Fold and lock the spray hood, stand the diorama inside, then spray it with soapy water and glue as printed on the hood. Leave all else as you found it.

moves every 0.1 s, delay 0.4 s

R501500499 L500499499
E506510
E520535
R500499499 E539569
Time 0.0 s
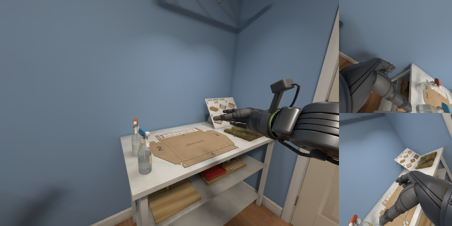C512 R540520335425519563564501577081t513490603i518589604m503590605r489590602l476588586e619548266 L393526306569531565572461442080t513510603i518411604m503411605r489410602l476412586e371553206 E481512

R500499499 L501500499 E555597
E562608
E556597
E539568
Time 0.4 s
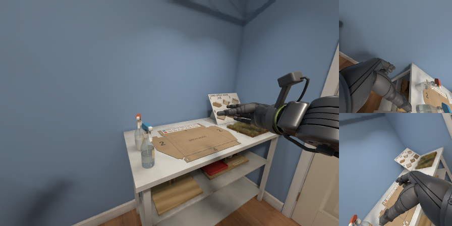C516 R545518334427519566567501574081t513490603i518589604m503590605r489590602l476588586e621547262 L396524310572531562569461439080t513510603i518411604m503411605r489410602l476412586e371551211 E484516

hold
L500499499
hold
hold
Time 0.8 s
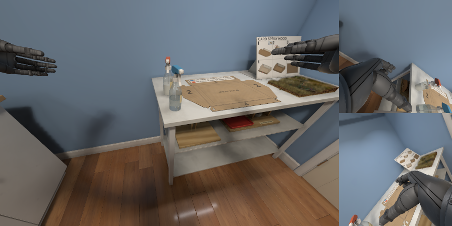C540 R569508323445519581583501556081t513490603i518589604m503590605r489590602l476588586e626537234 L419515335585531544553461425080t513510603i518411604m503411605r489410602l476412586e371542245 E497540

hold
hold
hold
R500498499 L500498499
R500495499e500495500 L500495499e500495500
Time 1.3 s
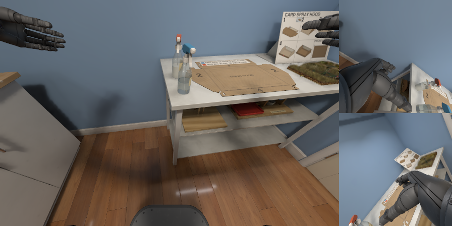C545 R573507320449519584585501552081t513490603i518589604m503590605r489590602l476588586e626535229 L424513339587531540549461422080t513510603i518411604m503411605r489410602l476412586e372540252 E500545

R500490499e500491500 L500490499e500490500
R500484499e501486501 L500484499e500484500
R500479499e500480501 L500479499e500479500
R500473499e499473498 L500473499e500475501
R500469498e498467495 L500468499e501473503
R500468498e498466495 L500468498e501472503
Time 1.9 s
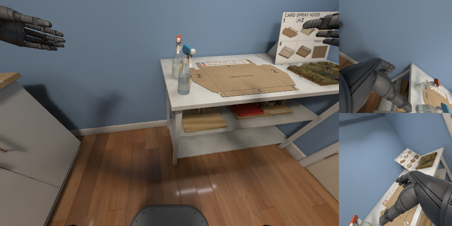C545 R573506320449519584585501552081t513490603i518589604m503590605r489590602l476588586e626535229 L424513339587531540549461422080t513510603i518411604m503411605r489410602l476412586e372540252 E500545

R501470499e499469498 L501469499e500472502
R500470499e500471500 L501470499e500471500
R500471499e500471500 L501470499e500471500
R500470499e500471500 L500470499e500471500
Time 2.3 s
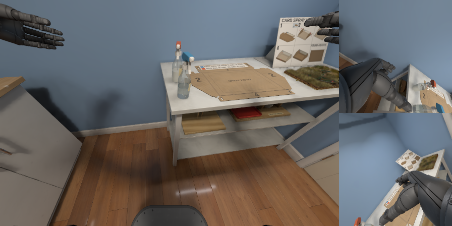C545 R573505320449519584585501552081t513490603i518589604m503590605r489590602l476588586e626534229 L424512339587531540549461422080t513510603i518411604m503411605r489410602l476412586e372540252 E500545

R500471499e500472500 L500472499e500472500
R500472499e500473500 L500473499e500473500
R500474499e500474500 L500473499e500474500
R500474499e500474500 L500473499e500474500
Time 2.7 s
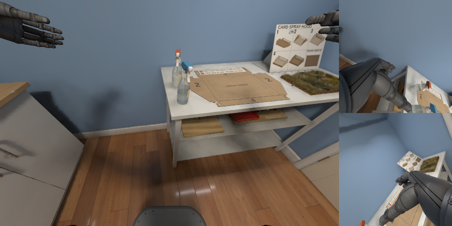C545 R573505320449519584585501552081t513490603i518589604m503590605r489590602l476588586e625534228 L424511339587531540549461422080t513510603i518411604m503411605r489410602l476412586e372540253 E500545

R500473499e500473499 L500473499e500474500
R500474499e501475500 L500474499e500475500
R501474498e500475500 L500474499e500474500
R501474498e501475500 L500474498e500474500
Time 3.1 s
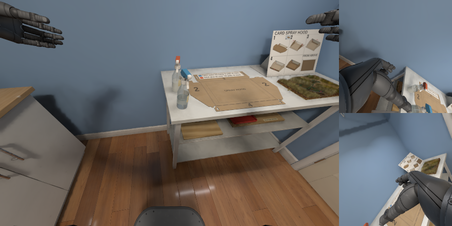C545 R573505320449519584585501552081t513490603i518589604m503590605r489590602l476588586e625533228 L424511339587531540549461422080t513510603i518411604m503411605r489410602l476412586e372540253 E500545

R501471498e500472500 L500471498e500472500
R500471499e500471500 L500471498e500471500
R500471499e500471500 L500471499e500471500
R500470499e500470500 L500470499e500471500
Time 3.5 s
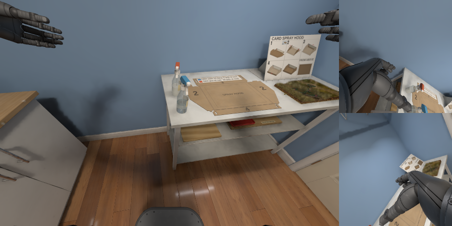C545 R573505320449519584585501552081t513490603i518589604m503590605r489590602l476588586e625533228 L424511339587531540549461422080t513510603i518411604m503411605r489410602l476412586e372540253 E500545

R500471499e500471501 L501471499e500471500
R500470499e500470500 L501470499e500471500
R500472499e500473501 L501471499e500471500
R500473499e500473500 L500472499e500473500
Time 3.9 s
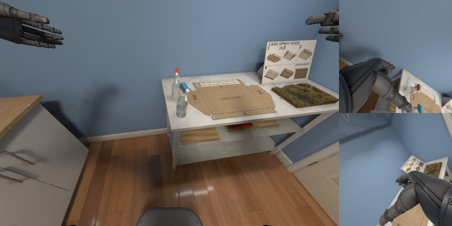C545 R573505320449519584585501552081t513490603i518589604m503590605r489590602l476588586e625533228 L424511339587531540549461422080t513510603i518411604m503411605r489410602l476412586e372540252 E500545

R500473499e500474500 L500473499e500473500
R500474499e500474500 L500474499e500475500
R500474498e500474500 L500474498e500475500
R500473498e500473500 L500473498e500474500
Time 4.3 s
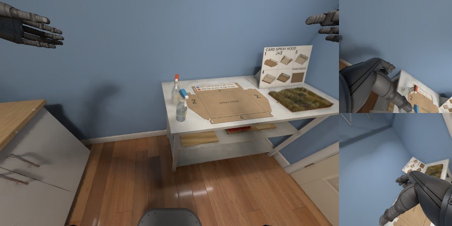C545 R573505320449519584585501552081t513490603i518589604m503590605r489590602l476588586e625533228 L424511339587531540549461422080t513510603i518411604m503411605r489410602l476412586e372540253 E500545

R501472498e500473500 L500472498e500473500
R501472499e500472500 L500471499e500472500
R501472499e500472500 L500471499e500472500
R500472499e500472501 L500472499e500472500
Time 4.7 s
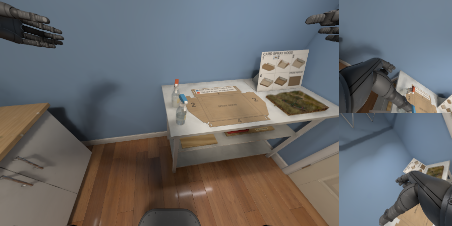C545 R573505320449519584585501552081t513490603i518589604m503590605r489590602l476588586e625533228 L424511339587531540549461422080t513510603i518411604m503411605r489410602l476412586e372540252 E500545

R500474498e501475502 L500474499e500473499
R500477498e503481505 L500478499e499475497
R500483498e502486505 L500483499e499480497
R500488499e502490503 L501489499
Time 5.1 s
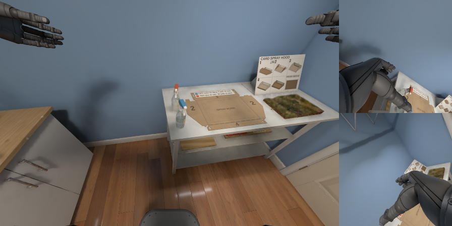C545 R573505320449519584585501552081t513490603i518589604m503590605r489590602l476588586e625534228 L424511339587531540549461422080t513510603i518411604m503411605r489410602l476412586e372540252 E500545

hold
hold
L500498498
hold
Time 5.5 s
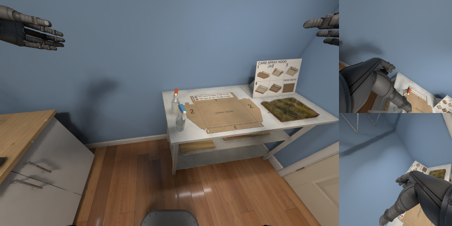C545 R573506320449519584585501552081t513490603i518589604m503590605r489590602l476588586e626535229 L424513339587531540549461422080t513510603i518411604m503411605r489410602l476412586e372540252 E500545

hold
B500499500
B502494501
B504487502
B507478504
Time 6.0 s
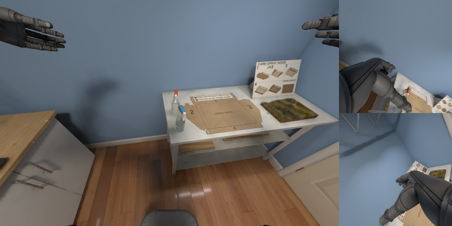C545 R573507320449519584585501552081t513490603i518589604m503590605r489590602l476588586e626535229 L424513339587531540549461422080t513510603i518411604m503411605r489410602l476412586e372540251 E500545

B510471505
B512463506
B514457507
B516451508
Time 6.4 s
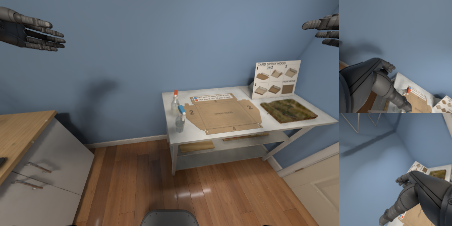C545 R573506320449519584585500552081t513490603i518589604m503590605r489590602l476588586e627535230 L424513339587530540549461422080t513510603i518411604m503411605r489410602l476412586e373540252 E500545

B518446509
B519440509
B521436510
B522433511
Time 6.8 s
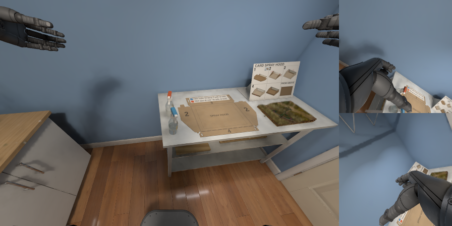C545 R573507320449519584585501552081t513490603i518589604m503590605r489590602l476588586e626535229 L425513339587531540549461422080t513510603i518411604m503411605r489410602l476412586e372540252 E500545

B523430512
R501500499 B523428512
B524428511
B524428511
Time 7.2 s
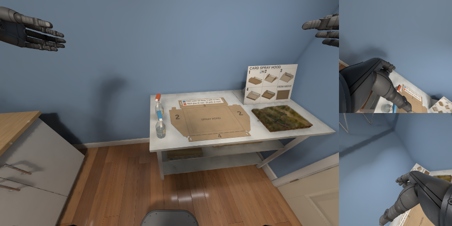C545 R573506320449519584585500552081t513490603i518589604m503590605r489590602l476588586e627535229 L425513339587530540549461422080t513510603i518411604m503411605r489410602l476412586e372540252 E500545

B523429512
B523431512
B522434511
B521437510
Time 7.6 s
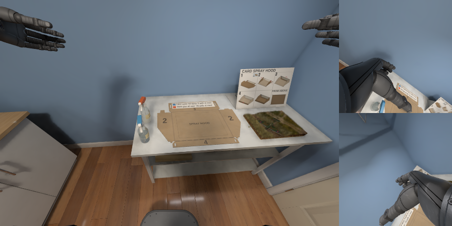C545 R573507320449519584585501552081t513490603i518589604m503590605r489590602l476588586e626535229 L424513339587531540549461422080t513510603i518411604m503411605r489410602l476412586e372540252 E500545

B519441509
B518446509
B516451508
B513458507
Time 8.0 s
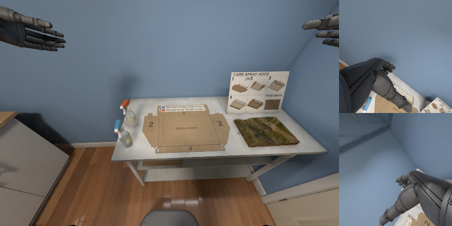C545 R573507320449519584585501552081t513490603i518589604m503590605r489590602l476588586e626535229 L424513339586531540549461422080t513510603i518411604m503411605r489410602l476412586e371540251 E500545

B511465505
B509472504
B507479503
B504487503
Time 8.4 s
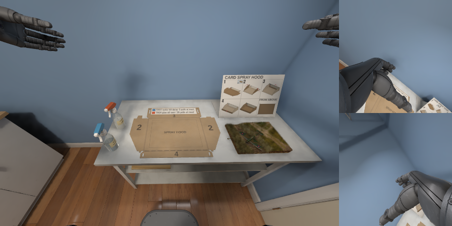C545 R573507320449519584585501552081t513490603i518589604m503590605r489590602l476588586e625535229 L424513339586531540549461422080t513510603i518411604m503411605r489410602l476412586e371540251 E500545

hold
hold
hold
hold
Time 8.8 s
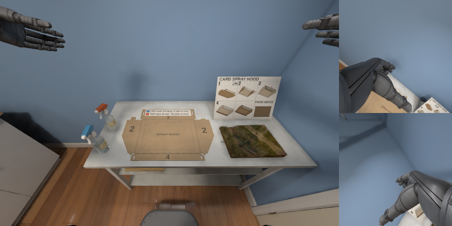C545 R573507320449519584585501552081t513490603i518589604m503590605r489590602l476588586e625535229 L424513339586531540549461422080t513510603i518411604m503411605r489410602l476412586e371540251 E500545

hold
L502499500
hold
hold
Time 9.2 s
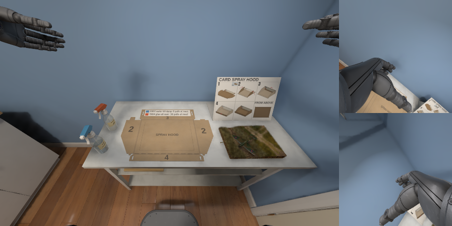C545 R573507320449519584585500552081t513490603i518589604m503590605r489590602l476588586e626535229 L424513339587531540549461422080t513510603i518411604m503411605r489410602l476412586e372540251 E500545

hold
hold
R500502501499498504500
R498507507496494514500
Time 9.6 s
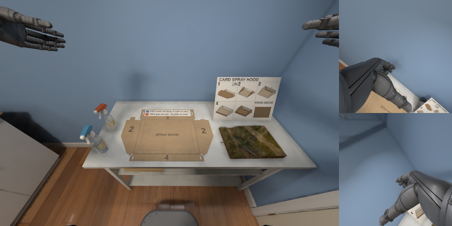C545 R573507320449519584585501552081t513490603i518589604m503590605r489590602l476588586e626535229 L424513339587531540549461422080t513510603i518411604m503411605r489410602l476412586e371540251 E500545

R494513516492488529500e504517513
R490518525487482546500e504524519
R485520533483476565500
R484519540477473583500e501546535
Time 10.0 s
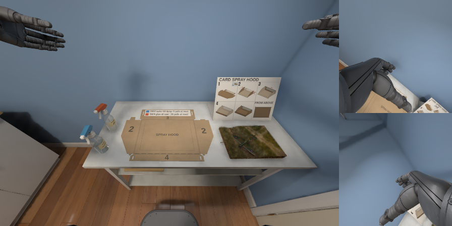C545 R573507320448519584585501552081t513490603i518589604m503590605r489590602l476588586e626535229 L424513339587531540549461422080t513510603i518411604m503411605r489410602l476412586e372540252 E500545

R486516548472472601500e499555545
R494513559465473616500e492562552
R505518574459476628500e484567557
R516533592451480635500e474568561
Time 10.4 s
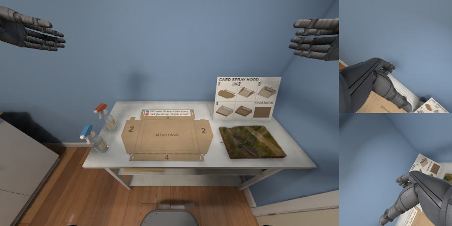C545 R570511327431503573568538563081t513490603i518589604m503590605r489590602l476588586e627541235 L424513339587531540549461422080t513510603i518411604m503411605r489410602l476412586e372540252 E500545

R523561608443486637500e465567561
R520598617436492635500e455564560
R505636615431499628500
R483666601428505617500
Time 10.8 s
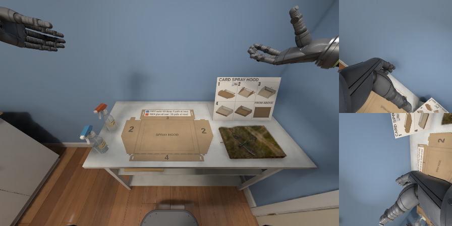C545 R567514343443445561470583547081t513490603i518589604m503590605r489590602l476588586e626559249 L424513339586531540549461422080t513510603i518411604m503411605r489410602l476412586e371540251 E500545

R459683577427510603500
R439683548429513587500
R429669521434515570500e445528533
R428645500441514554500e451521527
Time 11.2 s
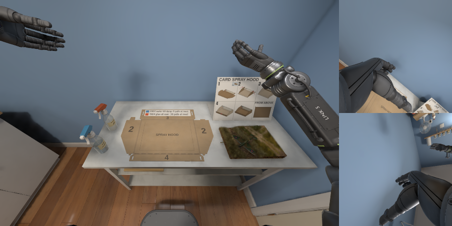C545 R576537378514465593401487510081t513490603i518589604m503590605r489590602l476588586e614579268 L424513339586531540549461422080t513510603i518411604m503411605r489410602l476412586e371540251 E500545

R436614488452513539500e459514521
R451580484464510526500e469509515
R469548487477506515500e480504510
R485523491e490501506
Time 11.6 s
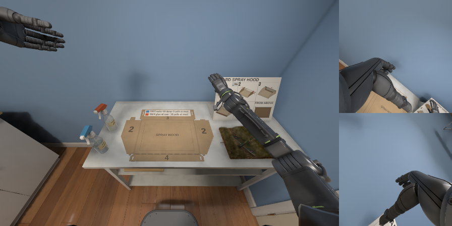C545 R562595398514555583455429554081t513490603i518589604m503590605r489590602l476588586e596593280 L424513339586531540549461422080t513510603i518411604m503411605r489410602l476412586e372540251 E500545

R494508495495501503500e496500503
R499502498
hold
hold
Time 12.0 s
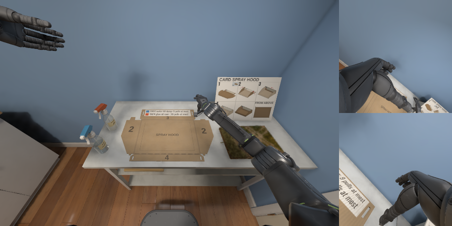C545 R545626394496586550486450585081t513490603i518589604m503590605r489590602l476588586e586597286 L424513339587531540549461422080t513510603i518411604m503411605r489410602l476412586e372540251 E500545

hold
hold
hold
R502498498
hold
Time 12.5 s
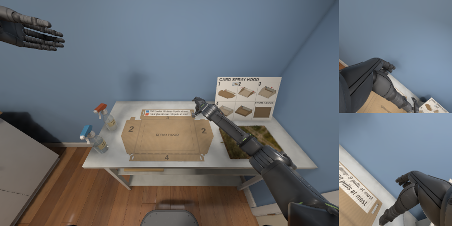C545 R543628393494588546488453588081t513490603i518589604m503590605r489590602l476588586e585597286 L424513339587531540549461422080t513510603i518411604m503411605r489410602l476412586e372540251 E500545

hold
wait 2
L501500500
L501502505501499503500
L501506516502498508500
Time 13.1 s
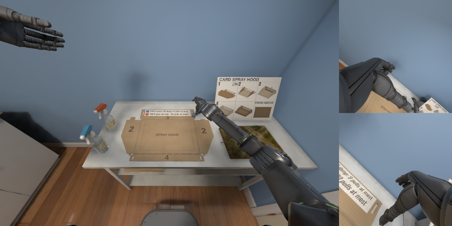C545 R543628393494588546488453588081t513490603i518589604m503590605r489590602l476588586e585597286 L424513339587531540549461422080t513510603i518411604m503411605r489410602l476412586e372540251 E500545

L502513531503497515500
L504521548505496522500e511495535
L506531564506496528500e517499549
L511543577508496534500e523507560
L516556585508497538500e531517569
L523571589509498542500e538529572
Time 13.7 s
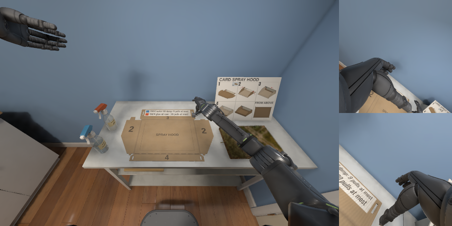C545 R543628393494588546488453588081t513490603i518589604m503590605r489590602l476588586e585597286 L424515343584535541553466422080t513510603i518411604m503410605r489410602l476412586e373539254 E500545

L529587587508500543500e545545572
Re499501501 L536602581507501543500e552561567
L540616569505502542500e559577558
L543627554503502540500e563587544
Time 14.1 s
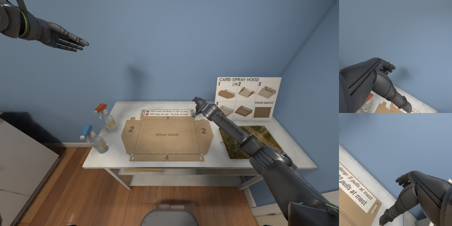C545 R543628393494588546488453588081t513490603i518589604m503590605r489590602l476588586e585597286 L426527365567557547563490423080t513510603i518411604m503410605r489410602l476412586e379539269 E500545

R500499498 L544634536501502538500e566592529
L543635517499501535500e566592513
L541629501497501532500e563586500
L536618488495501528500e558577490
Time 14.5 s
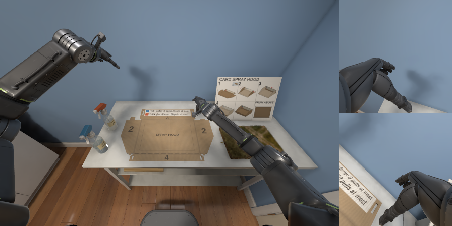C545 R543628393494588546488453588081t513490603i518589604m503590605r489590602l476588586e585597286 L434555391537578551558524422080t513510603i518411604m503410605r489410602l476412586e393554290 E500545

L531601481494501524500e551564484
L525581479494501519500e542550483
L518558481496501514500e531535486
L511536487497501509500e519521490
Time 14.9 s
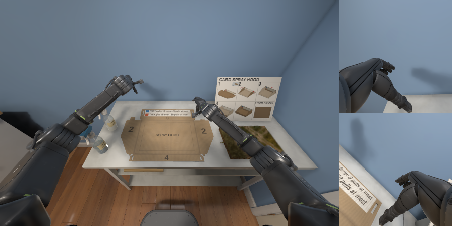C545 R543628393494588546488453588081t513490603i518589604m503590605r489590602l476588586e585597285 L446596400507586550543543421080t513510603i518411604m503410605r489410602l476412586e411581296 E500545

Le510510495
hold
hold
hold
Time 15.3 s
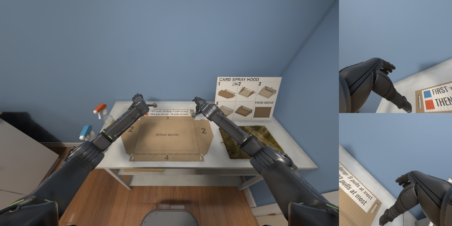C545 R543628393494588546488453588081t513490603i518589604m503590605r489590602l476588586e585597285 L454624395488588545532547417080t513510603i518411604m503410605r489410602l476412586e425599291 E500545

hold
hold
hold
L500498498
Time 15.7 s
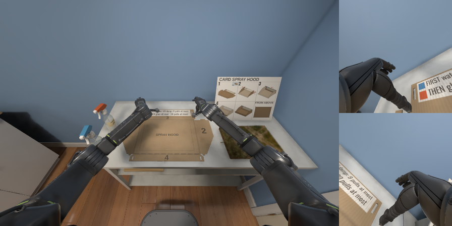C545 R543628393494588546488453588081t513490603i518589604m503590605r489590602l476588586e585597286 L455628393484588544529547417080t513510603i518411604m503410605r489410602l476412586e427601290 E500545

hold
L499498497
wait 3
L500499499
R500500499t500502501i500498501m500497500r500497500l500498501 L499500500t500498501i500502501m500503500r500503500l500502501
R502503500t500508501i500492501m500492500r500492500l500494503 L496504501t500492501i500508501m500508500r500508500l500506503
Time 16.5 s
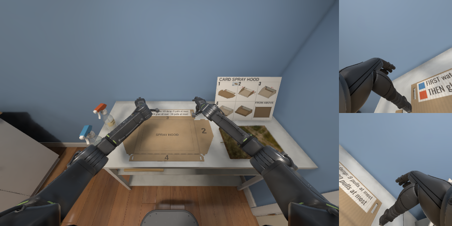C545 R543628393494588546488453588081t513490603i518589604m503590605r489590602l476588586e585597286 L455628393484588544529547417080t513510603i518411604m503410605r489410602l476412586e427601290 E500545

R504508501t500511501i500488501m500488500r500488500l500492504 L491508502t500489501i500512501m500512500r500512500l500508504
R506512502t500512500i500488500m500488500r500488500 L488512502t500488500i500512500m500512500r500512500
R507514503t500512500i500489500m500488500r500488500l500494503 L486513503t500488500i500511500m500512500r500512500l500506503
R507514503t500505500i500499500m500496500r500494500l501493502 L485514503t500495500i500501500m500504500r500506500l501507502
R507514503t500511500i500494500m500496500r500493500l501490502 L485514503t500489500i500506500m500504500r500507500l501510502
R507514502t500503500i500498500m500498500r500498500l500496501 L485514503t500497500i500502500m500502500r500502500l500504501
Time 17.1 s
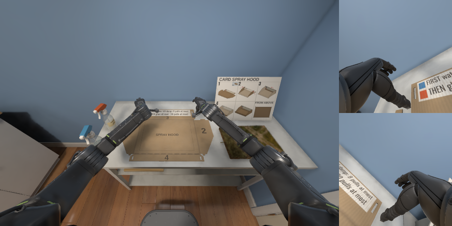C545 R544629393494588547488453587072t513497605i518581606m503582605r490582602l476583588e585597286 L454629393484588544529547417072t513503605i518419606m503418605r490418602l476417588e427601290 E500545

R507514502t500504500i500496500m500495500r500497500l500497500 L485514503t500496500i500504500m500505500r500503500l500503500
R507514503t500505500i500497500m500498500 L485514503501500500500t500495500i500503500m500502500
R507514503t501519497i500491499m500495499l500498500 L485514503t501481497i500509499m500505499l500502500
R507514503t500503500i500498500m500499500r500499500 L485515503t500497500i500502500m500501500r500501500
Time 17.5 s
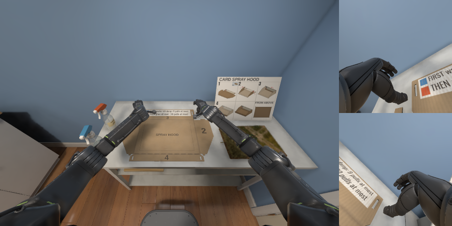C545 R546633394494588546488453588053t513507605i518573606m503573605r490571602l477573592e584598286 L450633395484588544529547417053t513493605i518427606m503427605r490429602l477427592e426602289 E500545

R507514503t500495500m500499500 L486515503t500505500m500501500
R508514502 L486514502t499511501
R507514502 L487514502
R505514501 L489514501
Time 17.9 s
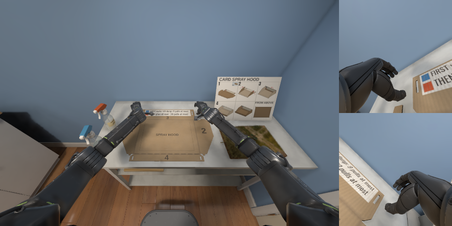C545 R548638396494588546488453588039t513516604i518567605m503569605r490569602l477570592e582598286 L445638396484588544529547417039t513484604i518433605m503431605r490431602l477430592e425602289 E500545

R503514501 L492515501
R502515500 L495515500
R502514500 L497514499
R500510499 L499510499
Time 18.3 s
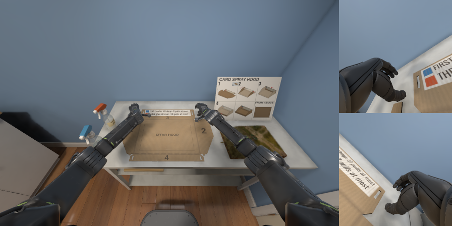C545 R550643397494588546488453587043t513512604i518567606m503568605r490568602l477570592e581599287 L441643397484588545530547417043t513488604i518433606m503432605r490432602l477430592e426602289 E500545

R500505499
hold
hold
Rt500498500
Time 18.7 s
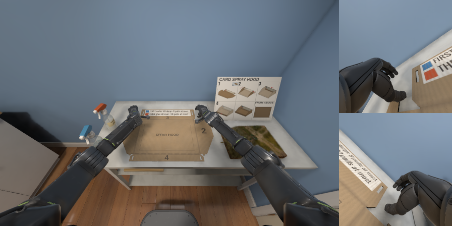C545 R551647397494588546488453588043t513512604i518567606m503568605r490568602l477570592e578599287 L439648398484588545529547417043t512489604i518433606m503432605r490432602l477430592e427602289 E500545

Rt499497501 Lt501502500
R500501498 L499501498t501503500
R500500493 L499501493
R500499486t500496500 L499500486
R499499474 L500499474500504500500t500505501e474509480
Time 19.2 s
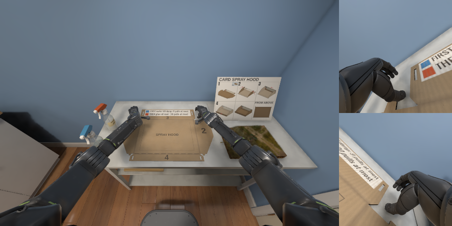C545 R551649398494588546488453588042t513513604i518567606m503568605r490568602l477570592e577600288 L439649398484588545530547417042t512487604i518433606m503432605r490432602l477430592e428602290 E500545

R499498463t500493500 L500499463500508500500e463510471
R499498454 L501499453500513500500t499506501e454508464
R500499448t500494500e527516458 L502500448500517500500e451505459
R500499445e527514456 L503501444500519500500t499505500e450501458
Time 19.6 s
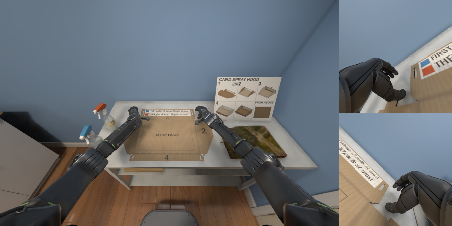C545 R551648395494588546488453588041t512514605i518567606m503568605r490568602l477570592e578601286 L439649396484588544530547417040t514486604i518433606m503432605r490432602l477430592e427603288 E500545

R500500443e526512455 L503501443500520500500t499505500
R500500443e523510455 L503501442500520500500
R500500443e521508455 L503501443500520500500
R500500443500500500500e519506455 L503501443499520500500
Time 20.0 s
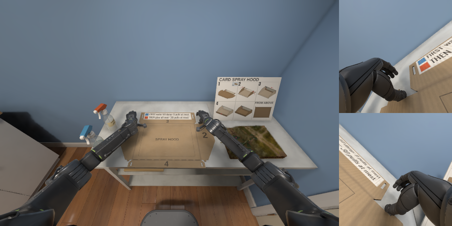C545 R551648382494588546488453588044t512510605i518567606m503568605r490568602l477570592e586606275 L439649383490588546518548414043t513488605i518433606m503432605r490432602l477430592e414606278 E500545

R499500446e517504457 L503501445499519499500
R500500460t500498500 L503501459499514499500
R500500476 L502501475t499506499
hold
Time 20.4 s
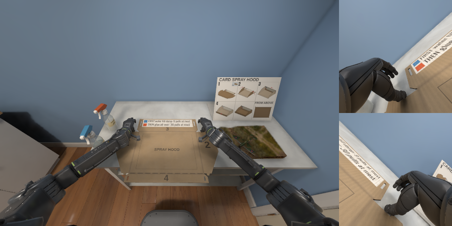C545 R551648365494588547488453587045t512510605i518567606m503568605r490568602l477570592e593610262 L440649366499588548500548412043t513489605i518433606m503432605r490432602l477430592e399605266 E500545

Rt500499500 Lt500505499
R500500498t500499500 L501501498500501500500t500505500
hold
hold
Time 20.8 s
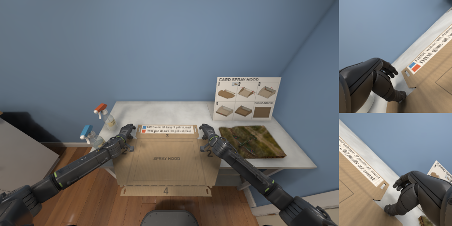C545 R551648354494588547488453587045t512510605i518567606m503568605r490568602l477570592e597611251 L441649355507588547488547413044t512489604i518433606m503432605r490432602l477430592e391600258 E500545

R497489496501496499500 L502490495501504502500t501506501
R495479491503491497500 L505480491502509503500
R490477479505482495500t501500500 L510478481504518506500
R486482467507474492500t500501500 L515483469506526508500t501498500
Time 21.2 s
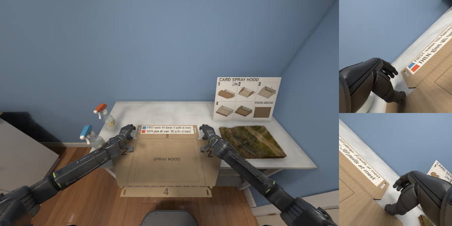C545 R551649353494588546488453588044t512511604i518567606m503568605r490568602l477570592e598611250 L441649354507588547488547413043t512489604i518433606m503432605r490432602l477430592e390600257 E500545

R484489458508468491500 L519491460507532511500t500495500
R482493454509465490500t500501500 L520495456507536512500
R482494452509464490500 L521496455507537512500
R481495452509464490500 L521497455507537512500
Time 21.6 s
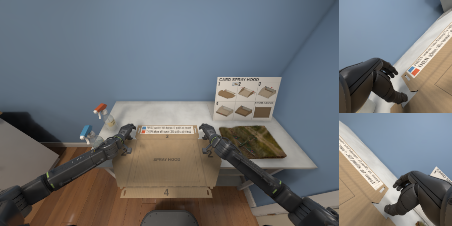C545 R549643350492587548477451584045t513510604i518567606m503568605r490568602l477570592e602608249 L443644351509587548477549416049t512494605i518433606m503432605r490432602l477430592e387597256 E500545

R481494452509463490500 L521497454507537511500
R482494453509463490500 L520497454507537511500
R485495453508464490500 L518497454507536510500
R489496453508466491500 L513497455506535509500
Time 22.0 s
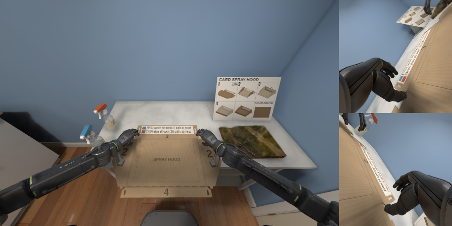C545 R543641337484584552445448565044t513510604i518567606m503568605r490568602l477570592e611598246 L449642339516585550443549435044t513490605i518433606m503432605r490432602l477430592e381590252 E500545

R498497453508469493500 L506497455506532506500
R507498453508472496500 L496498455506528503500
R522501454508477501500 L481500454505522496500
R537504455507482505500 L465501454504515489500
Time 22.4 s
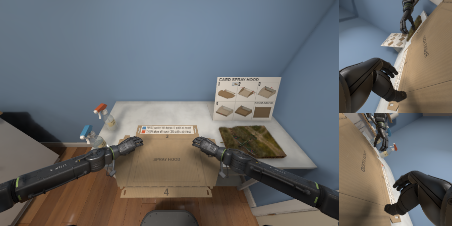C545 R537639323473581552420451534044t513511604i518567606m503568605r490568602l477570592e618587247 L455641325525583549417545466044t513489605i518433606m503432605r490432602l477430592e377582251 E500545

R553508457507489511500 L447502456503508482500
R562511460507495515500 L435503458503501476500
R559515466509503519500 L436508464507495474500
R550519472511510522500 L445515469513489475500
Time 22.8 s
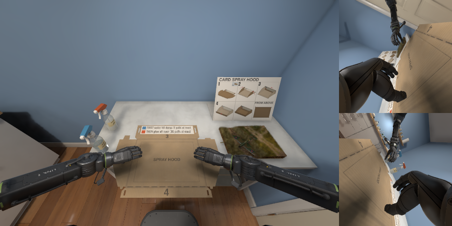C545 R539638309462578550412453506044t513511604i518567606m503568605r490568602l477570592e623578245 L454641311536581545410544493044t513489605i518433606m503432605r490432602l477430592e374577247 E500545

R537524478513516525500 L458523474520484478500
R527527481514519525500 L470528477522481481500
R517522486511516519500 L481524483518484487500
hold
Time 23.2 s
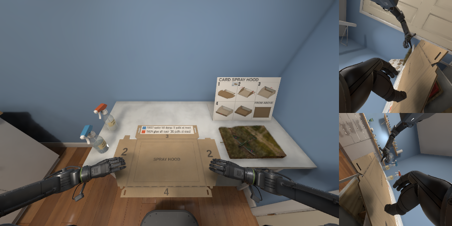C545 R555642297447567553420440497044t513511604i518567606m503568605r490568602l477570592e625571237 L437642299556569547423564497044t513489605i518433606m503432605r490432602l477430592e371572237 E500545

hold
hold
hold
hold
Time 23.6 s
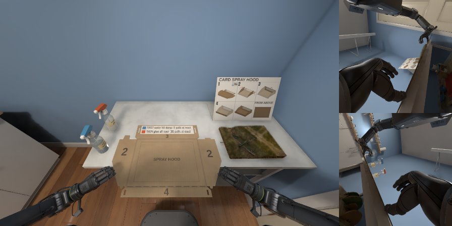C545 R563648292444545569437422500044t513511604i518567606m503568605r490568602l477570592e622581231 L428648294557546568438578500044t513489605i518433606m503432605r490432602l477430592e375583229 E500545

hold
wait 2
R499501500 L501501500
hold
hold
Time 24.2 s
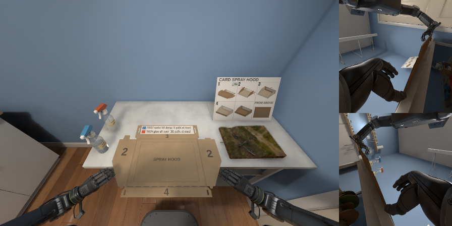C545 R564649292445543571439421500044t513511604i518567606m503568605r490568602l477570592e621584229 L427650293556543571439579500044t513489605i518433606m503432605r490432602l477430592e377586227 E500545

L500500499
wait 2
R497503507t500505500i500495500m500495500r500495500l500496500 L504503506t500496500i500505500m500505500r500505500l500504500
R493507514 L509507513
R490509519t500505500i500495500m500495500r500495500l500496500 L512509518t500496500i500505500m500505500r500505500l500504500
R488510520t500504500m500499500l500497500 L513510519t500497499m500501500l500503500
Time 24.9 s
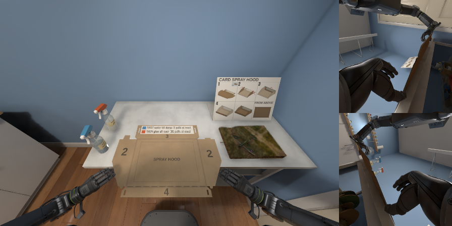C545 R564649292445543571438421500044t513511604i518567606m503568605r490568602l477570592e620585229 L427650293556543571438579500044t513489605i518433606m503432605r490432602l477430592e377586227 E500545

R488510519t501514497i500492498m500497499 L512509518t501486497i500507498m500503499
R488509517t500502500i500498500m500499500 L512509517t500497500i500502500m500501500
R491506512t500498500i500501500 L508506512t501490498i500505499m500504499
Ri500504501 Lt499505501i500496501m500499501
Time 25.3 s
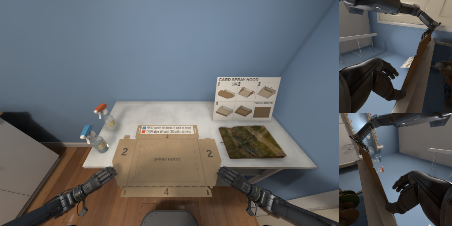C545 R562651295445543571439421500035t513515605i518563606m504563605r490563602l477566592e619588230 L429651296556543571439579501036t513486605i518437606m503437605r490437602l477434592e379589228 E500545

L502501502
Rt500502500i500497500m500498500r500497500l500498500 Lt499502501i500501501m500501501r500503500l500502500
Rt500504500i500495500m500495500r500495500l500496500 Lt500497500i500505500m500505500r500505500l500504500
Ri500494500r500495500l500496500 Li500506500r500505500
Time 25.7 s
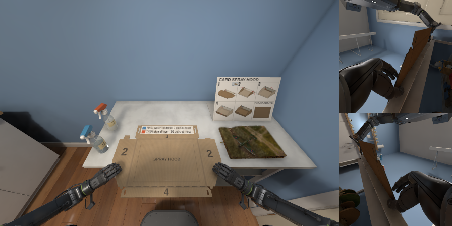C545 R559654301445543571439421500027t513520604i518559605m504561605r490562602l477564592e616593232 L433654301556543571439579501025t513478604i518442605m504439605r490438602l477436592e382594230 E500545

Rt500504500i500495500m500495500r500495500l500496500 Lt500496500i500506500m500506500r500505500l500504500
Rt500503500i500494500m500495500r500495500l500495500 Lt500497500i500506500m500505500r500505500l500505500
Rt500503500i500494500m500495500r500495500l500495500 Lt500497501i500506500m500505500r500505500l500505500
Rt500503500i500494500m500495500r500495500l500495500 Lt500497500i500501499m500505499r500505500l500505500
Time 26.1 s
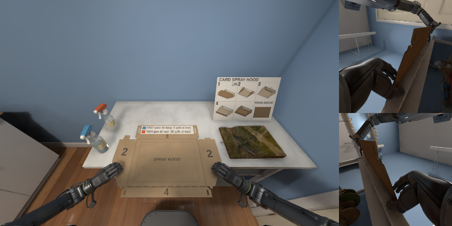C545 R558654301445543571438421500027t513519604i518558605m504560605r490560602l477562592e616594232 L433655302556543571438579500025t512480604i518442606m504441606r490440602l477438592e382595230 E500545

Rt500503500i500494500m500495500r500495500l500494500 Lt500496500m500505500r500505500l500506500
R500500500t499504500i500499499m500495500r500495500l500494500 Lt500495500m500505500r500505500l500506500
Rt499504500i500500499m500495500r500495500l500494500 Li500501500m500504500r500505500l500506500
Rt500504500i500500499m500495500r500494500l500494500 Lt500495500i500500501m500505500r500506500l500506500
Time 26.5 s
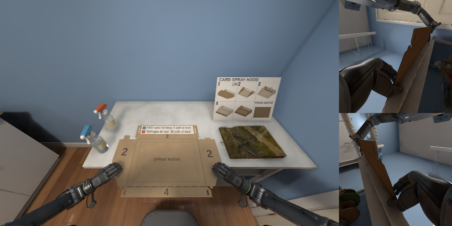C545 R558654301445543571438421500017t513523604i518552606m504553605r490554602l477556592e616594232 L433655302556543571439579500015t513476604i518447606m504447605r490446602l477443592e382595230 E500545

Rt500502500m500495500r500494500l500494500 Lt499500500m500505500r500506500l500506500
Rt500505499i500497499m500499499r500497500l501497500 Lt500493498i500504499m500502499r500502500l500502500
Rt502517494i499490497m500497498 Lt502480492i500511496m500505497
Rt503528487i499484494m500495496 Lt504469484i499516493m501508495
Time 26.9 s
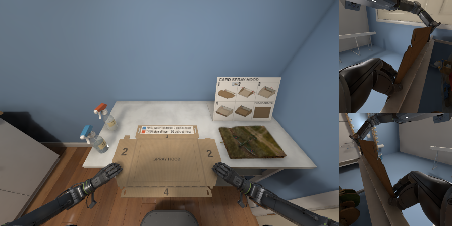C545 R558654301445543571438421500009t513527604i518550606m504547605r490548602l476549592e616594232 L433655302556543571438579500008t513471605i518447605m504453605r490452602l477450592e382595230 E500545

Rt504529485i499482492m500492496 Lt504471484i499517492m501510494
Rt503526486i499480491m501490495r500499500l500499500 Lt503475486i499518492m501512493
Rt503524488i500480491 Lt502477487m500513493
Rt502523488
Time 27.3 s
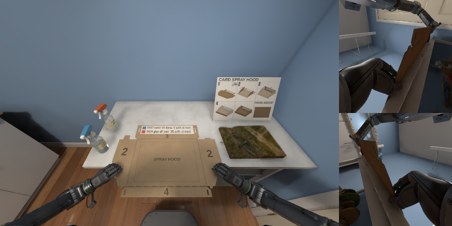C545 R558654301445543571439421500004t513530604i518550605m504544605r490543603l477545592e616594232 L433655302556543571439579501004t513468604i518448606m503454606r490456602l477455592e382595230 E500545

Lt502477488
hold
hold
R497492499499500496500 L502492500499499503500
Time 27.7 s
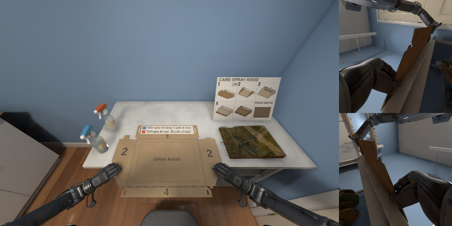C545 R558654302444542571439421500001t515534603i518550605m504545605r490542603l477544592e616594232 L433654302557542571439579501000t514463602i516449605m503453605r490456603l477454592e382595231 E500545

R495482499499500494500 L505482500499499505500t501477488i501518493
R492474500499500490500t499523488m500489494 L510475500499499509500
R491472501499500487500 L515473501500500511500
R491475502499500484500t500524487i500485493m500491495 L521475502500500515500t501475487i500514494l500501500
R492479503499499480500t501526486m502494496 L525479503500500518500
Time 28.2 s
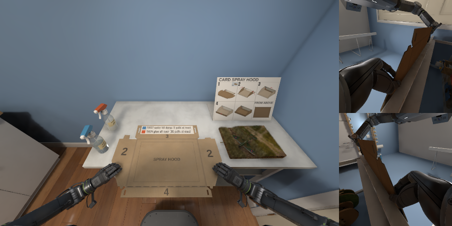C545 R558653302444542572439421500000t515534603i516549605m504545605r490542602l477544592e616594232 L433654302557542571439579501000t514463602i516449604m501455605r490456602l477454592e382595230 E500545

R493484504500499478500m502496498 L529483504500500522500t501473485i501511495m503508496
R495487504500499476500 L530486505500501524500
R496489504500500475500i501490495m500492496r501494497 L530489505499501525500
R496491505499499475500 L530490505499501525500
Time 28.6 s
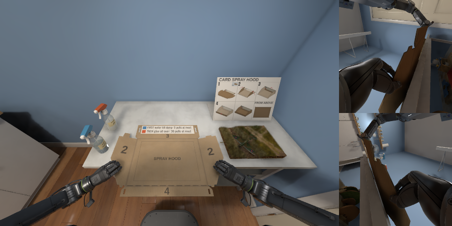C545 R557646302450549571430429501000t513533603i516544604m502541603r490542602l477544592e621584232 L436647303551548571431572500000t513465603i516453604m501458603r490456602l477454592e377586230 E500545

R496492505499499475500 L530491505499501525500i499508496r500501500
R496493505498499475500 L529492505499501525500r501505497
R496494504498499475500 L529493505498501525500
R496495504498499475500 L528494505498500525500
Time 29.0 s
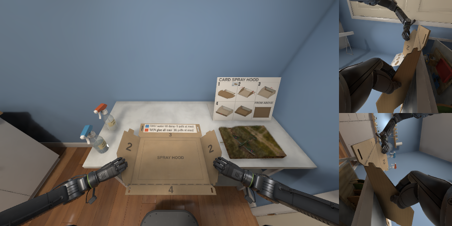C545 R556642304464560571415448501000t511533603i515543603m503543604r489543603l477544592e625574233 L444643304538559571416554500000t513466603i518455603m507456604r490456602l477455592e374579231 E500545

R495496504498499475500 L528495505498500525500
R495497504497500475500e498511501 L528496505497500525500e511523527
R493499504496500475500 L528497504496501525500t503472485i499506498m497510494l501501499e517531528
R491501503494500475500 L528499503494501525500e523538530
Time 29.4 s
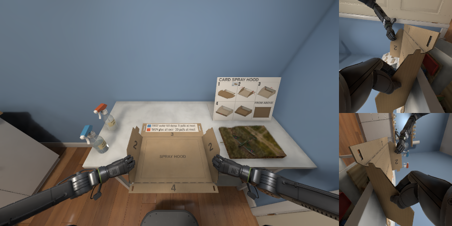C545 R556641306481569570404472501000t511533603i515543603m502543604r489542602l477544592e626568235 L452641306521568570404530500000t512466603i518455603m507456605r490456602l476455592e374579234 E500545

R485503502493501477500 L528502502492500524500
R481506500491501480500 L527504501491500522500l501502499
R483506500493501486500 L522503500492500516500t505472484
Rt506527486i502491496r501494497l500498499 L514502500495500509500t505471484i500504498m502509495
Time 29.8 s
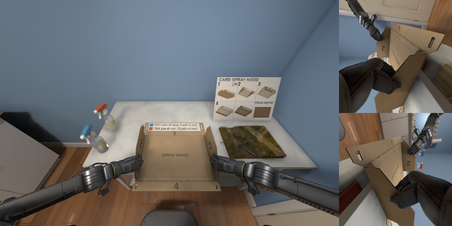C545 R555640307500574568400499501000t510533603i515543603m502543604r489542602l477544592e626570235 L460641308502573568400503499000t512466604i518456603m506456605r490455602l477455592e377585241 E500545

Li500503498r500505498l500503499
Ri501494497m502493496 Lt506469483i500502499
Ri500496498l500497499 L503500499
Rt507528485 Lt507469483l500503499
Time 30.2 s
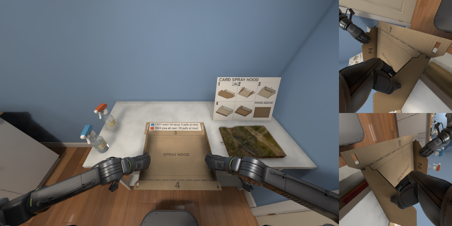C545 R551641308517577562402521501000t509532603i515542603m502543604r489543603l477544592e622582238 L466642309483577562402479500000t511468604i517457603m502457604r490455602l477453592e386597251 E500545

R501502499499500502500t505521491i500497499m500495497r501495498l500498499 L502499499500499498500t505476489i500502499m502507496r501504498l500502500
R505500499499500507500t502508497i500499499m499498499r500498499l500499500 L498498499499500492500t502491497i500501500m501502499r500501499l500501500
R510499499499501514500t500499500i500501500m500501500r500501500l500501500 L492497499499500485500t500501500i500499500m500499500r500499500l500499500
R514498499499501518500t500499500i500501500m500501500l500501500 L487496499499500480500t500501500i500498500r500499500l500498500
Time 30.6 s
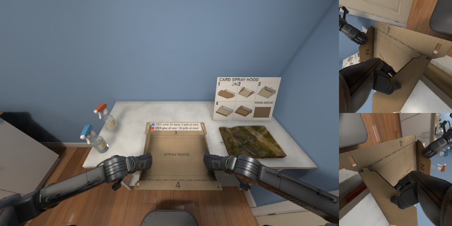C545 R550641308520577561403525501000t509532603i517542603m504542604r489543603l477545592e621585239 L468642308481577561403475501000t510468604i517457603m501457604r489455602l477453592e387599252 E500545

R516496499499501520500t501499500i500502500m500502500r500502500l500502500 L483495499499499479500t500501500i500497500m499498500r500498500
R517494499500501518500t501499500i500503500m500503500r500503500l500503500 L481494499500499479500t501501499i500497500m499497500r500497500l500497500
R517493499501502515500t502496500i500507501m500508501r500507500l501505500 L481493499500498481500t501504499i500493501m499493500r500496500l500493500
R517492499502503512500t503490500i500514502m500512501r500513500l500513500 L482493498501498482500t502510499i500486502m500488501r499488501l500488500
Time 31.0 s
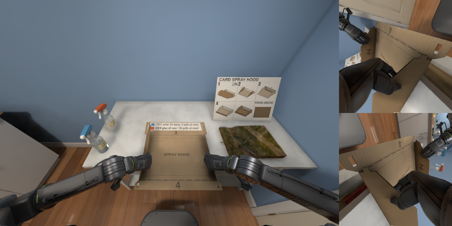C545 R551641307516578560402520500000t509530603i517542603m503543604r489544603l477545592e622581238 L467642308485578560402480501000t510470604i517457603m502456604r489455602l477453592e385597251 E500545

R516488500500505509500t504483500i500520502m500515501r501516500l499515500 L484492495501499485500t502503500i500493502m501494501r500496500l500495500
R513475501493507507500t504478499i500522502m500517501r501518500l499518500 L488492487500501488500t502506500i500490502m502493501r501494500l500494499
R507463504484509505500t503494500i501503500m500503500r500503500l499509500 L493493478498503491500t502510500i500488501m502490500r501491499l500492499
R498456512477512506500t501498500i501501500m500504500r500503499l500503499 L498493470496504494500t502517499i501483500m502487500r501487500l500486500
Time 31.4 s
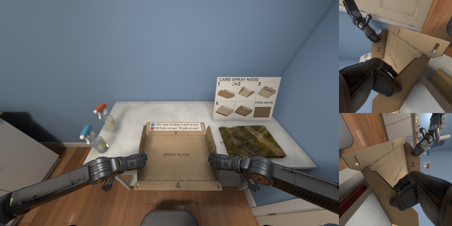C545 R555640307501581559400500501008t509526604i517546603m503546604r489547602l477549592e626569238 L462640308502580559400502500008t510474604i517453603m501453604r489452602l477449592e377586246 E500545

R490457522473515508500t499500500i500504500m500506500r500505499l501505499 L501493465495505495500t500511500m501487500l501490500
R484463533473519511500t499494500i500513500m500514500r500512500l501508499 L504493464495505496500t499504500i500495500r500491500
R482469542474522513500t499489500i500517500m500516500r500515500l501512498 L506494465494504496500i500501500l500497500
R480474548476524514500t499492500i500510500m500512500r500512500l500508498 L509496471493501494500i500502500
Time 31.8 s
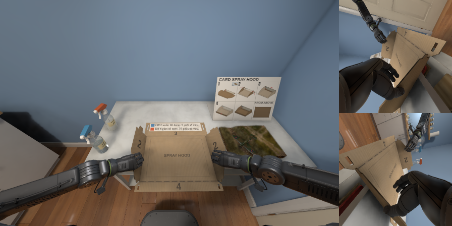C545 R560634307498583555401492508047t514506604i517567606m503564605r490565603l476567593e627558239 L458638305513579559401516500029t513483604i517439606m502442605r489443602l477439592e373577243 E500545

R478477552477526514500i500505500e474559542 L512499478492497493500
R477480554478527513500l499503499 L515502486490493491500
R476482555479528511500 L518504492489489489500
R476486556480529509500 L521507497487486488500
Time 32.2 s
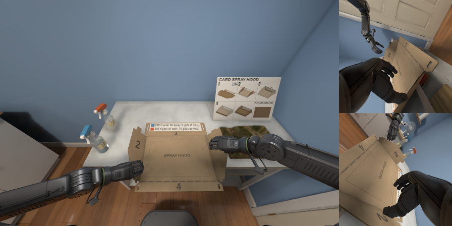C545 R556623315496595530405487529059t513503604i518576606m503574605r489574602l477575591e626566242 L459636295520582554402521504051t513493604i518428605m503430605r489430602l478429592e371570240 E500545

R476490557481529507500 L523508501487483487500
R475496558482531504500 L524510504486482487500
R475500560483532501500 L524510506486481486500
R474505562483533497500e451500559 L524510506486481486500
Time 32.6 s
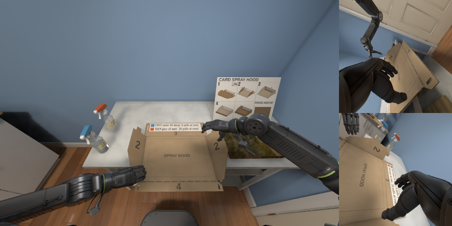C545 R549617331487599508419485557070t512498604i518581605m503581605r489581602l477581589e618583256 L464637289524585547404529496050t512492604i518430605m503429605r489429602l477427592e372574237 E500545

R473509563484533495500e452485561 L524510506486481486500
R474511564485534493500e449475560 L524510505486481486500
R476511562486533492500e447468556 L523510505487482487500
R483508546491525494500e459473540 L517506504491487490500
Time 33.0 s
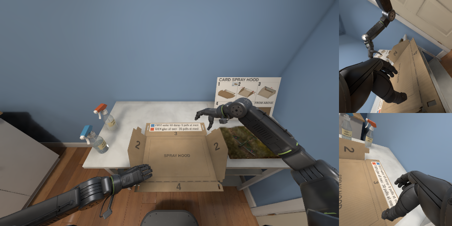C545 R542614348480598492442495581070t512498604i518581605m503581605r489581602l476581589e605590273 L471640290528588539412540474050t512492604i518430605m503429605r489429602l477427592e378588230 E500545

Re475483523 L510504502495492495500
L504501500
hold
L501499499500500500500
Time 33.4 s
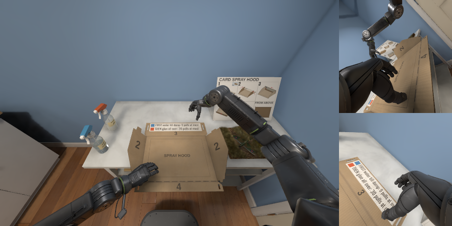C545 R534617367480596480473515595070t512498604i518581605m503581605r489581602l476581589e589584292 L479643291534588532426546451050t512492604i518430605m503429605r489429602l477427592e389602221 E500545

R501500500500500499500
hold
hold
hold
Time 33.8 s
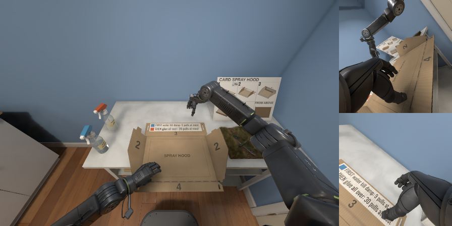C545 R531618374481596478486520597070t512498604i518581605m503581605r489581602l476581589e583580298 L481644292536588530432547444050t512492604i518430605m503429605r489429602l477427592e394606218 E500545

L502507495500499500500
L504513493
L504517493
L503517496500499500500
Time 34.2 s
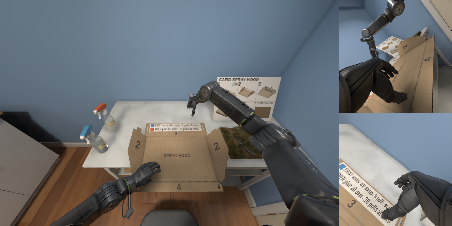C545 R531618374481596478486520597070t512498604i518581605m503581605r489581602l476581589e583580298 L481644292536588530432547444050t512492604i518430605m503429605r489429602l477427592e394606218 E500545

L501515498
L501514499
L500513499
L500512499
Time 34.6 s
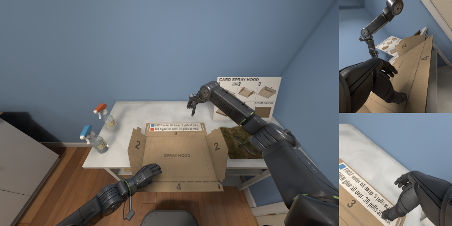C545 R531618374482596478486520597070t512498604i518581605m503581605r489581602l476581589e583580298 L482647291536588530432547444050t512492604i518430605m503429605r489429602l477427592e395607217 E500545

L500509499
hold
hold
hold
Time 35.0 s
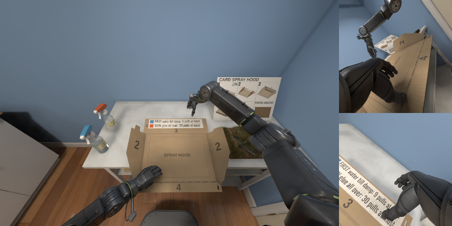C545 R531619374482596478486520597070t512498604i518581605m503581605r489581602l476581589e583580298 L482651291536588530433547443049t512492604i518430605m503429605r489429602l477427592e396608216 E500545

Lt501501501
hold
R500501498
R498510495499503498500 Lt501501500
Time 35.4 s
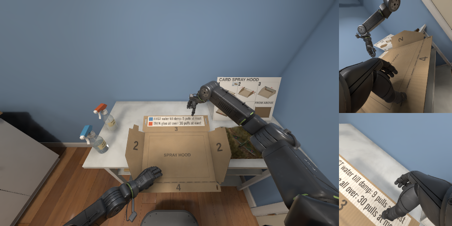C545 R531619374482596478486520597070t512498604i518581605m503581605r489581602l476581589e583580298 L482654290536588530433547443049t512491604i518430605m503429605r489429602l477427592e397608217 E500545

R496519492498506495500e497503500
R495526489497508494500e497501501
R495528488497507494500e498502500 Lt501502500
R497526487498505496500
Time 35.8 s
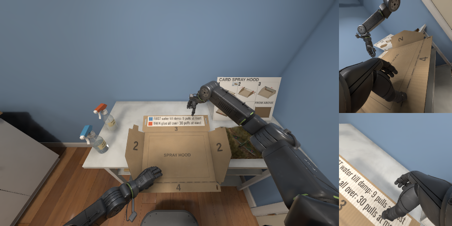C545 R531619374481596478486520597070t512498604i518581605m503581605r489581602l476581589e583580298 L482654290536588530433547443049t513491605i518430605m503429605r489429602l477427592e397608217 E500545

R499525487 Lt500502499
R500523487
R500520488
R500515491
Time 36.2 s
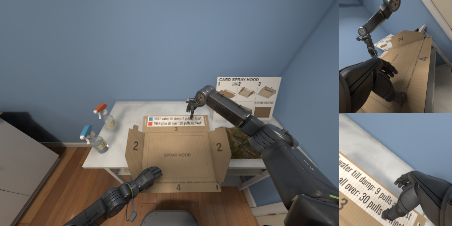C545 R530625372485596476494523597070t512498604i518581605m503581605r489581602l476581589e583581298 L482654290536588530433547443049t513492605i518430605m503429605r489429602l477427592e397608217 E500545

hold
R500503497
Rt500505500i500498500m500497500r500497500l500498501
Rt500507501i500496500m500495500r500495500l500496502 Lt499500501
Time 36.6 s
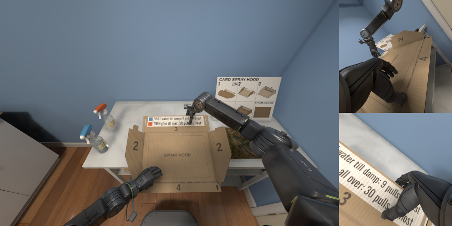C545 R530633368486596476497524597070t512498604i518581605m503581605r489581602l476581589e583584296 L482653290536588530433547443050t513492604i518430605m503429605r489429602l477427592e397608217 E500545

Rt500507500i500496500m500495500r500495500
Rt500506500i500496500m500495500r500495500l500496502
Rt500504500i500496500m500495500r500495500l501496501
Rt500505500i500496500m500495500r500495500l501500500
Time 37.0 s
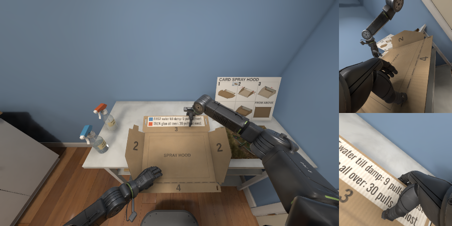C545 R530635367486596476497524597069t512499604i518580606m503580605r489580602l476581589e584585295 L482653290536588530433547443050t513493604i518430605m503429605r489429602l477427592e397608217 E500545

Rt500500501i500496500m500495500r500495500l500502499
Ri500496500m500495500r500495500
Rt500499500i500496500m500495500r500495500 Lt499499500
Rt500497500i500496500m500495500r500495500
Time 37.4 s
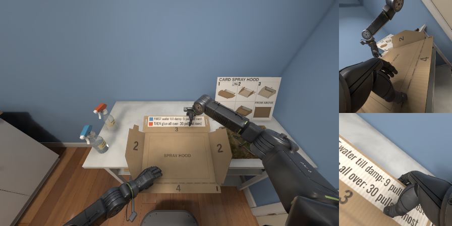C545 R530635367486596476497524597055t513506604i518575605m503574605r490574602l477575592e584585295 L482653290536588530433547443051t513493605i518430605m503429605r489429602l477427592e397608217 E500545

Rt500497499i500495500m500495500r500495500 Lt499499499
Ri500495500m500495500r500495500 Lt499498499
Ri500495500m500495500r500495500
Rt500499500i500495500m500495500r500495500
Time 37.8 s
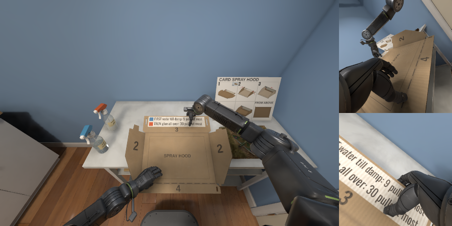C545 R530635367486596476497524597050t512506605i518570605m503568605r490568602l477575592e584585295 L482653290536588530433547443051t513493605i518430605m503429605r489429602l477427592e397608217 E500545

Ri500495500m500495500r500495500
Ri500494500m500495500r500495500
Ri500494500m500495500r500495500
Ri500494500m500495500r500495500
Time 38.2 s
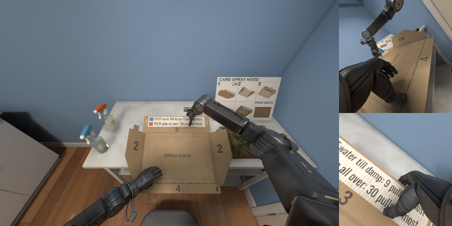C545 R530635367486596476497524597047t512504604i518564605m503562605r490562602l477575592e584585295 L482654290536588530433547443051t513493604i518430605m503429605r489429602l477427592e397608217 E500545

Ri500494500m500495500r500495500 Lt500500501
Ri500494500m500495500r500495500 Lt501500501
Ri500494500m500495500r500495500
Ri500494500m500495500r500495500
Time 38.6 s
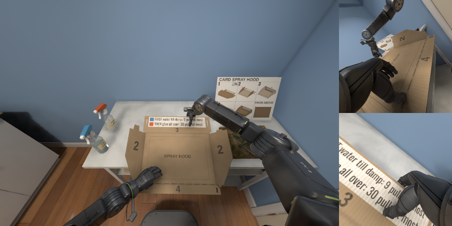C545 R530635367486596476497524597041t512503604i518558606m504555605r490556602l477575592e584585295 L482653291536588530433547443049t512492604i518430605m503429605r489429602l477427592e397608217 E500545

Ri500493500m500495500r500495500
Ri500498500m500495500r500495500 Lt500501500
Rt501509500i500496498m500499499r500494500l500500501
Rt501524498i499491495m500497497
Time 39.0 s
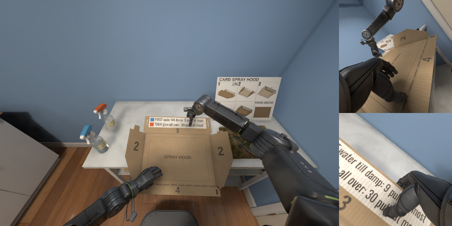C545 R530635367486596476497524597035t512503604i518551606m504549605r490550602l477575592e584585295 L482653291536588531433547443049t512492605i518430605m503429605r489429602l477427592e397608217 E500545

Rt502535494i499485493m500495496l500498501
Rt502535492i499484492m500494496l500498501
Rt502534491i499483493m501492498r500499500
Rt502532491i498480493m501493499r500497500
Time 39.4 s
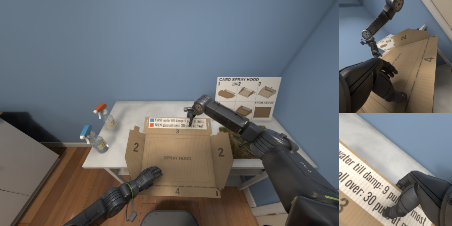C545 R530635367486596476497524597030t512503604i518547606m504544605r490544602l477576591e584585295 L482654291536588531433547443050t513492605i518430605m503429605r489429602l477427592e397608217 E500545

Rt502532490i498480492m500494499l501500500
R501504500502500500500i498478490l500501500 L501498501t500501499
R502506499504499500500i497478489m500498500 L501494500
R502508499505499500500 L501490500
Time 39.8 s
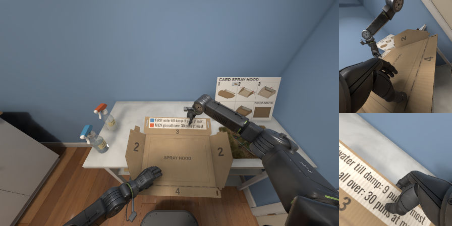C545 R530635367486596475497525597015t513513604i517543603m504538601r490541602l477573592e583585296 L482653291536588531433547443049t513491605i518430605m503429605r489429602l477427592e397608217 E500545

R502508499506499500500 L500488500t499500500
R503507500506499500500 L500486499
R503508500506499500500 L500486499
R503508500506499500500 L500486499
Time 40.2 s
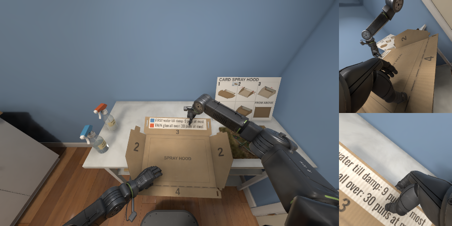C545 R530635367486596474497526597012t513512604i518543606m504532600r490538602l477574592e583585296 L482652291536588530433547443050t513492604i518430605m503429605r489429602l477427592e397608217 E500545

R503508500506499500500 L501486499
R503508500506499500500 L500486499
R503508500506499500500 L501486499
R503507500506499501500 L500486499
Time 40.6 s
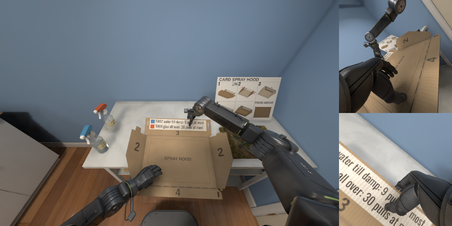C545 R531637367487596477496523597012t514512604i518541605m504532601r490538602l476574592e584586295 L482649291536588531433547443050t512493604i518430605m503429605r489429602l477427592e396607216 E500545

R503507500506499501500t500534490i497482491 L501487499
R502505500 L500490499
R501503500505500500500
hold
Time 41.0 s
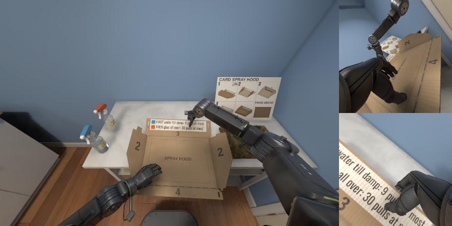C545 R531639368487597480495519598012t514512604i518541605m504532601r490538602l476574592e585587294 L482644291536588530433547443050t512493604i518430605m503429605r489429602l477427592e395607216 E500545

hold
hold
hold
R501499498507499500500 L492483517500496496500
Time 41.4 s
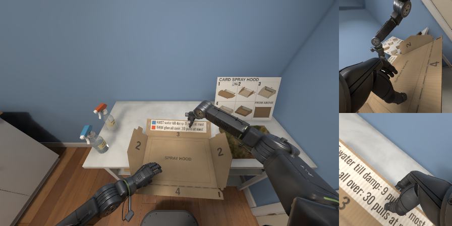C545 R532641368486598483495517598012t515512604i518543606m504532601r490538602l476574592e585588293 L482641291536588531433547443050t512493604i518430605m503429605r489429602l477427592e395606216 E500545

R500497495511499500500t499533490i497480490 L483466535499493493500
R500496493515499500500 L475452550499489490500
R500495492516499499500 L471449556499488489500
R500495492517500499500 L468454556499486492500
R500495491517500499500 L464462556500485495500
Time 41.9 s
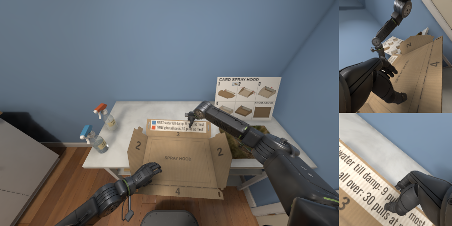C545 R532641368487598484495516599012t514512604i518543606m504532601r490538602l476574592e585588293 L482640291536588531433548443050t512493604i518430605m503429605r489429602l477427592e395606216 E500545

R500495491517500500500 L460473555500483499500
R500496490517499500500 L457484554500481502500
R500496490517499500500 L454492553499480505500
R500496490517499499500e511508484 L452498553499479508500
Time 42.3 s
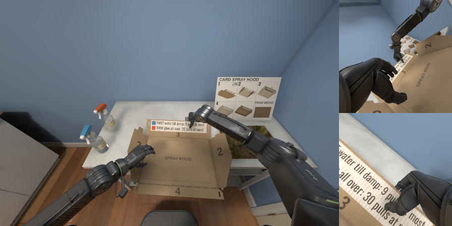C545 R532640366488599497495503600012t514512604i518542605m504532601r490538602l476574592e590590289 L474626308542585534446553435050t512493604i518430605m503429605r489429602l477427592e391605225 E500545

R500496490517499499500 L451501553499479509500
R500497491517499499500 L453502551499480510500
R500499493t498533490 L466502537500485507500
R500501495509500500500i498482491 L480501522500491505500
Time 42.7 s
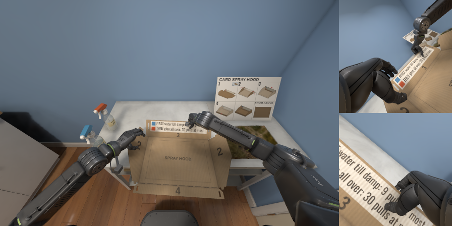C545 R532638364488599512495488599012t514512604i518542605m504532601r490538602l476574592e593592284 L461619325535585540458552425050t512493604i518430605m503429605r489429602l477427592e391606232 E500545

hold
hold
Ri498480490m500499499
hold
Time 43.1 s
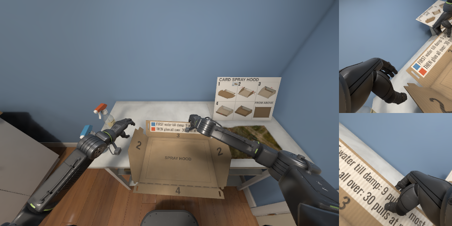C545 R531636362489596526495474596012t514512604i518542605m504532601r490538602l476574592e596594280 L447620341519588544470548417050t512493604i518430605m503429605r489429602l477427592e395609240 E500545

L501503499
L502517500
L503531501
L508535501
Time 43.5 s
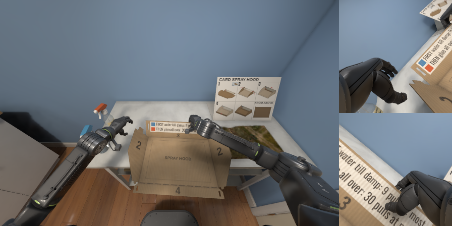C545 R531636362489596528495472596012t513513604i517543606m504532601r490538602l476574592e596595279 L444620343515588545472547416050t512493604i518430605m503429605r489429602l477427592e395610241 E500545

L514530500
L522515499
Rt497532490 L529502498
L534492498
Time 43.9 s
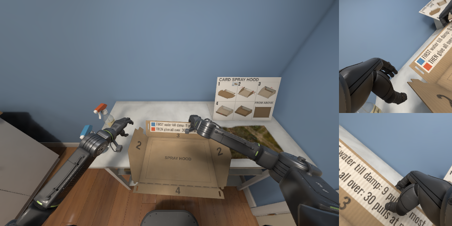C545 R531636362489595528496472596012t514513604i518543606m504532601r490538602l476574592e596595279 L445624344515588545472547416050t512492604i518430605m503429605r489429602l477427592e397611240 E500545

L536489498
L538489498t501499501
L536491497
L527494498
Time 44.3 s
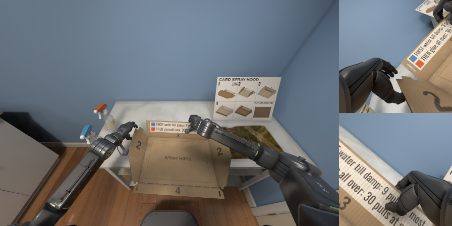C545 R531636362489595528496472596012t513513604i518543606m504532601r490538602l476574592e596595279 L450631344515588545472547416050t512492604i518430605m503429605r489429602l477427592e403615239 E500545

hold
Lt502499500
hold
hold
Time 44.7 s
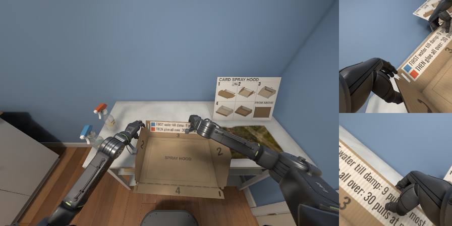C545 R531636362489595528496472596012t513513604i518543606m504532601r490538602l476574592e596595279 L461628343515588545472547416050t512492605i518430605m503429605r489429602l477427592e411620242 E500545

R500501496508499499500
R500498493513499499500
R500497489518499498500t496532490i498481491m500498498
R500496488520499498500
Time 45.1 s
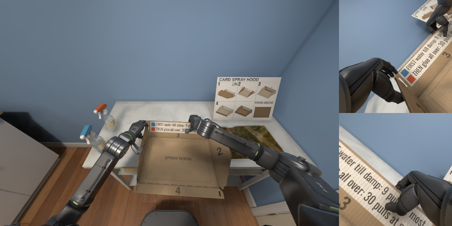C545 R531636362489595528496472596012t513513604i518543606m504532601r490538602l476574592e596595279 L465627343515588545472547416050t512493605i518430605m503429605r489429602l477427592e414621243 E500545

R500496487520499498500 Lt502498499
R500497487519499499500i498479490m500499499
R500498491515499499500i498478489
R500500494i498479490
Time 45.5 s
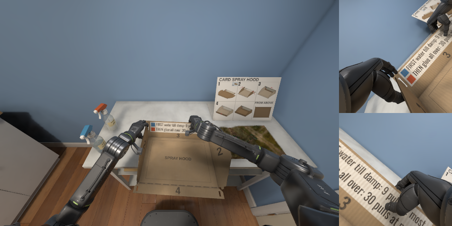C545 R531635360490593535495465593012t513513604i518543606m504532601r490538602l476574592e597596277 L465627343515588545472547417050t512492605i518430605m503429605r489429602l477427592e414621243 E500545

hold
hold
Lt502500501
hold
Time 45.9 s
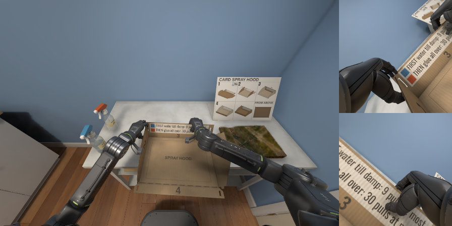C545 R531633357491586550495450586012t513513604i518543606m504532601r490538602l476574592e598600271 L465627343515588545472547417049t513491604i518430605m503429605r489429602l477427592e414621243 E500545

L501498500
L499486501499499499500
L500475505498497499500t500497500i500503500m500503500r500503500l500502500
L512473515495494498500t500495500i500505500m500505500r500505500l500504500
L527480526492491496500i500505500m500505500r500505500l500504500
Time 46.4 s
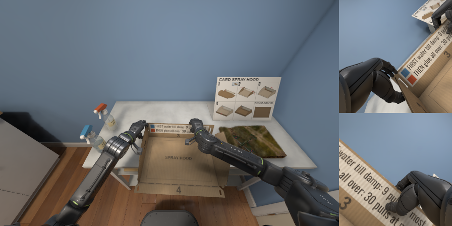C545 R531633357491585552495447585012t512513604i518543606m504532600r490538602l476574592e598601270 L465627343515588545472547417049t513492604i518430605m503429605r489429602l477427592e414621243 E500545

L542489536489489494500t500495500i500504500m500505500r500505500l500504500
L550496540487488494500t500499500i500501500m500501500l500503500e555497558
L548504536488489494500t501491499i500505500m500503500e539490553
L540512527490490496500t500499500i500501500m500501500e519486543
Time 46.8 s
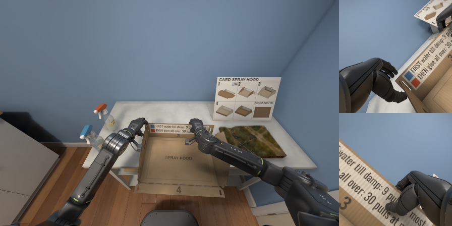C545 R531633357491585552495447585012t512513604i518543606m504532600r490538602l476574592e598601270 L465622344515589544474546415046t512490605i518432605m503432605r489431602l477429592e415621247 E500545

L527522515494493497500t500493499i500504500m500503500e504489525
L516530505496495498500t500502500i500499500m500499500e499496507
L507537496t500502500m500499500
L502539492499499499500
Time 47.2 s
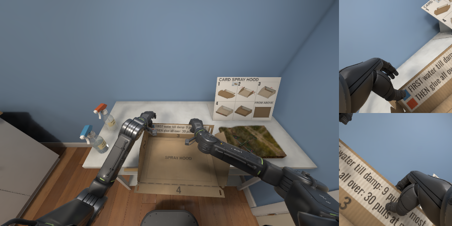C545 R531633356490585552495447585011t512513604i518543606m504532600r490538602l476574592e598601270 L478620355516593534487536407037t513486605i518436605m503436605r489436602l477433592e431622263 E500545

L500530492
L500518495
hold
Lt500498500i500503500m500503500r500503500l500502500
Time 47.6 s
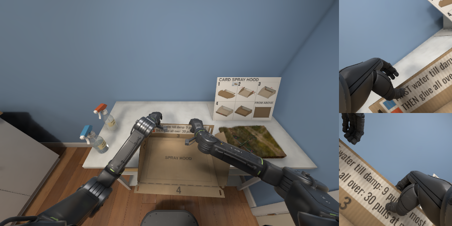C545 R531633356490585552495447585011t512513604i518543606m504532600r490538602l476574592e598601270 L485628358516594529494530405033t513483604i518437605m503436605r489436602l477434592e432620268 E500545

Lt500495500i500505500m500505500r500505500l500504500
Li500505500m500505500r500505500
Lt500496500i500505500m500505500r500505500l500504500
Lt500496500i500505500m500505500r500505500l500504500
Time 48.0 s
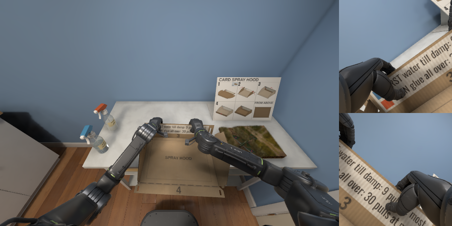C545 R531633356490585552495447585011t512513604i518543606m504532600r490538602l476574592e598601270 L486635357516594529495530405035t513485604i518437605m503436605r489436602l477434592e432621265 E500545

Li500505500m500505500r500505500l500504500
Lt500496500i500505500m500505500r500505500l500504500
Lt500496500i500505500m500505500r500505500l500504500
Lt500501500i500505500m500505500r500505500l500505500
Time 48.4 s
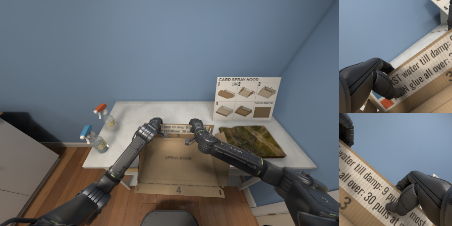C545 R531633356490585552495447585011t512513604i518543606m504532600r490538602l476574592e598601270 L486636357516594529495530405025t513480604i518442605m503441605r489442602l477438592e432622264 E500545

Li500505500m500505500r500505500l500505500
Li500505500m500505500r500505500l500505500
Li500506500m500505500r500505500l500506500
Li500506500m500506500r500506500l500505500
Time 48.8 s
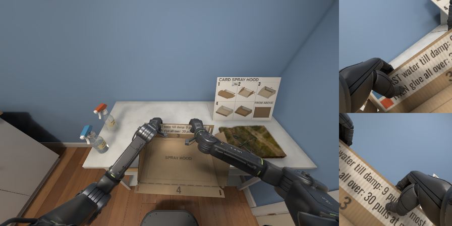C545 R531633356490585552495447585011t512513604i518543606m504532600r490538602l476574592e598601270 L486636357516594529495530405016t513477605i518448605m503448605r489448602l477443592e432622264 E500545

Lt500494499i500502499m500501499r500506500l500508500
Lt501482495i499509496m500503498l500507500
Lt503470488i498514492m501505496
Lt504467485i499513493m501507496l500503499
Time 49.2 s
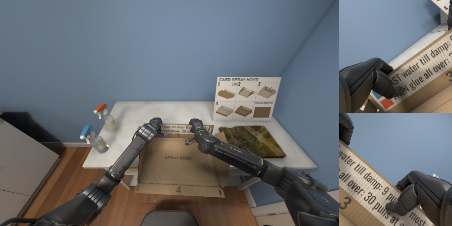C545 R531633356490585552495447585011t512513604i518543606m504532600r490538602l476574592e598601270 L486636357516594529495530405012t513478604i518454606m503454606r489454602l477449592e432622264 E500545

Li498508495l501504498
Lt503469485i497509496m500503499r500501500
hold
Li500511495m500504498l501501500
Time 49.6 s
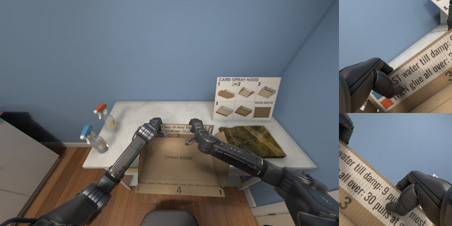C545 R531633357491585553495447585010t512514604i518541605m504532600r490538602l476574592e598601270 L486636357516594528494530405003t513475604i518461603m504458604r489460602l477456593e432622265 E500545

Rm500498499
Lm500505497
Li498510495l500502499
L500502500
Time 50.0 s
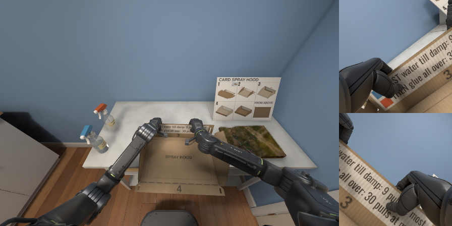C545 R531633357490584553494447584009t512515604i518541605m504532600r490538602l476574592e598601270 L486636357516595528494529405000t513472603i516460603m504461603r489460602l477458591e432621265 E500545

Rt498523495i498487494 L500504500
Rt499508499i500496498m500499499
Rt500499500i500501500m500501500
Rm500502500r500502500l500501500
Rt499498499i499502500m500502500r500503500l500502499
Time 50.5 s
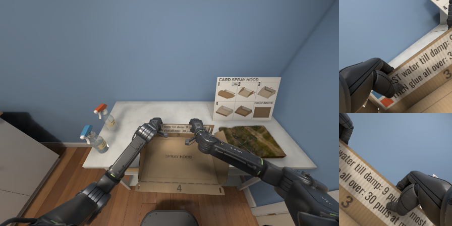C545 R531633357490584553494447584008t511515604i518540605m504532601r490538602l476574592e598601270 L486636357516595528494529405000t513472603i520461604m504461602r489461602l478458591e432621265 E500545

Rt499498500i500502500m500503501r500504500l500503499
Rt499496500i500508500m500509502r499507500l500503499
Rt500494501i500519501m500521504r499514501l500508497 Lt503471486i497509495m500506496l500501500
Rt501496500i500516500m500517502r499518500
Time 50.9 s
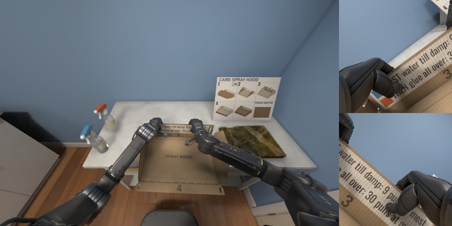C545 R531633357491584553494446584012t512513604i518542605m504533601r490539602l476574592e598601270 L486636357516595528494529404000t513472603i520461604m504461602r489461602l477458591e432621265 E500545

Rt501499501m500517502r500514500l501503498
Rt501504500m499510501l501501499 L499503500
Rt500506500r501504500l501500500
Rt500506500l500499501
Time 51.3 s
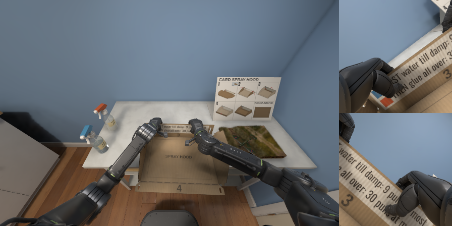C545 R531634357491584554494445584030t512508604i518554606m504547604r489549603l476580590e598602269 L486636356516595528494529404000t513472603i517460603m505461602r489461602l477457591e432621265 E500545

Rt500505500r500501500l500497502
Rt500504500l500496502 Li501508496l502502499
Rt500504500l500496501
Rl500496501 Lt503471486i501508497m499507495
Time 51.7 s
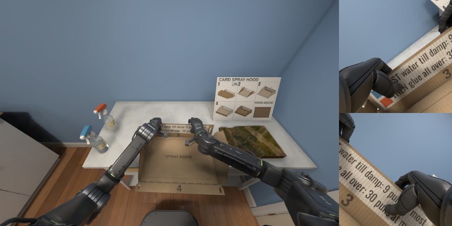C545 R531634357491584554494445583037t513511604i518560605m503560605r490560602l477582589e598602269 L486636357516595528494529405000t513472603i515461603m506461602r489461602l476457592e431621265 E500545

Rl500497501
Rt500502500l500497501
Rl500497500
R500497501499500500500t500497500i500505500m500505500r500505500l500501500
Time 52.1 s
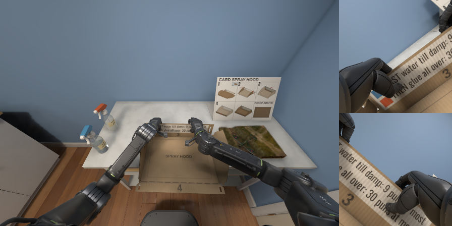C545 R531634357491584554494445583033t513515604i518560605m503560605r489561602l477577591e598602269 L485636357516595528494529405000t513472603i516460603m506460602r489461602l477457591e431621265 E500545

R503485503493502502500t500490500i500510500m500510500r500510500l500505499
R506471505487504504500t500489500l501504499e508478518
R511462505482505505500t500493500l500501500 Lt502472487l500501500
R516460502481504505500t500499500l500499500
R525466494485502503500t500502500l500498501
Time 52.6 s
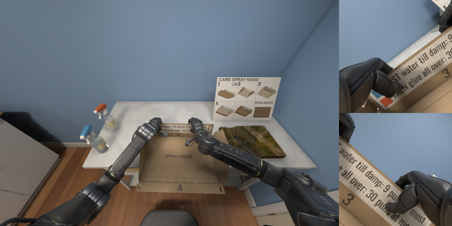C545 R531634357491584554494445584034t513515604i518561605m503561605r489562602l477573592e598602269 L485636357516595527494529404000t513472603i518459604m502461602r489461602l477457591e431621265 E500545

R536474487491499501500
R548484478498496499500l500497501
R557492473503494497500t500501500l500497500 Li499508496m502508494l500502499
R562497469506493496500
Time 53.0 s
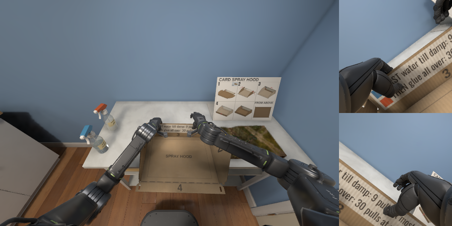C545 R534625358489590541500458591052t513505605i518570605m503570605r489571602l477577591e601594274 L485636357517595527494529404000t513472603i518459604m502461602r489461602l477457591e431621265 E500545

R565500467507492495500
R565501466508492495500
R564502467508492495500
R555509471507493495500
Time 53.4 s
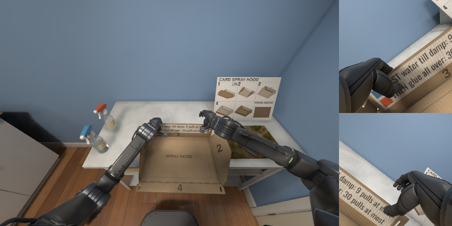C545 R547618352488593535498464593050t513507605i518570605m503570605r489571602l477573592e612585267 L485636356517595527494529404000t513472603i518460604m503461602r489461602l477457591e431621265 E500545

R544518476505493496500
R528531483
R517538490
R507532495500499499500 Li498507497m501509493l501502500
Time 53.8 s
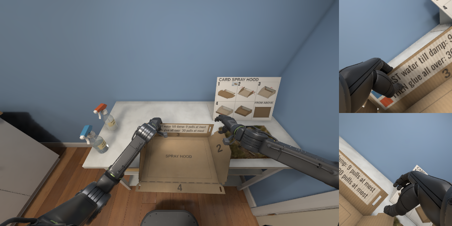C545 R567618343490590543489456589050t513508605i518570605m503570605r489571602l477573591e624571249 L485636357516595528494529404000t513471603i518459604m504461602r489461602l477457591e431621265 E500545

hold
hold
R500502499
hold
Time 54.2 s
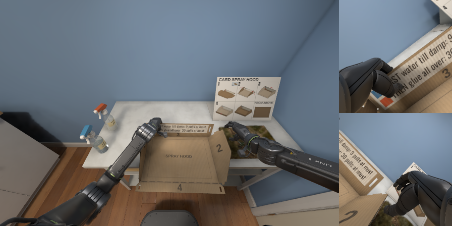C545 R578625337490588546482453586050t513508605i518570605m503570605r489571602l477573591e626564242 L485636357516595528494529404000t513471603i518459604m504461602r489461602l477457591e431621265 E500545

hold
Lt501472487i501508497m501510493l502503499
hold
hold
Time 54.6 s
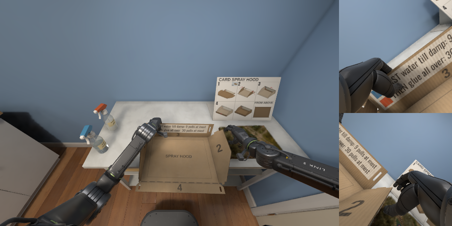C545 R579630337490588546482453586050t513508605i518570605m503570605r489571602l477573591e626567242 L485636357516595527494529404000t513471603i516459604m503461602r489461602l476457592e431621265 E500545

R498499500 Li499507497
hold
hold
hold
R499499500 L499504504496499500500
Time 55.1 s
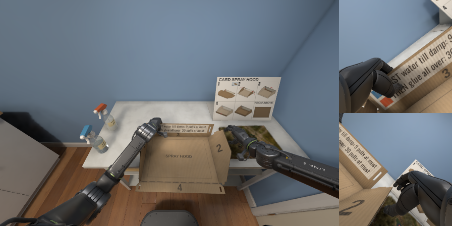C545 R579631337490588546482453586050t513508605i518570605m503570605r489571602l477573591e626567242 L485636357517595527494529404000t513472603i518459604m504461602r489461602l477458591e431621265 E500545

L500504507492499500500
L500504508491499500500
hold
hold
hold
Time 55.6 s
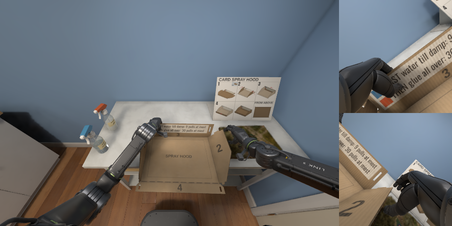C545 R579631337490588546482453586050t513508605i518570605m503570605r489571602l477573591e626567243 L485636357517595527494528404000t513472603i517459604m504461602r489461602l477458591e431621265 E500545

hold
R496502507500499500500
R493504513500498500500e496511511
R486502514
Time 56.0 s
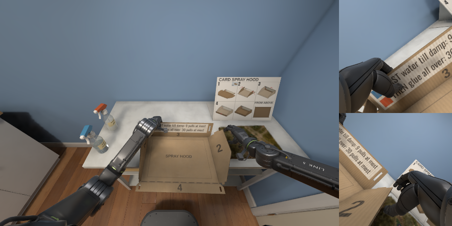C545 R579631337490588546482453586050t513508605i518570605m503570605r489571602l477573591e626567242 L485636358516597518494519402000t513472603i517459604m504461602r489461602l477458591e433619270 E500545

R479497509
R474492504 Lm501511492l502503499
R471489501
R470489500
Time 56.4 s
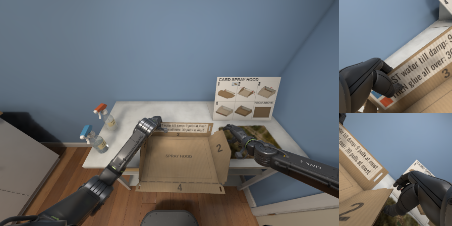C545 R578631339490588546481453586050t513508605i518570605m503570605r489571602l477573591e625569244 L485636358516597518494519402000t513472603i517459604m504461602r489461602l477458591e433619270 E500545

R469490500
R468492500
R469494500
R477496500
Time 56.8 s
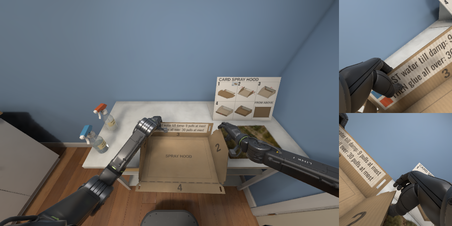C545 R571629341489588546480453586050t512508604i518570605m503570605r489571602l477573591e624572247 L485636358516597518494519402000t513472603i517459604m503461602r489461602l477458591e433619270 E500545

Rt501501500
Rt502501500
hold
hold
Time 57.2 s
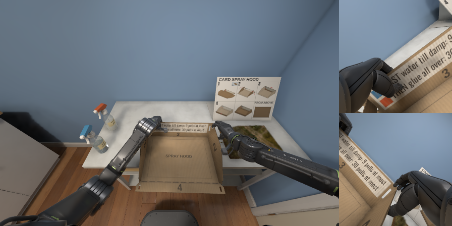C545 R561627341489588546480453586050t512508604i518570605m503570605r489571602l477573591e622575250 L485636358516597518494519402000t513472603i517459604m503461602r489461602l477458591e433619270 E500545

hold
L499502496507499500500
Rt503501500 L499501493511499500500
Rt503502500 L499501489515499500500
L499501488517499499500
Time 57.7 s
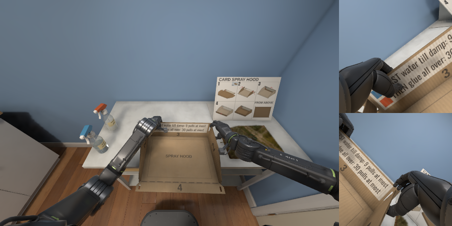C545 R559627341489588546480453586050t512507604i518570605m503570605r489571602l477573591e621577252 L485636358516597518494519402000t513472603i517459604m503461602r489461602l477458591e433619270 E500545

L499502488518499499500
L499502488518499499500
L499503488518499500500
L500503488517499500500t500472486m501511491
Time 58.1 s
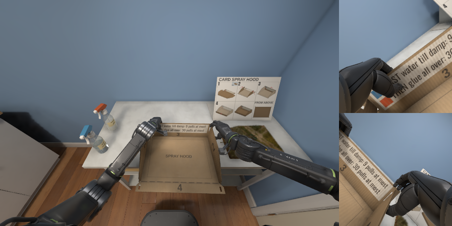C545 R559627341489588546480453586050t513508604i518570605m503570605r489571602l477573591e621577251 L485636357516595526494527404000t513472603i517459604m503461602r489461602l477458591e431621266 E500545

L500503491513499500500
hold
hold
hold
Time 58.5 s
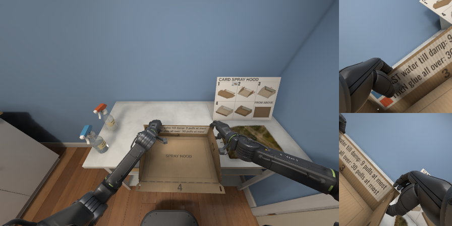C545 R559627341489588546480453586049t513509604i518570605m503570605r489571602l477573591e621577252 L485635354517589542494543410000t513472603i517459604m503461602r489461602l477458591e430624258 E500545

Rt502500500
hold
R498499499
R497499495500499500500 L500502499
R495498491 L499501500
R494498488 L497501506
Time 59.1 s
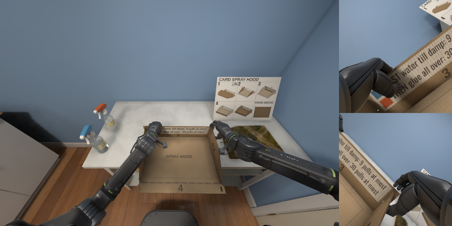C545 R560627341489588546480453586050t513508604i518570605m503570605r489571602l477573591e621577251 L485635352517586547493549413000t513472603i517458604m504461601r489461602l476458591e430625253 E500545

R493498486500499500500 L495501513
R492498486t504500501 L492500521504498499500
R492498487500499500500t505500501 L491500526e502495515
R492499487 L490500528503497499500l503503499e502494517
R493499487500499500500 L490500526
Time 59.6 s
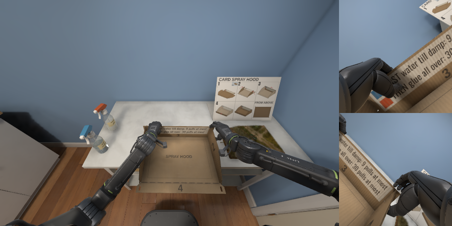C545 R558626339489588546479453586049t511508604i518570605m503570605r489571602l477573591e622576251 L485635353517586547493549413000t513472603i517459604m504461601r489461602l477458591e429625254 E500545

R494499490 L492500519
R496499493t504499500 L495500511
hold
hold
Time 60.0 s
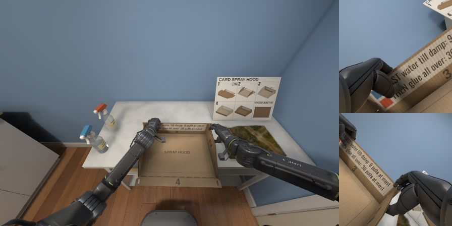C545 R556626335488588546478453586049t512509605i518570605m503570605r489571602l477573591e622576249 L483635360517586548494549413000t513473603i517459604m504461601r489461602l477457591e429623259 E500545

R499499499
hold
Rt502499499 L499500499500500500500
hold
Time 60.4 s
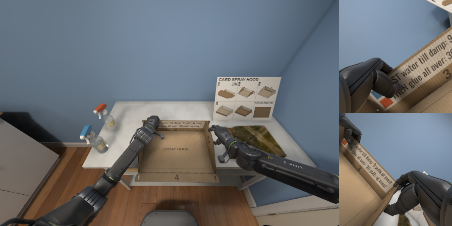C545 R555626333488588546478453585049t513508605i518570605m503570605r489571602l477573591e622576248 L481635364517586548495549413000t513473603i517459604m504461601r489461602l477457591e429622262 E500545

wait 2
R512498486504501501500t501500500 Lt500475489i499506498m501510493l501502499
R524496473508501502500 Lt499489497i500502499m500504497l501501500
R531496461512501503500t500500501 Lt500501500i501500500m500499500l500499500
R529498456513500503500t498501500 Lt500501500i500499500r500499500
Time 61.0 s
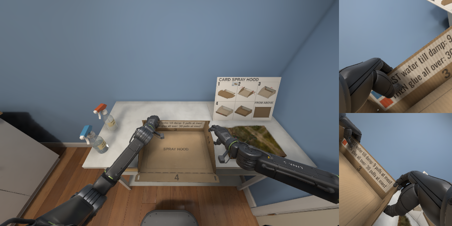C545 R556626333488588546478453585050t514508604i518570605m503570605r489571602l477573591e622575248 L481635363517587546494547412000t513472603i517459604m504461601r489461602l477458591e428621263 E500545

R515502453512500503500 Lt500501500i500498500m500498500r500497500l500498500
R501505452512499503500 Lt500501500i500498500m500498500r500496500l500498500
R487509450511499503500 L499500500t500504500i500495500m500495501r500494500l500496500
R479512448511499503500 L499497500502499500500t500510500i500485500m500486502r500486500l501485500
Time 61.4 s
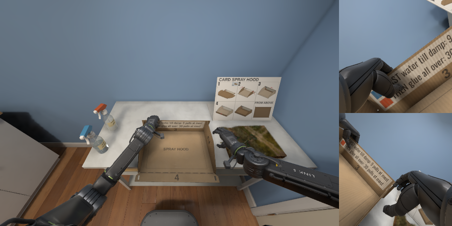C545 R561625327488585551480447583050t515507604i518570605m503570605r489571602l477573591e625569242 L481635363517587546494547412001t513473604i518458604m503460602r489461602l477457592e428621263 E500545

R475514447510500503500 L499484501503499500500t500517500i500484501m500481503r500478500l501477500
R473514447510500504500 L499469501503499500500t500517501i500480501m500479503r500476500l500478500
R470513450509500503500 L500460497502500501500t500510501i500485501m500485502l500485500
R467514454508500503500 L502459490501503502500t500502500i500490500m500490500
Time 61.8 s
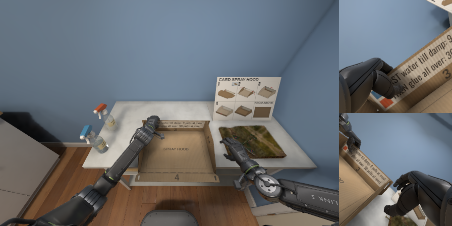C545 R564626314485577562481436575049t513508604i518570605m503570605r489571602l477573591e627563238 L481635364517587547495549413007t513476604i518455604m504458602r489457602l477455591e429622262 E500545

R462514461507500502500 L505467473499507504500m500495500l500497500
R457513469 L509477457497511506500m500497500
R451513478503500501500e476552489 L511488443496515508500e474497486
R446512485 L514497437495517509500e472497483
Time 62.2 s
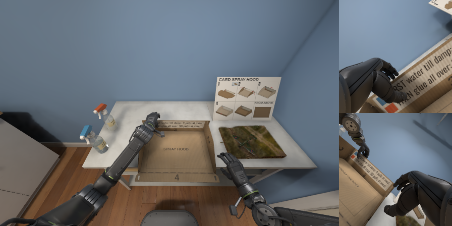C545 R556630298483570570483428568049t513508604i518570605m503570605r489571602l477573591e625571234 L481629364516585549495551414046t513493604i518434606m504435605r489432602l477430592e429621264 E500545

R443512490 L515508437494518508500
R442512493 L516519440493519508500
R442512494 L517532446492519506500
R442512494 L517543452492520506500
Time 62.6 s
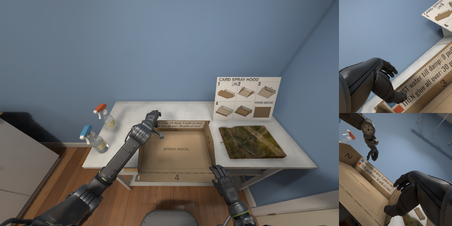C545 R544634288482565574485424563049t513508604i518570605m503570605r489571602l477573591e620585229 L484620354516587547485549414049t513492604i518430605m504430605r489429602l477427592e424620262 E500545

R442511493 L518552456492520505500
R445510493 L517554461492519504500
R459507494 L513542471493514503500
L507524482
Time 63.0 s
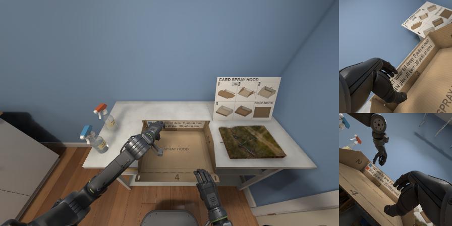C545 R527638286482564574485423563049t513508604i518570605m503570605r489571602l477573591e609602227 L489624336516591538465542416049t513492604i518430605m504430605r489429602l477427592e416620256 E500545

L503510492
hold
hold
hold
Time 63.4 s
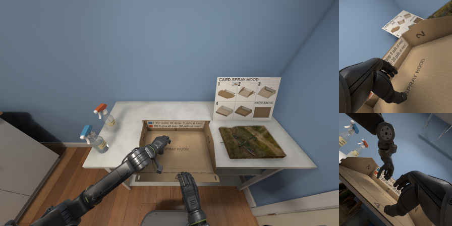C545 R510642284482564574485423563049t513508604i518570605m503570605r489571602l477573591e595614225 L494640323518594528447533422049t513492604i518430605m504430605r489429602l477427592e413619251 E500545

R500500500
hold
R501501500
hold
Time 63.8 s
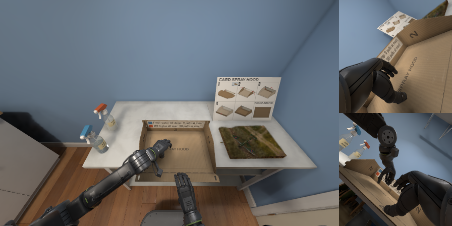C545 R508642284482565574485424563049t513508604i518570605m503570605r489571602l477573591e593616224 L495642321518595525444531423049t513492604i518430605m504430605r489429602l477427592e412619251 E500545

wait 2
R498515501 L500508499
R495528504501500500500e490507508 L500516499501500500500
R494532510 L500521499
R495526516 L500519499
R497515523 L500516499
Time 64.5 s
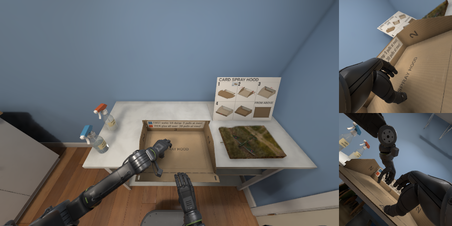C545 R508642284482565574485424563049t513508604i518570605m503570605r489571602l477573591e593616224 L495642321518595525444531423049t513492604i518430605m504430605r489429602l477427592e412619251 E500545

R499506527 L500513499
R500495521
R500488512 Lt500501501
R500483505
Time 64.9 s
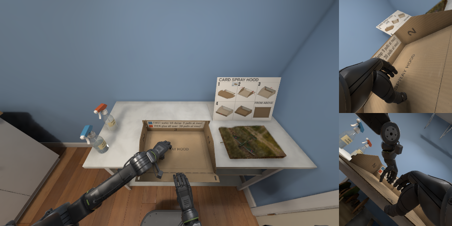C545 R507651287482564575485423562049t513508604i518570605m503570605r489571602l477573591e590618227 L495648321518595526444531423049t513492604i518430605m504430605r489429602l477427592e412620249 E500545

R500482503
R500481504 L501507501t500504501
R500481506
R500482509 Lt501505501
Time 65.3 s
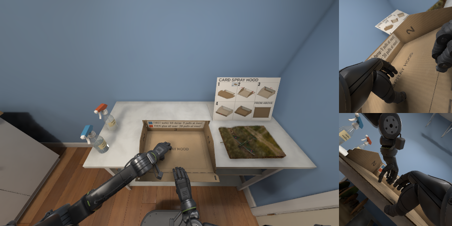C545 R507651294482564575485423562049t513508604i518570605m503570605r489571602l477573591e589619231 L495650322518595526444531423047t512490604i518430605m504430605r489429602l477427592e413620249 E500545

R501483511t500505501
R501487513t500507501 Lt501505501
R501490515t499509501 Lt501506500
R500493516t499512500
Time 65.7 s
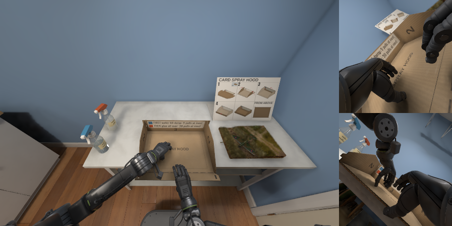C545 R506646295482564575485423562053t513504604i518570605m503570605r489571602l477573591e590618231 L495649321518595525444531423047t512490604i518430605m504430605r489429602l477427592e413620250 E500545

R500496516t499513500 Lt502507500
R500498512t499514500 Lt502509500
Rt500514500 Lt503510500
Lt503510500
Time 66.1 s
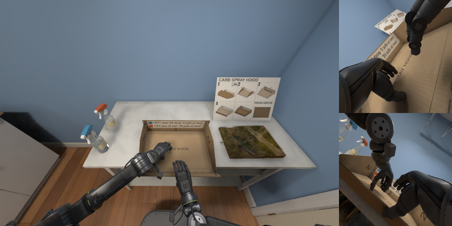C545 R507642298482564575485423562057t513501604i518570605m503570605r489571602l477573591e591618232 L495649322518595525444531423047t512489605i518430605m504430605r489429602l477427592e413620250 E500545

Rt500512499 Lt503511500
Rt500513499
Lt504512500
Rt500513499 L500505500t504513500
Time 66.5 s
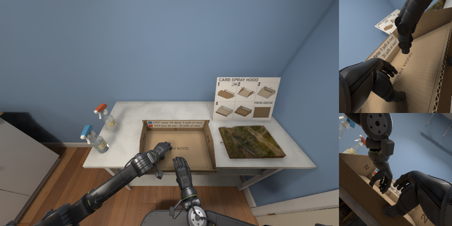C545 R507641302482564575485423562052t512506605i518570605m503570605r489571602l477573591e590618234 L495649322518595525444531423046t511489604i518430605m504430605r489429602l477427592e413620250 E500545

L500495501500499499500t504514500
R500499504t500513499 L500483503t505514500
R500499510 L501472510t505514500
R500499515500499500500t500503500 L501465518t500501500
R501499520t500496500 L500462524t497493500
R501499522t500493501e501499516 L500464526t497490500
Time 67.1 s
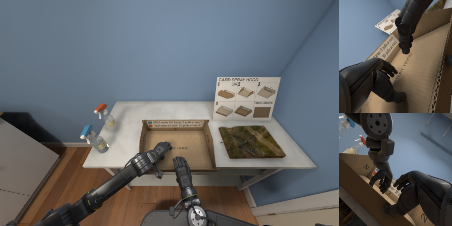C545 R507640302482564574485423562047t513510604i518570605m503570605r489571602l477573591e590618234 L495649322518595525444531423051t513493604i518430605m504430605r489429602l477427592e413620250 E500545

R501499517t500492500 L500473519t498493500
Rt500493500 L500484511
Rt500495500
Rt500496500
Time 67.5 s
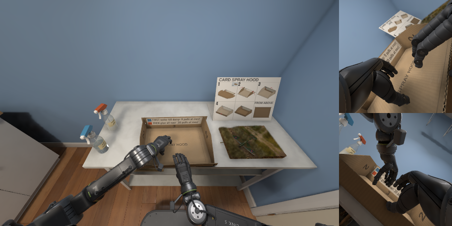C545 R507640306481564574484423562042t513516604i518570605m503570605r489571602l477573591e590618235 L495639327518595526445531423055t514498604i518430605m504430605r489429602l477427592e413619254 E500545

R500500499t500499500
hold
R501497500t500499500i500503500m500503500r500503500l500503500 L501497501499500499500t500502500i500497500m500497500r500497500l500497500
R505482502499498500500t500493500i500508500m500508500r500508500l500505499 L506482507493500491500t500508500i500491500m500491500r500491500l500493498
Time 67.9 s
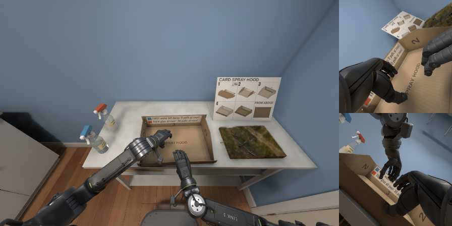C545 R507640309481564574484423562050t513508604i518570605m503570605r489571602l477573591e590618238 L495634331518595525445531423050t513493604i518430605m504430605r489429602l477427592e414617260 E500545

R511466506497498501500t500487500i500514500m500514500r500512500l500508497 L512465514487499482500t500513500i500486500m500486500r500486500l500490496e504491526
R517455517490501505500t500487500i500513500m500513500r500513500l500510496 L517451520481499475500t500513500i500489500m500487500l500490496e508488534
R522452528483505510500m500509500 L520446522478499471500r500492500
R524452536476509513500 L521445522478499470500i500497500
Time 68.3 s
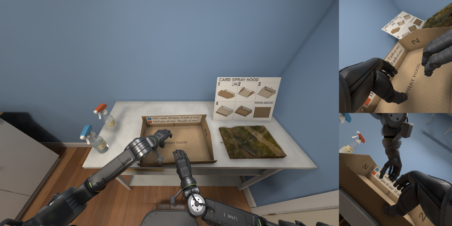C545 R507640310481564574484423562053t513507604i518572605m503572605r489572602l477575591e590618239 L495633331519595525445531423052t513493604i518428605m504428605r489428602l477425592e414617260 E500545

R525453539473512515500t500499500e507486541 L522449521478497471500
R528456538471513516500e506484544 L523455518478493474500
R532459535471513517500 L524463515477490476500
R539464530472513518500 L526470513477486479500
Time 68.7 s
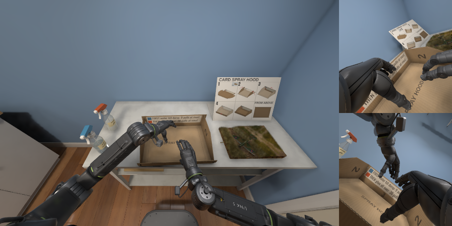C545 R512627315478571567490430571081t512493604i518586605m503586605r489586602l477585587e595614242 L501620336542591507453528416080t513507604i518415605m503414606r489414602l476415587e416614269 E500545

R545468525473514519500 L528476510477484482500
R553474519474515520500e530466510 L529482508477481484500e532500511
R559479515475515522500e542452500 L529486506476479486500e524496513
R565484510477516523500e553436488 L529490505476478488500e518491516
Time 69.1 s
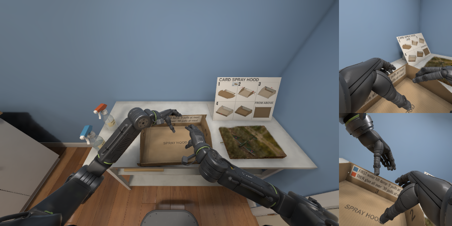C545 R521615327472584547512455588081t512492604i518586605m503587605r489587602l477586587e598610254 L509606341565575491466518408080t513508604i518413605m503414605r489413603l476414587e424613276 E500545

R571487506478517524500e554429476 L530492503476477490500e518489518
R575489502478518524500e549427465 L531495502475476491500e519488519
R577490500479518525500e540425461 L531498501474474492500e521486519
R577491499479518525500 L531500501474474493500e524484520
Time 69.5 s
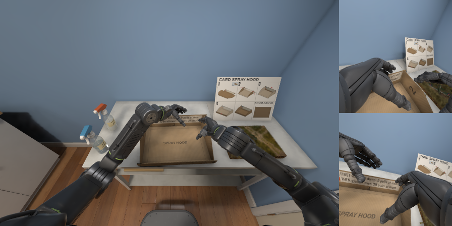C545 R537607333459587528532485594081t512492604i518586605m503587605r489587602l477586587e606600258 L518600344579560487487497401080t513508604i518413605m503414605r489413603l476414587e434613280 E500545

R577492499479518525500 L531501500474473493500e526481520
R577492499479518524500 L532502500474473494500e528479521
R578492500480519524500 L532502500473473494500e530477521
R578492500480519524500 L532501500473474494500e528471524
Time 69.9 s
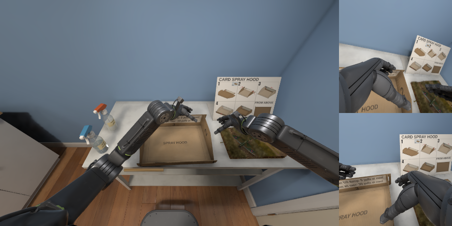C545 R560604333441579518549517586081t512492604i518586605m503587605r489587602l477586587e621578249 L528598345587549494510470405080t513508604i518413605m503414605r489413603l476414587e439609285 E500545

R579491500480520524500 L532501499473474494500e524462528
R578491499480519525500 L532501499473474494500e522454530
R573492498481517524500 L529501499474474495500e523454527
R552494497486512518500 L520501500481480497500e518465518
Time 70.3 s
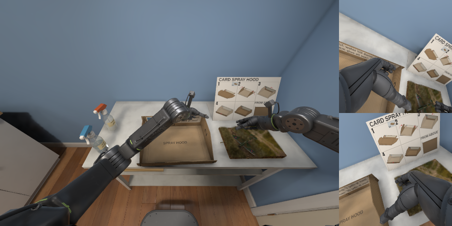C545 R583603333425564514554549568081t512492604i518586605m503587605r489587602l477586587e627552240 L538599346590544506532444424080t513508604i518413605m504414605r489413603l476414587e447604291 E500545

hold
hold
hold
hold
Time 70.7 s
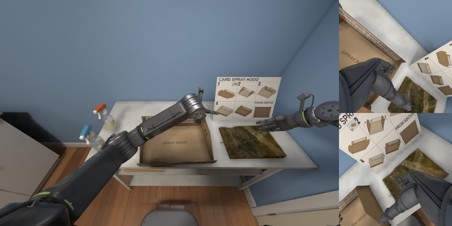C545 R607600334414547519550574545081t512492604i518586605m503587605r489587602l477586587e627547239 L549599346589541518545424453080t513508604i518413605m504414605r489413603l476414587e454592300 E500545

hold
hold
L500499499
R498499497
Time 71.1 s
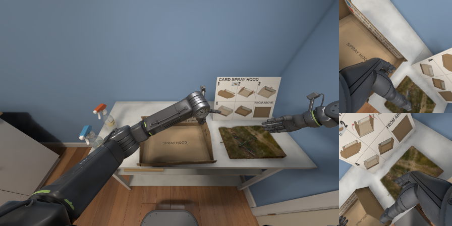C545 R611599333412542520547579539081t512492604i518586605m503587605r489587602l477586587e627552240 L550599347588542522548421462080t513508604i518413605m504414605r489413603l476414587e457587302 E500545

hold
R498498496
hold
hold
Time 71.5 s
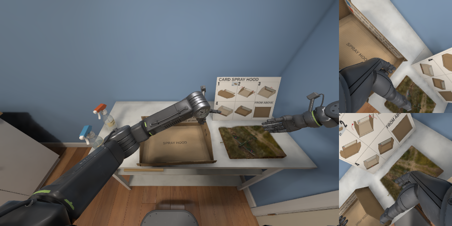C545 R611599333412542520547579539081t512492604i518586605m503587605r489587602l477586587e627552240 L550599347588542522548421461080t513508604i518413605m504414605r489413603l476414587e457587302 E500545

hold
hold
Lt503499501i500498499
Lt525483501i501494498m500493499r500498499
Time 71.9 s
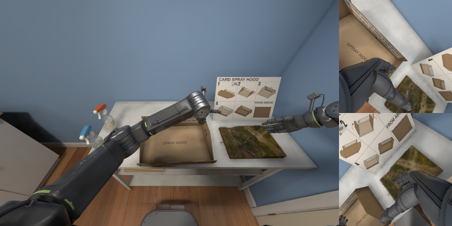C545 R611599333412542520547579539081t512492604i518586605m503587605r489587602l477586587e627550240 L550599347588542522548421461080t513508604i518413605m504414605r489413603l476414587e457587302 E500545

Lt546458491i502480490m500482497r499490497l498497498
Lt546435475i504474483m500469489r498479491l496494496
Lt519426461i504476482m500470486r497472484l493488491
Lt490441465i503484486m500477484l493488490
Lt480466480i501492492m500489491l494489489
Li500496495m500494494r499493494
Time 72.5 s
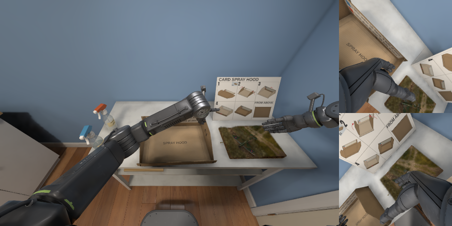C545 R611599333412542520547579539081t512492604i518586605m503587605r489587602l477586587e627550240 L550599347588542522548421461074t537493605i519406602m503406605r489410602l476414587e457587302 E500545

Lt493496498i500497497
Rt503502501i500502499 Lr499497497
Rt524514501i500507497m500506500r500502499l500501500 Lr500499498
Rt545541492i502520490m500518497r499510497l498504498 Li500498497r500500499
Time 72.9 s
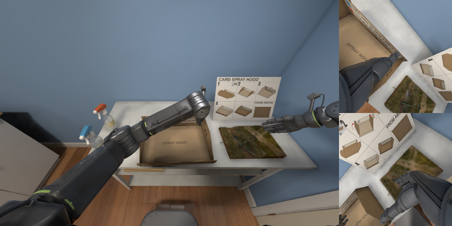C545 R611599333412542520547579539081t512492604i518586605m503587605r489587602l477586587e627550240 L550599347588542522548421461026t554417565i522382585m503374588r486383586l468400576e457587302 E500545

Rt547563476i504527483m500529490r498521491l495509494 Li500498497r500501500
Rt521574462i504524482m501533483r497528484l492514488 Lr500501500
Rt493560465m501521487r497521487l492514487 Lr500501500
Rm500510492r498511491l495508492 Lr500497496
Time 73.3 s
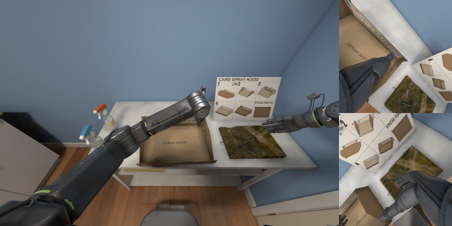C545 R611599333412542520547579539081t519495605i518588604m503588605r489587602l477586587e627550240 L550599347588542522548421461024t547413563i522381583m503372586r485379583l467397572e457587302 E500545

Rt485514493i500504496m500505495r499507493l497504495
Rt491505498m500504496l499502498
Rl499502498 B500498500
Ri500501498 B499489500
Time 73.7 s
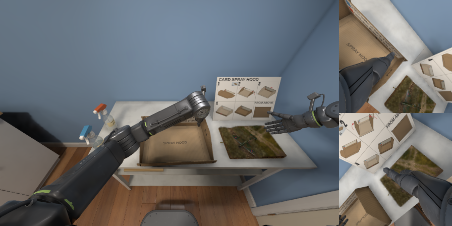C545 R611599333412542520547579539036t563572570i522617586m504624591r486615588l470598578e627550240 L550599347588542522548421461024t547413563i522381583m503372586r486383587l467397572e457587302 E500545

Rl499502498 B499477500
R502501498l500502498 B498464500
Ri500501499l500501498 B497455500
Ri501502498 B497449501
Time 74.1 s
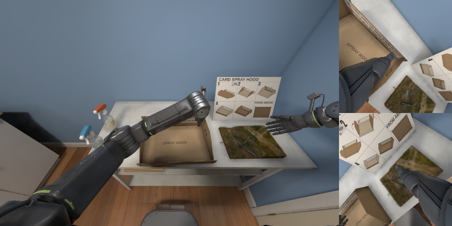C545 R611599333412542520547579539025t547587563i522621582m504629586r485622582l467602574e627550240 L550599347588542522548421461024t547413563i522381583m503372586r486381586l467397572e457587302 E500545

Rl500499500 B497448501
Ri500502498l500499501 B497451500
B497457500
R496497498 B498467500
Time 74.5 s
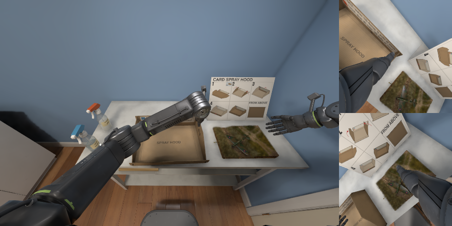C545 R612599333412543520547579539025t546587563i522619583m504629586r485622582l466604571e628551240 L551599347588542522547421461024t547413563i522381583m503372586r486381586l467397572e459587302 E500545

B499479500
hold
Li500498498
hold
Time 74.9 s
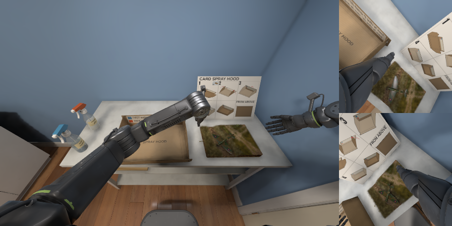C545 R611599333411542520547579539026t546587563i522621581m504629586r485622582l467603571e626550240 L550599347588543522548421461024t547413563i522381583m503372586r486381585l467397572e456587302 E500545

hold
Li501498498
hold
hold
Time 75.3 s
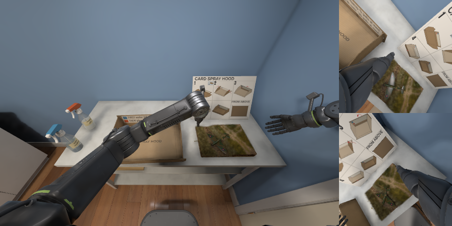C545 R610599333412542520547579539026t546587563i522621581m504629586r485622582l467603571e626550240 L549599347588542522548421462024t547413563i522380583m503372586r486381585l467397572e456587302 E500545

hold
R498516499 L497516499e495500501
R499534499 L498534499500501499500e491500502
R500550499500501500500 L499549500r500501500e489503500
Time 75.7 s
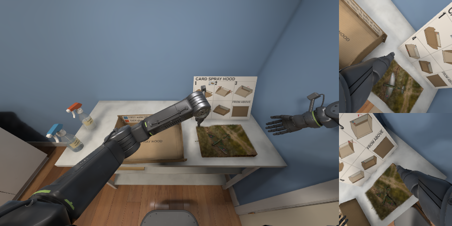C545 R611599333412542520547579539026t546587563i522621581m504629586r485622582l467603571e627551240 L550599347588542522548421461025t547413563i523379581m503372586r486381585l467397572e457587302 E500545

R500555500 L499555500r499498497e492509496
R498557499 L498557500499500500500e497515492
R498554498 L498555499e501518489
R498540498 L498540498
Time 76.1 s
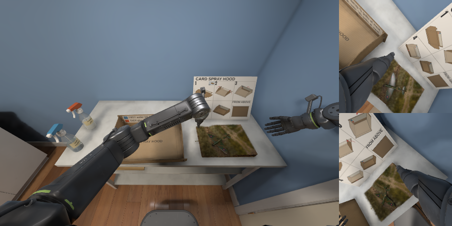C545 R611603333412542520547579539026t546587563i522621581m504629586r485622582l467603571e627553240 L551603347588542522547421461025t547413563i523379581m503372586r486381585l467397572e456587302 E500545

R498523498 L499523498r500497496
hold
hold
hold
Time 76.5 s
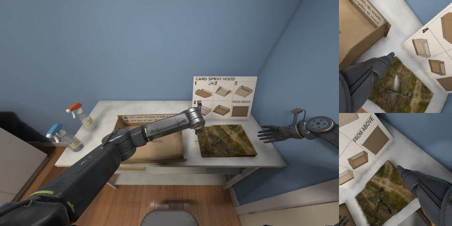C545 R611620333412542520547580539026t546587563i522621581m504629586r485622582l467603572e626565242 L550620347588542521547420462025t547413563i523379581m503372586r485381586l467397572e454591300 E500545

hold
hold
hold
R499498499 L498499499
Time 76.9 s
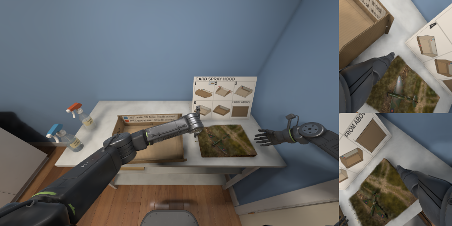C545 R611626333412542520547579539026t546587563i522621581m504629586r485622582l467603572e625569242 L550626347588542521547420462025t547413563i523379581m503372586r485381585l467397572e454593299 E500545

R500498499
hold
Lr500501500
R499498499 Lr500498497
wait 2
R497513499 L501513498e503502499
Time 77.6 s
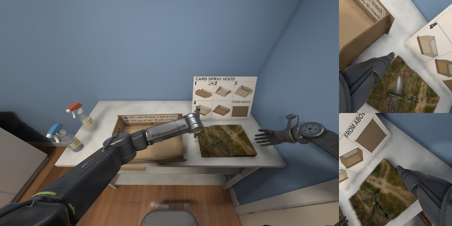C545 R611626333412543520547579539026t546587563i522621581m504629586r485622582l467603572e625569242 L550626347588542521547420462025t547413563i523379581m503372586r485381585l467397572e454593299 E500545

R495526499 L503525499e505500500
R491530499 L507529499e510500499
R487524499 L510523500
R484514498 L513513499
R483506498 L514506499
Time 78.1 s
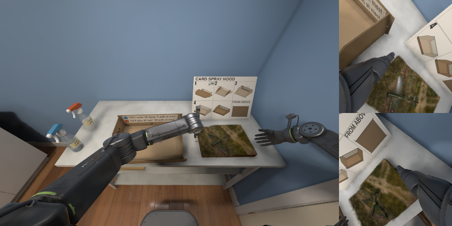C545 R611627333412543520547579539026t546587563i522621581m504629586r485622582l467603572e625569242 L550627347588542521547420462025t547413563i523379581m503372586r486381586l467397572e454593299 E500545

R482502498 L515502498
R483500498 L514500498
Ri500499501 L511499498r500498497
R489500499r500498503 L507499499r499500499
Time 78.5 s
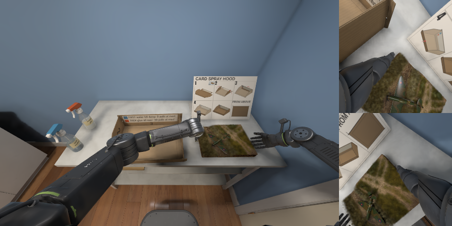C545 R608635333412542520547579539026t546587563i522621581m504629586r485622582l467603572e623574243 L553635347588542521547420462025t547413563i523379581m503372586r486381585l467397572e457593298 E500545

Ri501498502m500497504l500499502 Lr499503503l500501501
Ri501497503m500496505 Lr499501501l500502502
Rr500495505l500497504 Lm500502503r499504503
Ri501496504r500495506l500498503 Lm500503503
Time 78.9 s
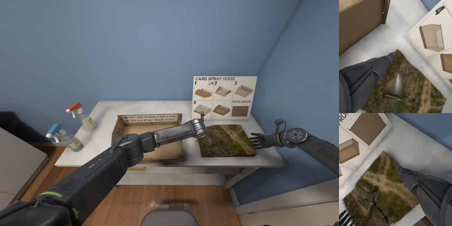C545 R604635333413544521549579538028t546587563i522623578m504632582r485624579l466605569e623573243 L557636347588543521548421462026t547413563i523379581m503370584r486377581l467396570e462592298 E500545

R493498499i501496504m500495506r500495506 L503497498m501503504r498504503
R493491499i501495504m500494506r500495506l500498503 L503490498r498504503
R493481499i502495505m500494507l500497503 L503480498m501504505r498505503e499492505
R493467499i502495504m501493508l501497503 L504467498e497481511
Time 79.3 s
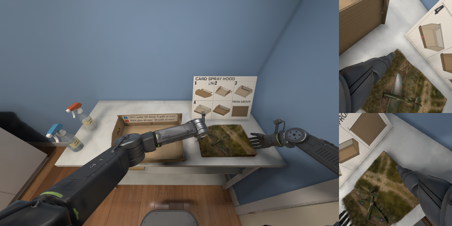C545 R604635333413545521550578538028t546587563i522624578m504632582r485624579l466606569e624573243 L557636347587544521549422462026t547413563i523379581m503369583r486376580l467395569e463592298 E500545

R494456498m501494507r501495505 L503455498r499504502l500502503e496474515
R495447498i500498502m502493508r502495505 L502447498r499503501l500500501e496470516
R498441499i499502499m501499501r501499501l500501499 L498442499m499499499r501500501e494464518
R499438500m500503497r500503498 L499438499m499498498r501499501l500500499e495459518
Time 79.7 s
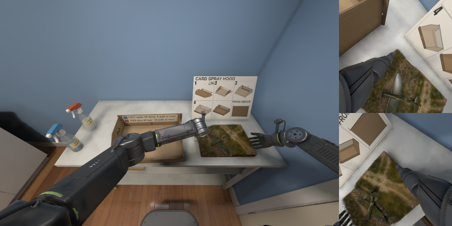C545 R604634333413545521549578538027t546587563i522622579m503631583r484623580l466604570e624572242 L557634347587544521549422462027t547413563i523379581m504368582r485375578l467396570e462591298 E500545

R499440499m500504496r500503497 L499440499e496452518
R499455498m500503497 L499455499r501501502e499462513
Lm500499499r501500500l500501500
Ll500498498
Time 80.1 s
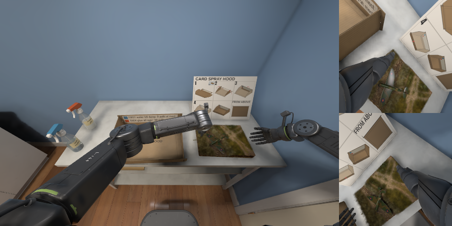C545 R603620333412543521548579538022t546587563i523619582m504625590r486618585l467602572e626562241 L559620347588542521547421462025t547413563i523379581m504373588r484379580l467397572e461583303 E500545

L499496499m500499498
R499498499
Ll500500499
R500501498 L496501499500501500500m500499498l500500499
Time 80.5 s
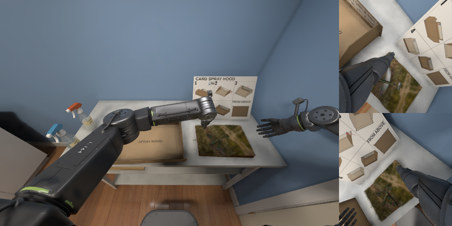C545 R603604333412543521548579538025t546587563i523620581m504629586r485621582l467603572e627552240 L559605347588542521547420462026t547413563i523379581m503371586r485379582l467399574e460571308 E500545

R508515496500502500500 L483511501500503500500m500499498
R516532493500505500500 L469524503500504500500
R516549493 L466539504500504500500
R512557495 L472551503500504500500e477535490
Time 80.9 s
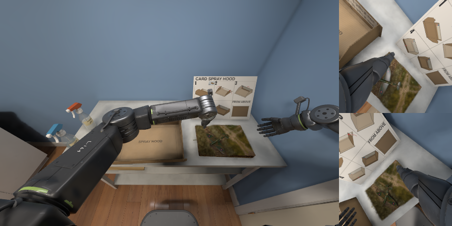C545 R603604333412543520547579538025t546587563i523620581m504629586r485621582l467603572e627551240 L559604347588542521547420462025t547413563i523379581m503372587r486379581l467397572e459570308 E500545

R506559496 L483558501
R502556497 L491560500
R497547498 L498553499e507533484
R492536499 L503543498e512526486
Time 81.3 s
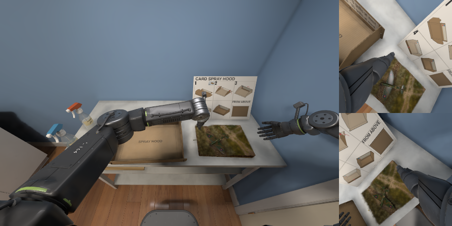C545 R606611332412542523548580537025t546587563i523620581m504629586r486621582l467603572e627553240 L552609348589542518546420461024t547413563i523379581m504373589r486379581l467397571e453574308 E500545

R489523499 L507529498e515517490
R486513499 L510518498e516509493
R485506499 L513509498e517502496
R485502499 L514503498
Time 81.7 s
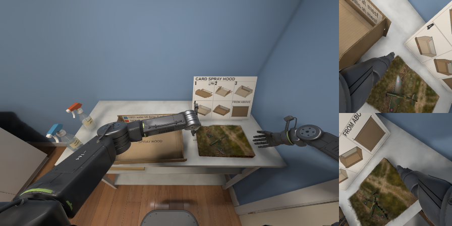C545 R608629332412542524548580537025t546587563i523620581m504629586r485621582l467603572e625566241 L548627348589542516545420459024t547413563i523379581m503373589r486379581l467397571e451585304 E500545

R485500499 L514501498
R485500499 L513499498
R487500499m500499501 L510499498
Lm500503503l499500500
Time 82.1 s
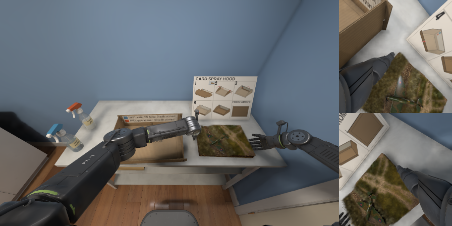C545 R605635332413542524549579536025t546587563i523620581m504629586r485621582l467603572e624571241 L551635348589542516545420459024t547413563i523379581m504373589r486379581l467397571e455589301 E500545

Rm499497504r499498503 Lm500501501r500503504l499500500
Ri500495506m499496505 Lm500504503r499503504l500502503
Ri500495507m500495506r499496505 L503499498500500497500
Ri500494508m500494506r500495506 Lm500504503r499502503l499502502
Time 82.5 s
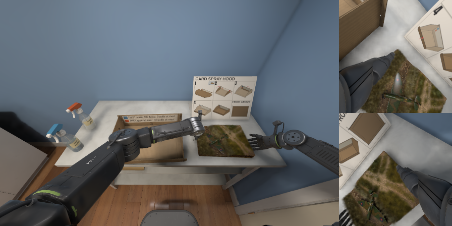C545 R601635332414544525550579536028t546587563i523623578m504632582r485624579l467605569e624570242 L555636348589543517546421459026t547413563i523379581m504370584r486377580l467396570e459589301 E500545

Ri500495507m500494506r500494506l500497504 Lm500504503l499503504
Ri500493508m500494506r500494506 L504498498m499505503r499503504
R492499499i500493508m500494507r500494506l500496504 L505498498
R490499500m500494507r500496505l500496504 L506498498m499504502r499504505l500504505
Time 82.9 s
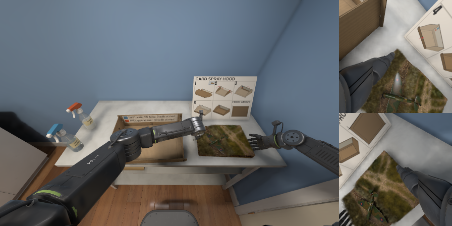C545 R601635332414545525551578536029t546587563i522624577m504632582r485625578l466605569e625570242 L555636348588544517547422460026t547413563i523379581m504369584r485377580l467395569e460588301 E500545

R488499500i500493507r500495505l500496504 L508498498m499503502l500505505
R488498500i500493508m500495506l501497504 L509497497r500505506l500505506
R488495500i501492508r501495506 L508495497m500504504r500506507
R489492500501499504500 L508491497m500505506r500507508
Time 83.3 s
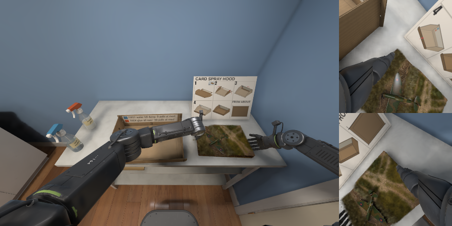C545 R601635332414545525551578536027t546587563i522623579m503630583r485623580l466604570e624570241 L555636348588544517547422460026t547413563i523379581m504370583r485376579l466395569e460588300 E500545

R490487500i501491509m501494507l502495506 L507486497m500505507r500508509l500508509
R491483499i502492509m502493508r502494507 L507481497m500506508r500509510l500509510
R491479499r502493508 L507478496m500507509l500510511
R491479499i502492509m502492509r502493509 L507477496m500507509r500510511l500509509
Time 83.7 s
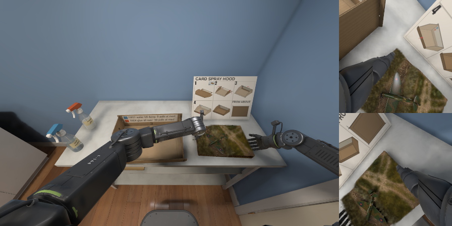C545 R600635332415546525552578535028t546587563i522623578m503631582r484623579l466604570e625569241 L556636348588545517548422459027t547413563i523379581m503368580r485374577l466393567e461588300 E500545

R490484500i502491510r502492509 L507482496m500507509r500511512l500509509
Ri502490511m502491510r502493508 Lm500509510r500511512l500509510
R490494501 Lm500508509l500510511
Ri502489511m503491510l502495505 Lm500508510r500510511
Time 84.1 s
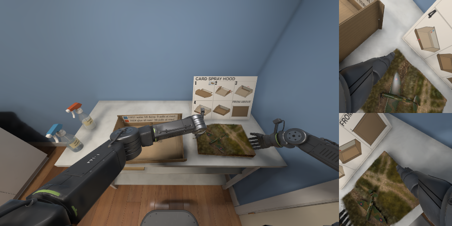C545 R600631332415545525552578535028t546587563i522623578m503631583r484623580l466604570e625566240 L556632348587545517548423459027t547413563i523379581m503368581r485375577l466393567e460587301 E500545

Ri502488512m503490510 Lm501509510r500511512l499510511
Rr502494507 Lm501508509
R490495500i502488512m502491509 L509493495m501509510r500512513l499511511
R489481500i501488512m502490510r502493507l501496505 L509479495m501510510r500513513l499512512e503492503
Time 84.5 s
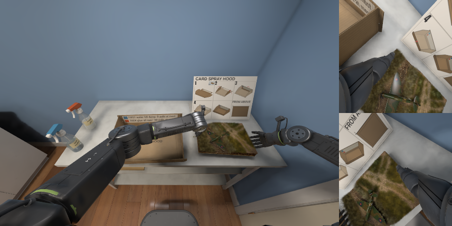C545 R600628332415546525552578535027t546587563i522623579m503630584r485623581l466604571e626563240 L555628349587546517549423459027t547413563i523379581m503369582r485375578l467394567e460586302 E500545

R490464500i501487512 L508461495m501510511r500513513e501484507
R489449500 L508447495m501510511r500514514l499512512e499472512
R487443500i501487513l501495505 L506441495m501510511l499513512e497467513
R478447500m502490510r502493507l501494506 L497445495r500514513l499513513e490472512
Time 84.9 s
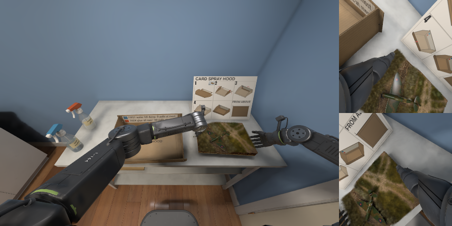C545 R601628332415546525552578535026t546587563i523622580m504630585r485622581l467603572e626563240 L555628349587546517549423459027t547413563i523379581m503369583r485376579l466394568e460585302 E500545

R468454500l501495505 L487453495m501510510r500513512l499514512e481484508
R452466500501497505500i501486512l501496504 L472464494499499494500l499514512
R439476500501496505500 L459475494r500513512l499512511
R429484500l501496503 L450483493m501508508l499513511
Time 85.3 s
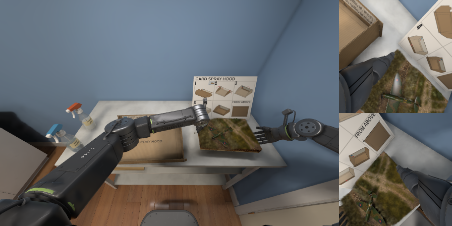C545 R601616332415546526553578534026t546587563i523621580m504629585r485622582l467603572e627553239 L555616349587546517549423459026t547413563i523379581m504370585r485377581l466396570e458578305 E500545

R424490500502496506500 L445489493499499494500
R422493500502496506500l501497503 L443493493499499494500r501513511e441506491
R421496500502496506500i501486513 L441496493499498494500e440505487
R420497500502495506500 L440497493m501508507e439504483
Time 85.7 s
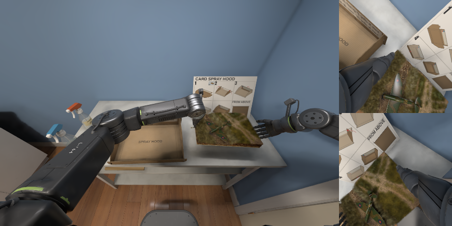C545 R592604332415547525553577534026t546587563i523621581m504629585r485622582l467603572e626546239 L546605348587547518550423459025t547413563i523379581m504372586r485379582l466397572e448573308 E500545

R419497500m502489510 L440497493e440504479
R418497500502495506500l501496505 L440497494500499494500r501513511e442502476
R418497500e472545544 L440497494500498494500m501508507r501513512e444500472
R419497500502495506500i500485514l501496504e472530547 L440498494m501509508r501512511
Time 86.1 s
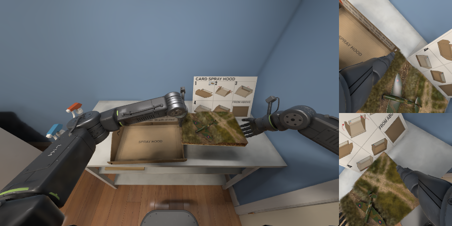C545 R573603332415547524553577535026t546587563i523621580m504629585r485622582l467603571e626562242 L526603348586547519550423460025t547413563i523379581m503372586r485379582l466397572e430574306 E500545

R419497500l501496504e472517550 L440498493499498494500
R419497499501495506500e471509552 L440498493
R419497499501495506500e467507553 L440497494499498494500
R419497498r502492507e464504554 L441497494l499512510
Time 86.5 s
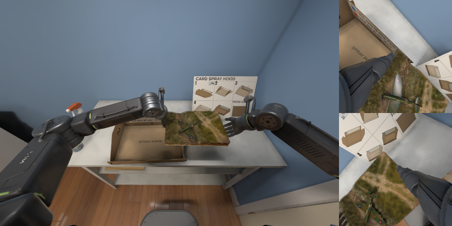C545 R552602332415547523552577536026t546587563i523621580m504629585r485622582l467603572e620578253 L505602347586546521551423461025t547413563i523379581m504372586r485379582l466397572e411573300 E500545

R419497498501495506500m502489511e461500554 L441497494500498494500r500512511
R419498497501495505500e455505551 L441498494
R420498497501495505500r502493507e447513546 L442498495
R424502497501495506500 L445501495500498494500m500509509
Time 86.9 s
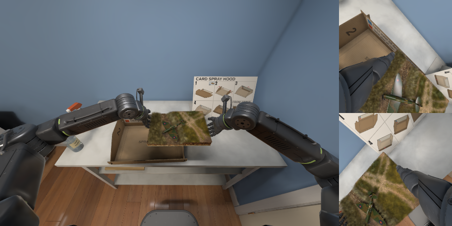C545 R531602333414547521552577537026t546587563i523621581m504629585r485622582l467603571e613581268 L484602346586547522552423462025t547413563i523379581m504372586r485379582l466397572e395571289 E500545

R431507498501495506500 L452506495
R446520498 L467519496
R462533498i500484514 L483532497m501509510r501512512
R477545497 L498545497
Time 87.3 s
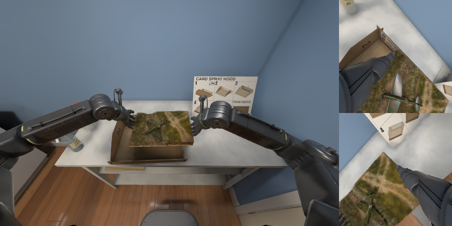C545 R510602333414547520551577538026t546587563i523621581m504629586r485621581l467603571e601582284 L463602345585547523552423463025t547413563i523379581m504372585r485378582l466397571e382567275 E500545

R485553497e494527485 L506552497m501509510l500513511
R489554497e497525484 L510555497m501509509r501513512
R490552497r501493508l500497504e497523484 L512553497
R491544497e496520486 L512545497
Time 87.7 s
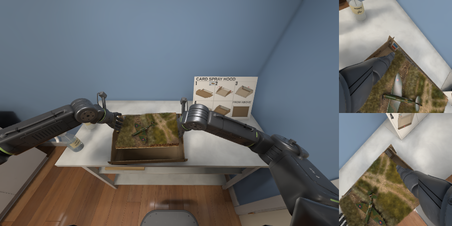C545 R495607333414547518550577539026t546587563i523621581m504629586r485621581l467603571e589587291 L448607345585546524552423464026t547413563i523379581m503371585r485378581l466397571e377565265 E500545

R491535497e496516489 L513536497
R491526497i501484514m503489510l501494506 L513527498m501509509r501512511
R491520497i501484513r502493507l501497503 L513520498
R490512498 L513513498
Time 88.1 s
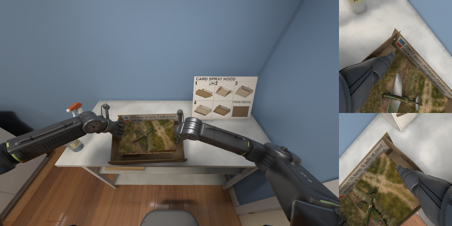C545 R494623333413547518550577539026t546587563i522621581m503629586r485621582l467603572e588594286 L446623345585546524552423463026t547413563i523379581m503371585r485378582l466397571e378570265 E500545

Ri501484513l501497503
Rl501498502 Lr501512511
Ri500484513m502491509
Rr501494506
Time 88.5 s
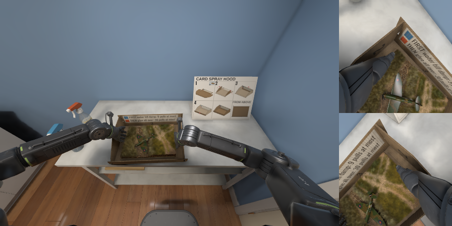C545 R494633333414547518550577539025t546587563i522620582m503628586r485621583l466602573e587598283 L446634345585546524552423463026t547413563i523379581m504371586r485378582l466397572e379574266 E500545

R490499498
R491499498m502491508r501494505 L512499499
R496498498r501495505l500498502 L506498499r500512510
R502496498501498506500m501492508 L499497500500501493500
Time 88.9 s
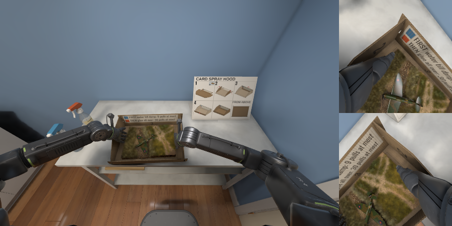C545 R494635334414547518550577539025t546587563i523620582m504628587r486621583l467602572e587599283 L446636345585547525553423463025t547413563i523379581m504371586r486379582l466397572e380575266 E500545

R506490498501499506500r501495505l500499501 L492495500
R508482498i499485512r501496504 L489490501500502494500m499506506r500509508
R507467498l500501499 L491474500m500505505l500509507
R504454498500499503500i500493506m501495504r500499501l500502498e509482509 L495457499m500501501r500504504
R503445499i500508494r499500500e506478514 L497443499m500499499r500503503l501495496
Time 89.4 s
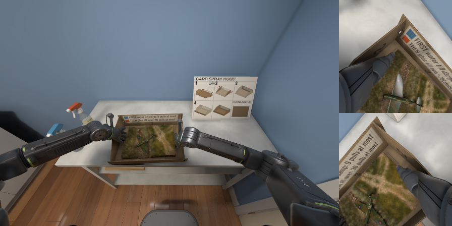C545 R495635333413547518550577539023t546587563i523619583m504627587r486620584l467602573e588599283 L445635345585546524552423464024t547413563i523379581m504373588r486381584l466399574e379574266 E500545

R502441500i500511492m499504496r499505495e504476517 L497436499m500496496r500494495l501490493
R502439499i500510492m499508493e502475517 L498433499m500494494r500493494l501491493
R502442499t500501500i500507493m499508492e502471518 L499435499m500494494r500492493l500494494
R502457498i500505495e502476514 L500452499t500499500r500494494
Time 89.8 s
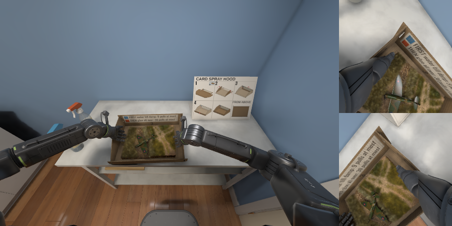C545 R496627333412543519547579540014t546587563i522605594m505621594r487616587l467602573e591596282 L442630345588543523548421463022t547413563i523379581m504379594r485388591l466410582e378572264 E500545

R501474499m499502497 L501471499
R501489499 Lm500499499
Lm500499499
Ll500497497
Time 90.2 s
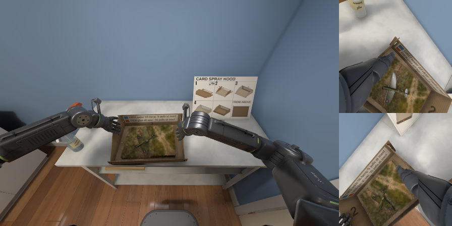C545 R497609333411543518546579539023t547587563i522617585m504627588r486621583l467603572e592588288 L441610345588542523548420463025t547413563i523379581m504373588r485382586l467400576e375565261 E500545

Lm500499499
hold
Ll499498497
R501500499 L502500499
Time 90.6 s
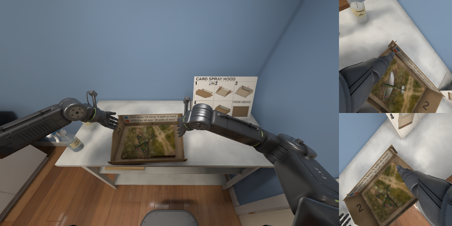C545 R497603333411543518546579540025t546587563i522620582m503629585r486621582l467603572e592584290 L441603345588542523548420463025t547413562i523379581m504370585r485378582l467400575e375563261 E500545

R502500500
hold
Ll500499498
R501500499
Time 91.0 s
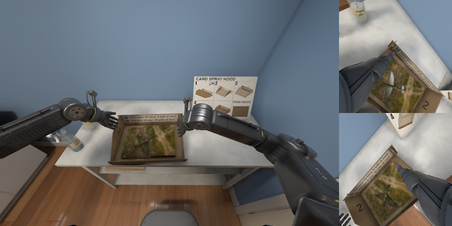C545 R497603333411543518546579540025t546587563i522620582m503629585r486621582l467603572e592584290 L441603345588542523547420463026t547413562i523379581m504370584r485378582l467397572e375563261 E500545

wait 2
Rt503498500i500499501m500499501
Rt516484509i497492508m500484513r500493506l500499501
Rt518460525i493482515m500439518r501462519l501485511
Rt501436537i492475518m501414491r504425505l509449512
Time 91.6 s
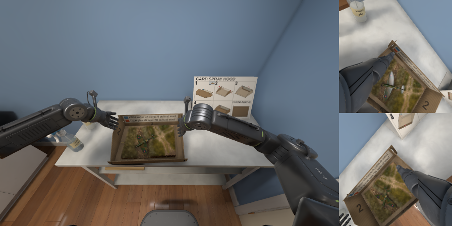C545 R497603333411543518546579540025t546587563i522620582m503629585r486621582l467603572e593584290 L441603345588542523547420463026t547413562i523379581m504370584r485378582l467398574e375563261 E500545

Rt464423534i494477514m502429466r506424472l515433487
Rt454437519i497485508r505451458l512449469
Rt463462505m501492481l509479467
Rt483482497m500498494l505498484
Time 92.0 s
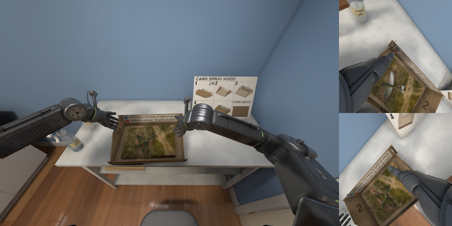C545 R497603333411543518546579540022t564565577i518609593m503590605r486599597l467594579e593584290 L441603345588542523547420463026t547413562i523379581m504370584r485378582l467398574e375563261 E500545

Rt492493498m500500495r500499495l501500495
Rt494497499m500500496r500500496l501500498
Lt503502501i499500500l500499498
Lt516516510i498507508m500505505r500502502
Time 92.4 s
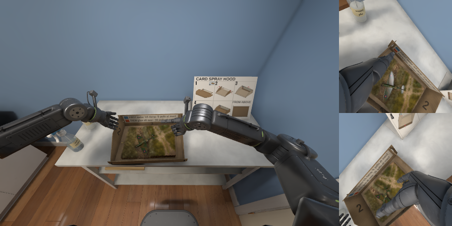C545 R497603333411543518546579540057t520494605i513590603m505537567r491534560l481533554e593584290 L441603345588542523547420463026t547413562i523379581m504370584r485378582l467398574e375563261 E500545

Lt518540525i496518516m500518514r501508508l501501501
Lt500564537i496526519m500530518r503516513l504505506
Lt464577534i497525516m500529514r503522515l507509508
Lt454562519m500520508r503523512l508510508
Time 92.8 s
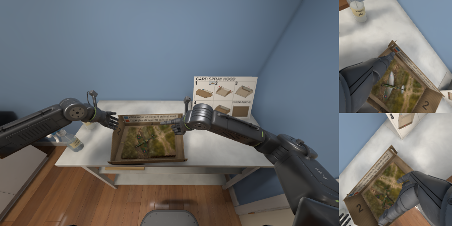C545 R497603333411543518546579540061t513489603i513589604m505536562r492534556l482533550e593584290 L441603345588542523547420463026t548414563i523379581m504370584r485378582l467399574e375563261 E500545

Lm500513503r502516507
Lt483518497l503505503
Lt490507498
R500500497501499501500t500503501i500497501 L495500506503496503500t493501500i500503501m500504500r500504501l501503502
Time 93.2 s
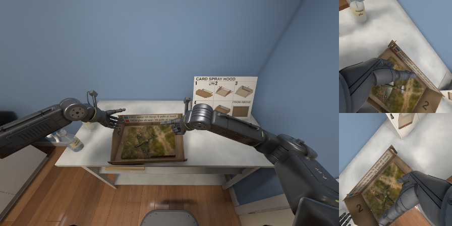C545 R497603333411543518546579540061t513489603i513589604m505536562r492534556l482533550e593584290 L441603345588542523547420463068t544484604i518406602m504401603r488397597l472406581e375563261 E500545

R497501493502497503500t500514504i500486504m500500499r500500498l500500498 L485503518509489508500l500501501
R494502490502495504500t500504501i500496501m500501500r500501500l500500499 L475505530515482513500
R491503488503494505500t499499500i499501500m500500501r500500501l500500501 L469506537518477516500
R490504487503494506500m500500501r500500501l500500501 L467507539520476517500
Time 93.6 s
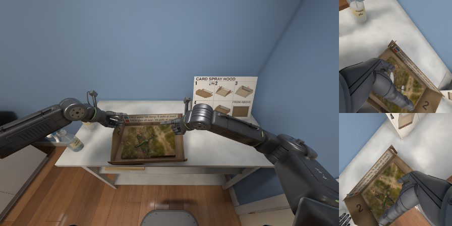C545 R497603333411543518546579540061t513489603i513589604m505536562r492534556l482533550e593584290 L441603345588542523547420463080t515510604i518411604m504410605r490409602l476413586e375563261 E500545

R490504487503494506500 L467508538520475517500e508511514
R490503487503494506500t500499500 L467510531520476516500
R491503487503493506500 L468512522518476514500
R490503487503493506500 L470515509517478512500
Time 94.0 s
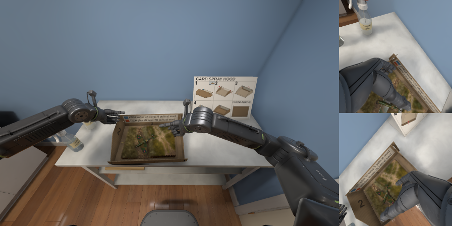C545 R495604331409539515541580544054t513494605i513584606m505537562r492534556l482533550e593586289 L433605355576548543563433462080t512508604i518413605m504413605r489412602l476414587e375564262 E500545

R490504487504493507500 L471519497515479510500e504526493
R490504487504493507500 L473524485513481508500e505541480
R490503487503494507500 L473527474512482505500e507555466
R491503487503494506500 L473530463510483503500e510561452
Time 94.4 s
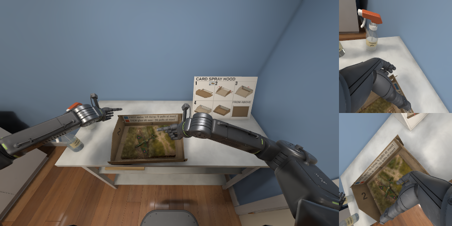C545 R492605327406533510533581549057t512492604i512586605m505537563r492534556l482533550e593589286 L422609365555547569582451469080t512508604i518413605m504413605r489412602l476414587e377567265 E500545

R491503487503494506500 L472533452509484502500e514562439
R490504487503493506500 L471535443508485501500e518557429
R490504487503493506500 L471537436507485500500e523552422
R490504487503493506500 L470536434505485500500e529546420
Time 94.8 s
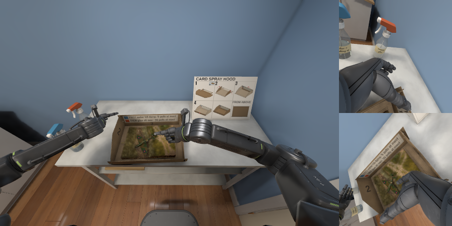C545 R488606323403525504524581554057t512492604i512586605m505537563r492534556l482533550e594591284 L414616362537540584590462479080t512508604i518413605m504413605r489412602l476414587e378577261 E500545

R490504487504494506500 L471533435503485500500e537541422
R490504487504494506500 L470529440501484501500e543537430
R490504488504494506500 L470525447499483503500e548534441
R490504488503494506500 L469521455497481504500e549531456
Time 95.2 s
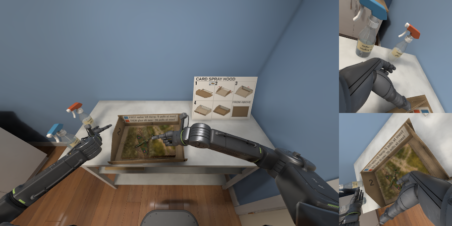C545 R485607319402520498515580558057t512492604i512586605m505537563r492534556l482533550e594594282 L405627347524534591592463489080t512508604i518413605m504413605r489412602l476414587e382594242 E500545

R490504488503493506500 L469516463495480506500e549530471
R490503488503493506500 L468510473491479507500e548531489
R490503487503493506500 L467503484488477509500e547533509
R490503487503494506500 L465496495485475510500e545534530
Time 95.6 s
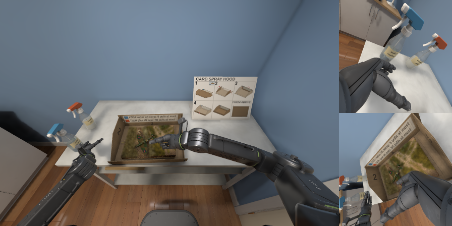C545 R481608316401514492506579561057t512492604i512586605m505537563r492534556l482533550e593596281 L396635330509533594593464503080t512508604i518413605m504413605r489412602l476414587e393606220 E500545

R490504487503494506500 L464491504482473511500e543533550
R490504488503494506500 L464488510480472511500e541529564
R490504488503493506500 L464485513479472512500e550525577
R492503489503494505500 L471487512482476510500e549518571
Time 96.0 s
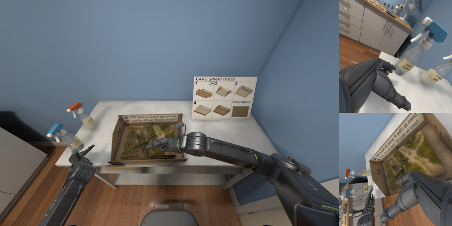C545 R478609312401508485496577564057t512492604i512586605m505537563r492534556l482533550e593598280 L385639322487541590592472526080t512508604i518413605m504413605r489412602l476414587e407615214 E500545

R495502492 L482492508488484506500e537510551
L493496503
hold
hold
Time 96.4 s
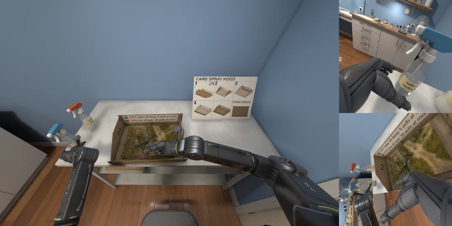C545 R475610308402502479487574566057t512492604i512586605m505537563r492534556l482533550e592600279 L372635324457554573583492555080t512508604i518413605m504413605r489412602l476414587e420624229 E500545

hold
hold
hold
L494507508t500497501i500503500m500503500r500502500e507500512
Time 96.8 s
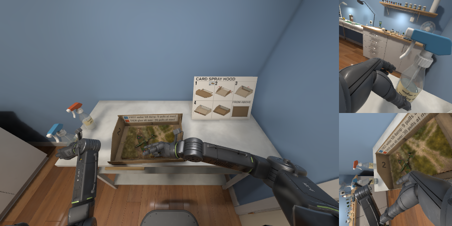C545 R474611307403501476484573567057t512492604i512586605m505537563r492534556l482533550e591600278 L369634325448557564577499563080t512508604i518413605m504413605r489412602l476414587e429627241 E500545

L487515516t500494502i500503501m500501500r500503500l501503501e507499521
L482522523t501486502i500506501m500503500r500503500
L481523525t500498500i500501500m500501500l500501501
L485516518t500493501i500505501m500503500
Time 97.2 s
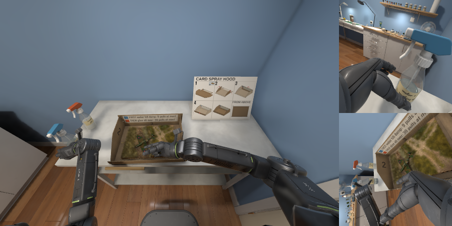C545 R474611307403501476484573567057t512492604i512586605m505537563r492534556l482533550e591600278 L369634325448557563577500564080t512508604i518414605m504413605r489413602l476414587e429627242 E500545

L491509510t500507498i500498499m500501500
Lt500505499i500498499l500501501
Lt500506499i500499499m500503500r500502500
Li500504500m500505500r500504500l500504502
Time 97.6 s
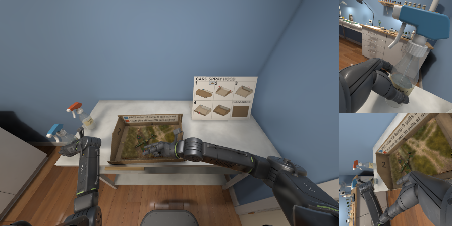C545 R474611307403501476484573567057t512492604i512586605m505537563r492534556l482533550e591600278 L364641332448557563577500564070t513500606i518418606m504416605r490416602l477415588e430626248 E500545

Li500505500r500504500l500504502
Li500505500m500505500r500504500l500504502
Li500504500m500505500r500505500l500504502
Li500505500m500505500l500504502
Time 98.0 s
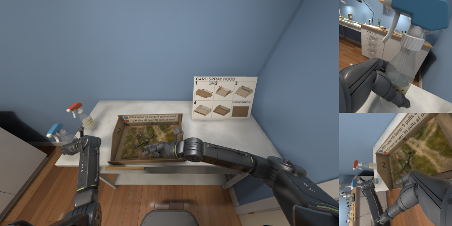C545 R474611307403501476484573567057t512492604i512586605m505537563r492534556l482533550e591600278 L362642334448557563577500564074t512505605i518418605m504418605r490417602l477417588e429625251 E500545

Li500505500m500505500r500505500l500504501
Li500505500m499505500r500505500l501505501
Li500505500m499505500r500505500l500504500
Li500505500m500505500r500505500l500502499
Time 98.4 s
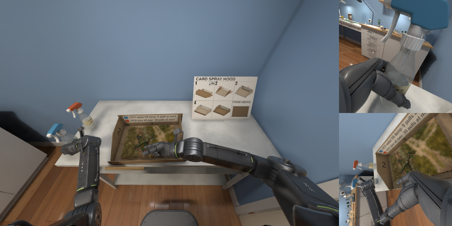C545 R474611307403501476484573567057t512492604i512586605m505537563r492534556l482533550e591600278 L362642334448557563577500564068t512505605i518424605m504425605r490422602l476422591e429625251 E500545

Li500505500m500499500r500505500
Li500505500m500498500r500505500
Li500505500r500505500l500502499
Lt500495501i500502500m500502500r500506500l500505500
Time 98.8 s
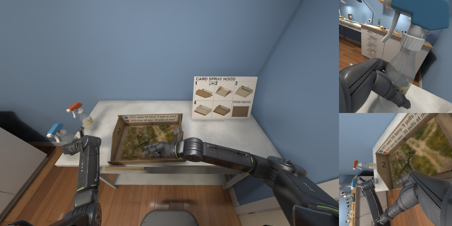C545 R474611307403501476484573567057t512492604i512586605m505537563r492534556l482533550e591600278 L362642334448557563577500564062t512505605i518431605m503430605r490428602l478431593e429625251 E500545

Lt501480502i500508499m500506499r500502500
Lt501466500i499514497m500510498r500504499
Lt501464499i499517496m500509498r500506499
Lt501468497i499521495m500511498l500502500
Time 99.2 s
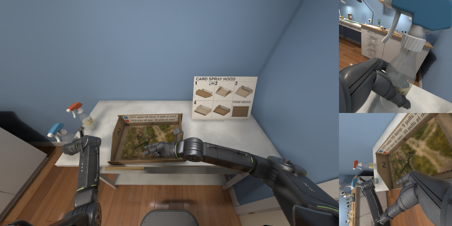C545 R474611307403501476484573567057t512492604i512586605m505537563r492534556l482533550e591600278 L362642334448557563577500564061t512506605i518435605m503429605r490433602l477432592e429625251 E500545

Lt500471497r501508499l500503500
Li500522494
Lt499471497
hold
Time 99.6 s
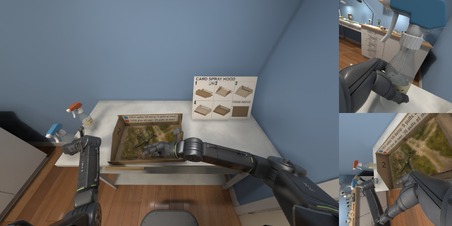C545 R474611307403501476484573567057t512492604i512586605m505537563r492534556l482533550e591600278 L362642334448557563577500564050t514496606i518435605m503432605r489433602l477435592e429625251 E500545

hold
L501485499500501500500
L503472497500503499500
L507466492501509497500
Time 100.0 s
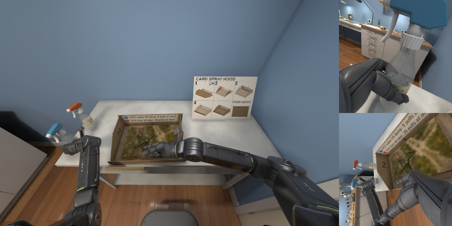C545 R474611307403501476484573567057t512492604i512586605m505537563r492534556l482533550e591600278 L362642334448557563577500564050t513497605i519436605m503433605r490433602l477438592e429625251 E500545

L514469486501516495500
L521477480502525494500e491504453
L526483475503531493500e486501439
L529488473504535492500e481496431
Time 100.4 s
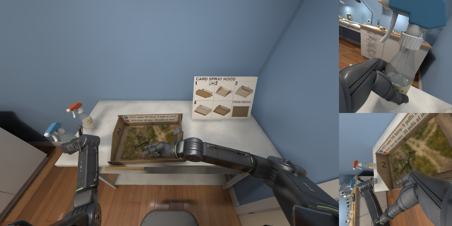C545 R474611307403501476484573567057t512492604i512586605m505537563r492534556l482533550e591600278 L363638334449558564578499563050t513497605i519436605m503433605r490433602l477438592e429625251 E500545

L531490472504537491500e476488428
L533491473503537490500e471481429
L535491473502538489500
L537491473501538489500
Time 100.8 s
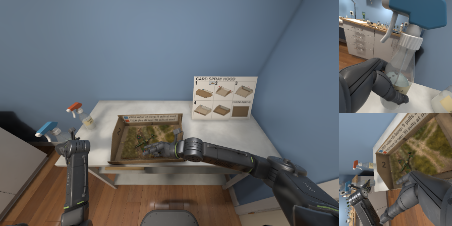C545 R474611307403500476484573567057t512492604i512586605m505537563r492534556l482533550e591600278 L369631328471559575591493541050t513497605i519436605m503433605r490433602l477438592e427626239 E500545

L540491473501538488500
L543490474500537487500
L545491474499537487500e455447456
L546491475498537487500e453443465
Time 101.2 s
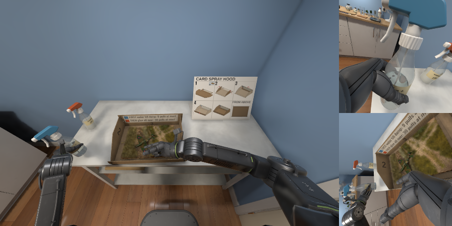C545 R474611307403501476484573567057t512492604i512586605m505537563r492534556l482533550e591600279 L380629321508558581598482504050t513497605i519436605m503433605r490433602l477438592e420622218 E500545

L548492476497537486500e453441474
L550491476496536486500e458446485
L552491477496536486500e470462494
L553492477496536486500e477474502
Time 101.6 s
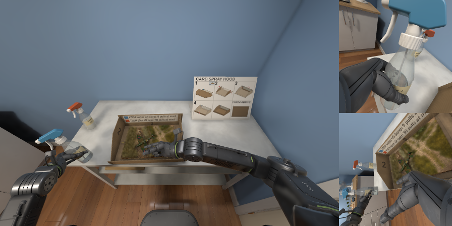C545 R474611307403501476484573567057t512492604i512586605m505537563r492534556l482533550e591600279 L394627313545555570589470467049t513497605i519436605m503433605r490433602l477438592e408610201 E500545

R501499499 L553493478496537485500e480483509
L551495479496537485500
L550496480497536485500
L549497482498536484500
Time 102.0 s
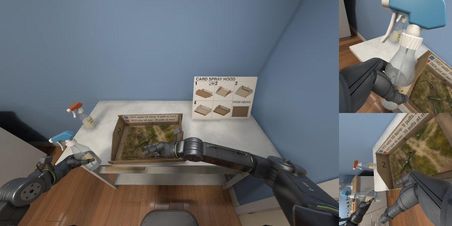C545 R474611307403501476484573567057t512492604i512586605m505537563r492534556l482533550e591600279 L410625305575549545566457438050t513497605i519436605m503433605r490433602l477438592e396594195 E500545

L548498483498535483500t499470497i498520495m501510498
L547500483499535482500
L545502484499535482500e489510539
L543504485500534481500e492514542
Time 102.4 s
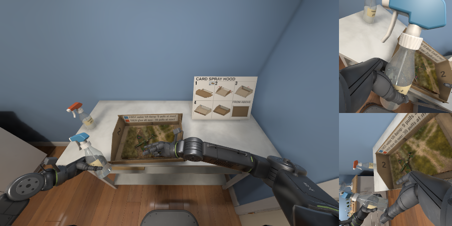C545 R474611307403501476484573567057t512492604i512586605m505537563r492534556l482533550e591600279 L427623298592537511531446422049t513497605i519436605m503433605r490433602l477438592e390590198 E500545

L541505486501534481500e496518545
L541506487501533480500e500520549
L541507487501533480500e502520552
L542507487501533480500e506520555
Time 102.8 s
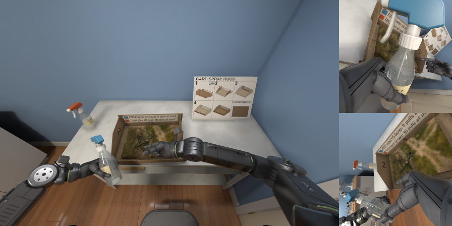C545 R474611307403501477484573567057t512492604i512586605m505537563r492534556l482533550e591600279 L442623291595519475490443418049t513496605i517436605m504433605r489433602l477438592e387593207 E500545

L539507488501531481500e511521554
L528505491501523486500e510516541
L517503495
hold
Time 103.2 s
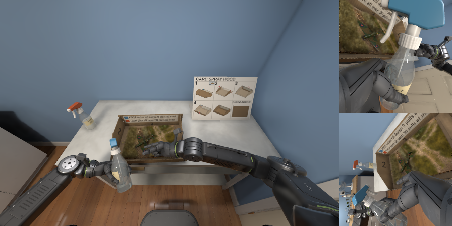C545 R474611307403501477484573567057t512492604i512586605m505537563r492534556l482533550e591600279 L454624286582500443450450429049t512496605i517436605m504433605r489433602l477438592e386598221 E500545

hold
hold
hold
hold
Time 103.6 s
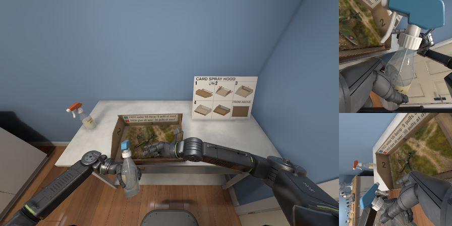C545 R474611307403501476484573567057t512492604i512586605m505537563r492534556l482533550e591600278 L462625283565489425428460443049t512496605i517436605m504433605r489433602l477438592e389604234 E500545

hold
L500500499t498471497
hold
hold
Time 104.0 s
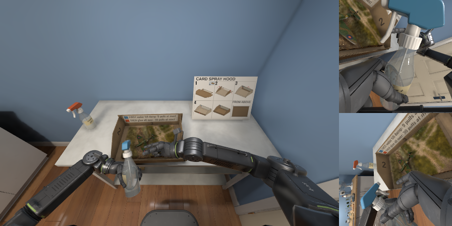C545 R474610307403501476484573567057t512492604i512586605m505537563r492534556l482533550e591600279 L462625283565489425428460443049t512496605i517436605m504433605r489433602l477438592e389604235 E500545

hold
R489500496499500500500
R477500494498499499500 L500499499
R466500491
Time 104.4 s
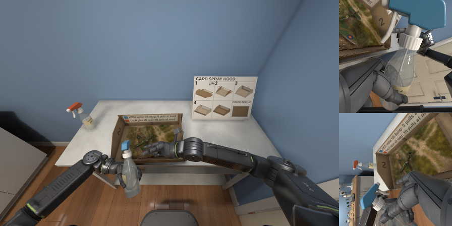C545 R474611307403501476484573567057t512492604i512586605m505537563r492534556l482533550e591600279 L462626283565489425428460443049t511497605i517436605m504433605r489433602l477438592e389604235 E500545

R462500491498499498500e463512511 Lt501471497i500520495
R461500490498499498500
R464500491498499498500
R474500493
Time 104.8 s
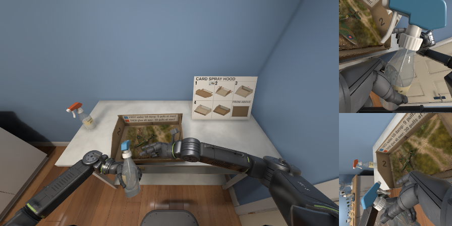C545 R470611306403501476484574566057t512492604i512586605m505537563r492534556l482533550e589601279 L462626283565489425428460443049t511497605i517436605m504433605r489433602l477438592e389604235 E500545

hold
R495499497500500499500
hold
hold
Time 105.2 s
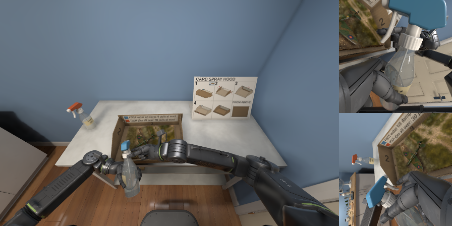C545 R458611304403502475485576564057t512492604i512586605m505537563r492534556l482533550e577606282 L462626283565489425428460443049t512497605i517436605m504433605r489433602l477438592e389604235 E500545

hold
R503499499502501502500 L501500500502501502500
R505498498504502504500t500502501i500496501 L502500500504502504500e495495507
Rt500507501i500490501 L502500500504502504500
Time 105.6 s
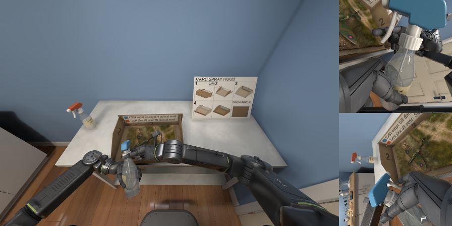C545 R456611303403503474485576563057t512492604i512586605m505537563r492534556l482533550e573607283 L462626283565489425428460443049t512497605i517436605m504433605r489433602l477438592e389604235 E500545

Rt500511500i500487500 Lt502471498m500509498
Rt500511500i500489500
Rt500509499i500490499
Rt500510500i500502500
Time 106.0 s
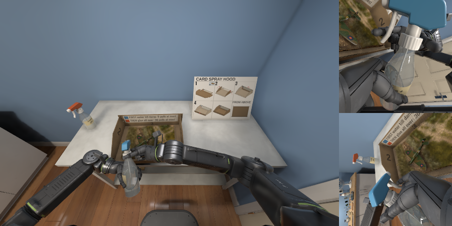C545 R456611303403502476485574565055t513493604i512584605m505537563r492534556l482533550e574607282 L462626283564492424428460443049t512497605i517436605m504433605r489433602l477438592e389603236 E500545

Rt500511500
Rt500506500i501492500m500500499r500500499
Rt500509499i502478498m500500497r500500498l501500498
Rt500515498i502471496r500500497
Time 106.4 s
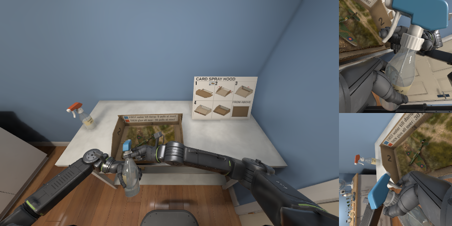C545 R457611303403501476484573566036t513506604i512571605m505537563r492534556l482533550e575608281 L462626283564494423428460443049t512497605i517436605m504433605r489434602l477438592e388602237 E500545

Rt501518498i501478497m500500497
Rt501524495i501481496m500500497r500500498l501500498
R503499499t501519497i501489498m500500498 L502499499
R509499500t500505500i501497500m500500501r500501500l500501500 L509499499e499498504
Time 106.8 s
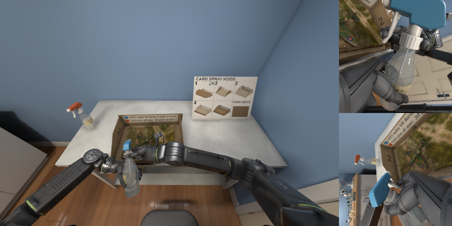C545 R457611303403500476484573566030t513509605i513567605m505537561r492534554l482533549e575608281 L462626283564494423428460443049t513497605i517436605m503433605r489434602l477438592e388602237 E500545

R516499501500499500500t500496500i501502500r500500501l500500501 L516499500500498501500e498497507
R521499502500498500500t499496500i500501500 L522499501500497501500e500500507
R522499502500497500500t500498500i500499500 L524499502501496501500e503503505
R517499501t501500500i500498500 L518499502
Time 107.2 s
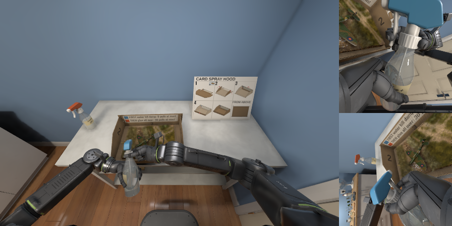C545 R457611303403500476484573566023t514513604i512561605m505537558r492534552l483533547e575608281 L462626283564494423428460444049t513497605i517436605m503433605r489434602l477438592e388602237 E500545

Rt501497500i500503500m500500501 L511499501500498500500
Rt501490500i500512500m500500502r500500501l500500501 Lt500470497i500519495m500509498
Rt500500501i499498500m500500503r500500502l500500502
Rt500516500i500485499m500500501r500501500l500500501
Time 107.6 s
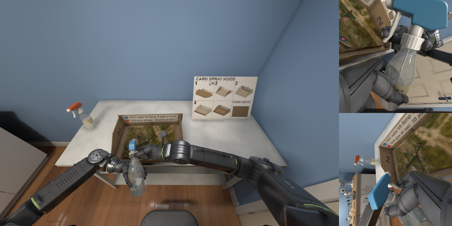C545 R462611303403500474483573566035t512505604i513568605m505537560r492534553l482533548e580606281 L468626284565494425430459442049t513497605i517436605m503433605r489434602l477438592e388602239 E500545

Rt501527498i501474497m500500497r500500498l500500498
Rt501525496i502477495m500500497l501500498 L501499499
Rt501521496i502480496m500500497r500500498l501500498
Rt500522496i502482496m500500497r500500498l501500498
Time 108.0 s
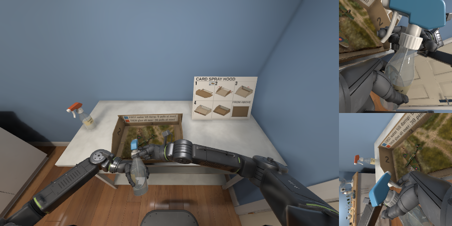C545 R464611304404500473482573566041t513501605i513573606m505537562r492533554l482533549e582604281 L470626284566494425430459441049t513497605i518436605m503433605r490434602l477438592e389603239 E500545

R503500500t500516497i501488497m500500498 L503499499
R513500501501499500500t499504500i500497500m500500501r500499500l499500500 L513499500501498500500
R525500502501497500500t500498500i500503500r500500501l500500501 L526499501501496500500
R535500503501495500500t500498500i500502500e535472502 L536499502501495500500
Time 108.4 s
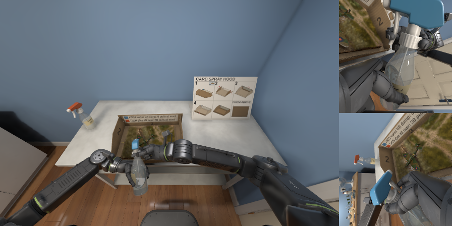C545 R464611303404500473482573565022t514513604i513559604m505537559r492534552l483533547e582604281 L470626284566494425430459442049t513496605i518436605m503433605r490434602l477438592e389603239 E500545

R538499503500495500500t501500500i500499500e536468502 L540499503500494500500
R529499502t500501500i500498500e527474502 L530499503
Rt500498500i500503500m500500501r500500501l500500501e516485501 L518498502
Rt500491500i499512500m500500502r500500502 Lt499471498
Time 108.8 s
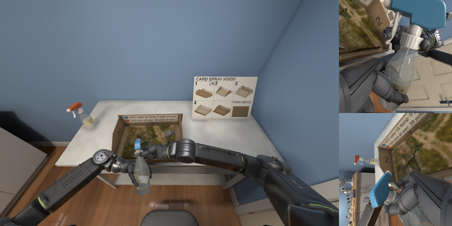C545 R468611304404500472481573566030t513508605i513565605m505537559r492533552l482533547e585602281 L475626284567494426431459440049t513497605i518436605m503433605r490434602l477438592e391605240 E500545

Rt500501501i499497500m500500503r500500503l500500503
Rt500515499i500485499m500500501r500501501l500500501
R501499499t501526497i502474496m500500498r500501498l500501498
Rt501525496i502476495r500500497l501500498
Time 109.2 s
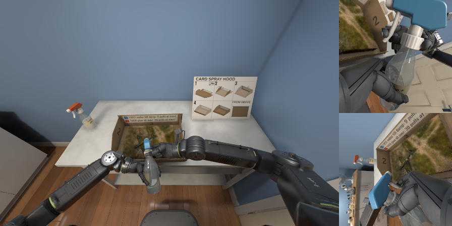C545 R476611305405500468479573565035t513505605i513569605m505537559r492533553l482533548e594595281 L483626285570494429433459438049t513497605i518436605m503433605r490434602l477438592e394608241 E500545

Rt501523496m500500497r499500498l501500498
Rt501523495i502484496m500500497r499500498l500500498
R503500500t500517497i501489498m500500498r500500498l500500499 L502500499501499500500
R515500501501498500500t500504500i501497500m500500501r501500500 L515500500501497500500
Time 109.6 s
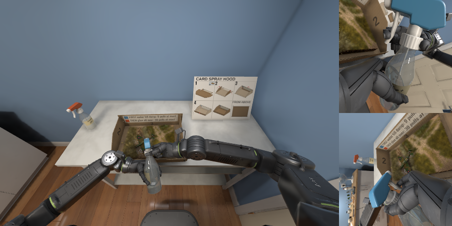C545 R476611304405500468478573565027t513510604i513562605m505537560r492534553l482533548e594594281 L484626285570494429433459438049t512497605i518436605m503433605r490434602l477438592e394609241 E500545

R528500503501496500500t499497500i500501500l500500501 L529499502501495500500
R539500504501495500500t500497500i501501500 L541499504501494500500
R542499505500495500500i500499499r500500501 L545498505500494500500
R533499504t501501500i500498499 L535498504
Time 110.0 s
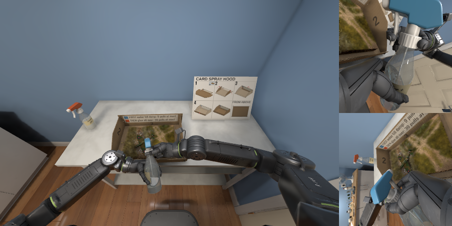C545 R476611304405500468478573564021t514514604i513559604m505537557r492534551l482533546e595594281 L484626286570494429433459438049t513497605i518436605m503433606r489434602l477438592e395609241 E500545

Rt500498500i499503500m500500501l500500501
Rt500491500i499511501m500500502r499500502l500500502 L508499501501498500500
R502499499500499500500t500503501i499499501m500500503r499500503l500500503
Rt500515499i500486499m500500501r499500501l500500501
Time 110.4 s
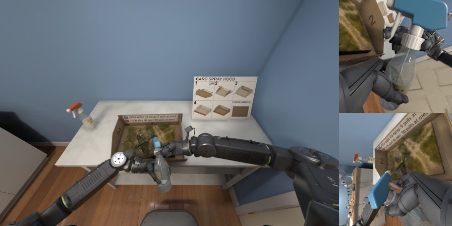C545 R487611306407500463475573564032t513506604i514566605m505537559r492534552l482533547e602586280 L495626287573494432436459435049t512497605i518436605m503433605r489434602l477438592e399613243 E500545

Rt501526497i502475496m500500498r500501498l500500498
Rt501525496i502476495r500500498l501500498
R500499499t501523496m500500497r500500498l501501498
Rt500523495i501484496m500500497r500500498l501501498
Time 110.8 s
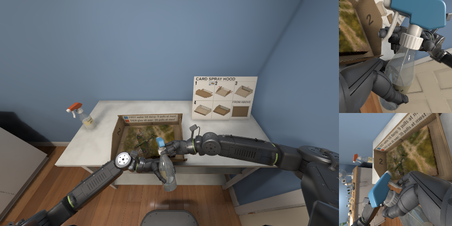C545 R490611306407500462474573563038t513504605i513571606m505537561r492534554l482533549e605583279 L499626287574494434437460433050t512497605i518436605m503433605r489434602l477438592e402615244 E500545

R502499500t500517497i501489498m500500498l500500499 L502499498
R512500501500499500500t500504500i501497500m500500501r500500501 L512499500500497500500
R524500502501497500500t500497500i501501500l500499501 L525499501500496500500t498471497i499520495
R534500504500496500500t500498500i501501500 L535499503501495500500
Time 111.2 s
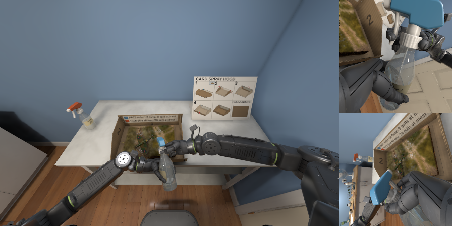C545 R490611306408500461474573563022t514513604i513558604m505537558r492534552l482534547e605583279 L499626288574494433437459434049t513497605i518436605m503433606r489434602l477438592e402615244 E500545

R536500503500495500500t501500500i500499500l500500501 L539499503501495501500
R528499502t501501500i500498499 L529499503501495501500
Rt501498500i499503500m500500501 L517499502
Rt501492500i499511500m500500502r500500502l500500501 L506499500500498500500
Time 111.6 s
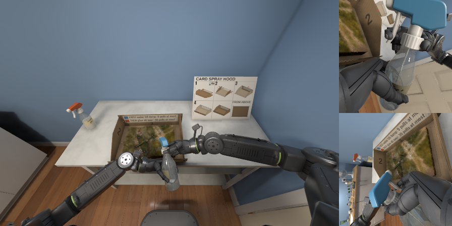C545 R494611306408500460473573563030t513508604i513564605m505537558r492534552l482533547e607582277 L503626288576493435438459433049t512497605i518436605m503433605r489434602l477438592e404616245 E500545

Rt500504501i499498501m500500504r500500503l500500503
Rt500515499i500486499m500500501r500500501l501500501
Rt500526498i501475497m500500498r500500498l501500498 L500499499
Rt501524496i502476495l501500498
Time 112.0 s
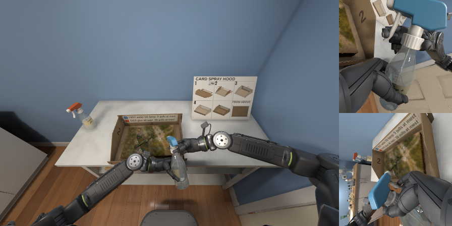C545 R502611307410500457470573562035t513505604i514568605m505537559r492534553l482533547e611581272 L512626289578495438441459430049t512497605i517436605m503433605r489434602l477438592e409619247 E500545

Rt501523496m500500497l500500498
Rt500524495i502483496m500500497r500500498l500500498
R501500500t500517497i501489498m500500498 L501499499
R507500501501499500500t499504500i500497500m500500501r500501500l501500500 L507499499501498500500
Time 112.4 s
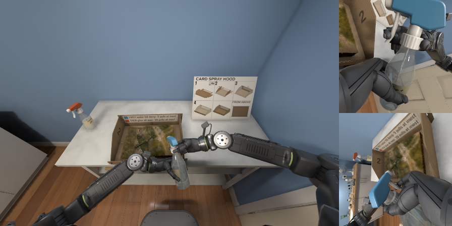C545 R502611307410500457470573561026t514511605i513562605m505537560r492534553l482533548e611581271 L512626289578494438442459430049t512497605i517436605m503433606r489434602l477438592e410619247 E500545

R514500502t499497500i500502500r500500501l500500501 L514499500501497500500
R520500502501498500500t500498500 L521499501
R522499501501497500500t501500500i500499500l500500501 L523499502500496500500
R517499501t501501500i500498500 L517499502
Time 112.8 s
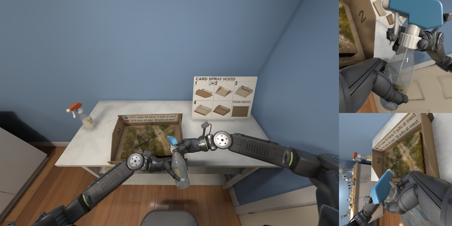C545 R502611307410500456470573561021t514514604i513558604m505537557r492534551l482533546e611581271 L512626289578494438441459430049t512496605i517436605m503433606r489434602l477438592e410619247 E500545

Rt501499500i500503500m500500501r500500501
Rt500492500i500511500m500500502r500500502l500500501
Rt499503500i499498500m500500504r500500503l500500503
Rt499514500i500486499m500500501r500500501l500500501
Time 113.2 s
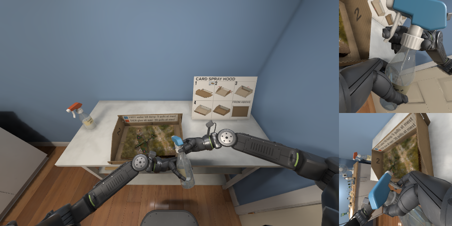C545 R508611308411500454469573561033t513506604i513566605m505537558r492534552l482533547e613580269 L518626290580494440443459429049t512497605i517436605m503433606r489434602l477438592e413620248 E500545

Rt500525497i501475496m500500498r500500498l500500498
Rt501524496i502476495l501500498
Rt501523496m500500497l501500498
Rt501523495i502484496m500500497r500500498l501501498
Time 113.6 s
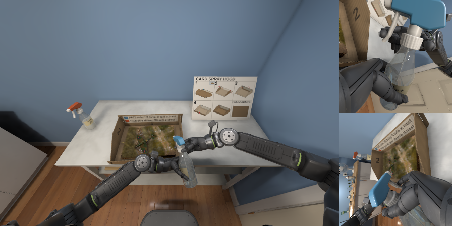C545 R510611308411500453468573561037t513504605i513571605m505536561r492534554l482533549e614580267 L520626290581494441444459428049t512497605i517436605m503433606r489433602l477438592e415621249 E500545

Rt500517497i501489498m500500498l500500499
Rt499505500i500497500m500500501r500500499
Rt500497500i500501500r500500501l500499501
Rt500498500i501501500l500500501
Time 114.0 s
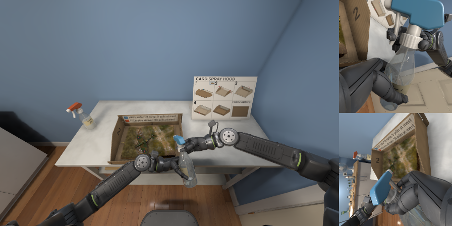C545 R509611308412500453468573561022t514513604i513558604m505537558r492534552l483533547e614580267 L520626290580494441444459428049t512496605i517436605m503433606r489434602l477438592e415621249 E500545

Rt501500500i500499500
Rt501501500i500498499
Rt501498500i500502500m500500501r500500501l500500501
Rt500492500i499511500m500500502r500500502
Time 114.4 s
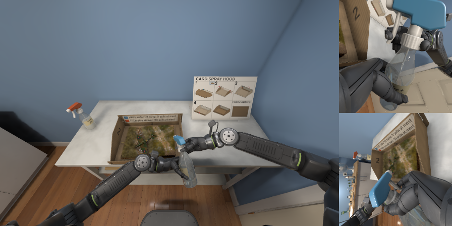C545 R510611308412500453468573561030t513508604i513564605m505537558r492534551l482533546e614580267 L520626290580494441444459428049t512497605i517436606m503433606r489433602l477438592e415621249 E500545

Rt501487500i499520500m500500503l500500501
Rt500485499i499522497m500500503r500500502l500500501
Rt500492499i500513497l500500501
Rt499499500i500501500l500500501
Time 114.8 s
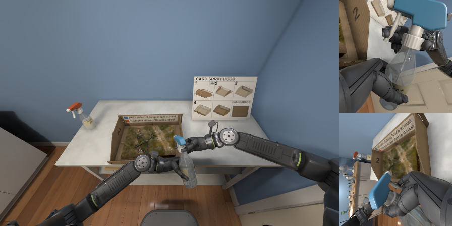C545 R510611308412500453468573561035t513505604i514568605m505537559r492534552l482533547e614580267 L520626290581494441444459428049t512497605i517436606m503433606r489433602l477438592e415621249 E500545

Ri500498501l500500501
Rr500500501l500500501
hold
hold
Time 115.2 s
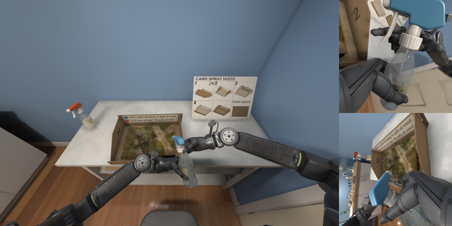C545 R510611308411500453468573561059t513491604i513588604m505537562r492534555l482533549e614580267 L520626290581494441444459428049t512497605i517436605m503433606r489433602l477438592e415621249 E500545

hold
hold
R498500498
L499499499
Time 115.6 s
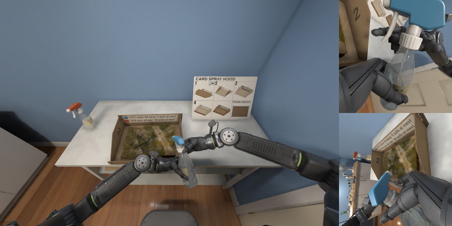C545 R510611308411500453468573561057t512492604i513586605m505537562r492534555l482533550e614580267 L520626290581494441444459428049t512497605i517436605m503433606r489433602l477438592e415621249 E500545

hold
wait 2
L481499491
L462499484500498501500
R499499499 L440498484500492503500
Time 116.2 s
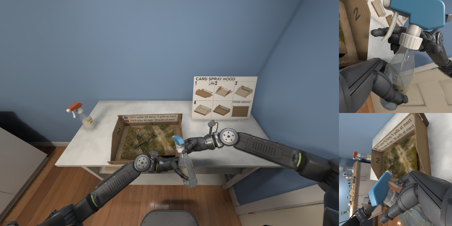C545 R509611308411500453468573561057t512492604i513586605m505537562r492534556l482533550e614580268 L520626290581494441444459428049t512497605i517436605m503433606r489433602l477438592e415621249 E500545

L427496490501486506500
L418493499500480508500
R498499499 L413492505500476510500
R495500499500501500500 L411491508500474511500
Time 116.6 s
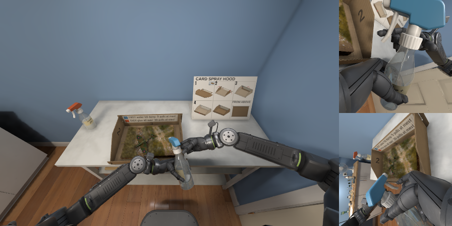C545 R509611308411500453468573561057t512492604i513586605m505537562r492534556l482533550e614580267 L513626288581495442446459427049t512497605i517436605m503433606r489433602l477438592e411620246 E500545

R491500499500502500500e497498507 L411491508500473511500
R487500499500503500500 L412491509500472511500
R485499498500503500500 L414491509500472512500t501472497
R485499498500503500500 L417492510500471512500
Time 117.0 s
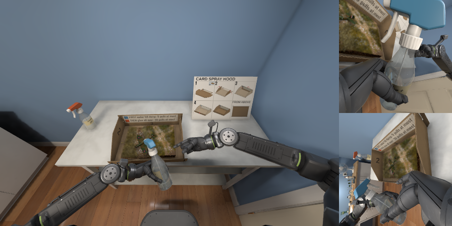C545 R509611308411500454468573561057t512492604i513586605m505537562r492534556l482533550e614580268 L489625289592502461466455418049t512497605i517436605m503433606r489433602l477438592e392607234 E500545

R485500498500503500500 L421493511500471513500e494452457
R485500498500503500500 L425494511501470513500e508474449
R485499498500503500500 L427494512501470515500e521496443
R485499498500503500500 L429495512501469516500e535520440
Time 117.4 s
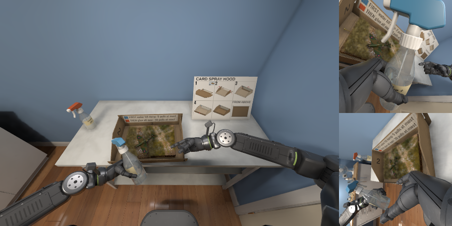C545 R505611308410500456470573562057t512492604i513586605m505537562r492534556l482533550e613580270 L462623293598514490498452412049t512497605i517436605m503433606r489434602l477438592e377584222 E500545

R485499498500504500500 L430496513501468517500e551545443
R485499498 L433498514501466517500e565565453
R486500498500503500500 L437500515501465517500e568571470
R486500499500503500500 L442501516500464518500e565570488
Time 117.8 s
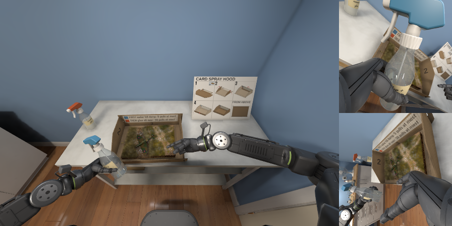C545 R501611308409500459472573562057t512492604i513586605m505537562r492534556l482533550e611580273 L439622298594528519531455416049t512497605i517436605m503433605r489434602l477438592e377573207 E500545

R486500498500503500500 L446502516500464518500e559565504
R485500498500503500500 L449502517500463518500e556562517
R485499498500503500500 L450502518500463518500
R485499498500503500500 L452503520500463517500
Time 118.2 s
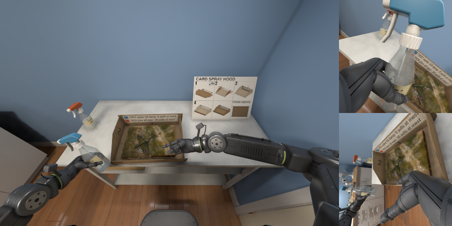C545 R496611308408500462474573563057t512492604i513586605m505537562r492534556l482533550e609580276 L418622304576543549564464432049t512497605i518436605m503433605r489434602l477438592e393588192 E500545

R485499498500503500500 L453504521500463516500
R485499498500503500500 L454506522499463514500e542544556
R485499498500504500500 L455507523499462513500e534536561
R485499498 L457508525499462511500e521527564
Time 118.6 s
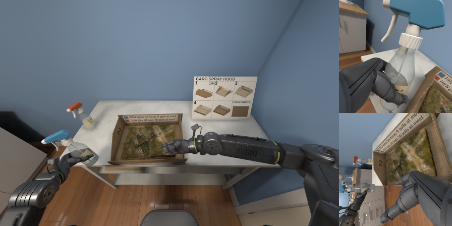C545 R491611308406500465476573564057t512492604i513586605m505537562r492534556l482533550e606581279 L402623310544555571589479461049t512497605i518436605m503433605r489434602l477438592e410606194 E500545

R485500498501504500500 L458509527499461509500e516521569
R485500498 L458511529499461506500e515516576
R485500498500503500500 L459512531499461504500e516511582
R485499498500503500500 L461513531499461503500e518504586
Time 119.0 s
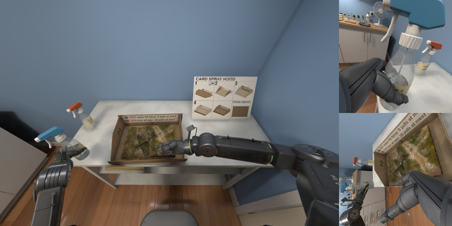C545 R486611307405500468478573564057t512492604i513586605m505537562r492534556l482533550e603584281 L386626317506559580600493498049t512497605i517436605m503433605r489434602l477438592e423621209 E500545

R485499498500504500500 L464515530499464503500e517497583
R485499498 L474522523499472502500
R485499498500503500500 L483528515499481502500
R485499498500503500500 L492529507500489501500
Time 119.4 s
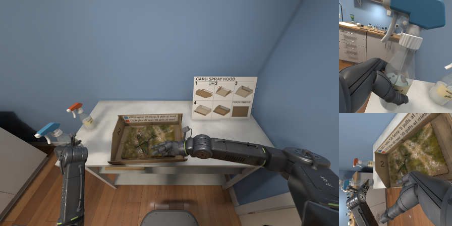C545 R481611307404500471480573565057t512492604i513586605m505537562r492534556l482533550e600589281 L371630326470560575593499537049t512497605i517436605m503433605r489434602l477438592e428626230 E500545

R486499497500503500500e486513501 L497525503
R489499498e489509501 L499516501
Re494505501
R498500499
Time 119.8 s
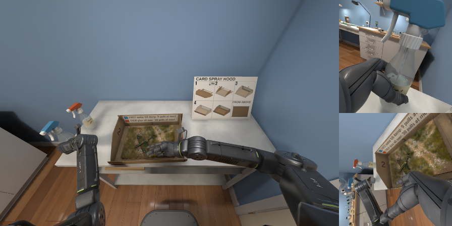C545 R477611307404500474482573566057t512492604i513586605m505537562r492534556l482533550e595594280 L362637333449559562578502562049t512497605i517436605m503433605r489434602l477438592e432626251 E500545

R500500499500501500500
hold
hold
hold
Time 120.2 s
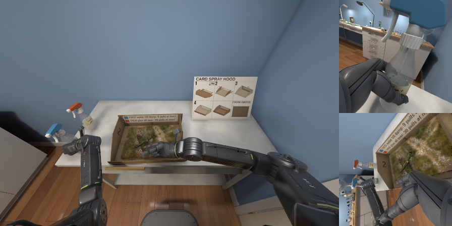C545 R473611307403500476484573566057t512492604i513586605m505537562r492534556l482533550e592597281 L361642334447559561576502565049t513497605i518437605m503433605r490434602l477438592e433625253 E500545

L500499499
hold
hold
hold
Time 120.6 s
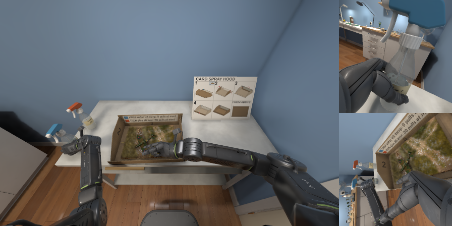C545 R473611307403500477484573566057t512492604i513586605m505537562r492534556l482533550e591598281 L361642334447559561576502565049t513497605i518437605m503433605r490434602l477438592e433625254 E500545

hold
hold
hold
Lt499471498
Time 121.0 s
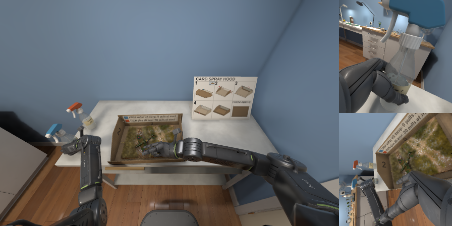C545 R473611307403500477484573566057t512492604i513586605m505537562r492534556l482533550e591598281 L361642334447559561576502565049t513497605i518437605m503433605r490434602l477438592e433625253 E500545

Lt499472498i500518496
Lt499487500i500509499m500504499r500503500
Lt501500500i499500500m500499500r500499500
Lt500501500i499499500l500499500
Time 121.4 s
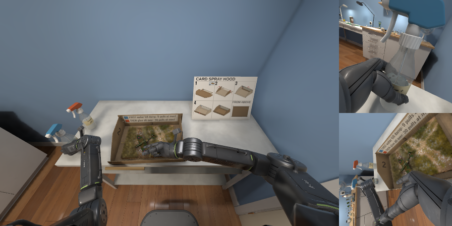C545 R473611307403500477484573566057t512492604i513586605m505537562r492534556l482533550e591598281 L361642334447559561576502565049t513497605i518437605m503433605r490434602l477438592e433625253 E500545

Lt500501500i500498500m500498500r500498500l500498500
Lt500501500i500498500m500498500r500498500l500497500
Lt500502500i500497500m500497500r500496500l500496500
Lt500509499i500487500m500487500r500487500l500486499
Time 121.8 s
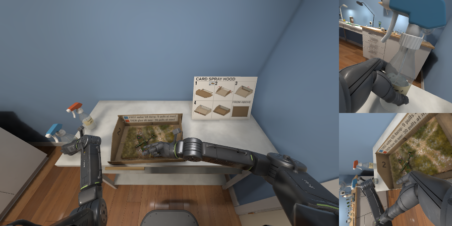C545 R473611307403500477484573566057t512492604i513586605m505537562r492534556l482533550e591598281 L361642333447559561576502565052t513499605i518435606m503432605r489433603l477438592e433625253 E500545

Lt500510499i500484500m500487500r500486500l500482497
Lt500507499
Lt500501500
L507493492t500501500i500495499m500495500r500495499l500495497
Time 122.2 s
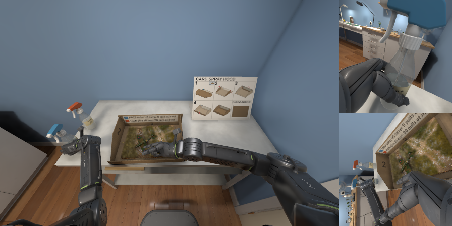C545 R473611307403500477484573566057t512492604i513586605m505537562r492534556l482533550e591598281 L361642333447559561576502565058t512501605i518432606m503430605r489430603l477434592e433625253 E500545

L517484482
L531478474501502499500t500499500
L543478471503505499500t500498501
L550482474505508498500e528508460
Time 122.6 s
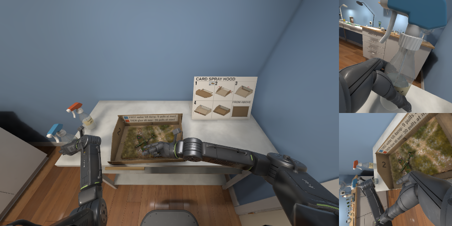C545 R473611307403500477484573566057t512492604i513586605m505537562r492534556l482533550e591598281 L361642333447559561576502565079t512510604i518417606m503418605r489417603l477418589e433625253 E500545

L553486479506510498500e527506461
L549490491506510498500e523503472
L541492505505509498500e517501488
L528493524503507498500e509499511
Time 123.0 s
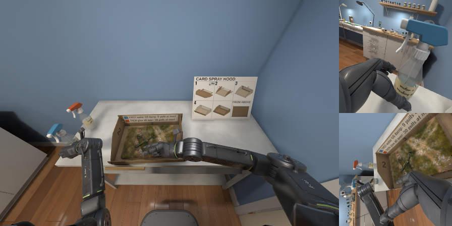C545 R473611307403500477484573566057t512492604i513586605m505537562r492534556l482533550e591598281 L371636327449559563578500563080t512509604i518414605m503414606r489413602l477417588e438627247 E500545

L516493540502505498500e500497532
L506493553500504498500e494494548
R500500499 L500493561500503498500e490490556
L495493564499503498500
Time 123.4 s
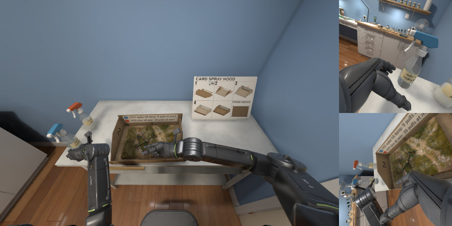C545 R473611307403500477484573566057t512492604i513586605m505537562r492534556l482533550e591598281 L385633325457556571584495554080t512508604i518414605m503414606r489413602l477417588e445629237 E500545

L492493563499503499500
L485495558499504500500
L475499550499505501500
L459505538498507503500
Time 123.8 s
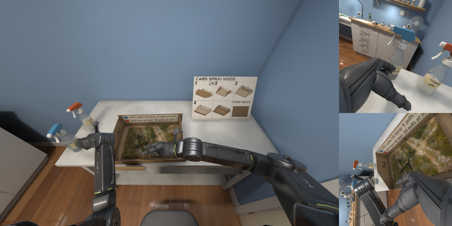C545 R473611307403500477484573566057t512492604i513586605m505537562r492534556l482533550e591598281 L388632341461556573586493551080t512508604i518414605m503414606r489413602l477417588e445628248 E500545

L442511524497509505500e452485516
L443512512498508505500e454488505
L459508503
hold
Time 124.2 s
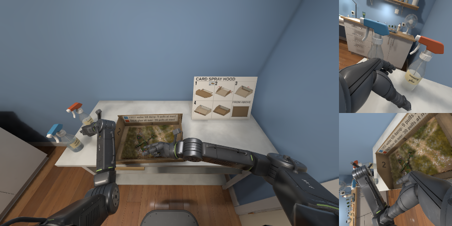C545 R473611307403500477484573566057t512492604i513586605m505537562r492534556l482533550e591598280 L383631359464557574588494548080t512508604i518414605m503414606r489413602l477417588e440622265 E500545

hold
L499499499500501500500
hold
hold
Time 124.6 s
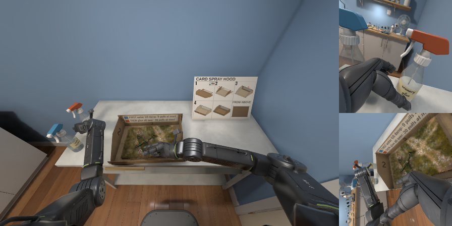C545 R473611307403500477484573566057t512492604i513586605m505537562r492534556l482533550e592598280 L368634364467557575591499541080t512508604i518414605m503414606r489413602l477417588e428618269 E500545

L499501500t500499500i500501500r500502500l499500500
L496507509t500497501i500502501r500503500
L492514519t500490502i500505501m500502500l499499500
L488520528t500498500i500502500
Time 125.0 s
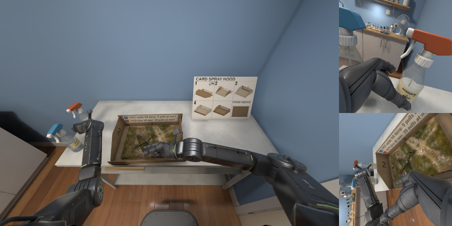C545 R473611307403500477484573566057t512492604i513586605m505537562r492534556l482533550e591598280 L367634364468557575592499540080t512508604i518414605m503414606r489413602l477417588e426618269 E500545

L488522530t500496501i500502500m500501500
L491516522t500488501i500505501m500503500
Lt500503500i500499500m500501500
hold
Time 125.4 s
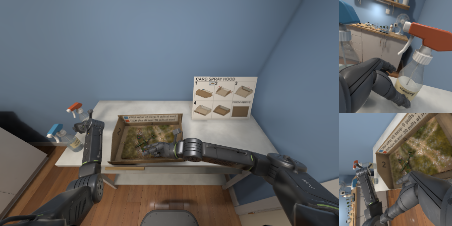C545 R473611307403500477484573566057t512492604i513586605m505537562r492534556l482533550e591598280 L365637367467557575592499540074t513502605i518417606m503414606r489416602l477417589e426617271 E500545

Lt500506498i500499499m500502500r500504500l500501501
Lt500500499i500503500m500504500r500506500l500503501
Li500504500r500506500l500504502
Lt500497500i500504500m500504500r500506500l500505502
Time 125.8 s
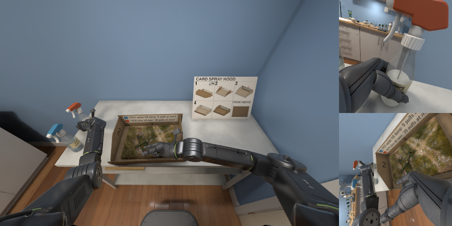C545 R473611307403500477484573566057t512492604i513586605m505537562r492534556l482533550e591598280 L363642374467557575592499540069t513499606i518419606m503417606r489416602l476416588e424610279 E500545

Lt500496500m500505500r500506500l500505502
Li500503500r500506500
Lt500497500i500503500m500505500r500506500l500506501
Lt500497500i500503500m500505500r500506500l500505500
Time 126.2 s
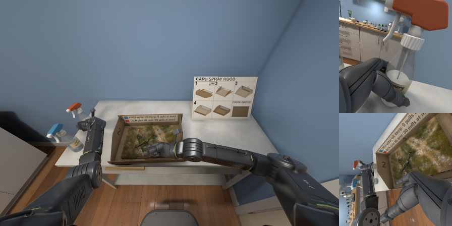C545 R473611307403500477484573566057t512492604i513586605m505537562r492534556l482533550e591598280 L363642374468557575592499540068t513502605i518421606m503420606r489422602l477421590e424610280 E500545

Lt500497500i500503500m500505500r500500501l500504500
Lt500497500i500503500m500505500l500503500
Lt500502500i500504500m500500499r500498500l500505500
Lt500502500
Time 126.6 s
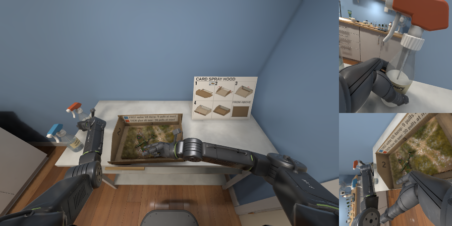C545 R473611307403500477484573566057t512492604i513586605m505537562r492534556l482533550e591598280 L363642374468557575592499540060t513498605i518425606m503426606r489429602l477428592e424610280 E500545

Li500504500l500504500
Li500504500l500504500
Lt500501500i500504500l500504500
Lt500494500i500502499m500502500r500501500l500496500
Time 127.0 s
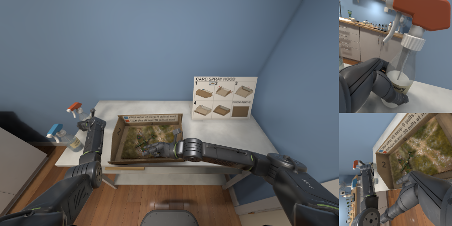C545 R473611307403500477484573566057t512492604i513586605m505537562r492534556l482533550e591598280 L363642374468557575592499540056t513497605i517429606m503428605r489428602l477433592e424610280 E500545

Lt501480499i500508499m500505500r500503500
Lt502467495i500515497m500508499r500504500
Lt502466494i500518497m500509499r500505500
Lt502466493i499522496m500514498r500505500l500502500
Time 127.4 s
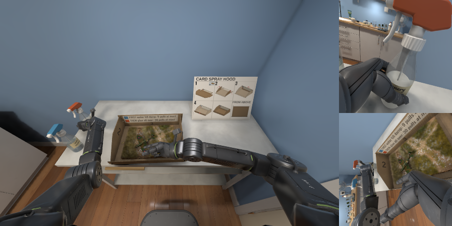C545 R473611307403500477484573566057t512492604i513586605m505537562r492534556l482533550e591598280 L363642374468557575592499540056t513499605i517432606m503427605r489428602l477438592e424610280 E500545

Ll500504500
hold
Lr501505500
hold
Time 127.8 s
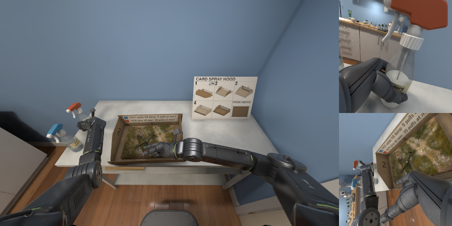C545 R473611307403500477484573566057t512492604i513586605m505537562r492534556l482533550e591598280 L363642374468557575592499540050t513493605i518432605m503428605r489430602l477432592e424610280 E500545

hold
L501499499500500500500
hold
L502499500
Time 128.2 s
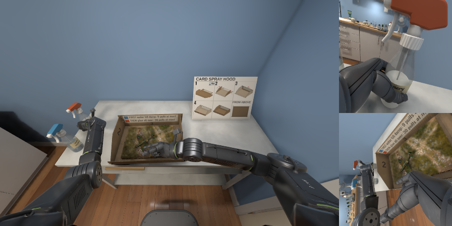C545 R473611307403500477484573566057t512492604i513586605m505537562r492534556l482533550e591598280 L363642374468557575592499540050t513494605i517433605m503429605r489431602l477436592e424610280 E500545

Lt501465492r500505499
hold
hold
L501485498
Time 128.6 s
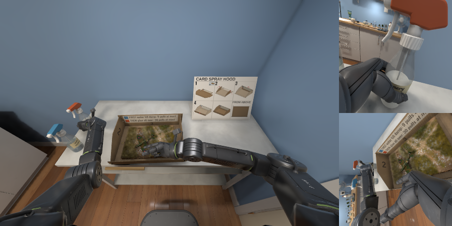C545 R473611307403500477484573566057t512492604i513586605m505537562r492534556l482533550e591598280 L363642374468558575592500540050t513494605i517433605m503429605r490431602l477436592e424610280 E500545

L503471497501502500500
L510459490502507501500
L519455481503514503500
L530457470505522504500e495531444
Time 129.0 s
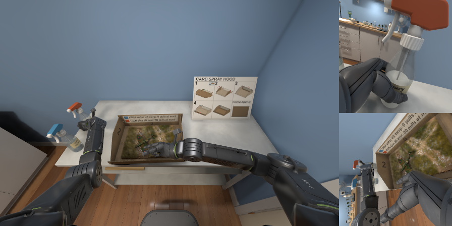C545 R473611307403500477484573566057t512492604i513586605m505537562r492534556l482533550e591598280 L363642374467558575592500540050t512494605i517433605m503429605r489430602l477436592e424610280 E500545

L539459463507529505500e488530431
L545462459508533505500e479524424
L548464457508535503500e472514423
L548469456506535500500e465503425
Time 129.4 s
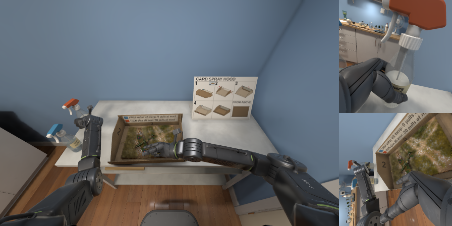C545 R473611306403500476484573566057t512492604i513586605m505537562r492534556l482533550e591598280 L366631371473556578595500533050t512494605i517433605m503429605r489431602l477436592e425613275 E500545

L548473455504535497500e460492428
L547479455502534493500e457483432
L547483454500533490500e455474436
L547487454498532487500e454467440
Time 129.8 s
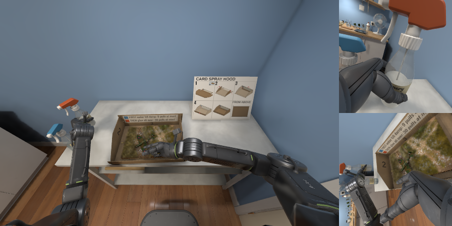C545 R473611307403500476484573566057t512492604i513586605m505537562r492534556l482533550e591598280 L379620360498549587600503501050t512494605i517433605m503429605r489431602l477436592e420622254 E500545

L546490453497531485500
L546494453495531482500
L545496452493531481500
L544499453492530480500
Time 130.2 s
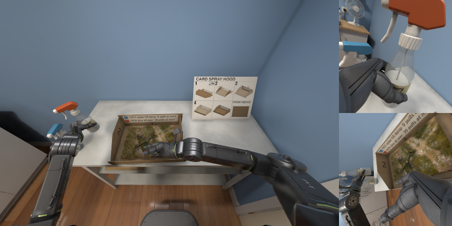C545 R473611307403500476484573566057t512492604i513586605m505537562r492534556l482533550e592598281 L394614346531546583594496467050t512494605i517433605m503430605r489431602l477436592e408619232 E500545

L543501453491530479500
L543503454491530479500
L542504456491530480500
L541505458492530481500e486473493
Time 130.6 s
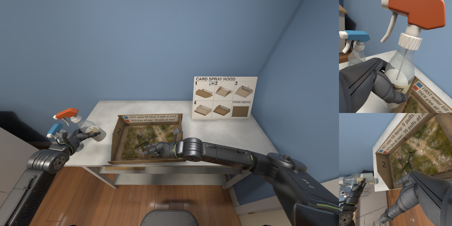C545 R473611307403500477484573566057t512492604i513586605m505537562r492534556l482533550e592598281 L409612331563542565577479439050t512494605i517433605m503429605r489431602l477436592e396607216 E500545

L541507460492530482500
L541508462494531483500
L541508464495533484500
L541510466496534485500
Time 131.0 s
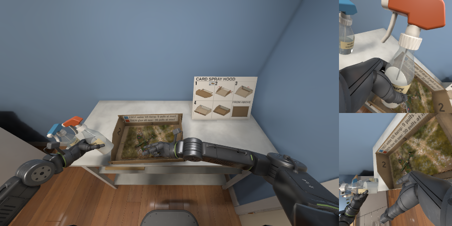C545 R473611307403500477484573566057t512492604i513586605m505537562r492534556l482533550e592598281 L423613316587531538548458423050t512494605i517433605m503429605r489431602l477436592e385590207 E500545

L540511468497534487500
L540513470499535488500
L539515472500535489500
L539516474501536490500
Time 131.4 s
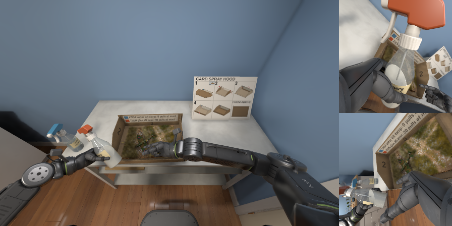C545 R473611307403500477484573566057t512492604i513586605m505537562r492534556l482533550e591598281 L436615304599516505513447416050t512494605i517433605m503429605r489431602l477436592e385589207 E500545

L539517475501536490500e503519542
L540517476502536491500e502516548
L538517477502534491500e503513549
L527512483501525494500e502508537
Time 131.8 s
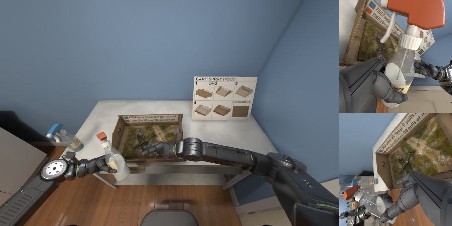C545 R473611307403500477484573566057t512492604i513586605m505537562r492534556l482533550e591598281 L449619293595503469475446419050t512494605i517433605m503429605r489431602l477436592e386595213 E500545

L515508489t500465493m501513497
L506503495
hold
hold
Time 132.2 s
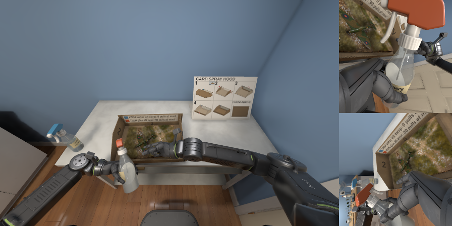C545 R473611307403500477484573566057t512492604i513586605m505537562r492534556l482533550e591598281 L460624285577494436442452434050t512494605i517433605m503429605r489431602l477436592e387601227 E500545

hold
hold
hold
R489500496500499500500
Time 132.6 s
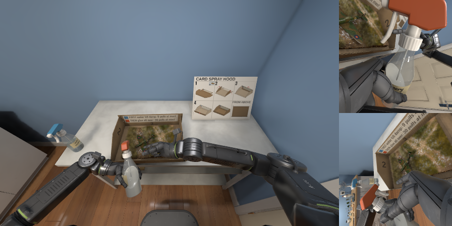C545 R473611307403500477484573566057t512492604i513586605m505537562r492534556l482533550e591598281 L462626283571493430435453439050t511494605i517433605m503429605r489430602l477436592e387602232 E500545

R477500493499498500500 Lt503465493
R466500491498497500500
R461500490498496500500
R460500490498496500500
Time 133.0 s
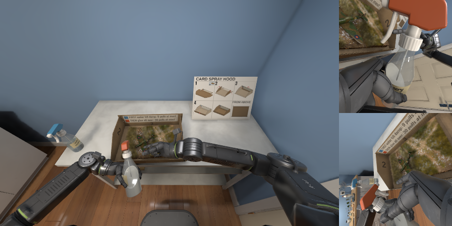C545 R473611307403500477484573566057t512492604i513586605m505537562r492534556l482533550e591598281 L462626283571493430436453439050t511494605i517433605m503429605r489430602l477436592e387602232 E500545

R462500490498496500500e464507512
R473500492e474504509
hold
hold
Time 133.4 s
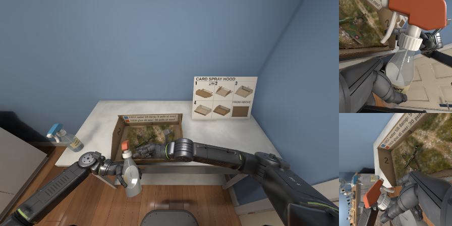C545 R463611305404500473482574564057t512492604i513586605m505537562r492534556l482533550e584601283 L462626283571493430436453439050t512494605i517433605m503429605r489431602l477436592e387602232 E500545

hold
hold
hold
hold
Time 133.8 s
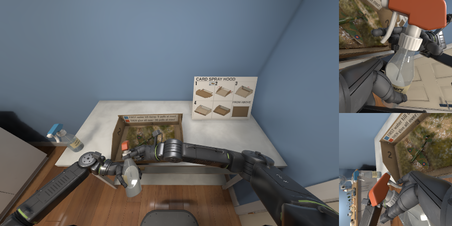C545 R455611303404499471480575563057t512492604i513586605m505537562r492534556l482533550e575603286 L462626283571493430436453439050t512494605i517433605m503429605r489431602l477436592e388602232 E500545

hold
hold
R502499499
hold
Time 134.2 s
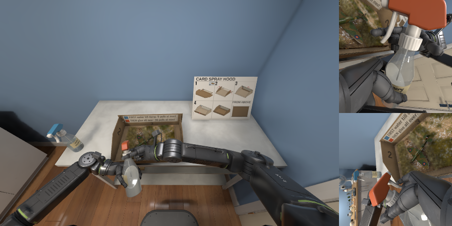C545 R455611303404499471480575563057t512492604i513586605m505537562r492534556l482533550e574603286 L462626283571493430436453439050t512494605i517433605m503429605r489431602l477436592e388602232 E500545

hold
hold
R505498499502503500500 L502500500503504500500e498498509
R507498499504506500500t500504500i500497500 L503500500504507500500e497497516
R508498499504506500500t500509500i500492500
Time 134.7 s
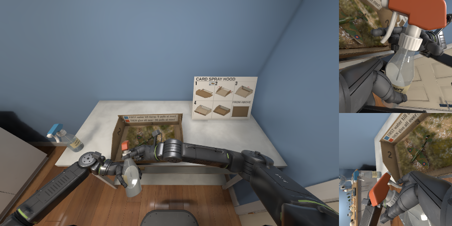C545 R455611303404499471480575563057t512492604i513586605m505537562r492534556l482533550e574603286 L462626283571493430436453439050t512494605i517433605m503429605r489431602l477436592e388602232 E500545

Rt500512500i500488500
Rt500511500 L501499500t504465493
Rt500512500i500491500
Rt500513500i500492500
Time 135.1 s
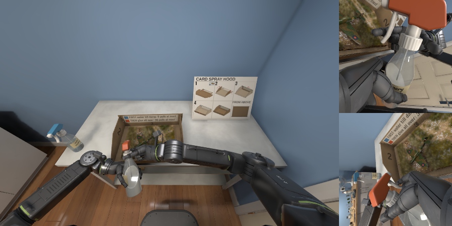C545 R456611303404500474483574565053t512495605i513584605m505537562r492534556l482533550e575604285 L463626283568494427433455441050t512494605i517433605m503429605r489431602l477436592e387601234 E500545

Rt500502500i500497500
Rt501508500i501489500m500500499r500500498l501500499
Rt501516498i501481498m500500497l501500498
Rt501521497i501478498r500500497
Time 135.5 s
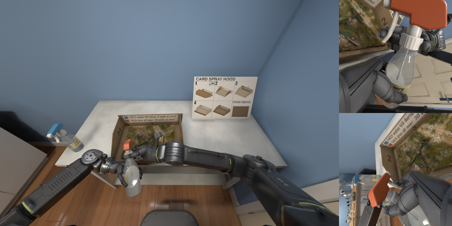C545 R457611303403501476484573567034t512508605i513573605m505537562r492534556l482533550e576606283 L463626283567495426432455442050t513494605i517433605m503430605r489431602l477436592e387601236 E500545

Rt501523496i501479497m500500497l500500498
Rt501524495i502481496m500500497r500500498l500500498 Lt501465493
Rt501518496i502487497m500500498 L502499499501500500500
R503499500t500504500i501497500m500500501r499500500l500500501 L503499499e498498502
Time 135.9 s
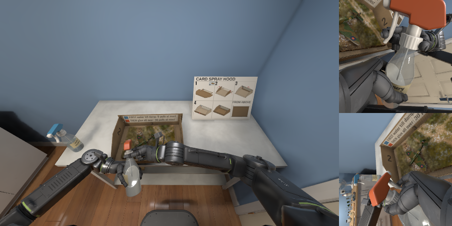C545 R457611303403501476484573567028t513511605i513567605m505537560r492534554l482533548e576606283 L463626283567495426432455442050t513494605i517433605m503430605r489431602l477436592e387601236 E500545

R505499500t500496500i500503500r500500501 L505499499e497496504
R507499500t500497500i500503500 L506499499e496495505
R507499500t500499500i499500500 L507499499500499501500e496495505
Rt501500500i500498500 Le497496504
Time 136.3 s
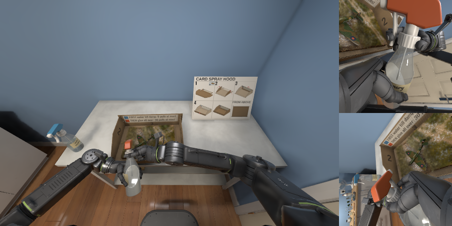C545 R457611303403500476484573566020t514516604i513561605m505537557r492533552l482533546e575606283 L463626283566495425432455442050t514494605i517433605m503430605r489431602l477436592e387601236 E500545

Rt501497500i500502500m500500501r500500501
Rt501491500i500509500m500500502l500500501 L502499500500499500500t500465492
Rt500503500i499497500m500500503r499500502l500499502
Rt500514499i500485499m500500501r499501500l500500501
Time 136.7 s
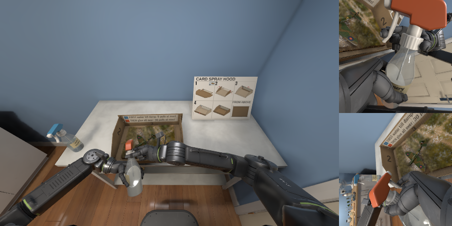C545 R458611303403500476484573567033t512508605i513570605m505537559r492533553l482533548e577605283 L464626283567496425432456442050t513494605i517433605m503430605r489431602l477436592e386600238 E500545

Rt501525497i502475497m500500497r500501498l500500498
Rt501524496i502477496m500500497l501500498
Rt501524496i502480496m500500497r500500498l501500498
Rt501523495i502483496m500500497r500500498l501501498
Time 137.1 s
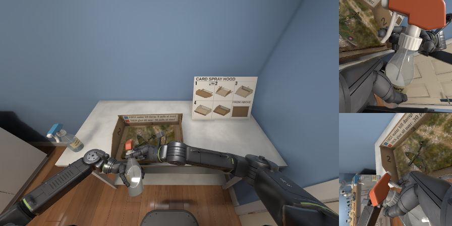C545 R459611303403501476484573567037t513505605i513573605m505537561r492533554l482533549e577605283 L465626283567495426432455441050t512494604i517433605m503430605r489431602l477436592e386599238 E500545

R502500499t500517497i501488498m500500498l500500499
R504500500500499500500t500504500i501497500m500500501r500501500 L503499498
R507500500t500497500i500502500r500500501l500499501 L506499499501499500500
R509500500t499498500i500501500 L509499499
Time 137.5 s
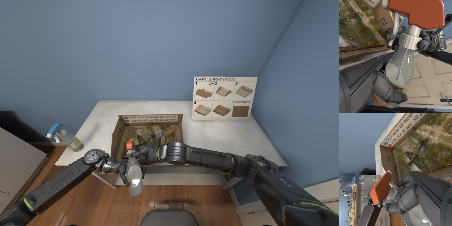C545 R458611303403500476484573566021t514515604i513560604m505537558r492534552l483533547e577605283 L465626284567495426432455442050t512494604i517433606m503429605r489431602l477436592e386599238 E500545

R510499500t500501500i500499500l500500501 L510499500501498500500
Rt501501500i500498500
R505499499500499500500t501498500i500503500m500500501r500500501l500500501 Lt503465492m501514496
Rt500491500i499511500m500500502r500500502l500500501
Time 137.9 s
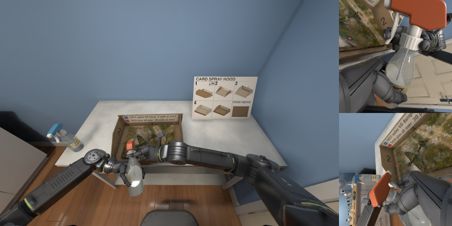C545 R459611303403500475483573566030t513509604i513566605m505537558r492534552l482533547e578605283 L466626283567495426432455442050t512494604i517433606m503429605r489431602l477436592e386600238 E500545

Rt500503500i499497500m500500504r500500503l500500503
Rt500515499i500485499m500500501r500500501l500500501
Rt501525497i502474497m500500498r500500498l500501498
Rt501524497i502476496l501500498
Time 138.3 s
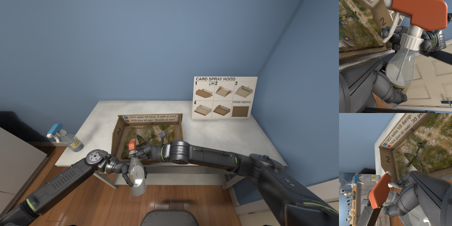C545 R461611303403500475483573566035t513506604i514570605m505537559r492534552l482533548e580604283 L468626284568496427433456441050t512494604i517433606m503430605r489431602l477436592e387601238 E500545

Rt501523496i502480496m500500497l501501498
Rt500523495i501483496m500500497r500500498l501501498 L501499499
Rt500517497i501488497m500500498l500500499 L502499499
R505500500t500504500i501497500m500500501r500500499 L505499499
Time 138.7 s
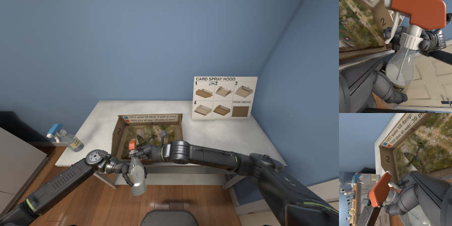C545 R461611303403500474483573566026t514511604i513563605m505537560r492534553l482533548e580603283 L468626284568496427433456440050t513494604i517433606m503430605r489431602l477436592e387601238 E500545

R508500500t500497500i501502500r500500501l500499501 L508499499500499500500
R511499500501499500500t500497500i501501500 L511499500500498500500t500465493
R511499500t500500499i500499500l500500501 L512499500
Rt501501500i500498500
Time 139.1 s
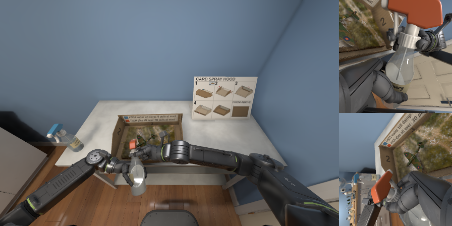C545 R461611303403500474483573566020t514515604i513558604m505537557r492534551l482534546e580603283 L468626284568495427433456441050t514494604i517433606m503430605r489431602l477436592e387601238 E500545

R505499499t501498500i500502500m500500501r500500501l500500501 L505499500
Rt500492501i499511500m500500502r500500502l500500501
Rt499504501i499498500m500500504r500500503l500500503
R501500499t500516499i500486499m500500501r499500501l500500501
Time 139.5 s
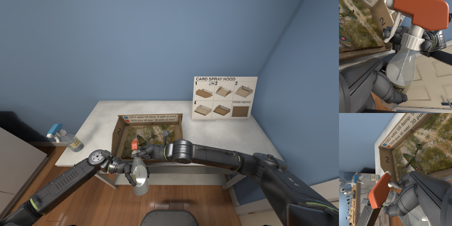C545 R464611303404501473482573566033t513507604i514567605m505537558r492534552l482533547e583602283 L471626284569495427433456440050t512494604i517433606m503430605r489431602l477436592e388602239 E500545

Rt501526497i502475496m500500498r499500498l500501498
Rt501524496i502476496l501500498
Rt501523496i502480496m500500497l501501498
Rt500523495i501484496m500500497r500500498l501501498
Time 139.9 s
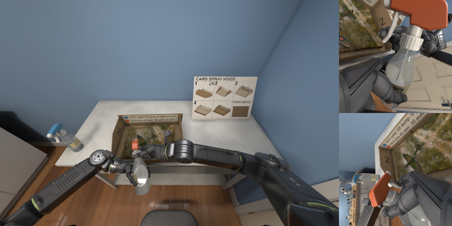C545 R465611303404501473482573566037t513505605i513571606m505537561r492534554l482533549e584602283 L471626284569495428434456440050t511494604i517434606m503430605r489431602l477436592e388602239 E500545

R502500500500500500500t500517497i501489498m500500498l500500499
R506500500t499505500i500497500m500500501r500500499 L505499499501499500500
R510500501500499500500t500498500i501502500r500500501l500499501 L509499499501498500500
R513499501t500498500i501501500 L513499500
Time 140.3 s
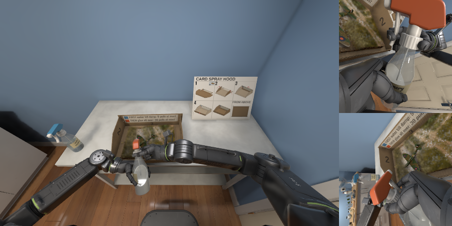C545 R464611303404500473482573566021t514514604i514558604m505537558r491534552l482534547e584602283 L471626284569495428433455440050t512494604i517433606m503430605r489431602l477436592e388602239 E500545

R513499501500498500500t501500500i500499500 L514499500501497501500
R510499500t501501500i500498500
Rt501499500i500502500m500500501r500500501l500500501 L506499500
Rt500492500i499511500m500500502r500500502 L502499500500499500500
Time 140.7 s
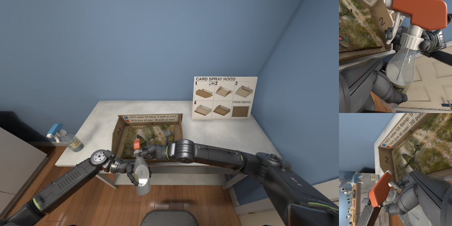C545 R466611304404500473482573566029t514509605i514564605m505537558r491534551l482533546e585601283 L473626284569495428434456440050t512494604i517433606m503430605r489431602l477436592e389603239 E500545

Rt500503500i499498500m500500504r500500504l501500503
Rt500514499i500486498m500500501r500500501l501500501
Rt500525497i501475496m500500498r500501498l501500499 L501499499
Rt501524496i501477495r500500498
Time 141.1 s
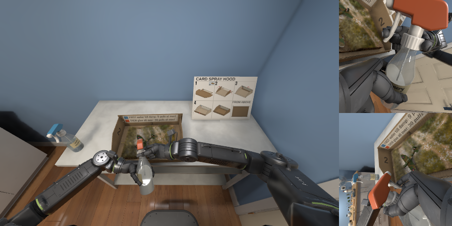C545 R469611304404500471481573565034t513506604i514568605m505537559r491534552l482533547e587599283 L476626284570496429435455438050t512494604i517433606m503430605r489431602l477436592e389604239 E500545

Rt501523496i501480496m500500497r500500498l500500498
Rt501523495m500500497r500500498l500500498
R502500500t500517498i502489498m500500498 L501499499
R506500500t500504500i501497500m500500501r500500501l501500500 L505499499
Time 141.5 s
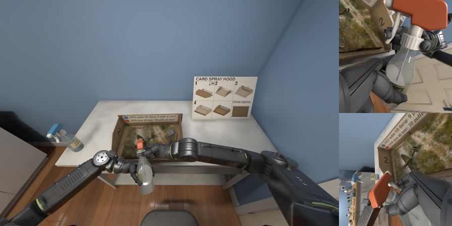C545 R469611304404500471480573565026t513510604i513562605m505537560r492534553l482533548e588598283 L476626285571496429435455438050t512494604i517433606m503430605r489431602l477436592e390604239 E500545

R510500501501499500500t500498500i500502500l500500501 L510499500501498500500
R514499501t500498500i500501500m500500502 L514499500
R514499500500498500500t500501500i500499499l500500501 L515499501
R511499500t500501500i500498499e511488502 L511499501500498500500
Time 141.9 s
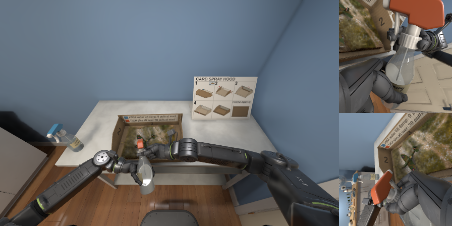C545 R469611304404500471480573565021t514514604i513558604m505537556r492534551l482533546e588599283 L476626285570495429435455439050t513494604i517433606m503430605r489431602l477436592e390604239 E500545

R507499499500499500500t501498500i500503500m500500501e506491503
Rt500492500i499512500m500500502r500500502l500500501 L502499500
Rt501487500i499520500m500500503
Rt500485499i500522497l500500501 L500499499
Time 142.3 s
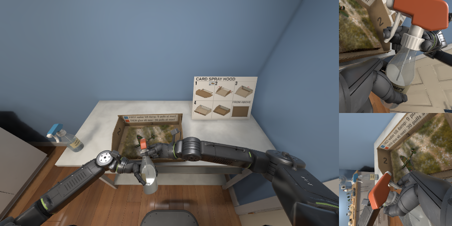C545 R472611304405500470480573565032t513506604i513566605m505537559r492534553l482533547e591596283 L480626285571496430436456438050t512494604i517433606m503430605r489431602l477436592e391606240 E500545

Rt499492499i500512498m500500502r500500501l500500501
Rt499498500i500501500r500500501l500500501 Lt503464493i500520496m500513497
R500500499i500498501
Rl501500501
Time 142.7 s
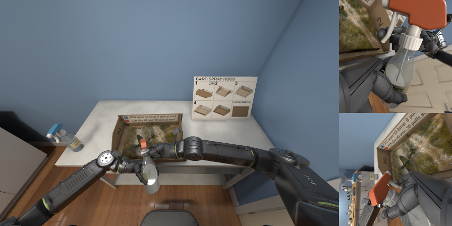C545 R473611304405500469479573565051t513496605i512583605m505537561r492534554l482533548e592594283 L481626285572495431436455437050t512494604i517434606m503430605r489431602l477436592e392606240 E500545

R499501498 L500500498
hold
hold
hold
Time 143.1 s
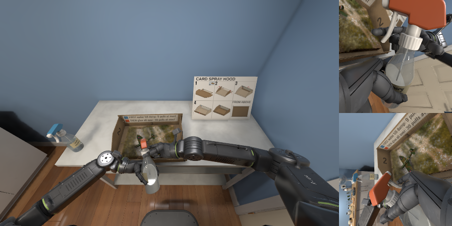C545 R473611304405500469479573565058t512492604i513588604m505537562r492534555l482533549e592594283 L481626285572495431437455437050t512494604i517433606m503430605r489431602l477436592e392606240 E500545

Rt500504501i500497501
Rt500510501i500492501
Rt500513500i500488500
Rt500510500i500490500
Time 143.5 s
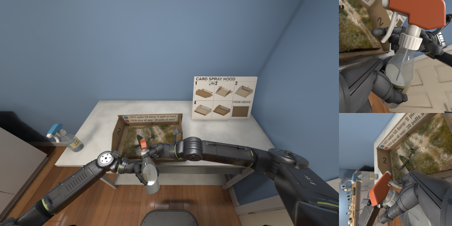C545 R473611304405500469479573565057t512492604i513587605m505537562r492534555l482533550e592595283 L481626285572495431437455437050t512494605i517433606m503430605r489431602l477436592e392606240 E500545

Rt500508499i500491499
Rt500511500i500488500
Rt500512500i500501500
Rt500504500i500496500
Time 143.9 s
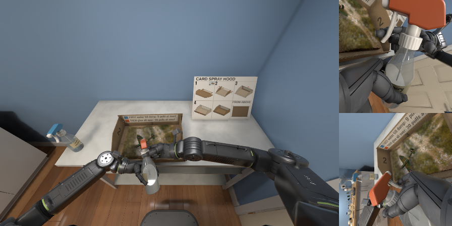C545 R473611304405500469479573565041t513503605i513576606m505537562r492534555l482533550e592595283 L481626285572495431437455437050t512494605i517433606m503430605r489431602l477436592e392606240 E500545

Rt501510499i501487499m500500498r500500498l500500498
Rt501516497i502476497m500500497
Rt501519497r500500497
Rt501523495i501480496m500500497l500500498
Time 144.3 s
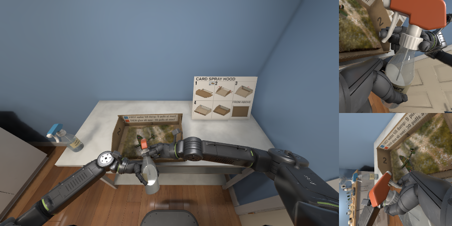C545 R473611304405500469479573565032t512510605i513573605m505537562r492534555l482533550e592595283 L481626285572495431437455437050t513494605i517433606m503430605r489431602l477436592e392606240 E500545

R501499500t501518497i501488498 L501499499
R505499500500499500500t500505500i500498500m500500501r500500501l501500500 L506499500
R510499501t500497500i501504500l500500501 L511499500501498500500t500465492
R514500501500498500500t500497500i501503500 L515499501
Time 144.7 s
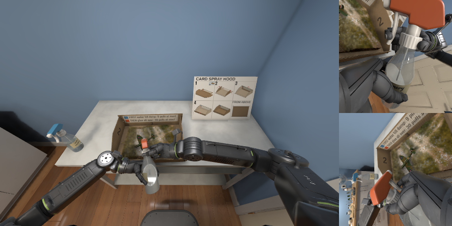C545 R473611304405500469479573565024t513513604i513562605m505537559r492534553l482533548e592595283 L481626285572495431436455437050t513494605i517433606m503430605r489431602l477436592e392606240 E500545

R515500500t500499500i500501500 L516499501
R512499500t501500500i500499500 L512499500500498500500
Rt500497500i499504500l500500501 L507499500
Rt501490500i499511500m500500501r500500501
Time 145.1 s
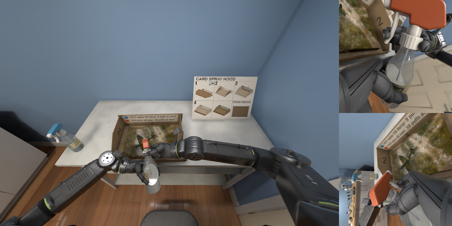C545 R474611304405500468479573565030t513509604i513567605m505537560r492534553l482533548e593593283 L482626285572495431437456437050t512494605i517433606m503430605r489431602l477436592e392607240 E500545

Rt500502501i499498501m500500502r500500502l500500502
Rt500515499i500485499m500500501r499500500l501500500
Rt501526497i502474497m500500497r500500498l501500498
Rt502524496i502477496m500500497
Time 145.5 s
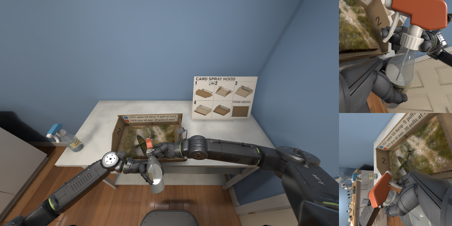C545 R478611305405500467478573564035t513506604i514571605m505537560r492534554l482533548e596590283 L486626286573495432438456436050t512494604i517433606m503430605r489431602l477436592e394608241 E500545

Rt502523496i502480496r500500498
Rt500523495i501484496m500500497r500500498l500500498
R502500500t500517497i501489498m500500498 L501499499
R506500500501499500500t500505500i500498500m500499500r501500500l501500500 L506499499
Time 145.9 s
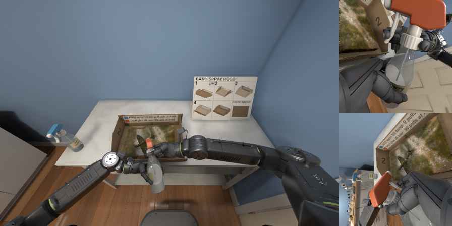C545 R478611305406500467478573564026t513511604i513563605m505537560r492534553l482533548e596590283 L486626286574495432438456435050t512494604i517433606m503430605r489431602l477436592e394608241 E500545

R511500501t500498500i501502500m500500502r500500501l500500501 L511499500501498500500
R514500501501498500500t500498500i501502500 L515499500
R515500501500498500500t500500499i500499500 L516499501501497501500
R512499500t501501500i500498500 L512499500
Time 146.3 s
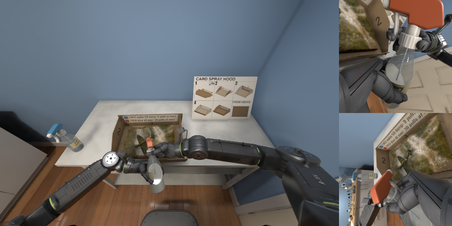C545 R478611304406500467478573564021t514514604i513559604m505537557r492534551l482533546e596590283 L486626286573495432438455436050t513494604i517433606m502430605r489431602l477436592e394608241 E500545

Rt500498500i499503500m500500501r500500501l500500501 L507499500
Rt500491500i499511500m500500502r500500502 L503499500500499500500
Rt500503501i499498501m500500504r500500503l500500503
Rt500516499i500486499m500500501r500500501l501500501
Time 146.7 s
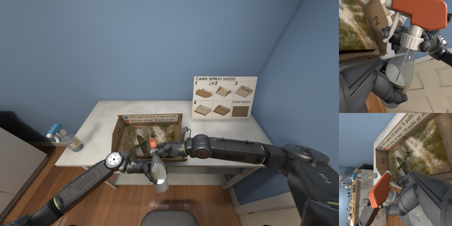C545 R482611305406500465476573564032t513507604i514567605m505537559r492534552l482533547e599587283 L490626286574496433439456435050t512494604i517433606m503430605r489431602l477436592e396610242 E500545

Rt501526497i502475496m500500498r500500498l501500498
Rt501525496i502477495l501500498
Rt501523496i502480496m500500497l500500498
Rt500523495m500500497r500500498l500500498
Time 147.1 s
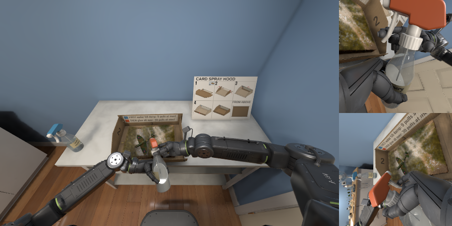C545 R483611305406500465476573564037t513504605i513571606m505537561r492534555l482533549e600585282 L491626286575496434439456434050t512494604i517433606m503430605r489431602l477436592e397611242 E500545

R501500500t500517497i501491498m500500498
R505500500t500505499i500498499m500500501r500500499l501500500 L505499499
R510500501501499500500t500498500i500502500r500500501l500500501 L511499500500498500500
R515500501501498500500t499498500i500501500e510482501 L515499500
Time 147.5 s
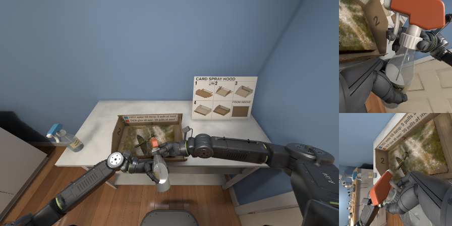C545 R483611305406500465476573564021t514513604i514557604m505537558r492534552l482533547e600585282 L491626287575495434439455434050t512494604i517433606m503430605r489431602l477436592e397611242 E500545

R516500501t500499500i500499500l500500501 L516499501501497500500
R512499500t500501500i500498499 L512499501
Rt501498500i500503500m500500501r500500501
Rt500491500i499512500m500500502r500500502l500500501 L502499500500499500500
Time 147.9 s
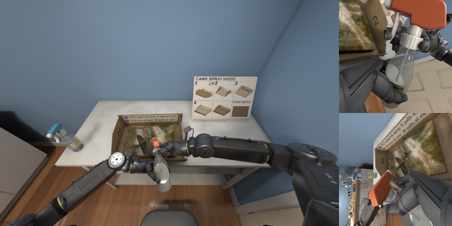C545 R484611305407500464476573564029t514509604i514563605m505537558r492533552l482533546e601584282 L493626287575495434439455434050t512494604i517433606m503430605r489431602l477436592e397611242 E500545

Rt500504501i499499501m500499504r500500503l500500503
Rt500516499i500486499m500499501r500501501l500500501 L500499499
Rt500526497i501475496m500500498r500501498l500500499
Rt501524496i502476495m500500497r500500497
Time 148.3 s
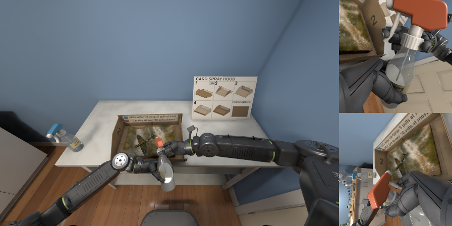C545 R488611306407500463475573564034t514506604i514567605m505537559r492533553l482533547e604580282 L497626287576496436441456433050t512494604i517433606m503430605r489431602l477436592e399613243 E500545

Rt501523496m500500497r500500498l501500498
Rt501523495m500500497r500500498l501501498
R501500500500500500500t500517497i500491498m500500498l500500499 L501500499
R505500501500499500500t500505500i500498500m500500501r499500500 L505500499i500521495m502514496r500504500
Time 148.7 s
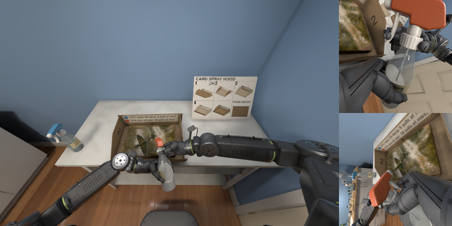C545 R488611305407500463475573564025t513511604i513561604m505537560r492534553l482533548e604580282 L497626287577495436441456433050t512494604i517433606m503430605r489431602l477436592e400613243 E500545

R510500501t499497500i500501500r500500501l500500501 L510499500501498500500
R514499502500498500500t500497500i501501500l500500501 L514499500
R515499501t501500500 L515499501501497500500
R512499500t501501500i500498500 L512499501
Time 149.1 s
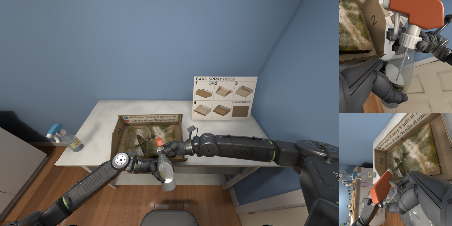C545 R488611305407500463474573563021t514514604i513557604m505537556r492534551l482533546e604580282 L497626287576495436441455433050t512494604i517433606m502430605r489431602l477436592e400613243 E500545

R507499499500499500500t501499500i499503500m500500501r500500501l500500501
Rt501492500i499513500m500500502r500500502
Rt500504501i498499501m500500504r499500503l500499503 L500499500500499500500
Rt500515500i500486499m500500501r499500501l501500501
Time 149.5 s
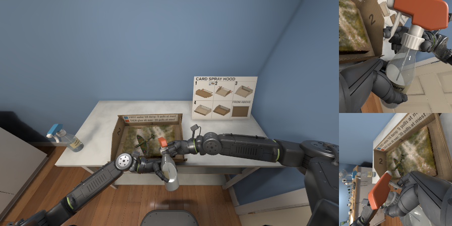C545 R492611306408500461473573563032t513506604i514564605m505537558r492534552l482533547e606578281 L501626287577495437442456432050t512494604i518433606m504430604r489431602l477436592e402614244 E500545

Rt501526497i502474496m500500498r500500498l501500499
Rt501525496i502475495
Rt501523496m500500497l500500498
Rt500523495m500500497r500500498l500500498
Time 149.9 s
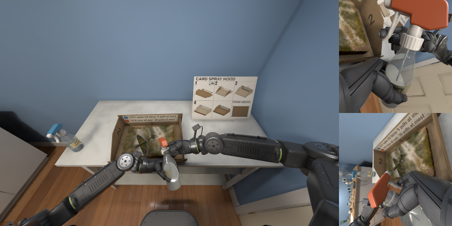C545 R493611306408500461473573563037t513504605i513570605m505537561r492534554l482533549e607578279 L502626288578496437442456431050t512494604i518434606m504430604r489431602l477436592e403615244 E500545

Rt500517497i502489497m500500498
R504500500t500505500i501497500m500500501r499500500l501500500 L504499499
R509500501501499500500t500497500i500501500r500500501l500500501 L509499499501498500500
R513500501t500498500i500501500 L513499500
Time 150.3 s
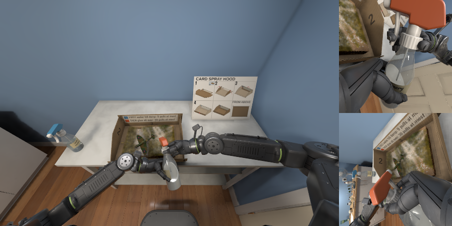C545 R493611306408500460473573563021t514513604i513556604m505537558r492534552l482533547e607578280 L502626288578495437442455432050t512494604i518433606m504430604r489431602l477436592e403615245 E500545

R514499501500498500500t500501500i500499499l500500501 L514499501500497500500
Rt501501500i500498499 L511499501500498500500
R506499500t501499500i500502500m500500501r500500501
R502500499t500492500i499512500m500500502r500500502l500500501 Lt503464493r501505500
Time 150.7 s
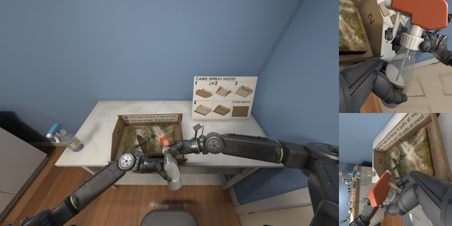C545 R494611306408500460473573563029t514508604i513562605m505537558r492534552l482533547e608578279 L504626288578495438442456431050t512494604i518433606m504430604r489431602l477436592e403615245 E500545

Rt499504501i499499501m500500504r500500503l500500503
Rt499515500i500487499m500500502r500500501l500500501
Rt501525497i502475496m500500498r500500498l500501498
Rt501524496i502476495l501500498
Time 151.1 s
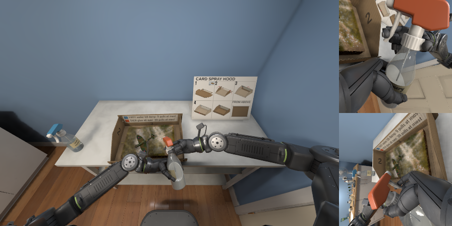C545 R497611307409500459471573562034t513505604i514567605m505537559r492534552l482533547e609579276 L507626288579495439444456430050t512494604i518434605m504430604r489431602l477436592e405617246 E500545

Rt501523496l501500498
Rt500522495i501484496m500500497r500500498l501500498
R501499500t500517497i501489497m500500498l500500499
R504499500t500505500i501497500m500499500r499500500 L504499499
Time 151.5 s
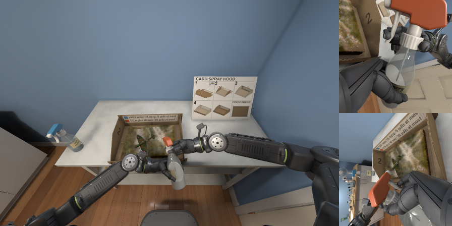C545 R497611307409500459472573562026t513511605i513561605m505537560r492534553l482534548e609579276 L507626289579495439444456430050t513494604i518434605m504430604r490431602l477436592e406617246 E500545

R508499500501499500500t500498500i501502500m500500502r500500501l500500501 L508499500501498500500
R511499500t500498500i501501500 L512499500
R512499500t500499500i500499500l500500501 L512499500500497500500
R509500500500499500500i500498500 L509499500
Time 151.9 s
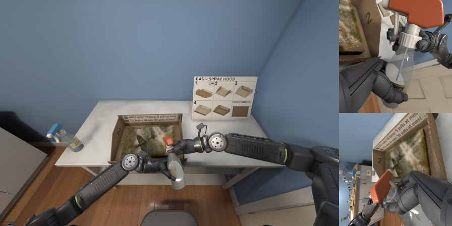C545 R497611306409500458471573562020t514514604i513557604m505537557r492534551l482533546e609579276 L507626289579495439443455431050t514494605i518433605m504430604r490431602l477436592e406617246 E500545

Rt501498500i500503500m500500501r500500501l500500501
R502500499t501492500i499512500m500500502r500500502l500500501
Rt500487500i498520499m500499503l500500501
Rt499484498i498523497r500500502l500500501
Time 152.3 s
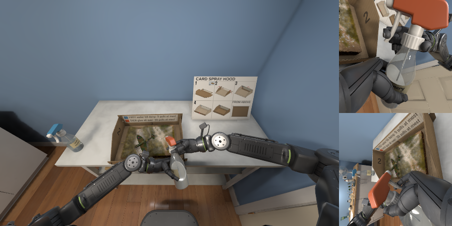C545 R500611307409500458471573562032t513507604i514565605m505537559r492534552l482533547e611579274 L511626289580495440445456430050t513494605i518434605m504430604r490431602l477436592e407618246 E500545

Rt499492499i499515497l500500501
Rt500498500i500503500m500500501l500500501
Ri501497502r499500501l500499502
hold
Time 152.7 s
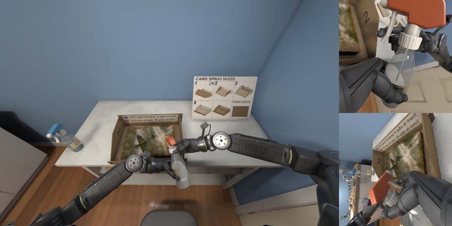C545 R501611307410500457470573562050t513496605i513581605m505537561r492534554l482533548e611579273 L511626289581495441445455429050t513494605i518434605m504430604r490431602l477436592e408618246 E500545

Ri500497501r500500501 L499500499
hold
hold
hold
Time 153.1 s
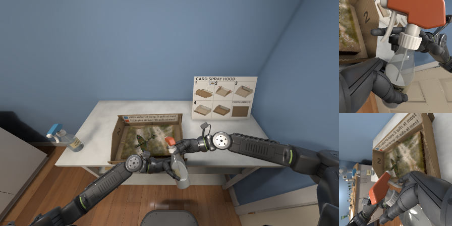C545 R501611307410500457470573562058t513492604i513588604m505536562r492534555l482533550e611579273 L511626289581495441445455429050t513494605i518434605m504430604r490431602l477436592e408618246 E500545

Rt500504501i500495501
Rt500510501i500490501
Rt500513500i500487500
Rt499510500i500489500
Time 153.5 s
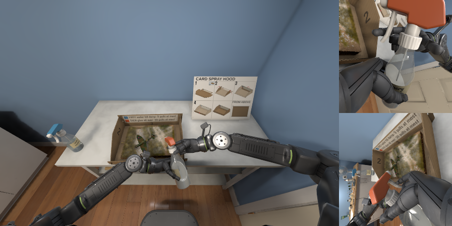C545 R501611307410500457470573562057t513492604i513586605m505536562r492534556l482532550e611579273 L511626289581495441445455429050t513494605i518434605m504430604r490431602l477436592e408618246 E500545

Rt499508499i500503499
Rt500511500i500506500
Rt500511500
Rt500499500i500496500
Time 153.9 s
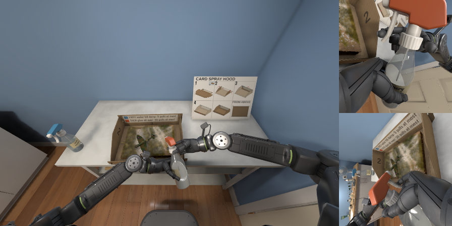C545 R501611307410500457470573562040t513503605i513575605m505536562r492534556l482532550e611579273 L511626289581495441445455429050t513494605i518434605m504430604r490431602l477436592e408618246 E500545

Rt500504499i500486500m500500499r500500499l501501499
Rt501512498i501478500m500500497r500500497l501500498
Rt502521496i501479499 Lt501464492i499520496m500513497
Rt502521496i501483499m500500497l501500498
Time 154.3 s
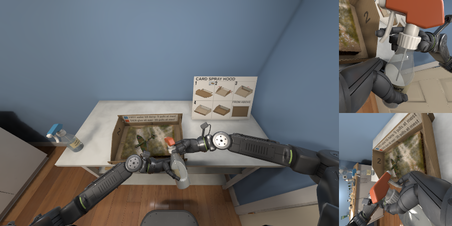C545 R501611307410500457470573562033t513513605i513580605m505536562r492534556l482532550e611579273 L511626289581495441445455429050t513494605i518434605m504430604r490431602l477436592e408618246 E500545

Rt501518497i501488499r500500499 L500499499
R503499500t500504500i501498500m500500501r500500501l500501500 L503499499
R506499501500499499500t499496500i500503500l500500501 L507499500
R509499501t499496500i500503500 L510499500501499501500
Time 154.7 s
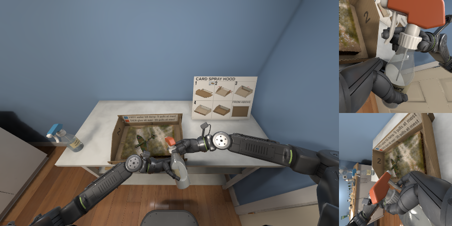C545 R501611307410500457470573562026t513514604i513568606m505536560r492534553l483532548e611579273 L511626289581495441445455429050t513494604i518434605m504430604r490431602l477436592e408618246 E500545

R510499500500498500500t500498500i500501500 L511499501
Rt501498500
R504500499t501494500i500503500 L504499500500499500500
Rt500487500i499510500m500500501r500500501l500500501
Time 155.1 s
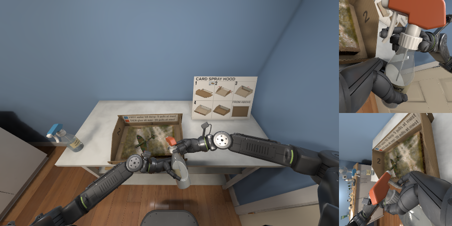C545 R502611307410500457470573562032t512510604i513574605m505536560r492534554l483533548e612579273 L512626289580495441445455429050t512494604i518433605m504430604r490431602l477436592e409618247 E500545

Rt500496501i499504500m500500502
Rt500512500i499502500
Rt500511500i500501500l500500501
Rt500508499
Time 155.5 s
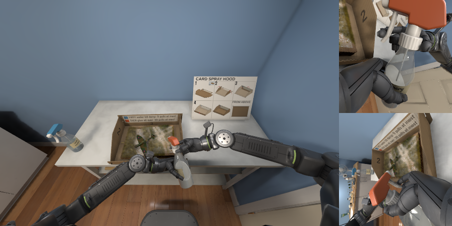C545 R505611307411500455469573561038t513506604i513576606m505536560r492534554l483533549e612579271 L515626290581496442446455428050t512494604i518433605m504430604r489431602l477436592e410619248 E500545

Rt500507500
Rt500499500i500497501
Rt500505500i500490502m500500499r500500499l500500499
Rt501512498i501482502m500500497r500500497l500500498
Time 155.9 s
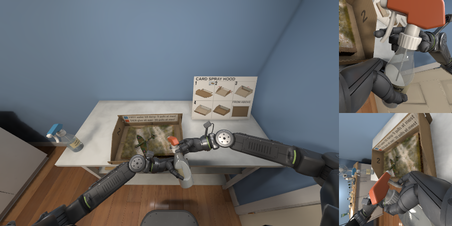C545 R505611307411500455469573561036t512511605i512582606m505536562r492534555l482533550e612579271 L515626290581496442446455428050t512494604i518433605m504430604r489431602l477436592e411619247 E500545

Rt502518497i501479501l501500498
Rt502518496i501483500m500500497l501500498
R500499499t501514498i500489500r500500499 L500499499
R502499499t499503500i500500501m500500501r500500501l499500500 L503499499
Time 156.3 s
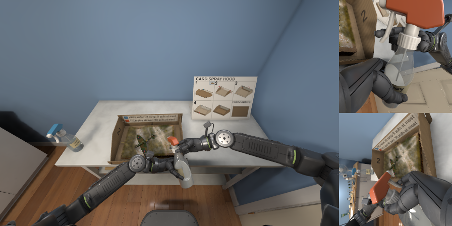C545 R505611307411500455469573561033t512512605i513579607m505536562r492534555l482533550e612579271 L515626290581495442446455428050t513494604i518433605m504430604r489431602l477436592e411619247 E500545

R505499500t499497500i500505500l499500501 L506499499501499500500
R507500500t499497500i500503500 L508499500
R508500500500499500500t500498500i501500500 L508499500
Rt501499500i500501500 L506499500500499500500
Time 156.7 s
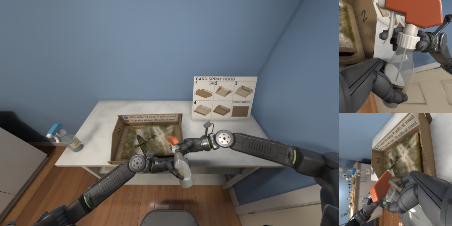C545 R505611307411500455469573561027t513515605i513572607m505536558r492533552l483533548e612579271 L515626290581495442446455429050t513494604i518433605m504430604r489431602l477436592e411619248 E500545

Rt501493500i500504499
Rt501485500i499508498m500500501r500500501l501500501
Rt500493501m500500502r499500502
Rt500508499m500500502
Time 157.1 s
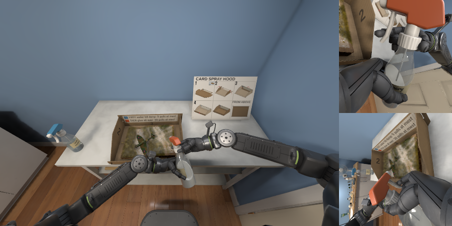C545 R507611308411500455469573561035t512509605i513578607m505536560r492534553l482533549e613578270 L517626290582496443447456428050t513494604i518433605m504430604r489431602l477436592e412620248 E500545

Rt500508499l500500501
Rt500506499
Rt500506499
Rt500510500
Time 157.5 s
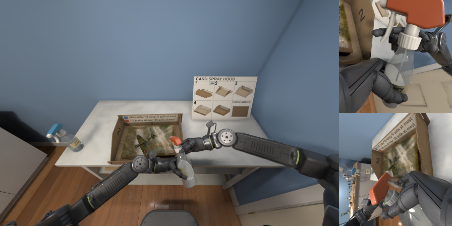C545 R507611308411500455469573561049t513499606i513585605m505536561r492533555l482533549e614578270 L518626290582496443447456428050t513494604i518433605m504430604r489431602l477436592e413620248 E500545

Rt500506500i500499500
Rt500504500i500491502l500500499
Rt500510498i500482503m500500497r500500498l501500498
Rt501517497i501478503
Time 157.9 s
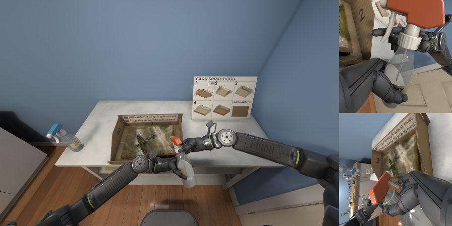C545 R507611308411500455469573561039t513510604i513586605m505536562r491533555l482533550e613578270 L518626290582496443447456428050t513494604i518433605m504430604r489431602l477436592e413620248 E500545

Rr500500497l501500498
Rt501518496i501483500m500500497l501500498
Rt501518496r500500498
Rt501519495m500500497r500500498l500500498
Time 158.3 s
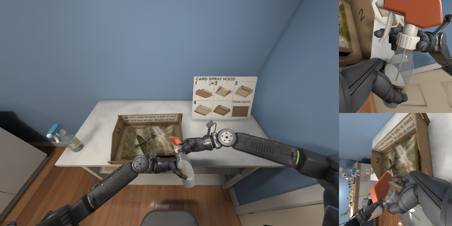C545 R507611308411500455469573561031t513514604i513578607m505536561r491533554l482533549e613578270 L518626290582495443447455428050t513494604i517433605m504430604r489431602l477436592e413620248 E500545

Rt501514497i501491500
R501499499t500504499i500497500m500500501r500501500l501500500 L501500499
R503499500501499500500t499498500i500500501r500500501l500500501 L503500499
R505499500t500498500i500500501 L505500500501499500500
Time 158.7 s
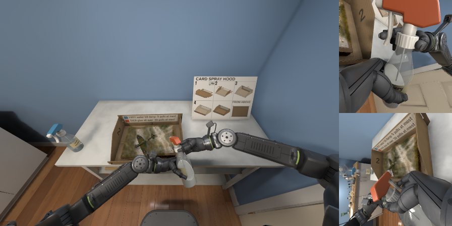C545 R507611308411500455469573561025t514517604i513571607m505536557r491533552l483533547e614578270 L518626290582495443447455428049t513494604i517433605m504430604r489431602l477436592e413620248 E500545

R506500500i500498501l500500501 L506499500
Rt501500500i500497500
Rt501495500i499500500m500500501r500500501
Rt501483500i500506499m500500503r500500502l500500501
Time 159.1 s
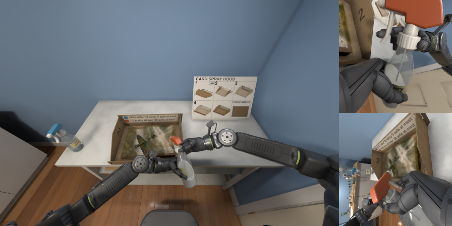C545 R508611308411500454469573561032t512513604i513578607m505536557r492533552l482533547e614578269 L518626290582495443447455428049t513494604i518433605m504430604r489431602l477436592e413620248 E500545

Rt500496502m500500504r500501503l500500503
Rt500515499i500495501m500500502r500501501l500500501
Rt500530496i500484502m500500498r500501498l500501499
Rt501528494i500481501l501500498
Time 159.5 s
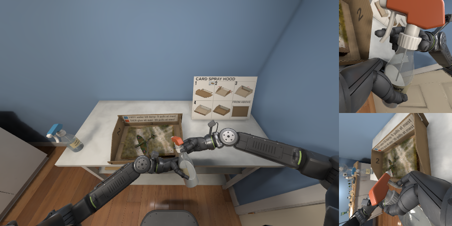C545 R509611308411500454468573561036t513508604i513578607m505536558r492533552l482533547e614578269 L520626290583496444448456427050t513494604i518433605m504430604r489431602l477436592e414621248 E500545

Rt501519495i501482501l501501498
Rt500518496i501482500m500500497r500500498l501501498 L500499499500500500500m500513497r501505499
Rt500518496i502485499r500500498l500500498
Rm500500497r500500498l500500498
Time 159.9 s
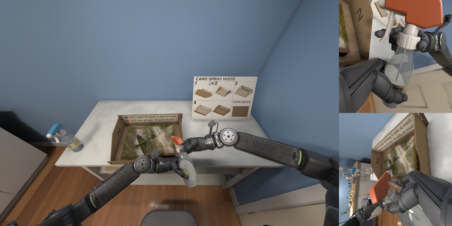C545 R509611308411500454468573561030t513515605i512577607m505536560r492534553l482533548e614578269 L520626290582496444448456427049t513494604i517433605m504430604r489431602l477436592e414621248 E500545

Rt500514497i502490499
Rt500504499i500498500m500500501r500500501l500501500
Rt500499500i500502501l500500501 Lt499465493
Rt500499500i500501501
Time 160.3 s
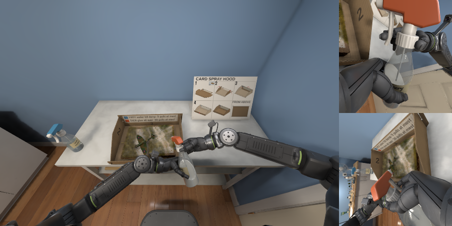C545 R509611308411500454468573561023t514517604i512570607m505536556r492534550l482534546e614578269 L520626291582495443448455427049t514494604i517433605m503430604r490431602l477436592e414621249 E500545

Rt500501500i499498501
Rt501501500i500497501
Rt501496500i500501500m500500501r500500501l501500501
Rt501483499i500506498m500500503r500500502l501499502
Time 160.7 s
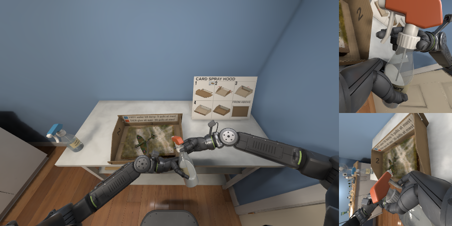C545 R509611308411500454468573561032t513512605i512577607m505536557r492534551l482534546e614578269 L520626290582495443448455427050t513494604i517433605m503430604r490431602l477436592e414621249 E500545

Rt501478498i500510497m500500504r500500503l500499503
Rt499484498i500512496m500500504r500500502l500499502
Rt499494499i500509497r500500502
Ri500505498l500500501 Lt502464493
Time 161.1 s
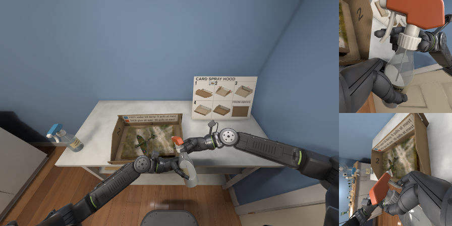C545 R509611308411500454468573561036t513509605i513579607m505536557r492534552l482534546e614578269 L520626290582496444448456427050t512494604i517434606m503430604r490431602l477436592e414621249 E500545

hold
Rt500501501r500500501l500500501
hold
hold
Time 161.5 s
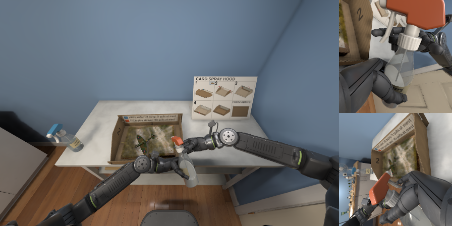C545 R509611308411500454468573561058t513491603i513587605m505536562r492534554l482533549e614578269 L520626290582496444448456427050t512494604i517434606m503430604r490431602l477436592e414621249 E500545

Ri500502499
Ri500501500
hold
Lt503464493
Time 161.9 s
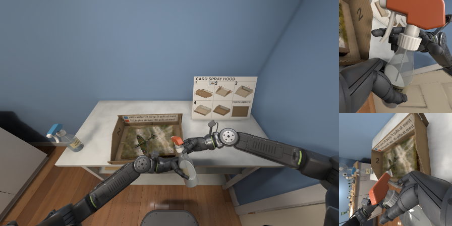C545 R509611308411500454468573561057t513492604i513586605m505536562r492534555l482532550e614578269 L520626290582496444448456427050t512494604i517434606m503430604r490431602l477436592e414621249 E500545

hold
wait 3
R499499499
hold
hold
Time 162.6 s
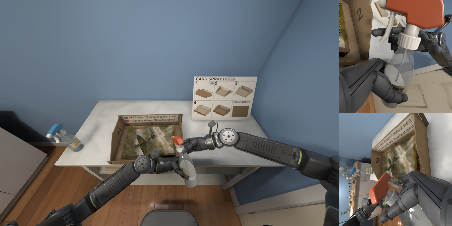C545 R509611308411500454468573561057t513492604i513586605m505536562r492534555l482532550e614578269 L520626290582496444448456427050t512494605i517434606m503430604r490431602l477436592e414621249 E500545

L482499491500499500500
R499499499 L464498484500497501500
L443496482500491502500
L430493485499485503500
L421489491499478504500
L416487496499473505500
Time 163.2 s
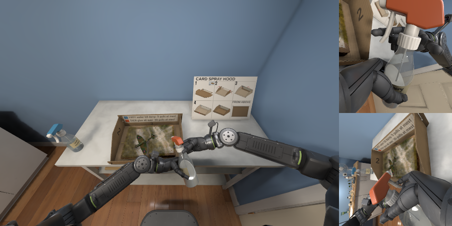C545 R509611308411500454468573561057t513492604i513586605m505536562r492534555l482532550e614578269 L519626290583496444448456427050t513494605i517434606m503430604r490431602l477436592e413621248 E500545

L414485498499470506500
L414484499499469506500
L416484501499469506500
L419485504499469506500
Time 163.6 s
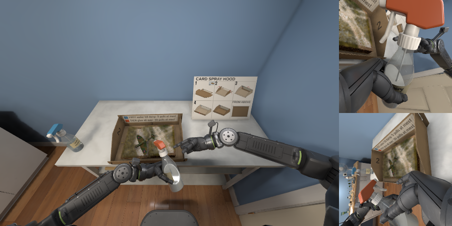C545 R509611308411500454468573561057t513492604i513586605m505536562r492534555l482532550e614578269 L500625287590498456460454421050t513494605i517434606m503430604r490431602l477436592e397611236 E500545

L422487509499470507500
L424488513499470508500e508466444
L425489519498471509500e517484449
L427490525497472510500e523502456
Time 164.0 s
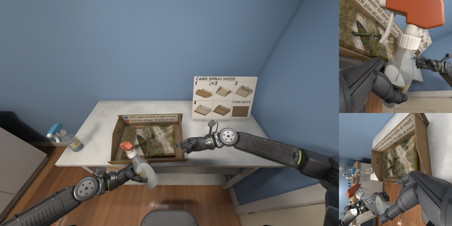C545 R509611308411500454468573561057t513492604i513586605m505536562r492534555l482532550e614578269 L474621288599504487490451413050t513494605i517434606m503430604r490431602l477436592e379587221 E500545

L430491532496473510500e529525466
Re500496502 L432492538495473511500e534545480
L435494545495473511500e529554499
L438495551494473512500e519553520
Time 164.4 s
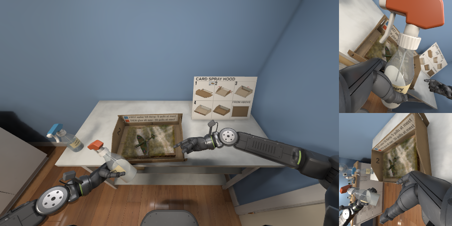C545 R509611308411500454468573561057t513492604i513586605m505536562r492534555l482532550e614578269 L450617293598512517521451416050t513494605i517434606m503430604r490431602l477436592e379575204 E500545

L442497558493474512500e506546540
L445497563493474513500e497537556
L447497566492475513500
L449498567492475514500
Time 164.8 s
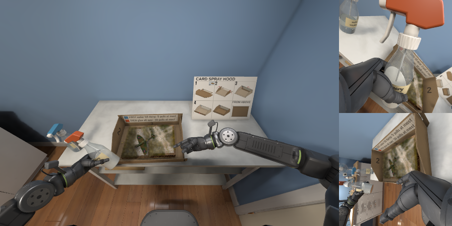C545 R509611308411500454468573561057t513492604i513586605m505536562r492534555l482532550e614578270 L430615305588524541547451427050t513494605i518434606m503430604r490431602l477436592e387584196 E500545

L449499565493475514500
L450501563493475515500
L450504560494474516500
L450507558494473516500
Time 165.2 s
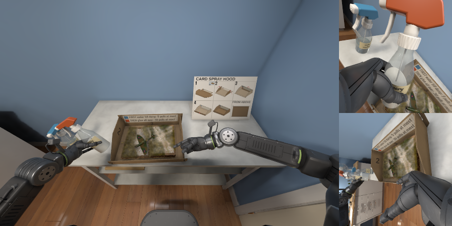C545 R509611308411500454468573561057t513492604i513586605m505536562r492534555l482532550e615577269 L413616324571538559570454446050t513494605i518434606m503430604r490431602l477436592e388596210 E500545

L450512554495471517500
L450516550495470517500
L451521545496469519500
R503499497 L452525542497468519500e534508565
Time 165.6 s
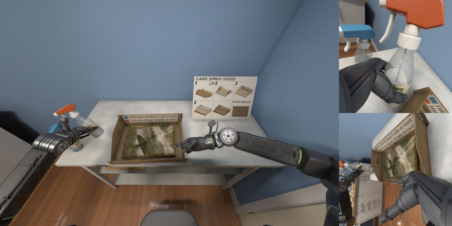C545 R509611308411500454469573561057t513492604i513586605m505536562r492534555l482532550e615577269 L397617344548552570587462469050t513494605i518434606m503430604r490431602l477436592e386600232 E500545

R515500488 L454528538498469520500e537503565
R529501479 L458531534498471519500e538496565
R540502471 L470533525499478515500
R546502467 L482535515499485510500
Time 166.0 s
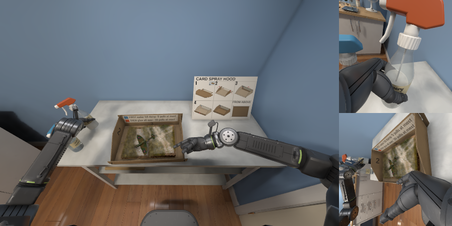C545 R509611308411500454469573561057t513492604i513586605m505536562r492534555l482532550e615577269 L380623360516562577597477498050t513494605i518434606m503430604r490431602l477436592e392604252 E500545

R547502466 L493531507
R545502467500499500500 L498526502
R533501476 L500517500
R520501486
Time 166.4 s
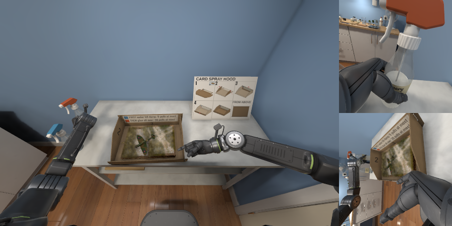C545 R516611303411500454469573561057t513492604i513586605m505536562r492534555l482532550e619575262 L364633372480564575596496529050t513494605i518434606m503430604r490431602l477436592e403605270 E500545

R508500493 L501503499
hold
hold
hold
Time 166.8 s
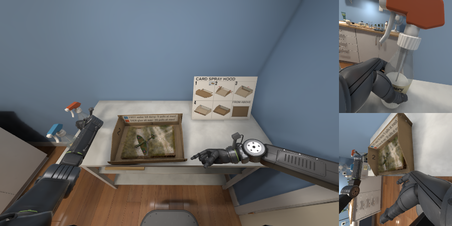C545 R529612294411500454469573561057t513492604i513586605m505536562r492534555l482533550e625567249 L362642374473563573594500535050t513494605i518434606m503430604r490431602l477436592e408604276 E500545

L500499499
hold
hold
hold
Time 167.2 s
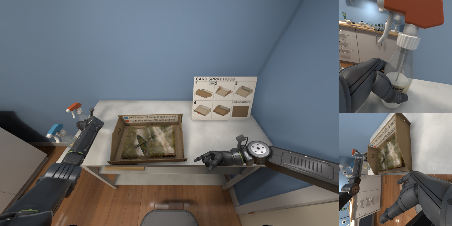C545 R531612292411500454468573561057t513492604i513586605m505536562r492534555l482532550e625566248 L362642374472563573594501535050t513494605i518434606m503430604r490431602l477436592e408604277 E500545

hold
hold
hold
Lm501513497r499505499
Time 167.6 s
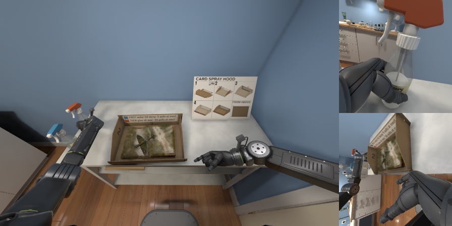C545 R531612292411500454468573561057t513492604i513586605m505536562r492534555l482533550e625566248 L362642374472563573594501535050t513494605i518434606m503430604r490431602l477436592e408604277 E500545

Lt501474496i500514497m501509498r499503499
Lt500492500i500504500m500503500r500501500
Lt500501500i500499500m499499500r501499500l500499500
Lt500501500i500499500m499499500r501498500l500498500
Lt500501500i500498500m500498500r501498500l500497500
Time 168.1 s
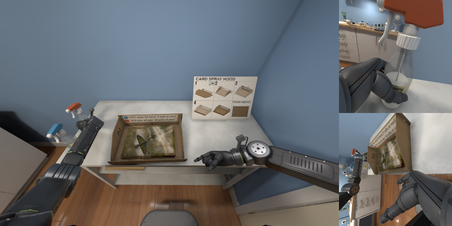C545 R531612292411500454468573561057t513492604i513586605m505536562r492534555l482532550e625566248 L362642374472563573594501535050t513494605i518434606m503430604r490431602l477436592e408604277 E500545

Lt500502500i500498500m500498500r500497500l500497500
Lt500505500i500492500m500494500r500493500l500492500
Lt500509500i500486500m500489501r500488500l500485497
Lt500506500m500492501r500491500l500487496
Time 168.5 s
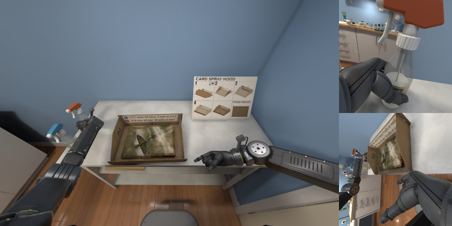C545 R531612292411500454468573561057t513492604i513586605m505536562r492534555l482532550e625566248 L362642374472563573594501535054t513497604i518432606m503428605r490430602l477435592e408604277 E500545

Lm500495500r500494500l500492497
L501497496t500502500i500496500m500496500r499496500l500494497
L505488486t500503500i500496500m500495500r499495500
L511478475501501500500
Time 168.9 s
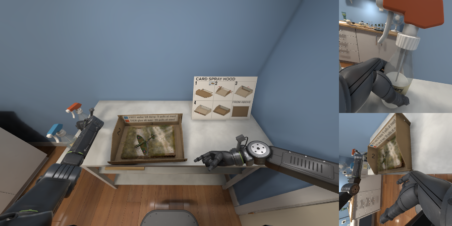C545 R531612292411500454468573561057t513492604i513586605m505536562r492534555l482533550e625566248 L362642374472563573594501535066t513502605i518424606m503422605r490423602l476425592e408604277 E500545

L520468469502502501500r500498500l500498499
L528462469504505501500
L537459475507508501500e492513463
L544458480509511501500e505519466
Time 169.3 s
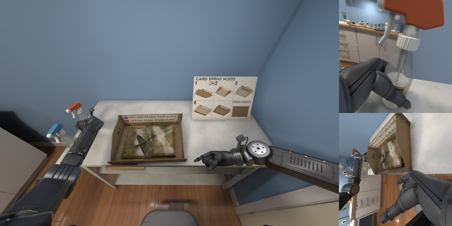C545 R531612292411500454468573561057t513492604i513586605m505536562r492534555l482533550e625566248 L362642373472563573594501535079t513507604i518414605m503415606r489415602l476416588e408605275 E500545

L546456481512513501500e511521467
L546456479514515501500
L544456473515517502500
L543457468516518502500
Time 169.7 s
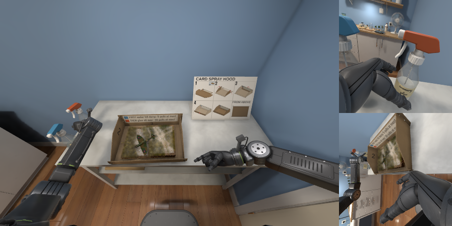C545 R531612292411500454468573561057t513492604i513586605m505536562r492534555l482532550e625566248 L370631364475560576595500531080t513508604i518415606m503413606r489413602l476415587e403609263 E500545

L541458464517519502500
L541458462518520502500e486497449
L540459461518521502500e486493448
L538462464517520502500e487491452
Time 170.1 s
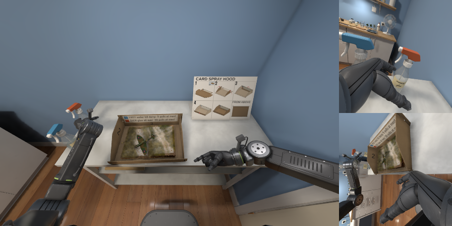C545 R531612292411500454468573561057t513492604i513586605m505536562r492534555l482532550e625566248 L384618358486550586599498517080t513508604i518415606m503413606r489413602l476414587e405615252 E500545

L528472473512514501500
hold
hold
R500500500
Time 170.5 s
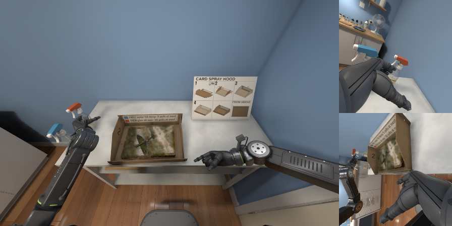C545 R531612293411500454468573561057t513492604i513586605m505536562r492534555l482532550e625566248 L397605348504534594600499496080t513508604i518415606m503413606r489413602l476414587e401615237 E500545

L500499499501501500500
hold
hold
hold
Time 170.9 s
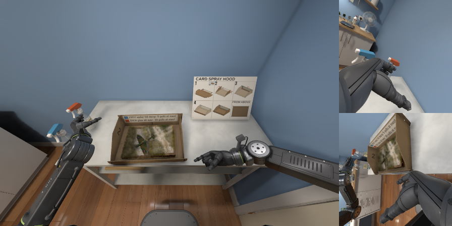C545 R531612293411500454468573561057t513492604i513586605m505536562r492534555l482533550e625566248 L404598342515524596599501485080t513508604i518415606m503413606r489413602l476414587e399613229 E500545

L500499499
hold
hold
hold
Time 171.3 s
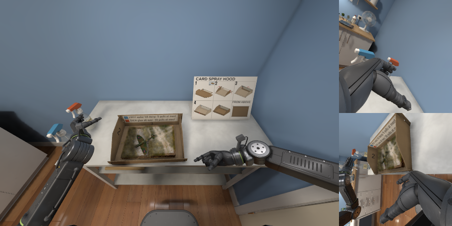C545 R531612293411500454468573561057t513492604i513586605m505536562r492534555l482532550e625566248 L405597341515524596599501484080t513508604i518415606m503413606r489413602l476414587e399613228 E500545

hold
hold
hold
hold
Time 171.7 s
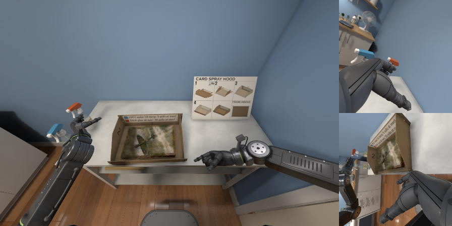C545 R531612293411500454468573561057t513492604i513586605m505536562r492534555l482532550e625566248 L405597341516524596599501484080t513508604i518415606m503413606r489413602l476414587e399613228 E500545

hold
hold
hold
hold
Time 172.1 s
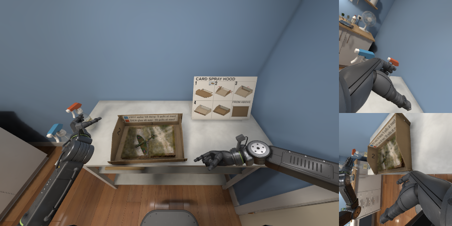C545 R531612293411500454468573561057t513492604i513586605m505536562r492534555l482533550e625566248 L405597341516524596599501484080t513508604i518415606m503413606r489413602l476414587e399613228 E500545

done
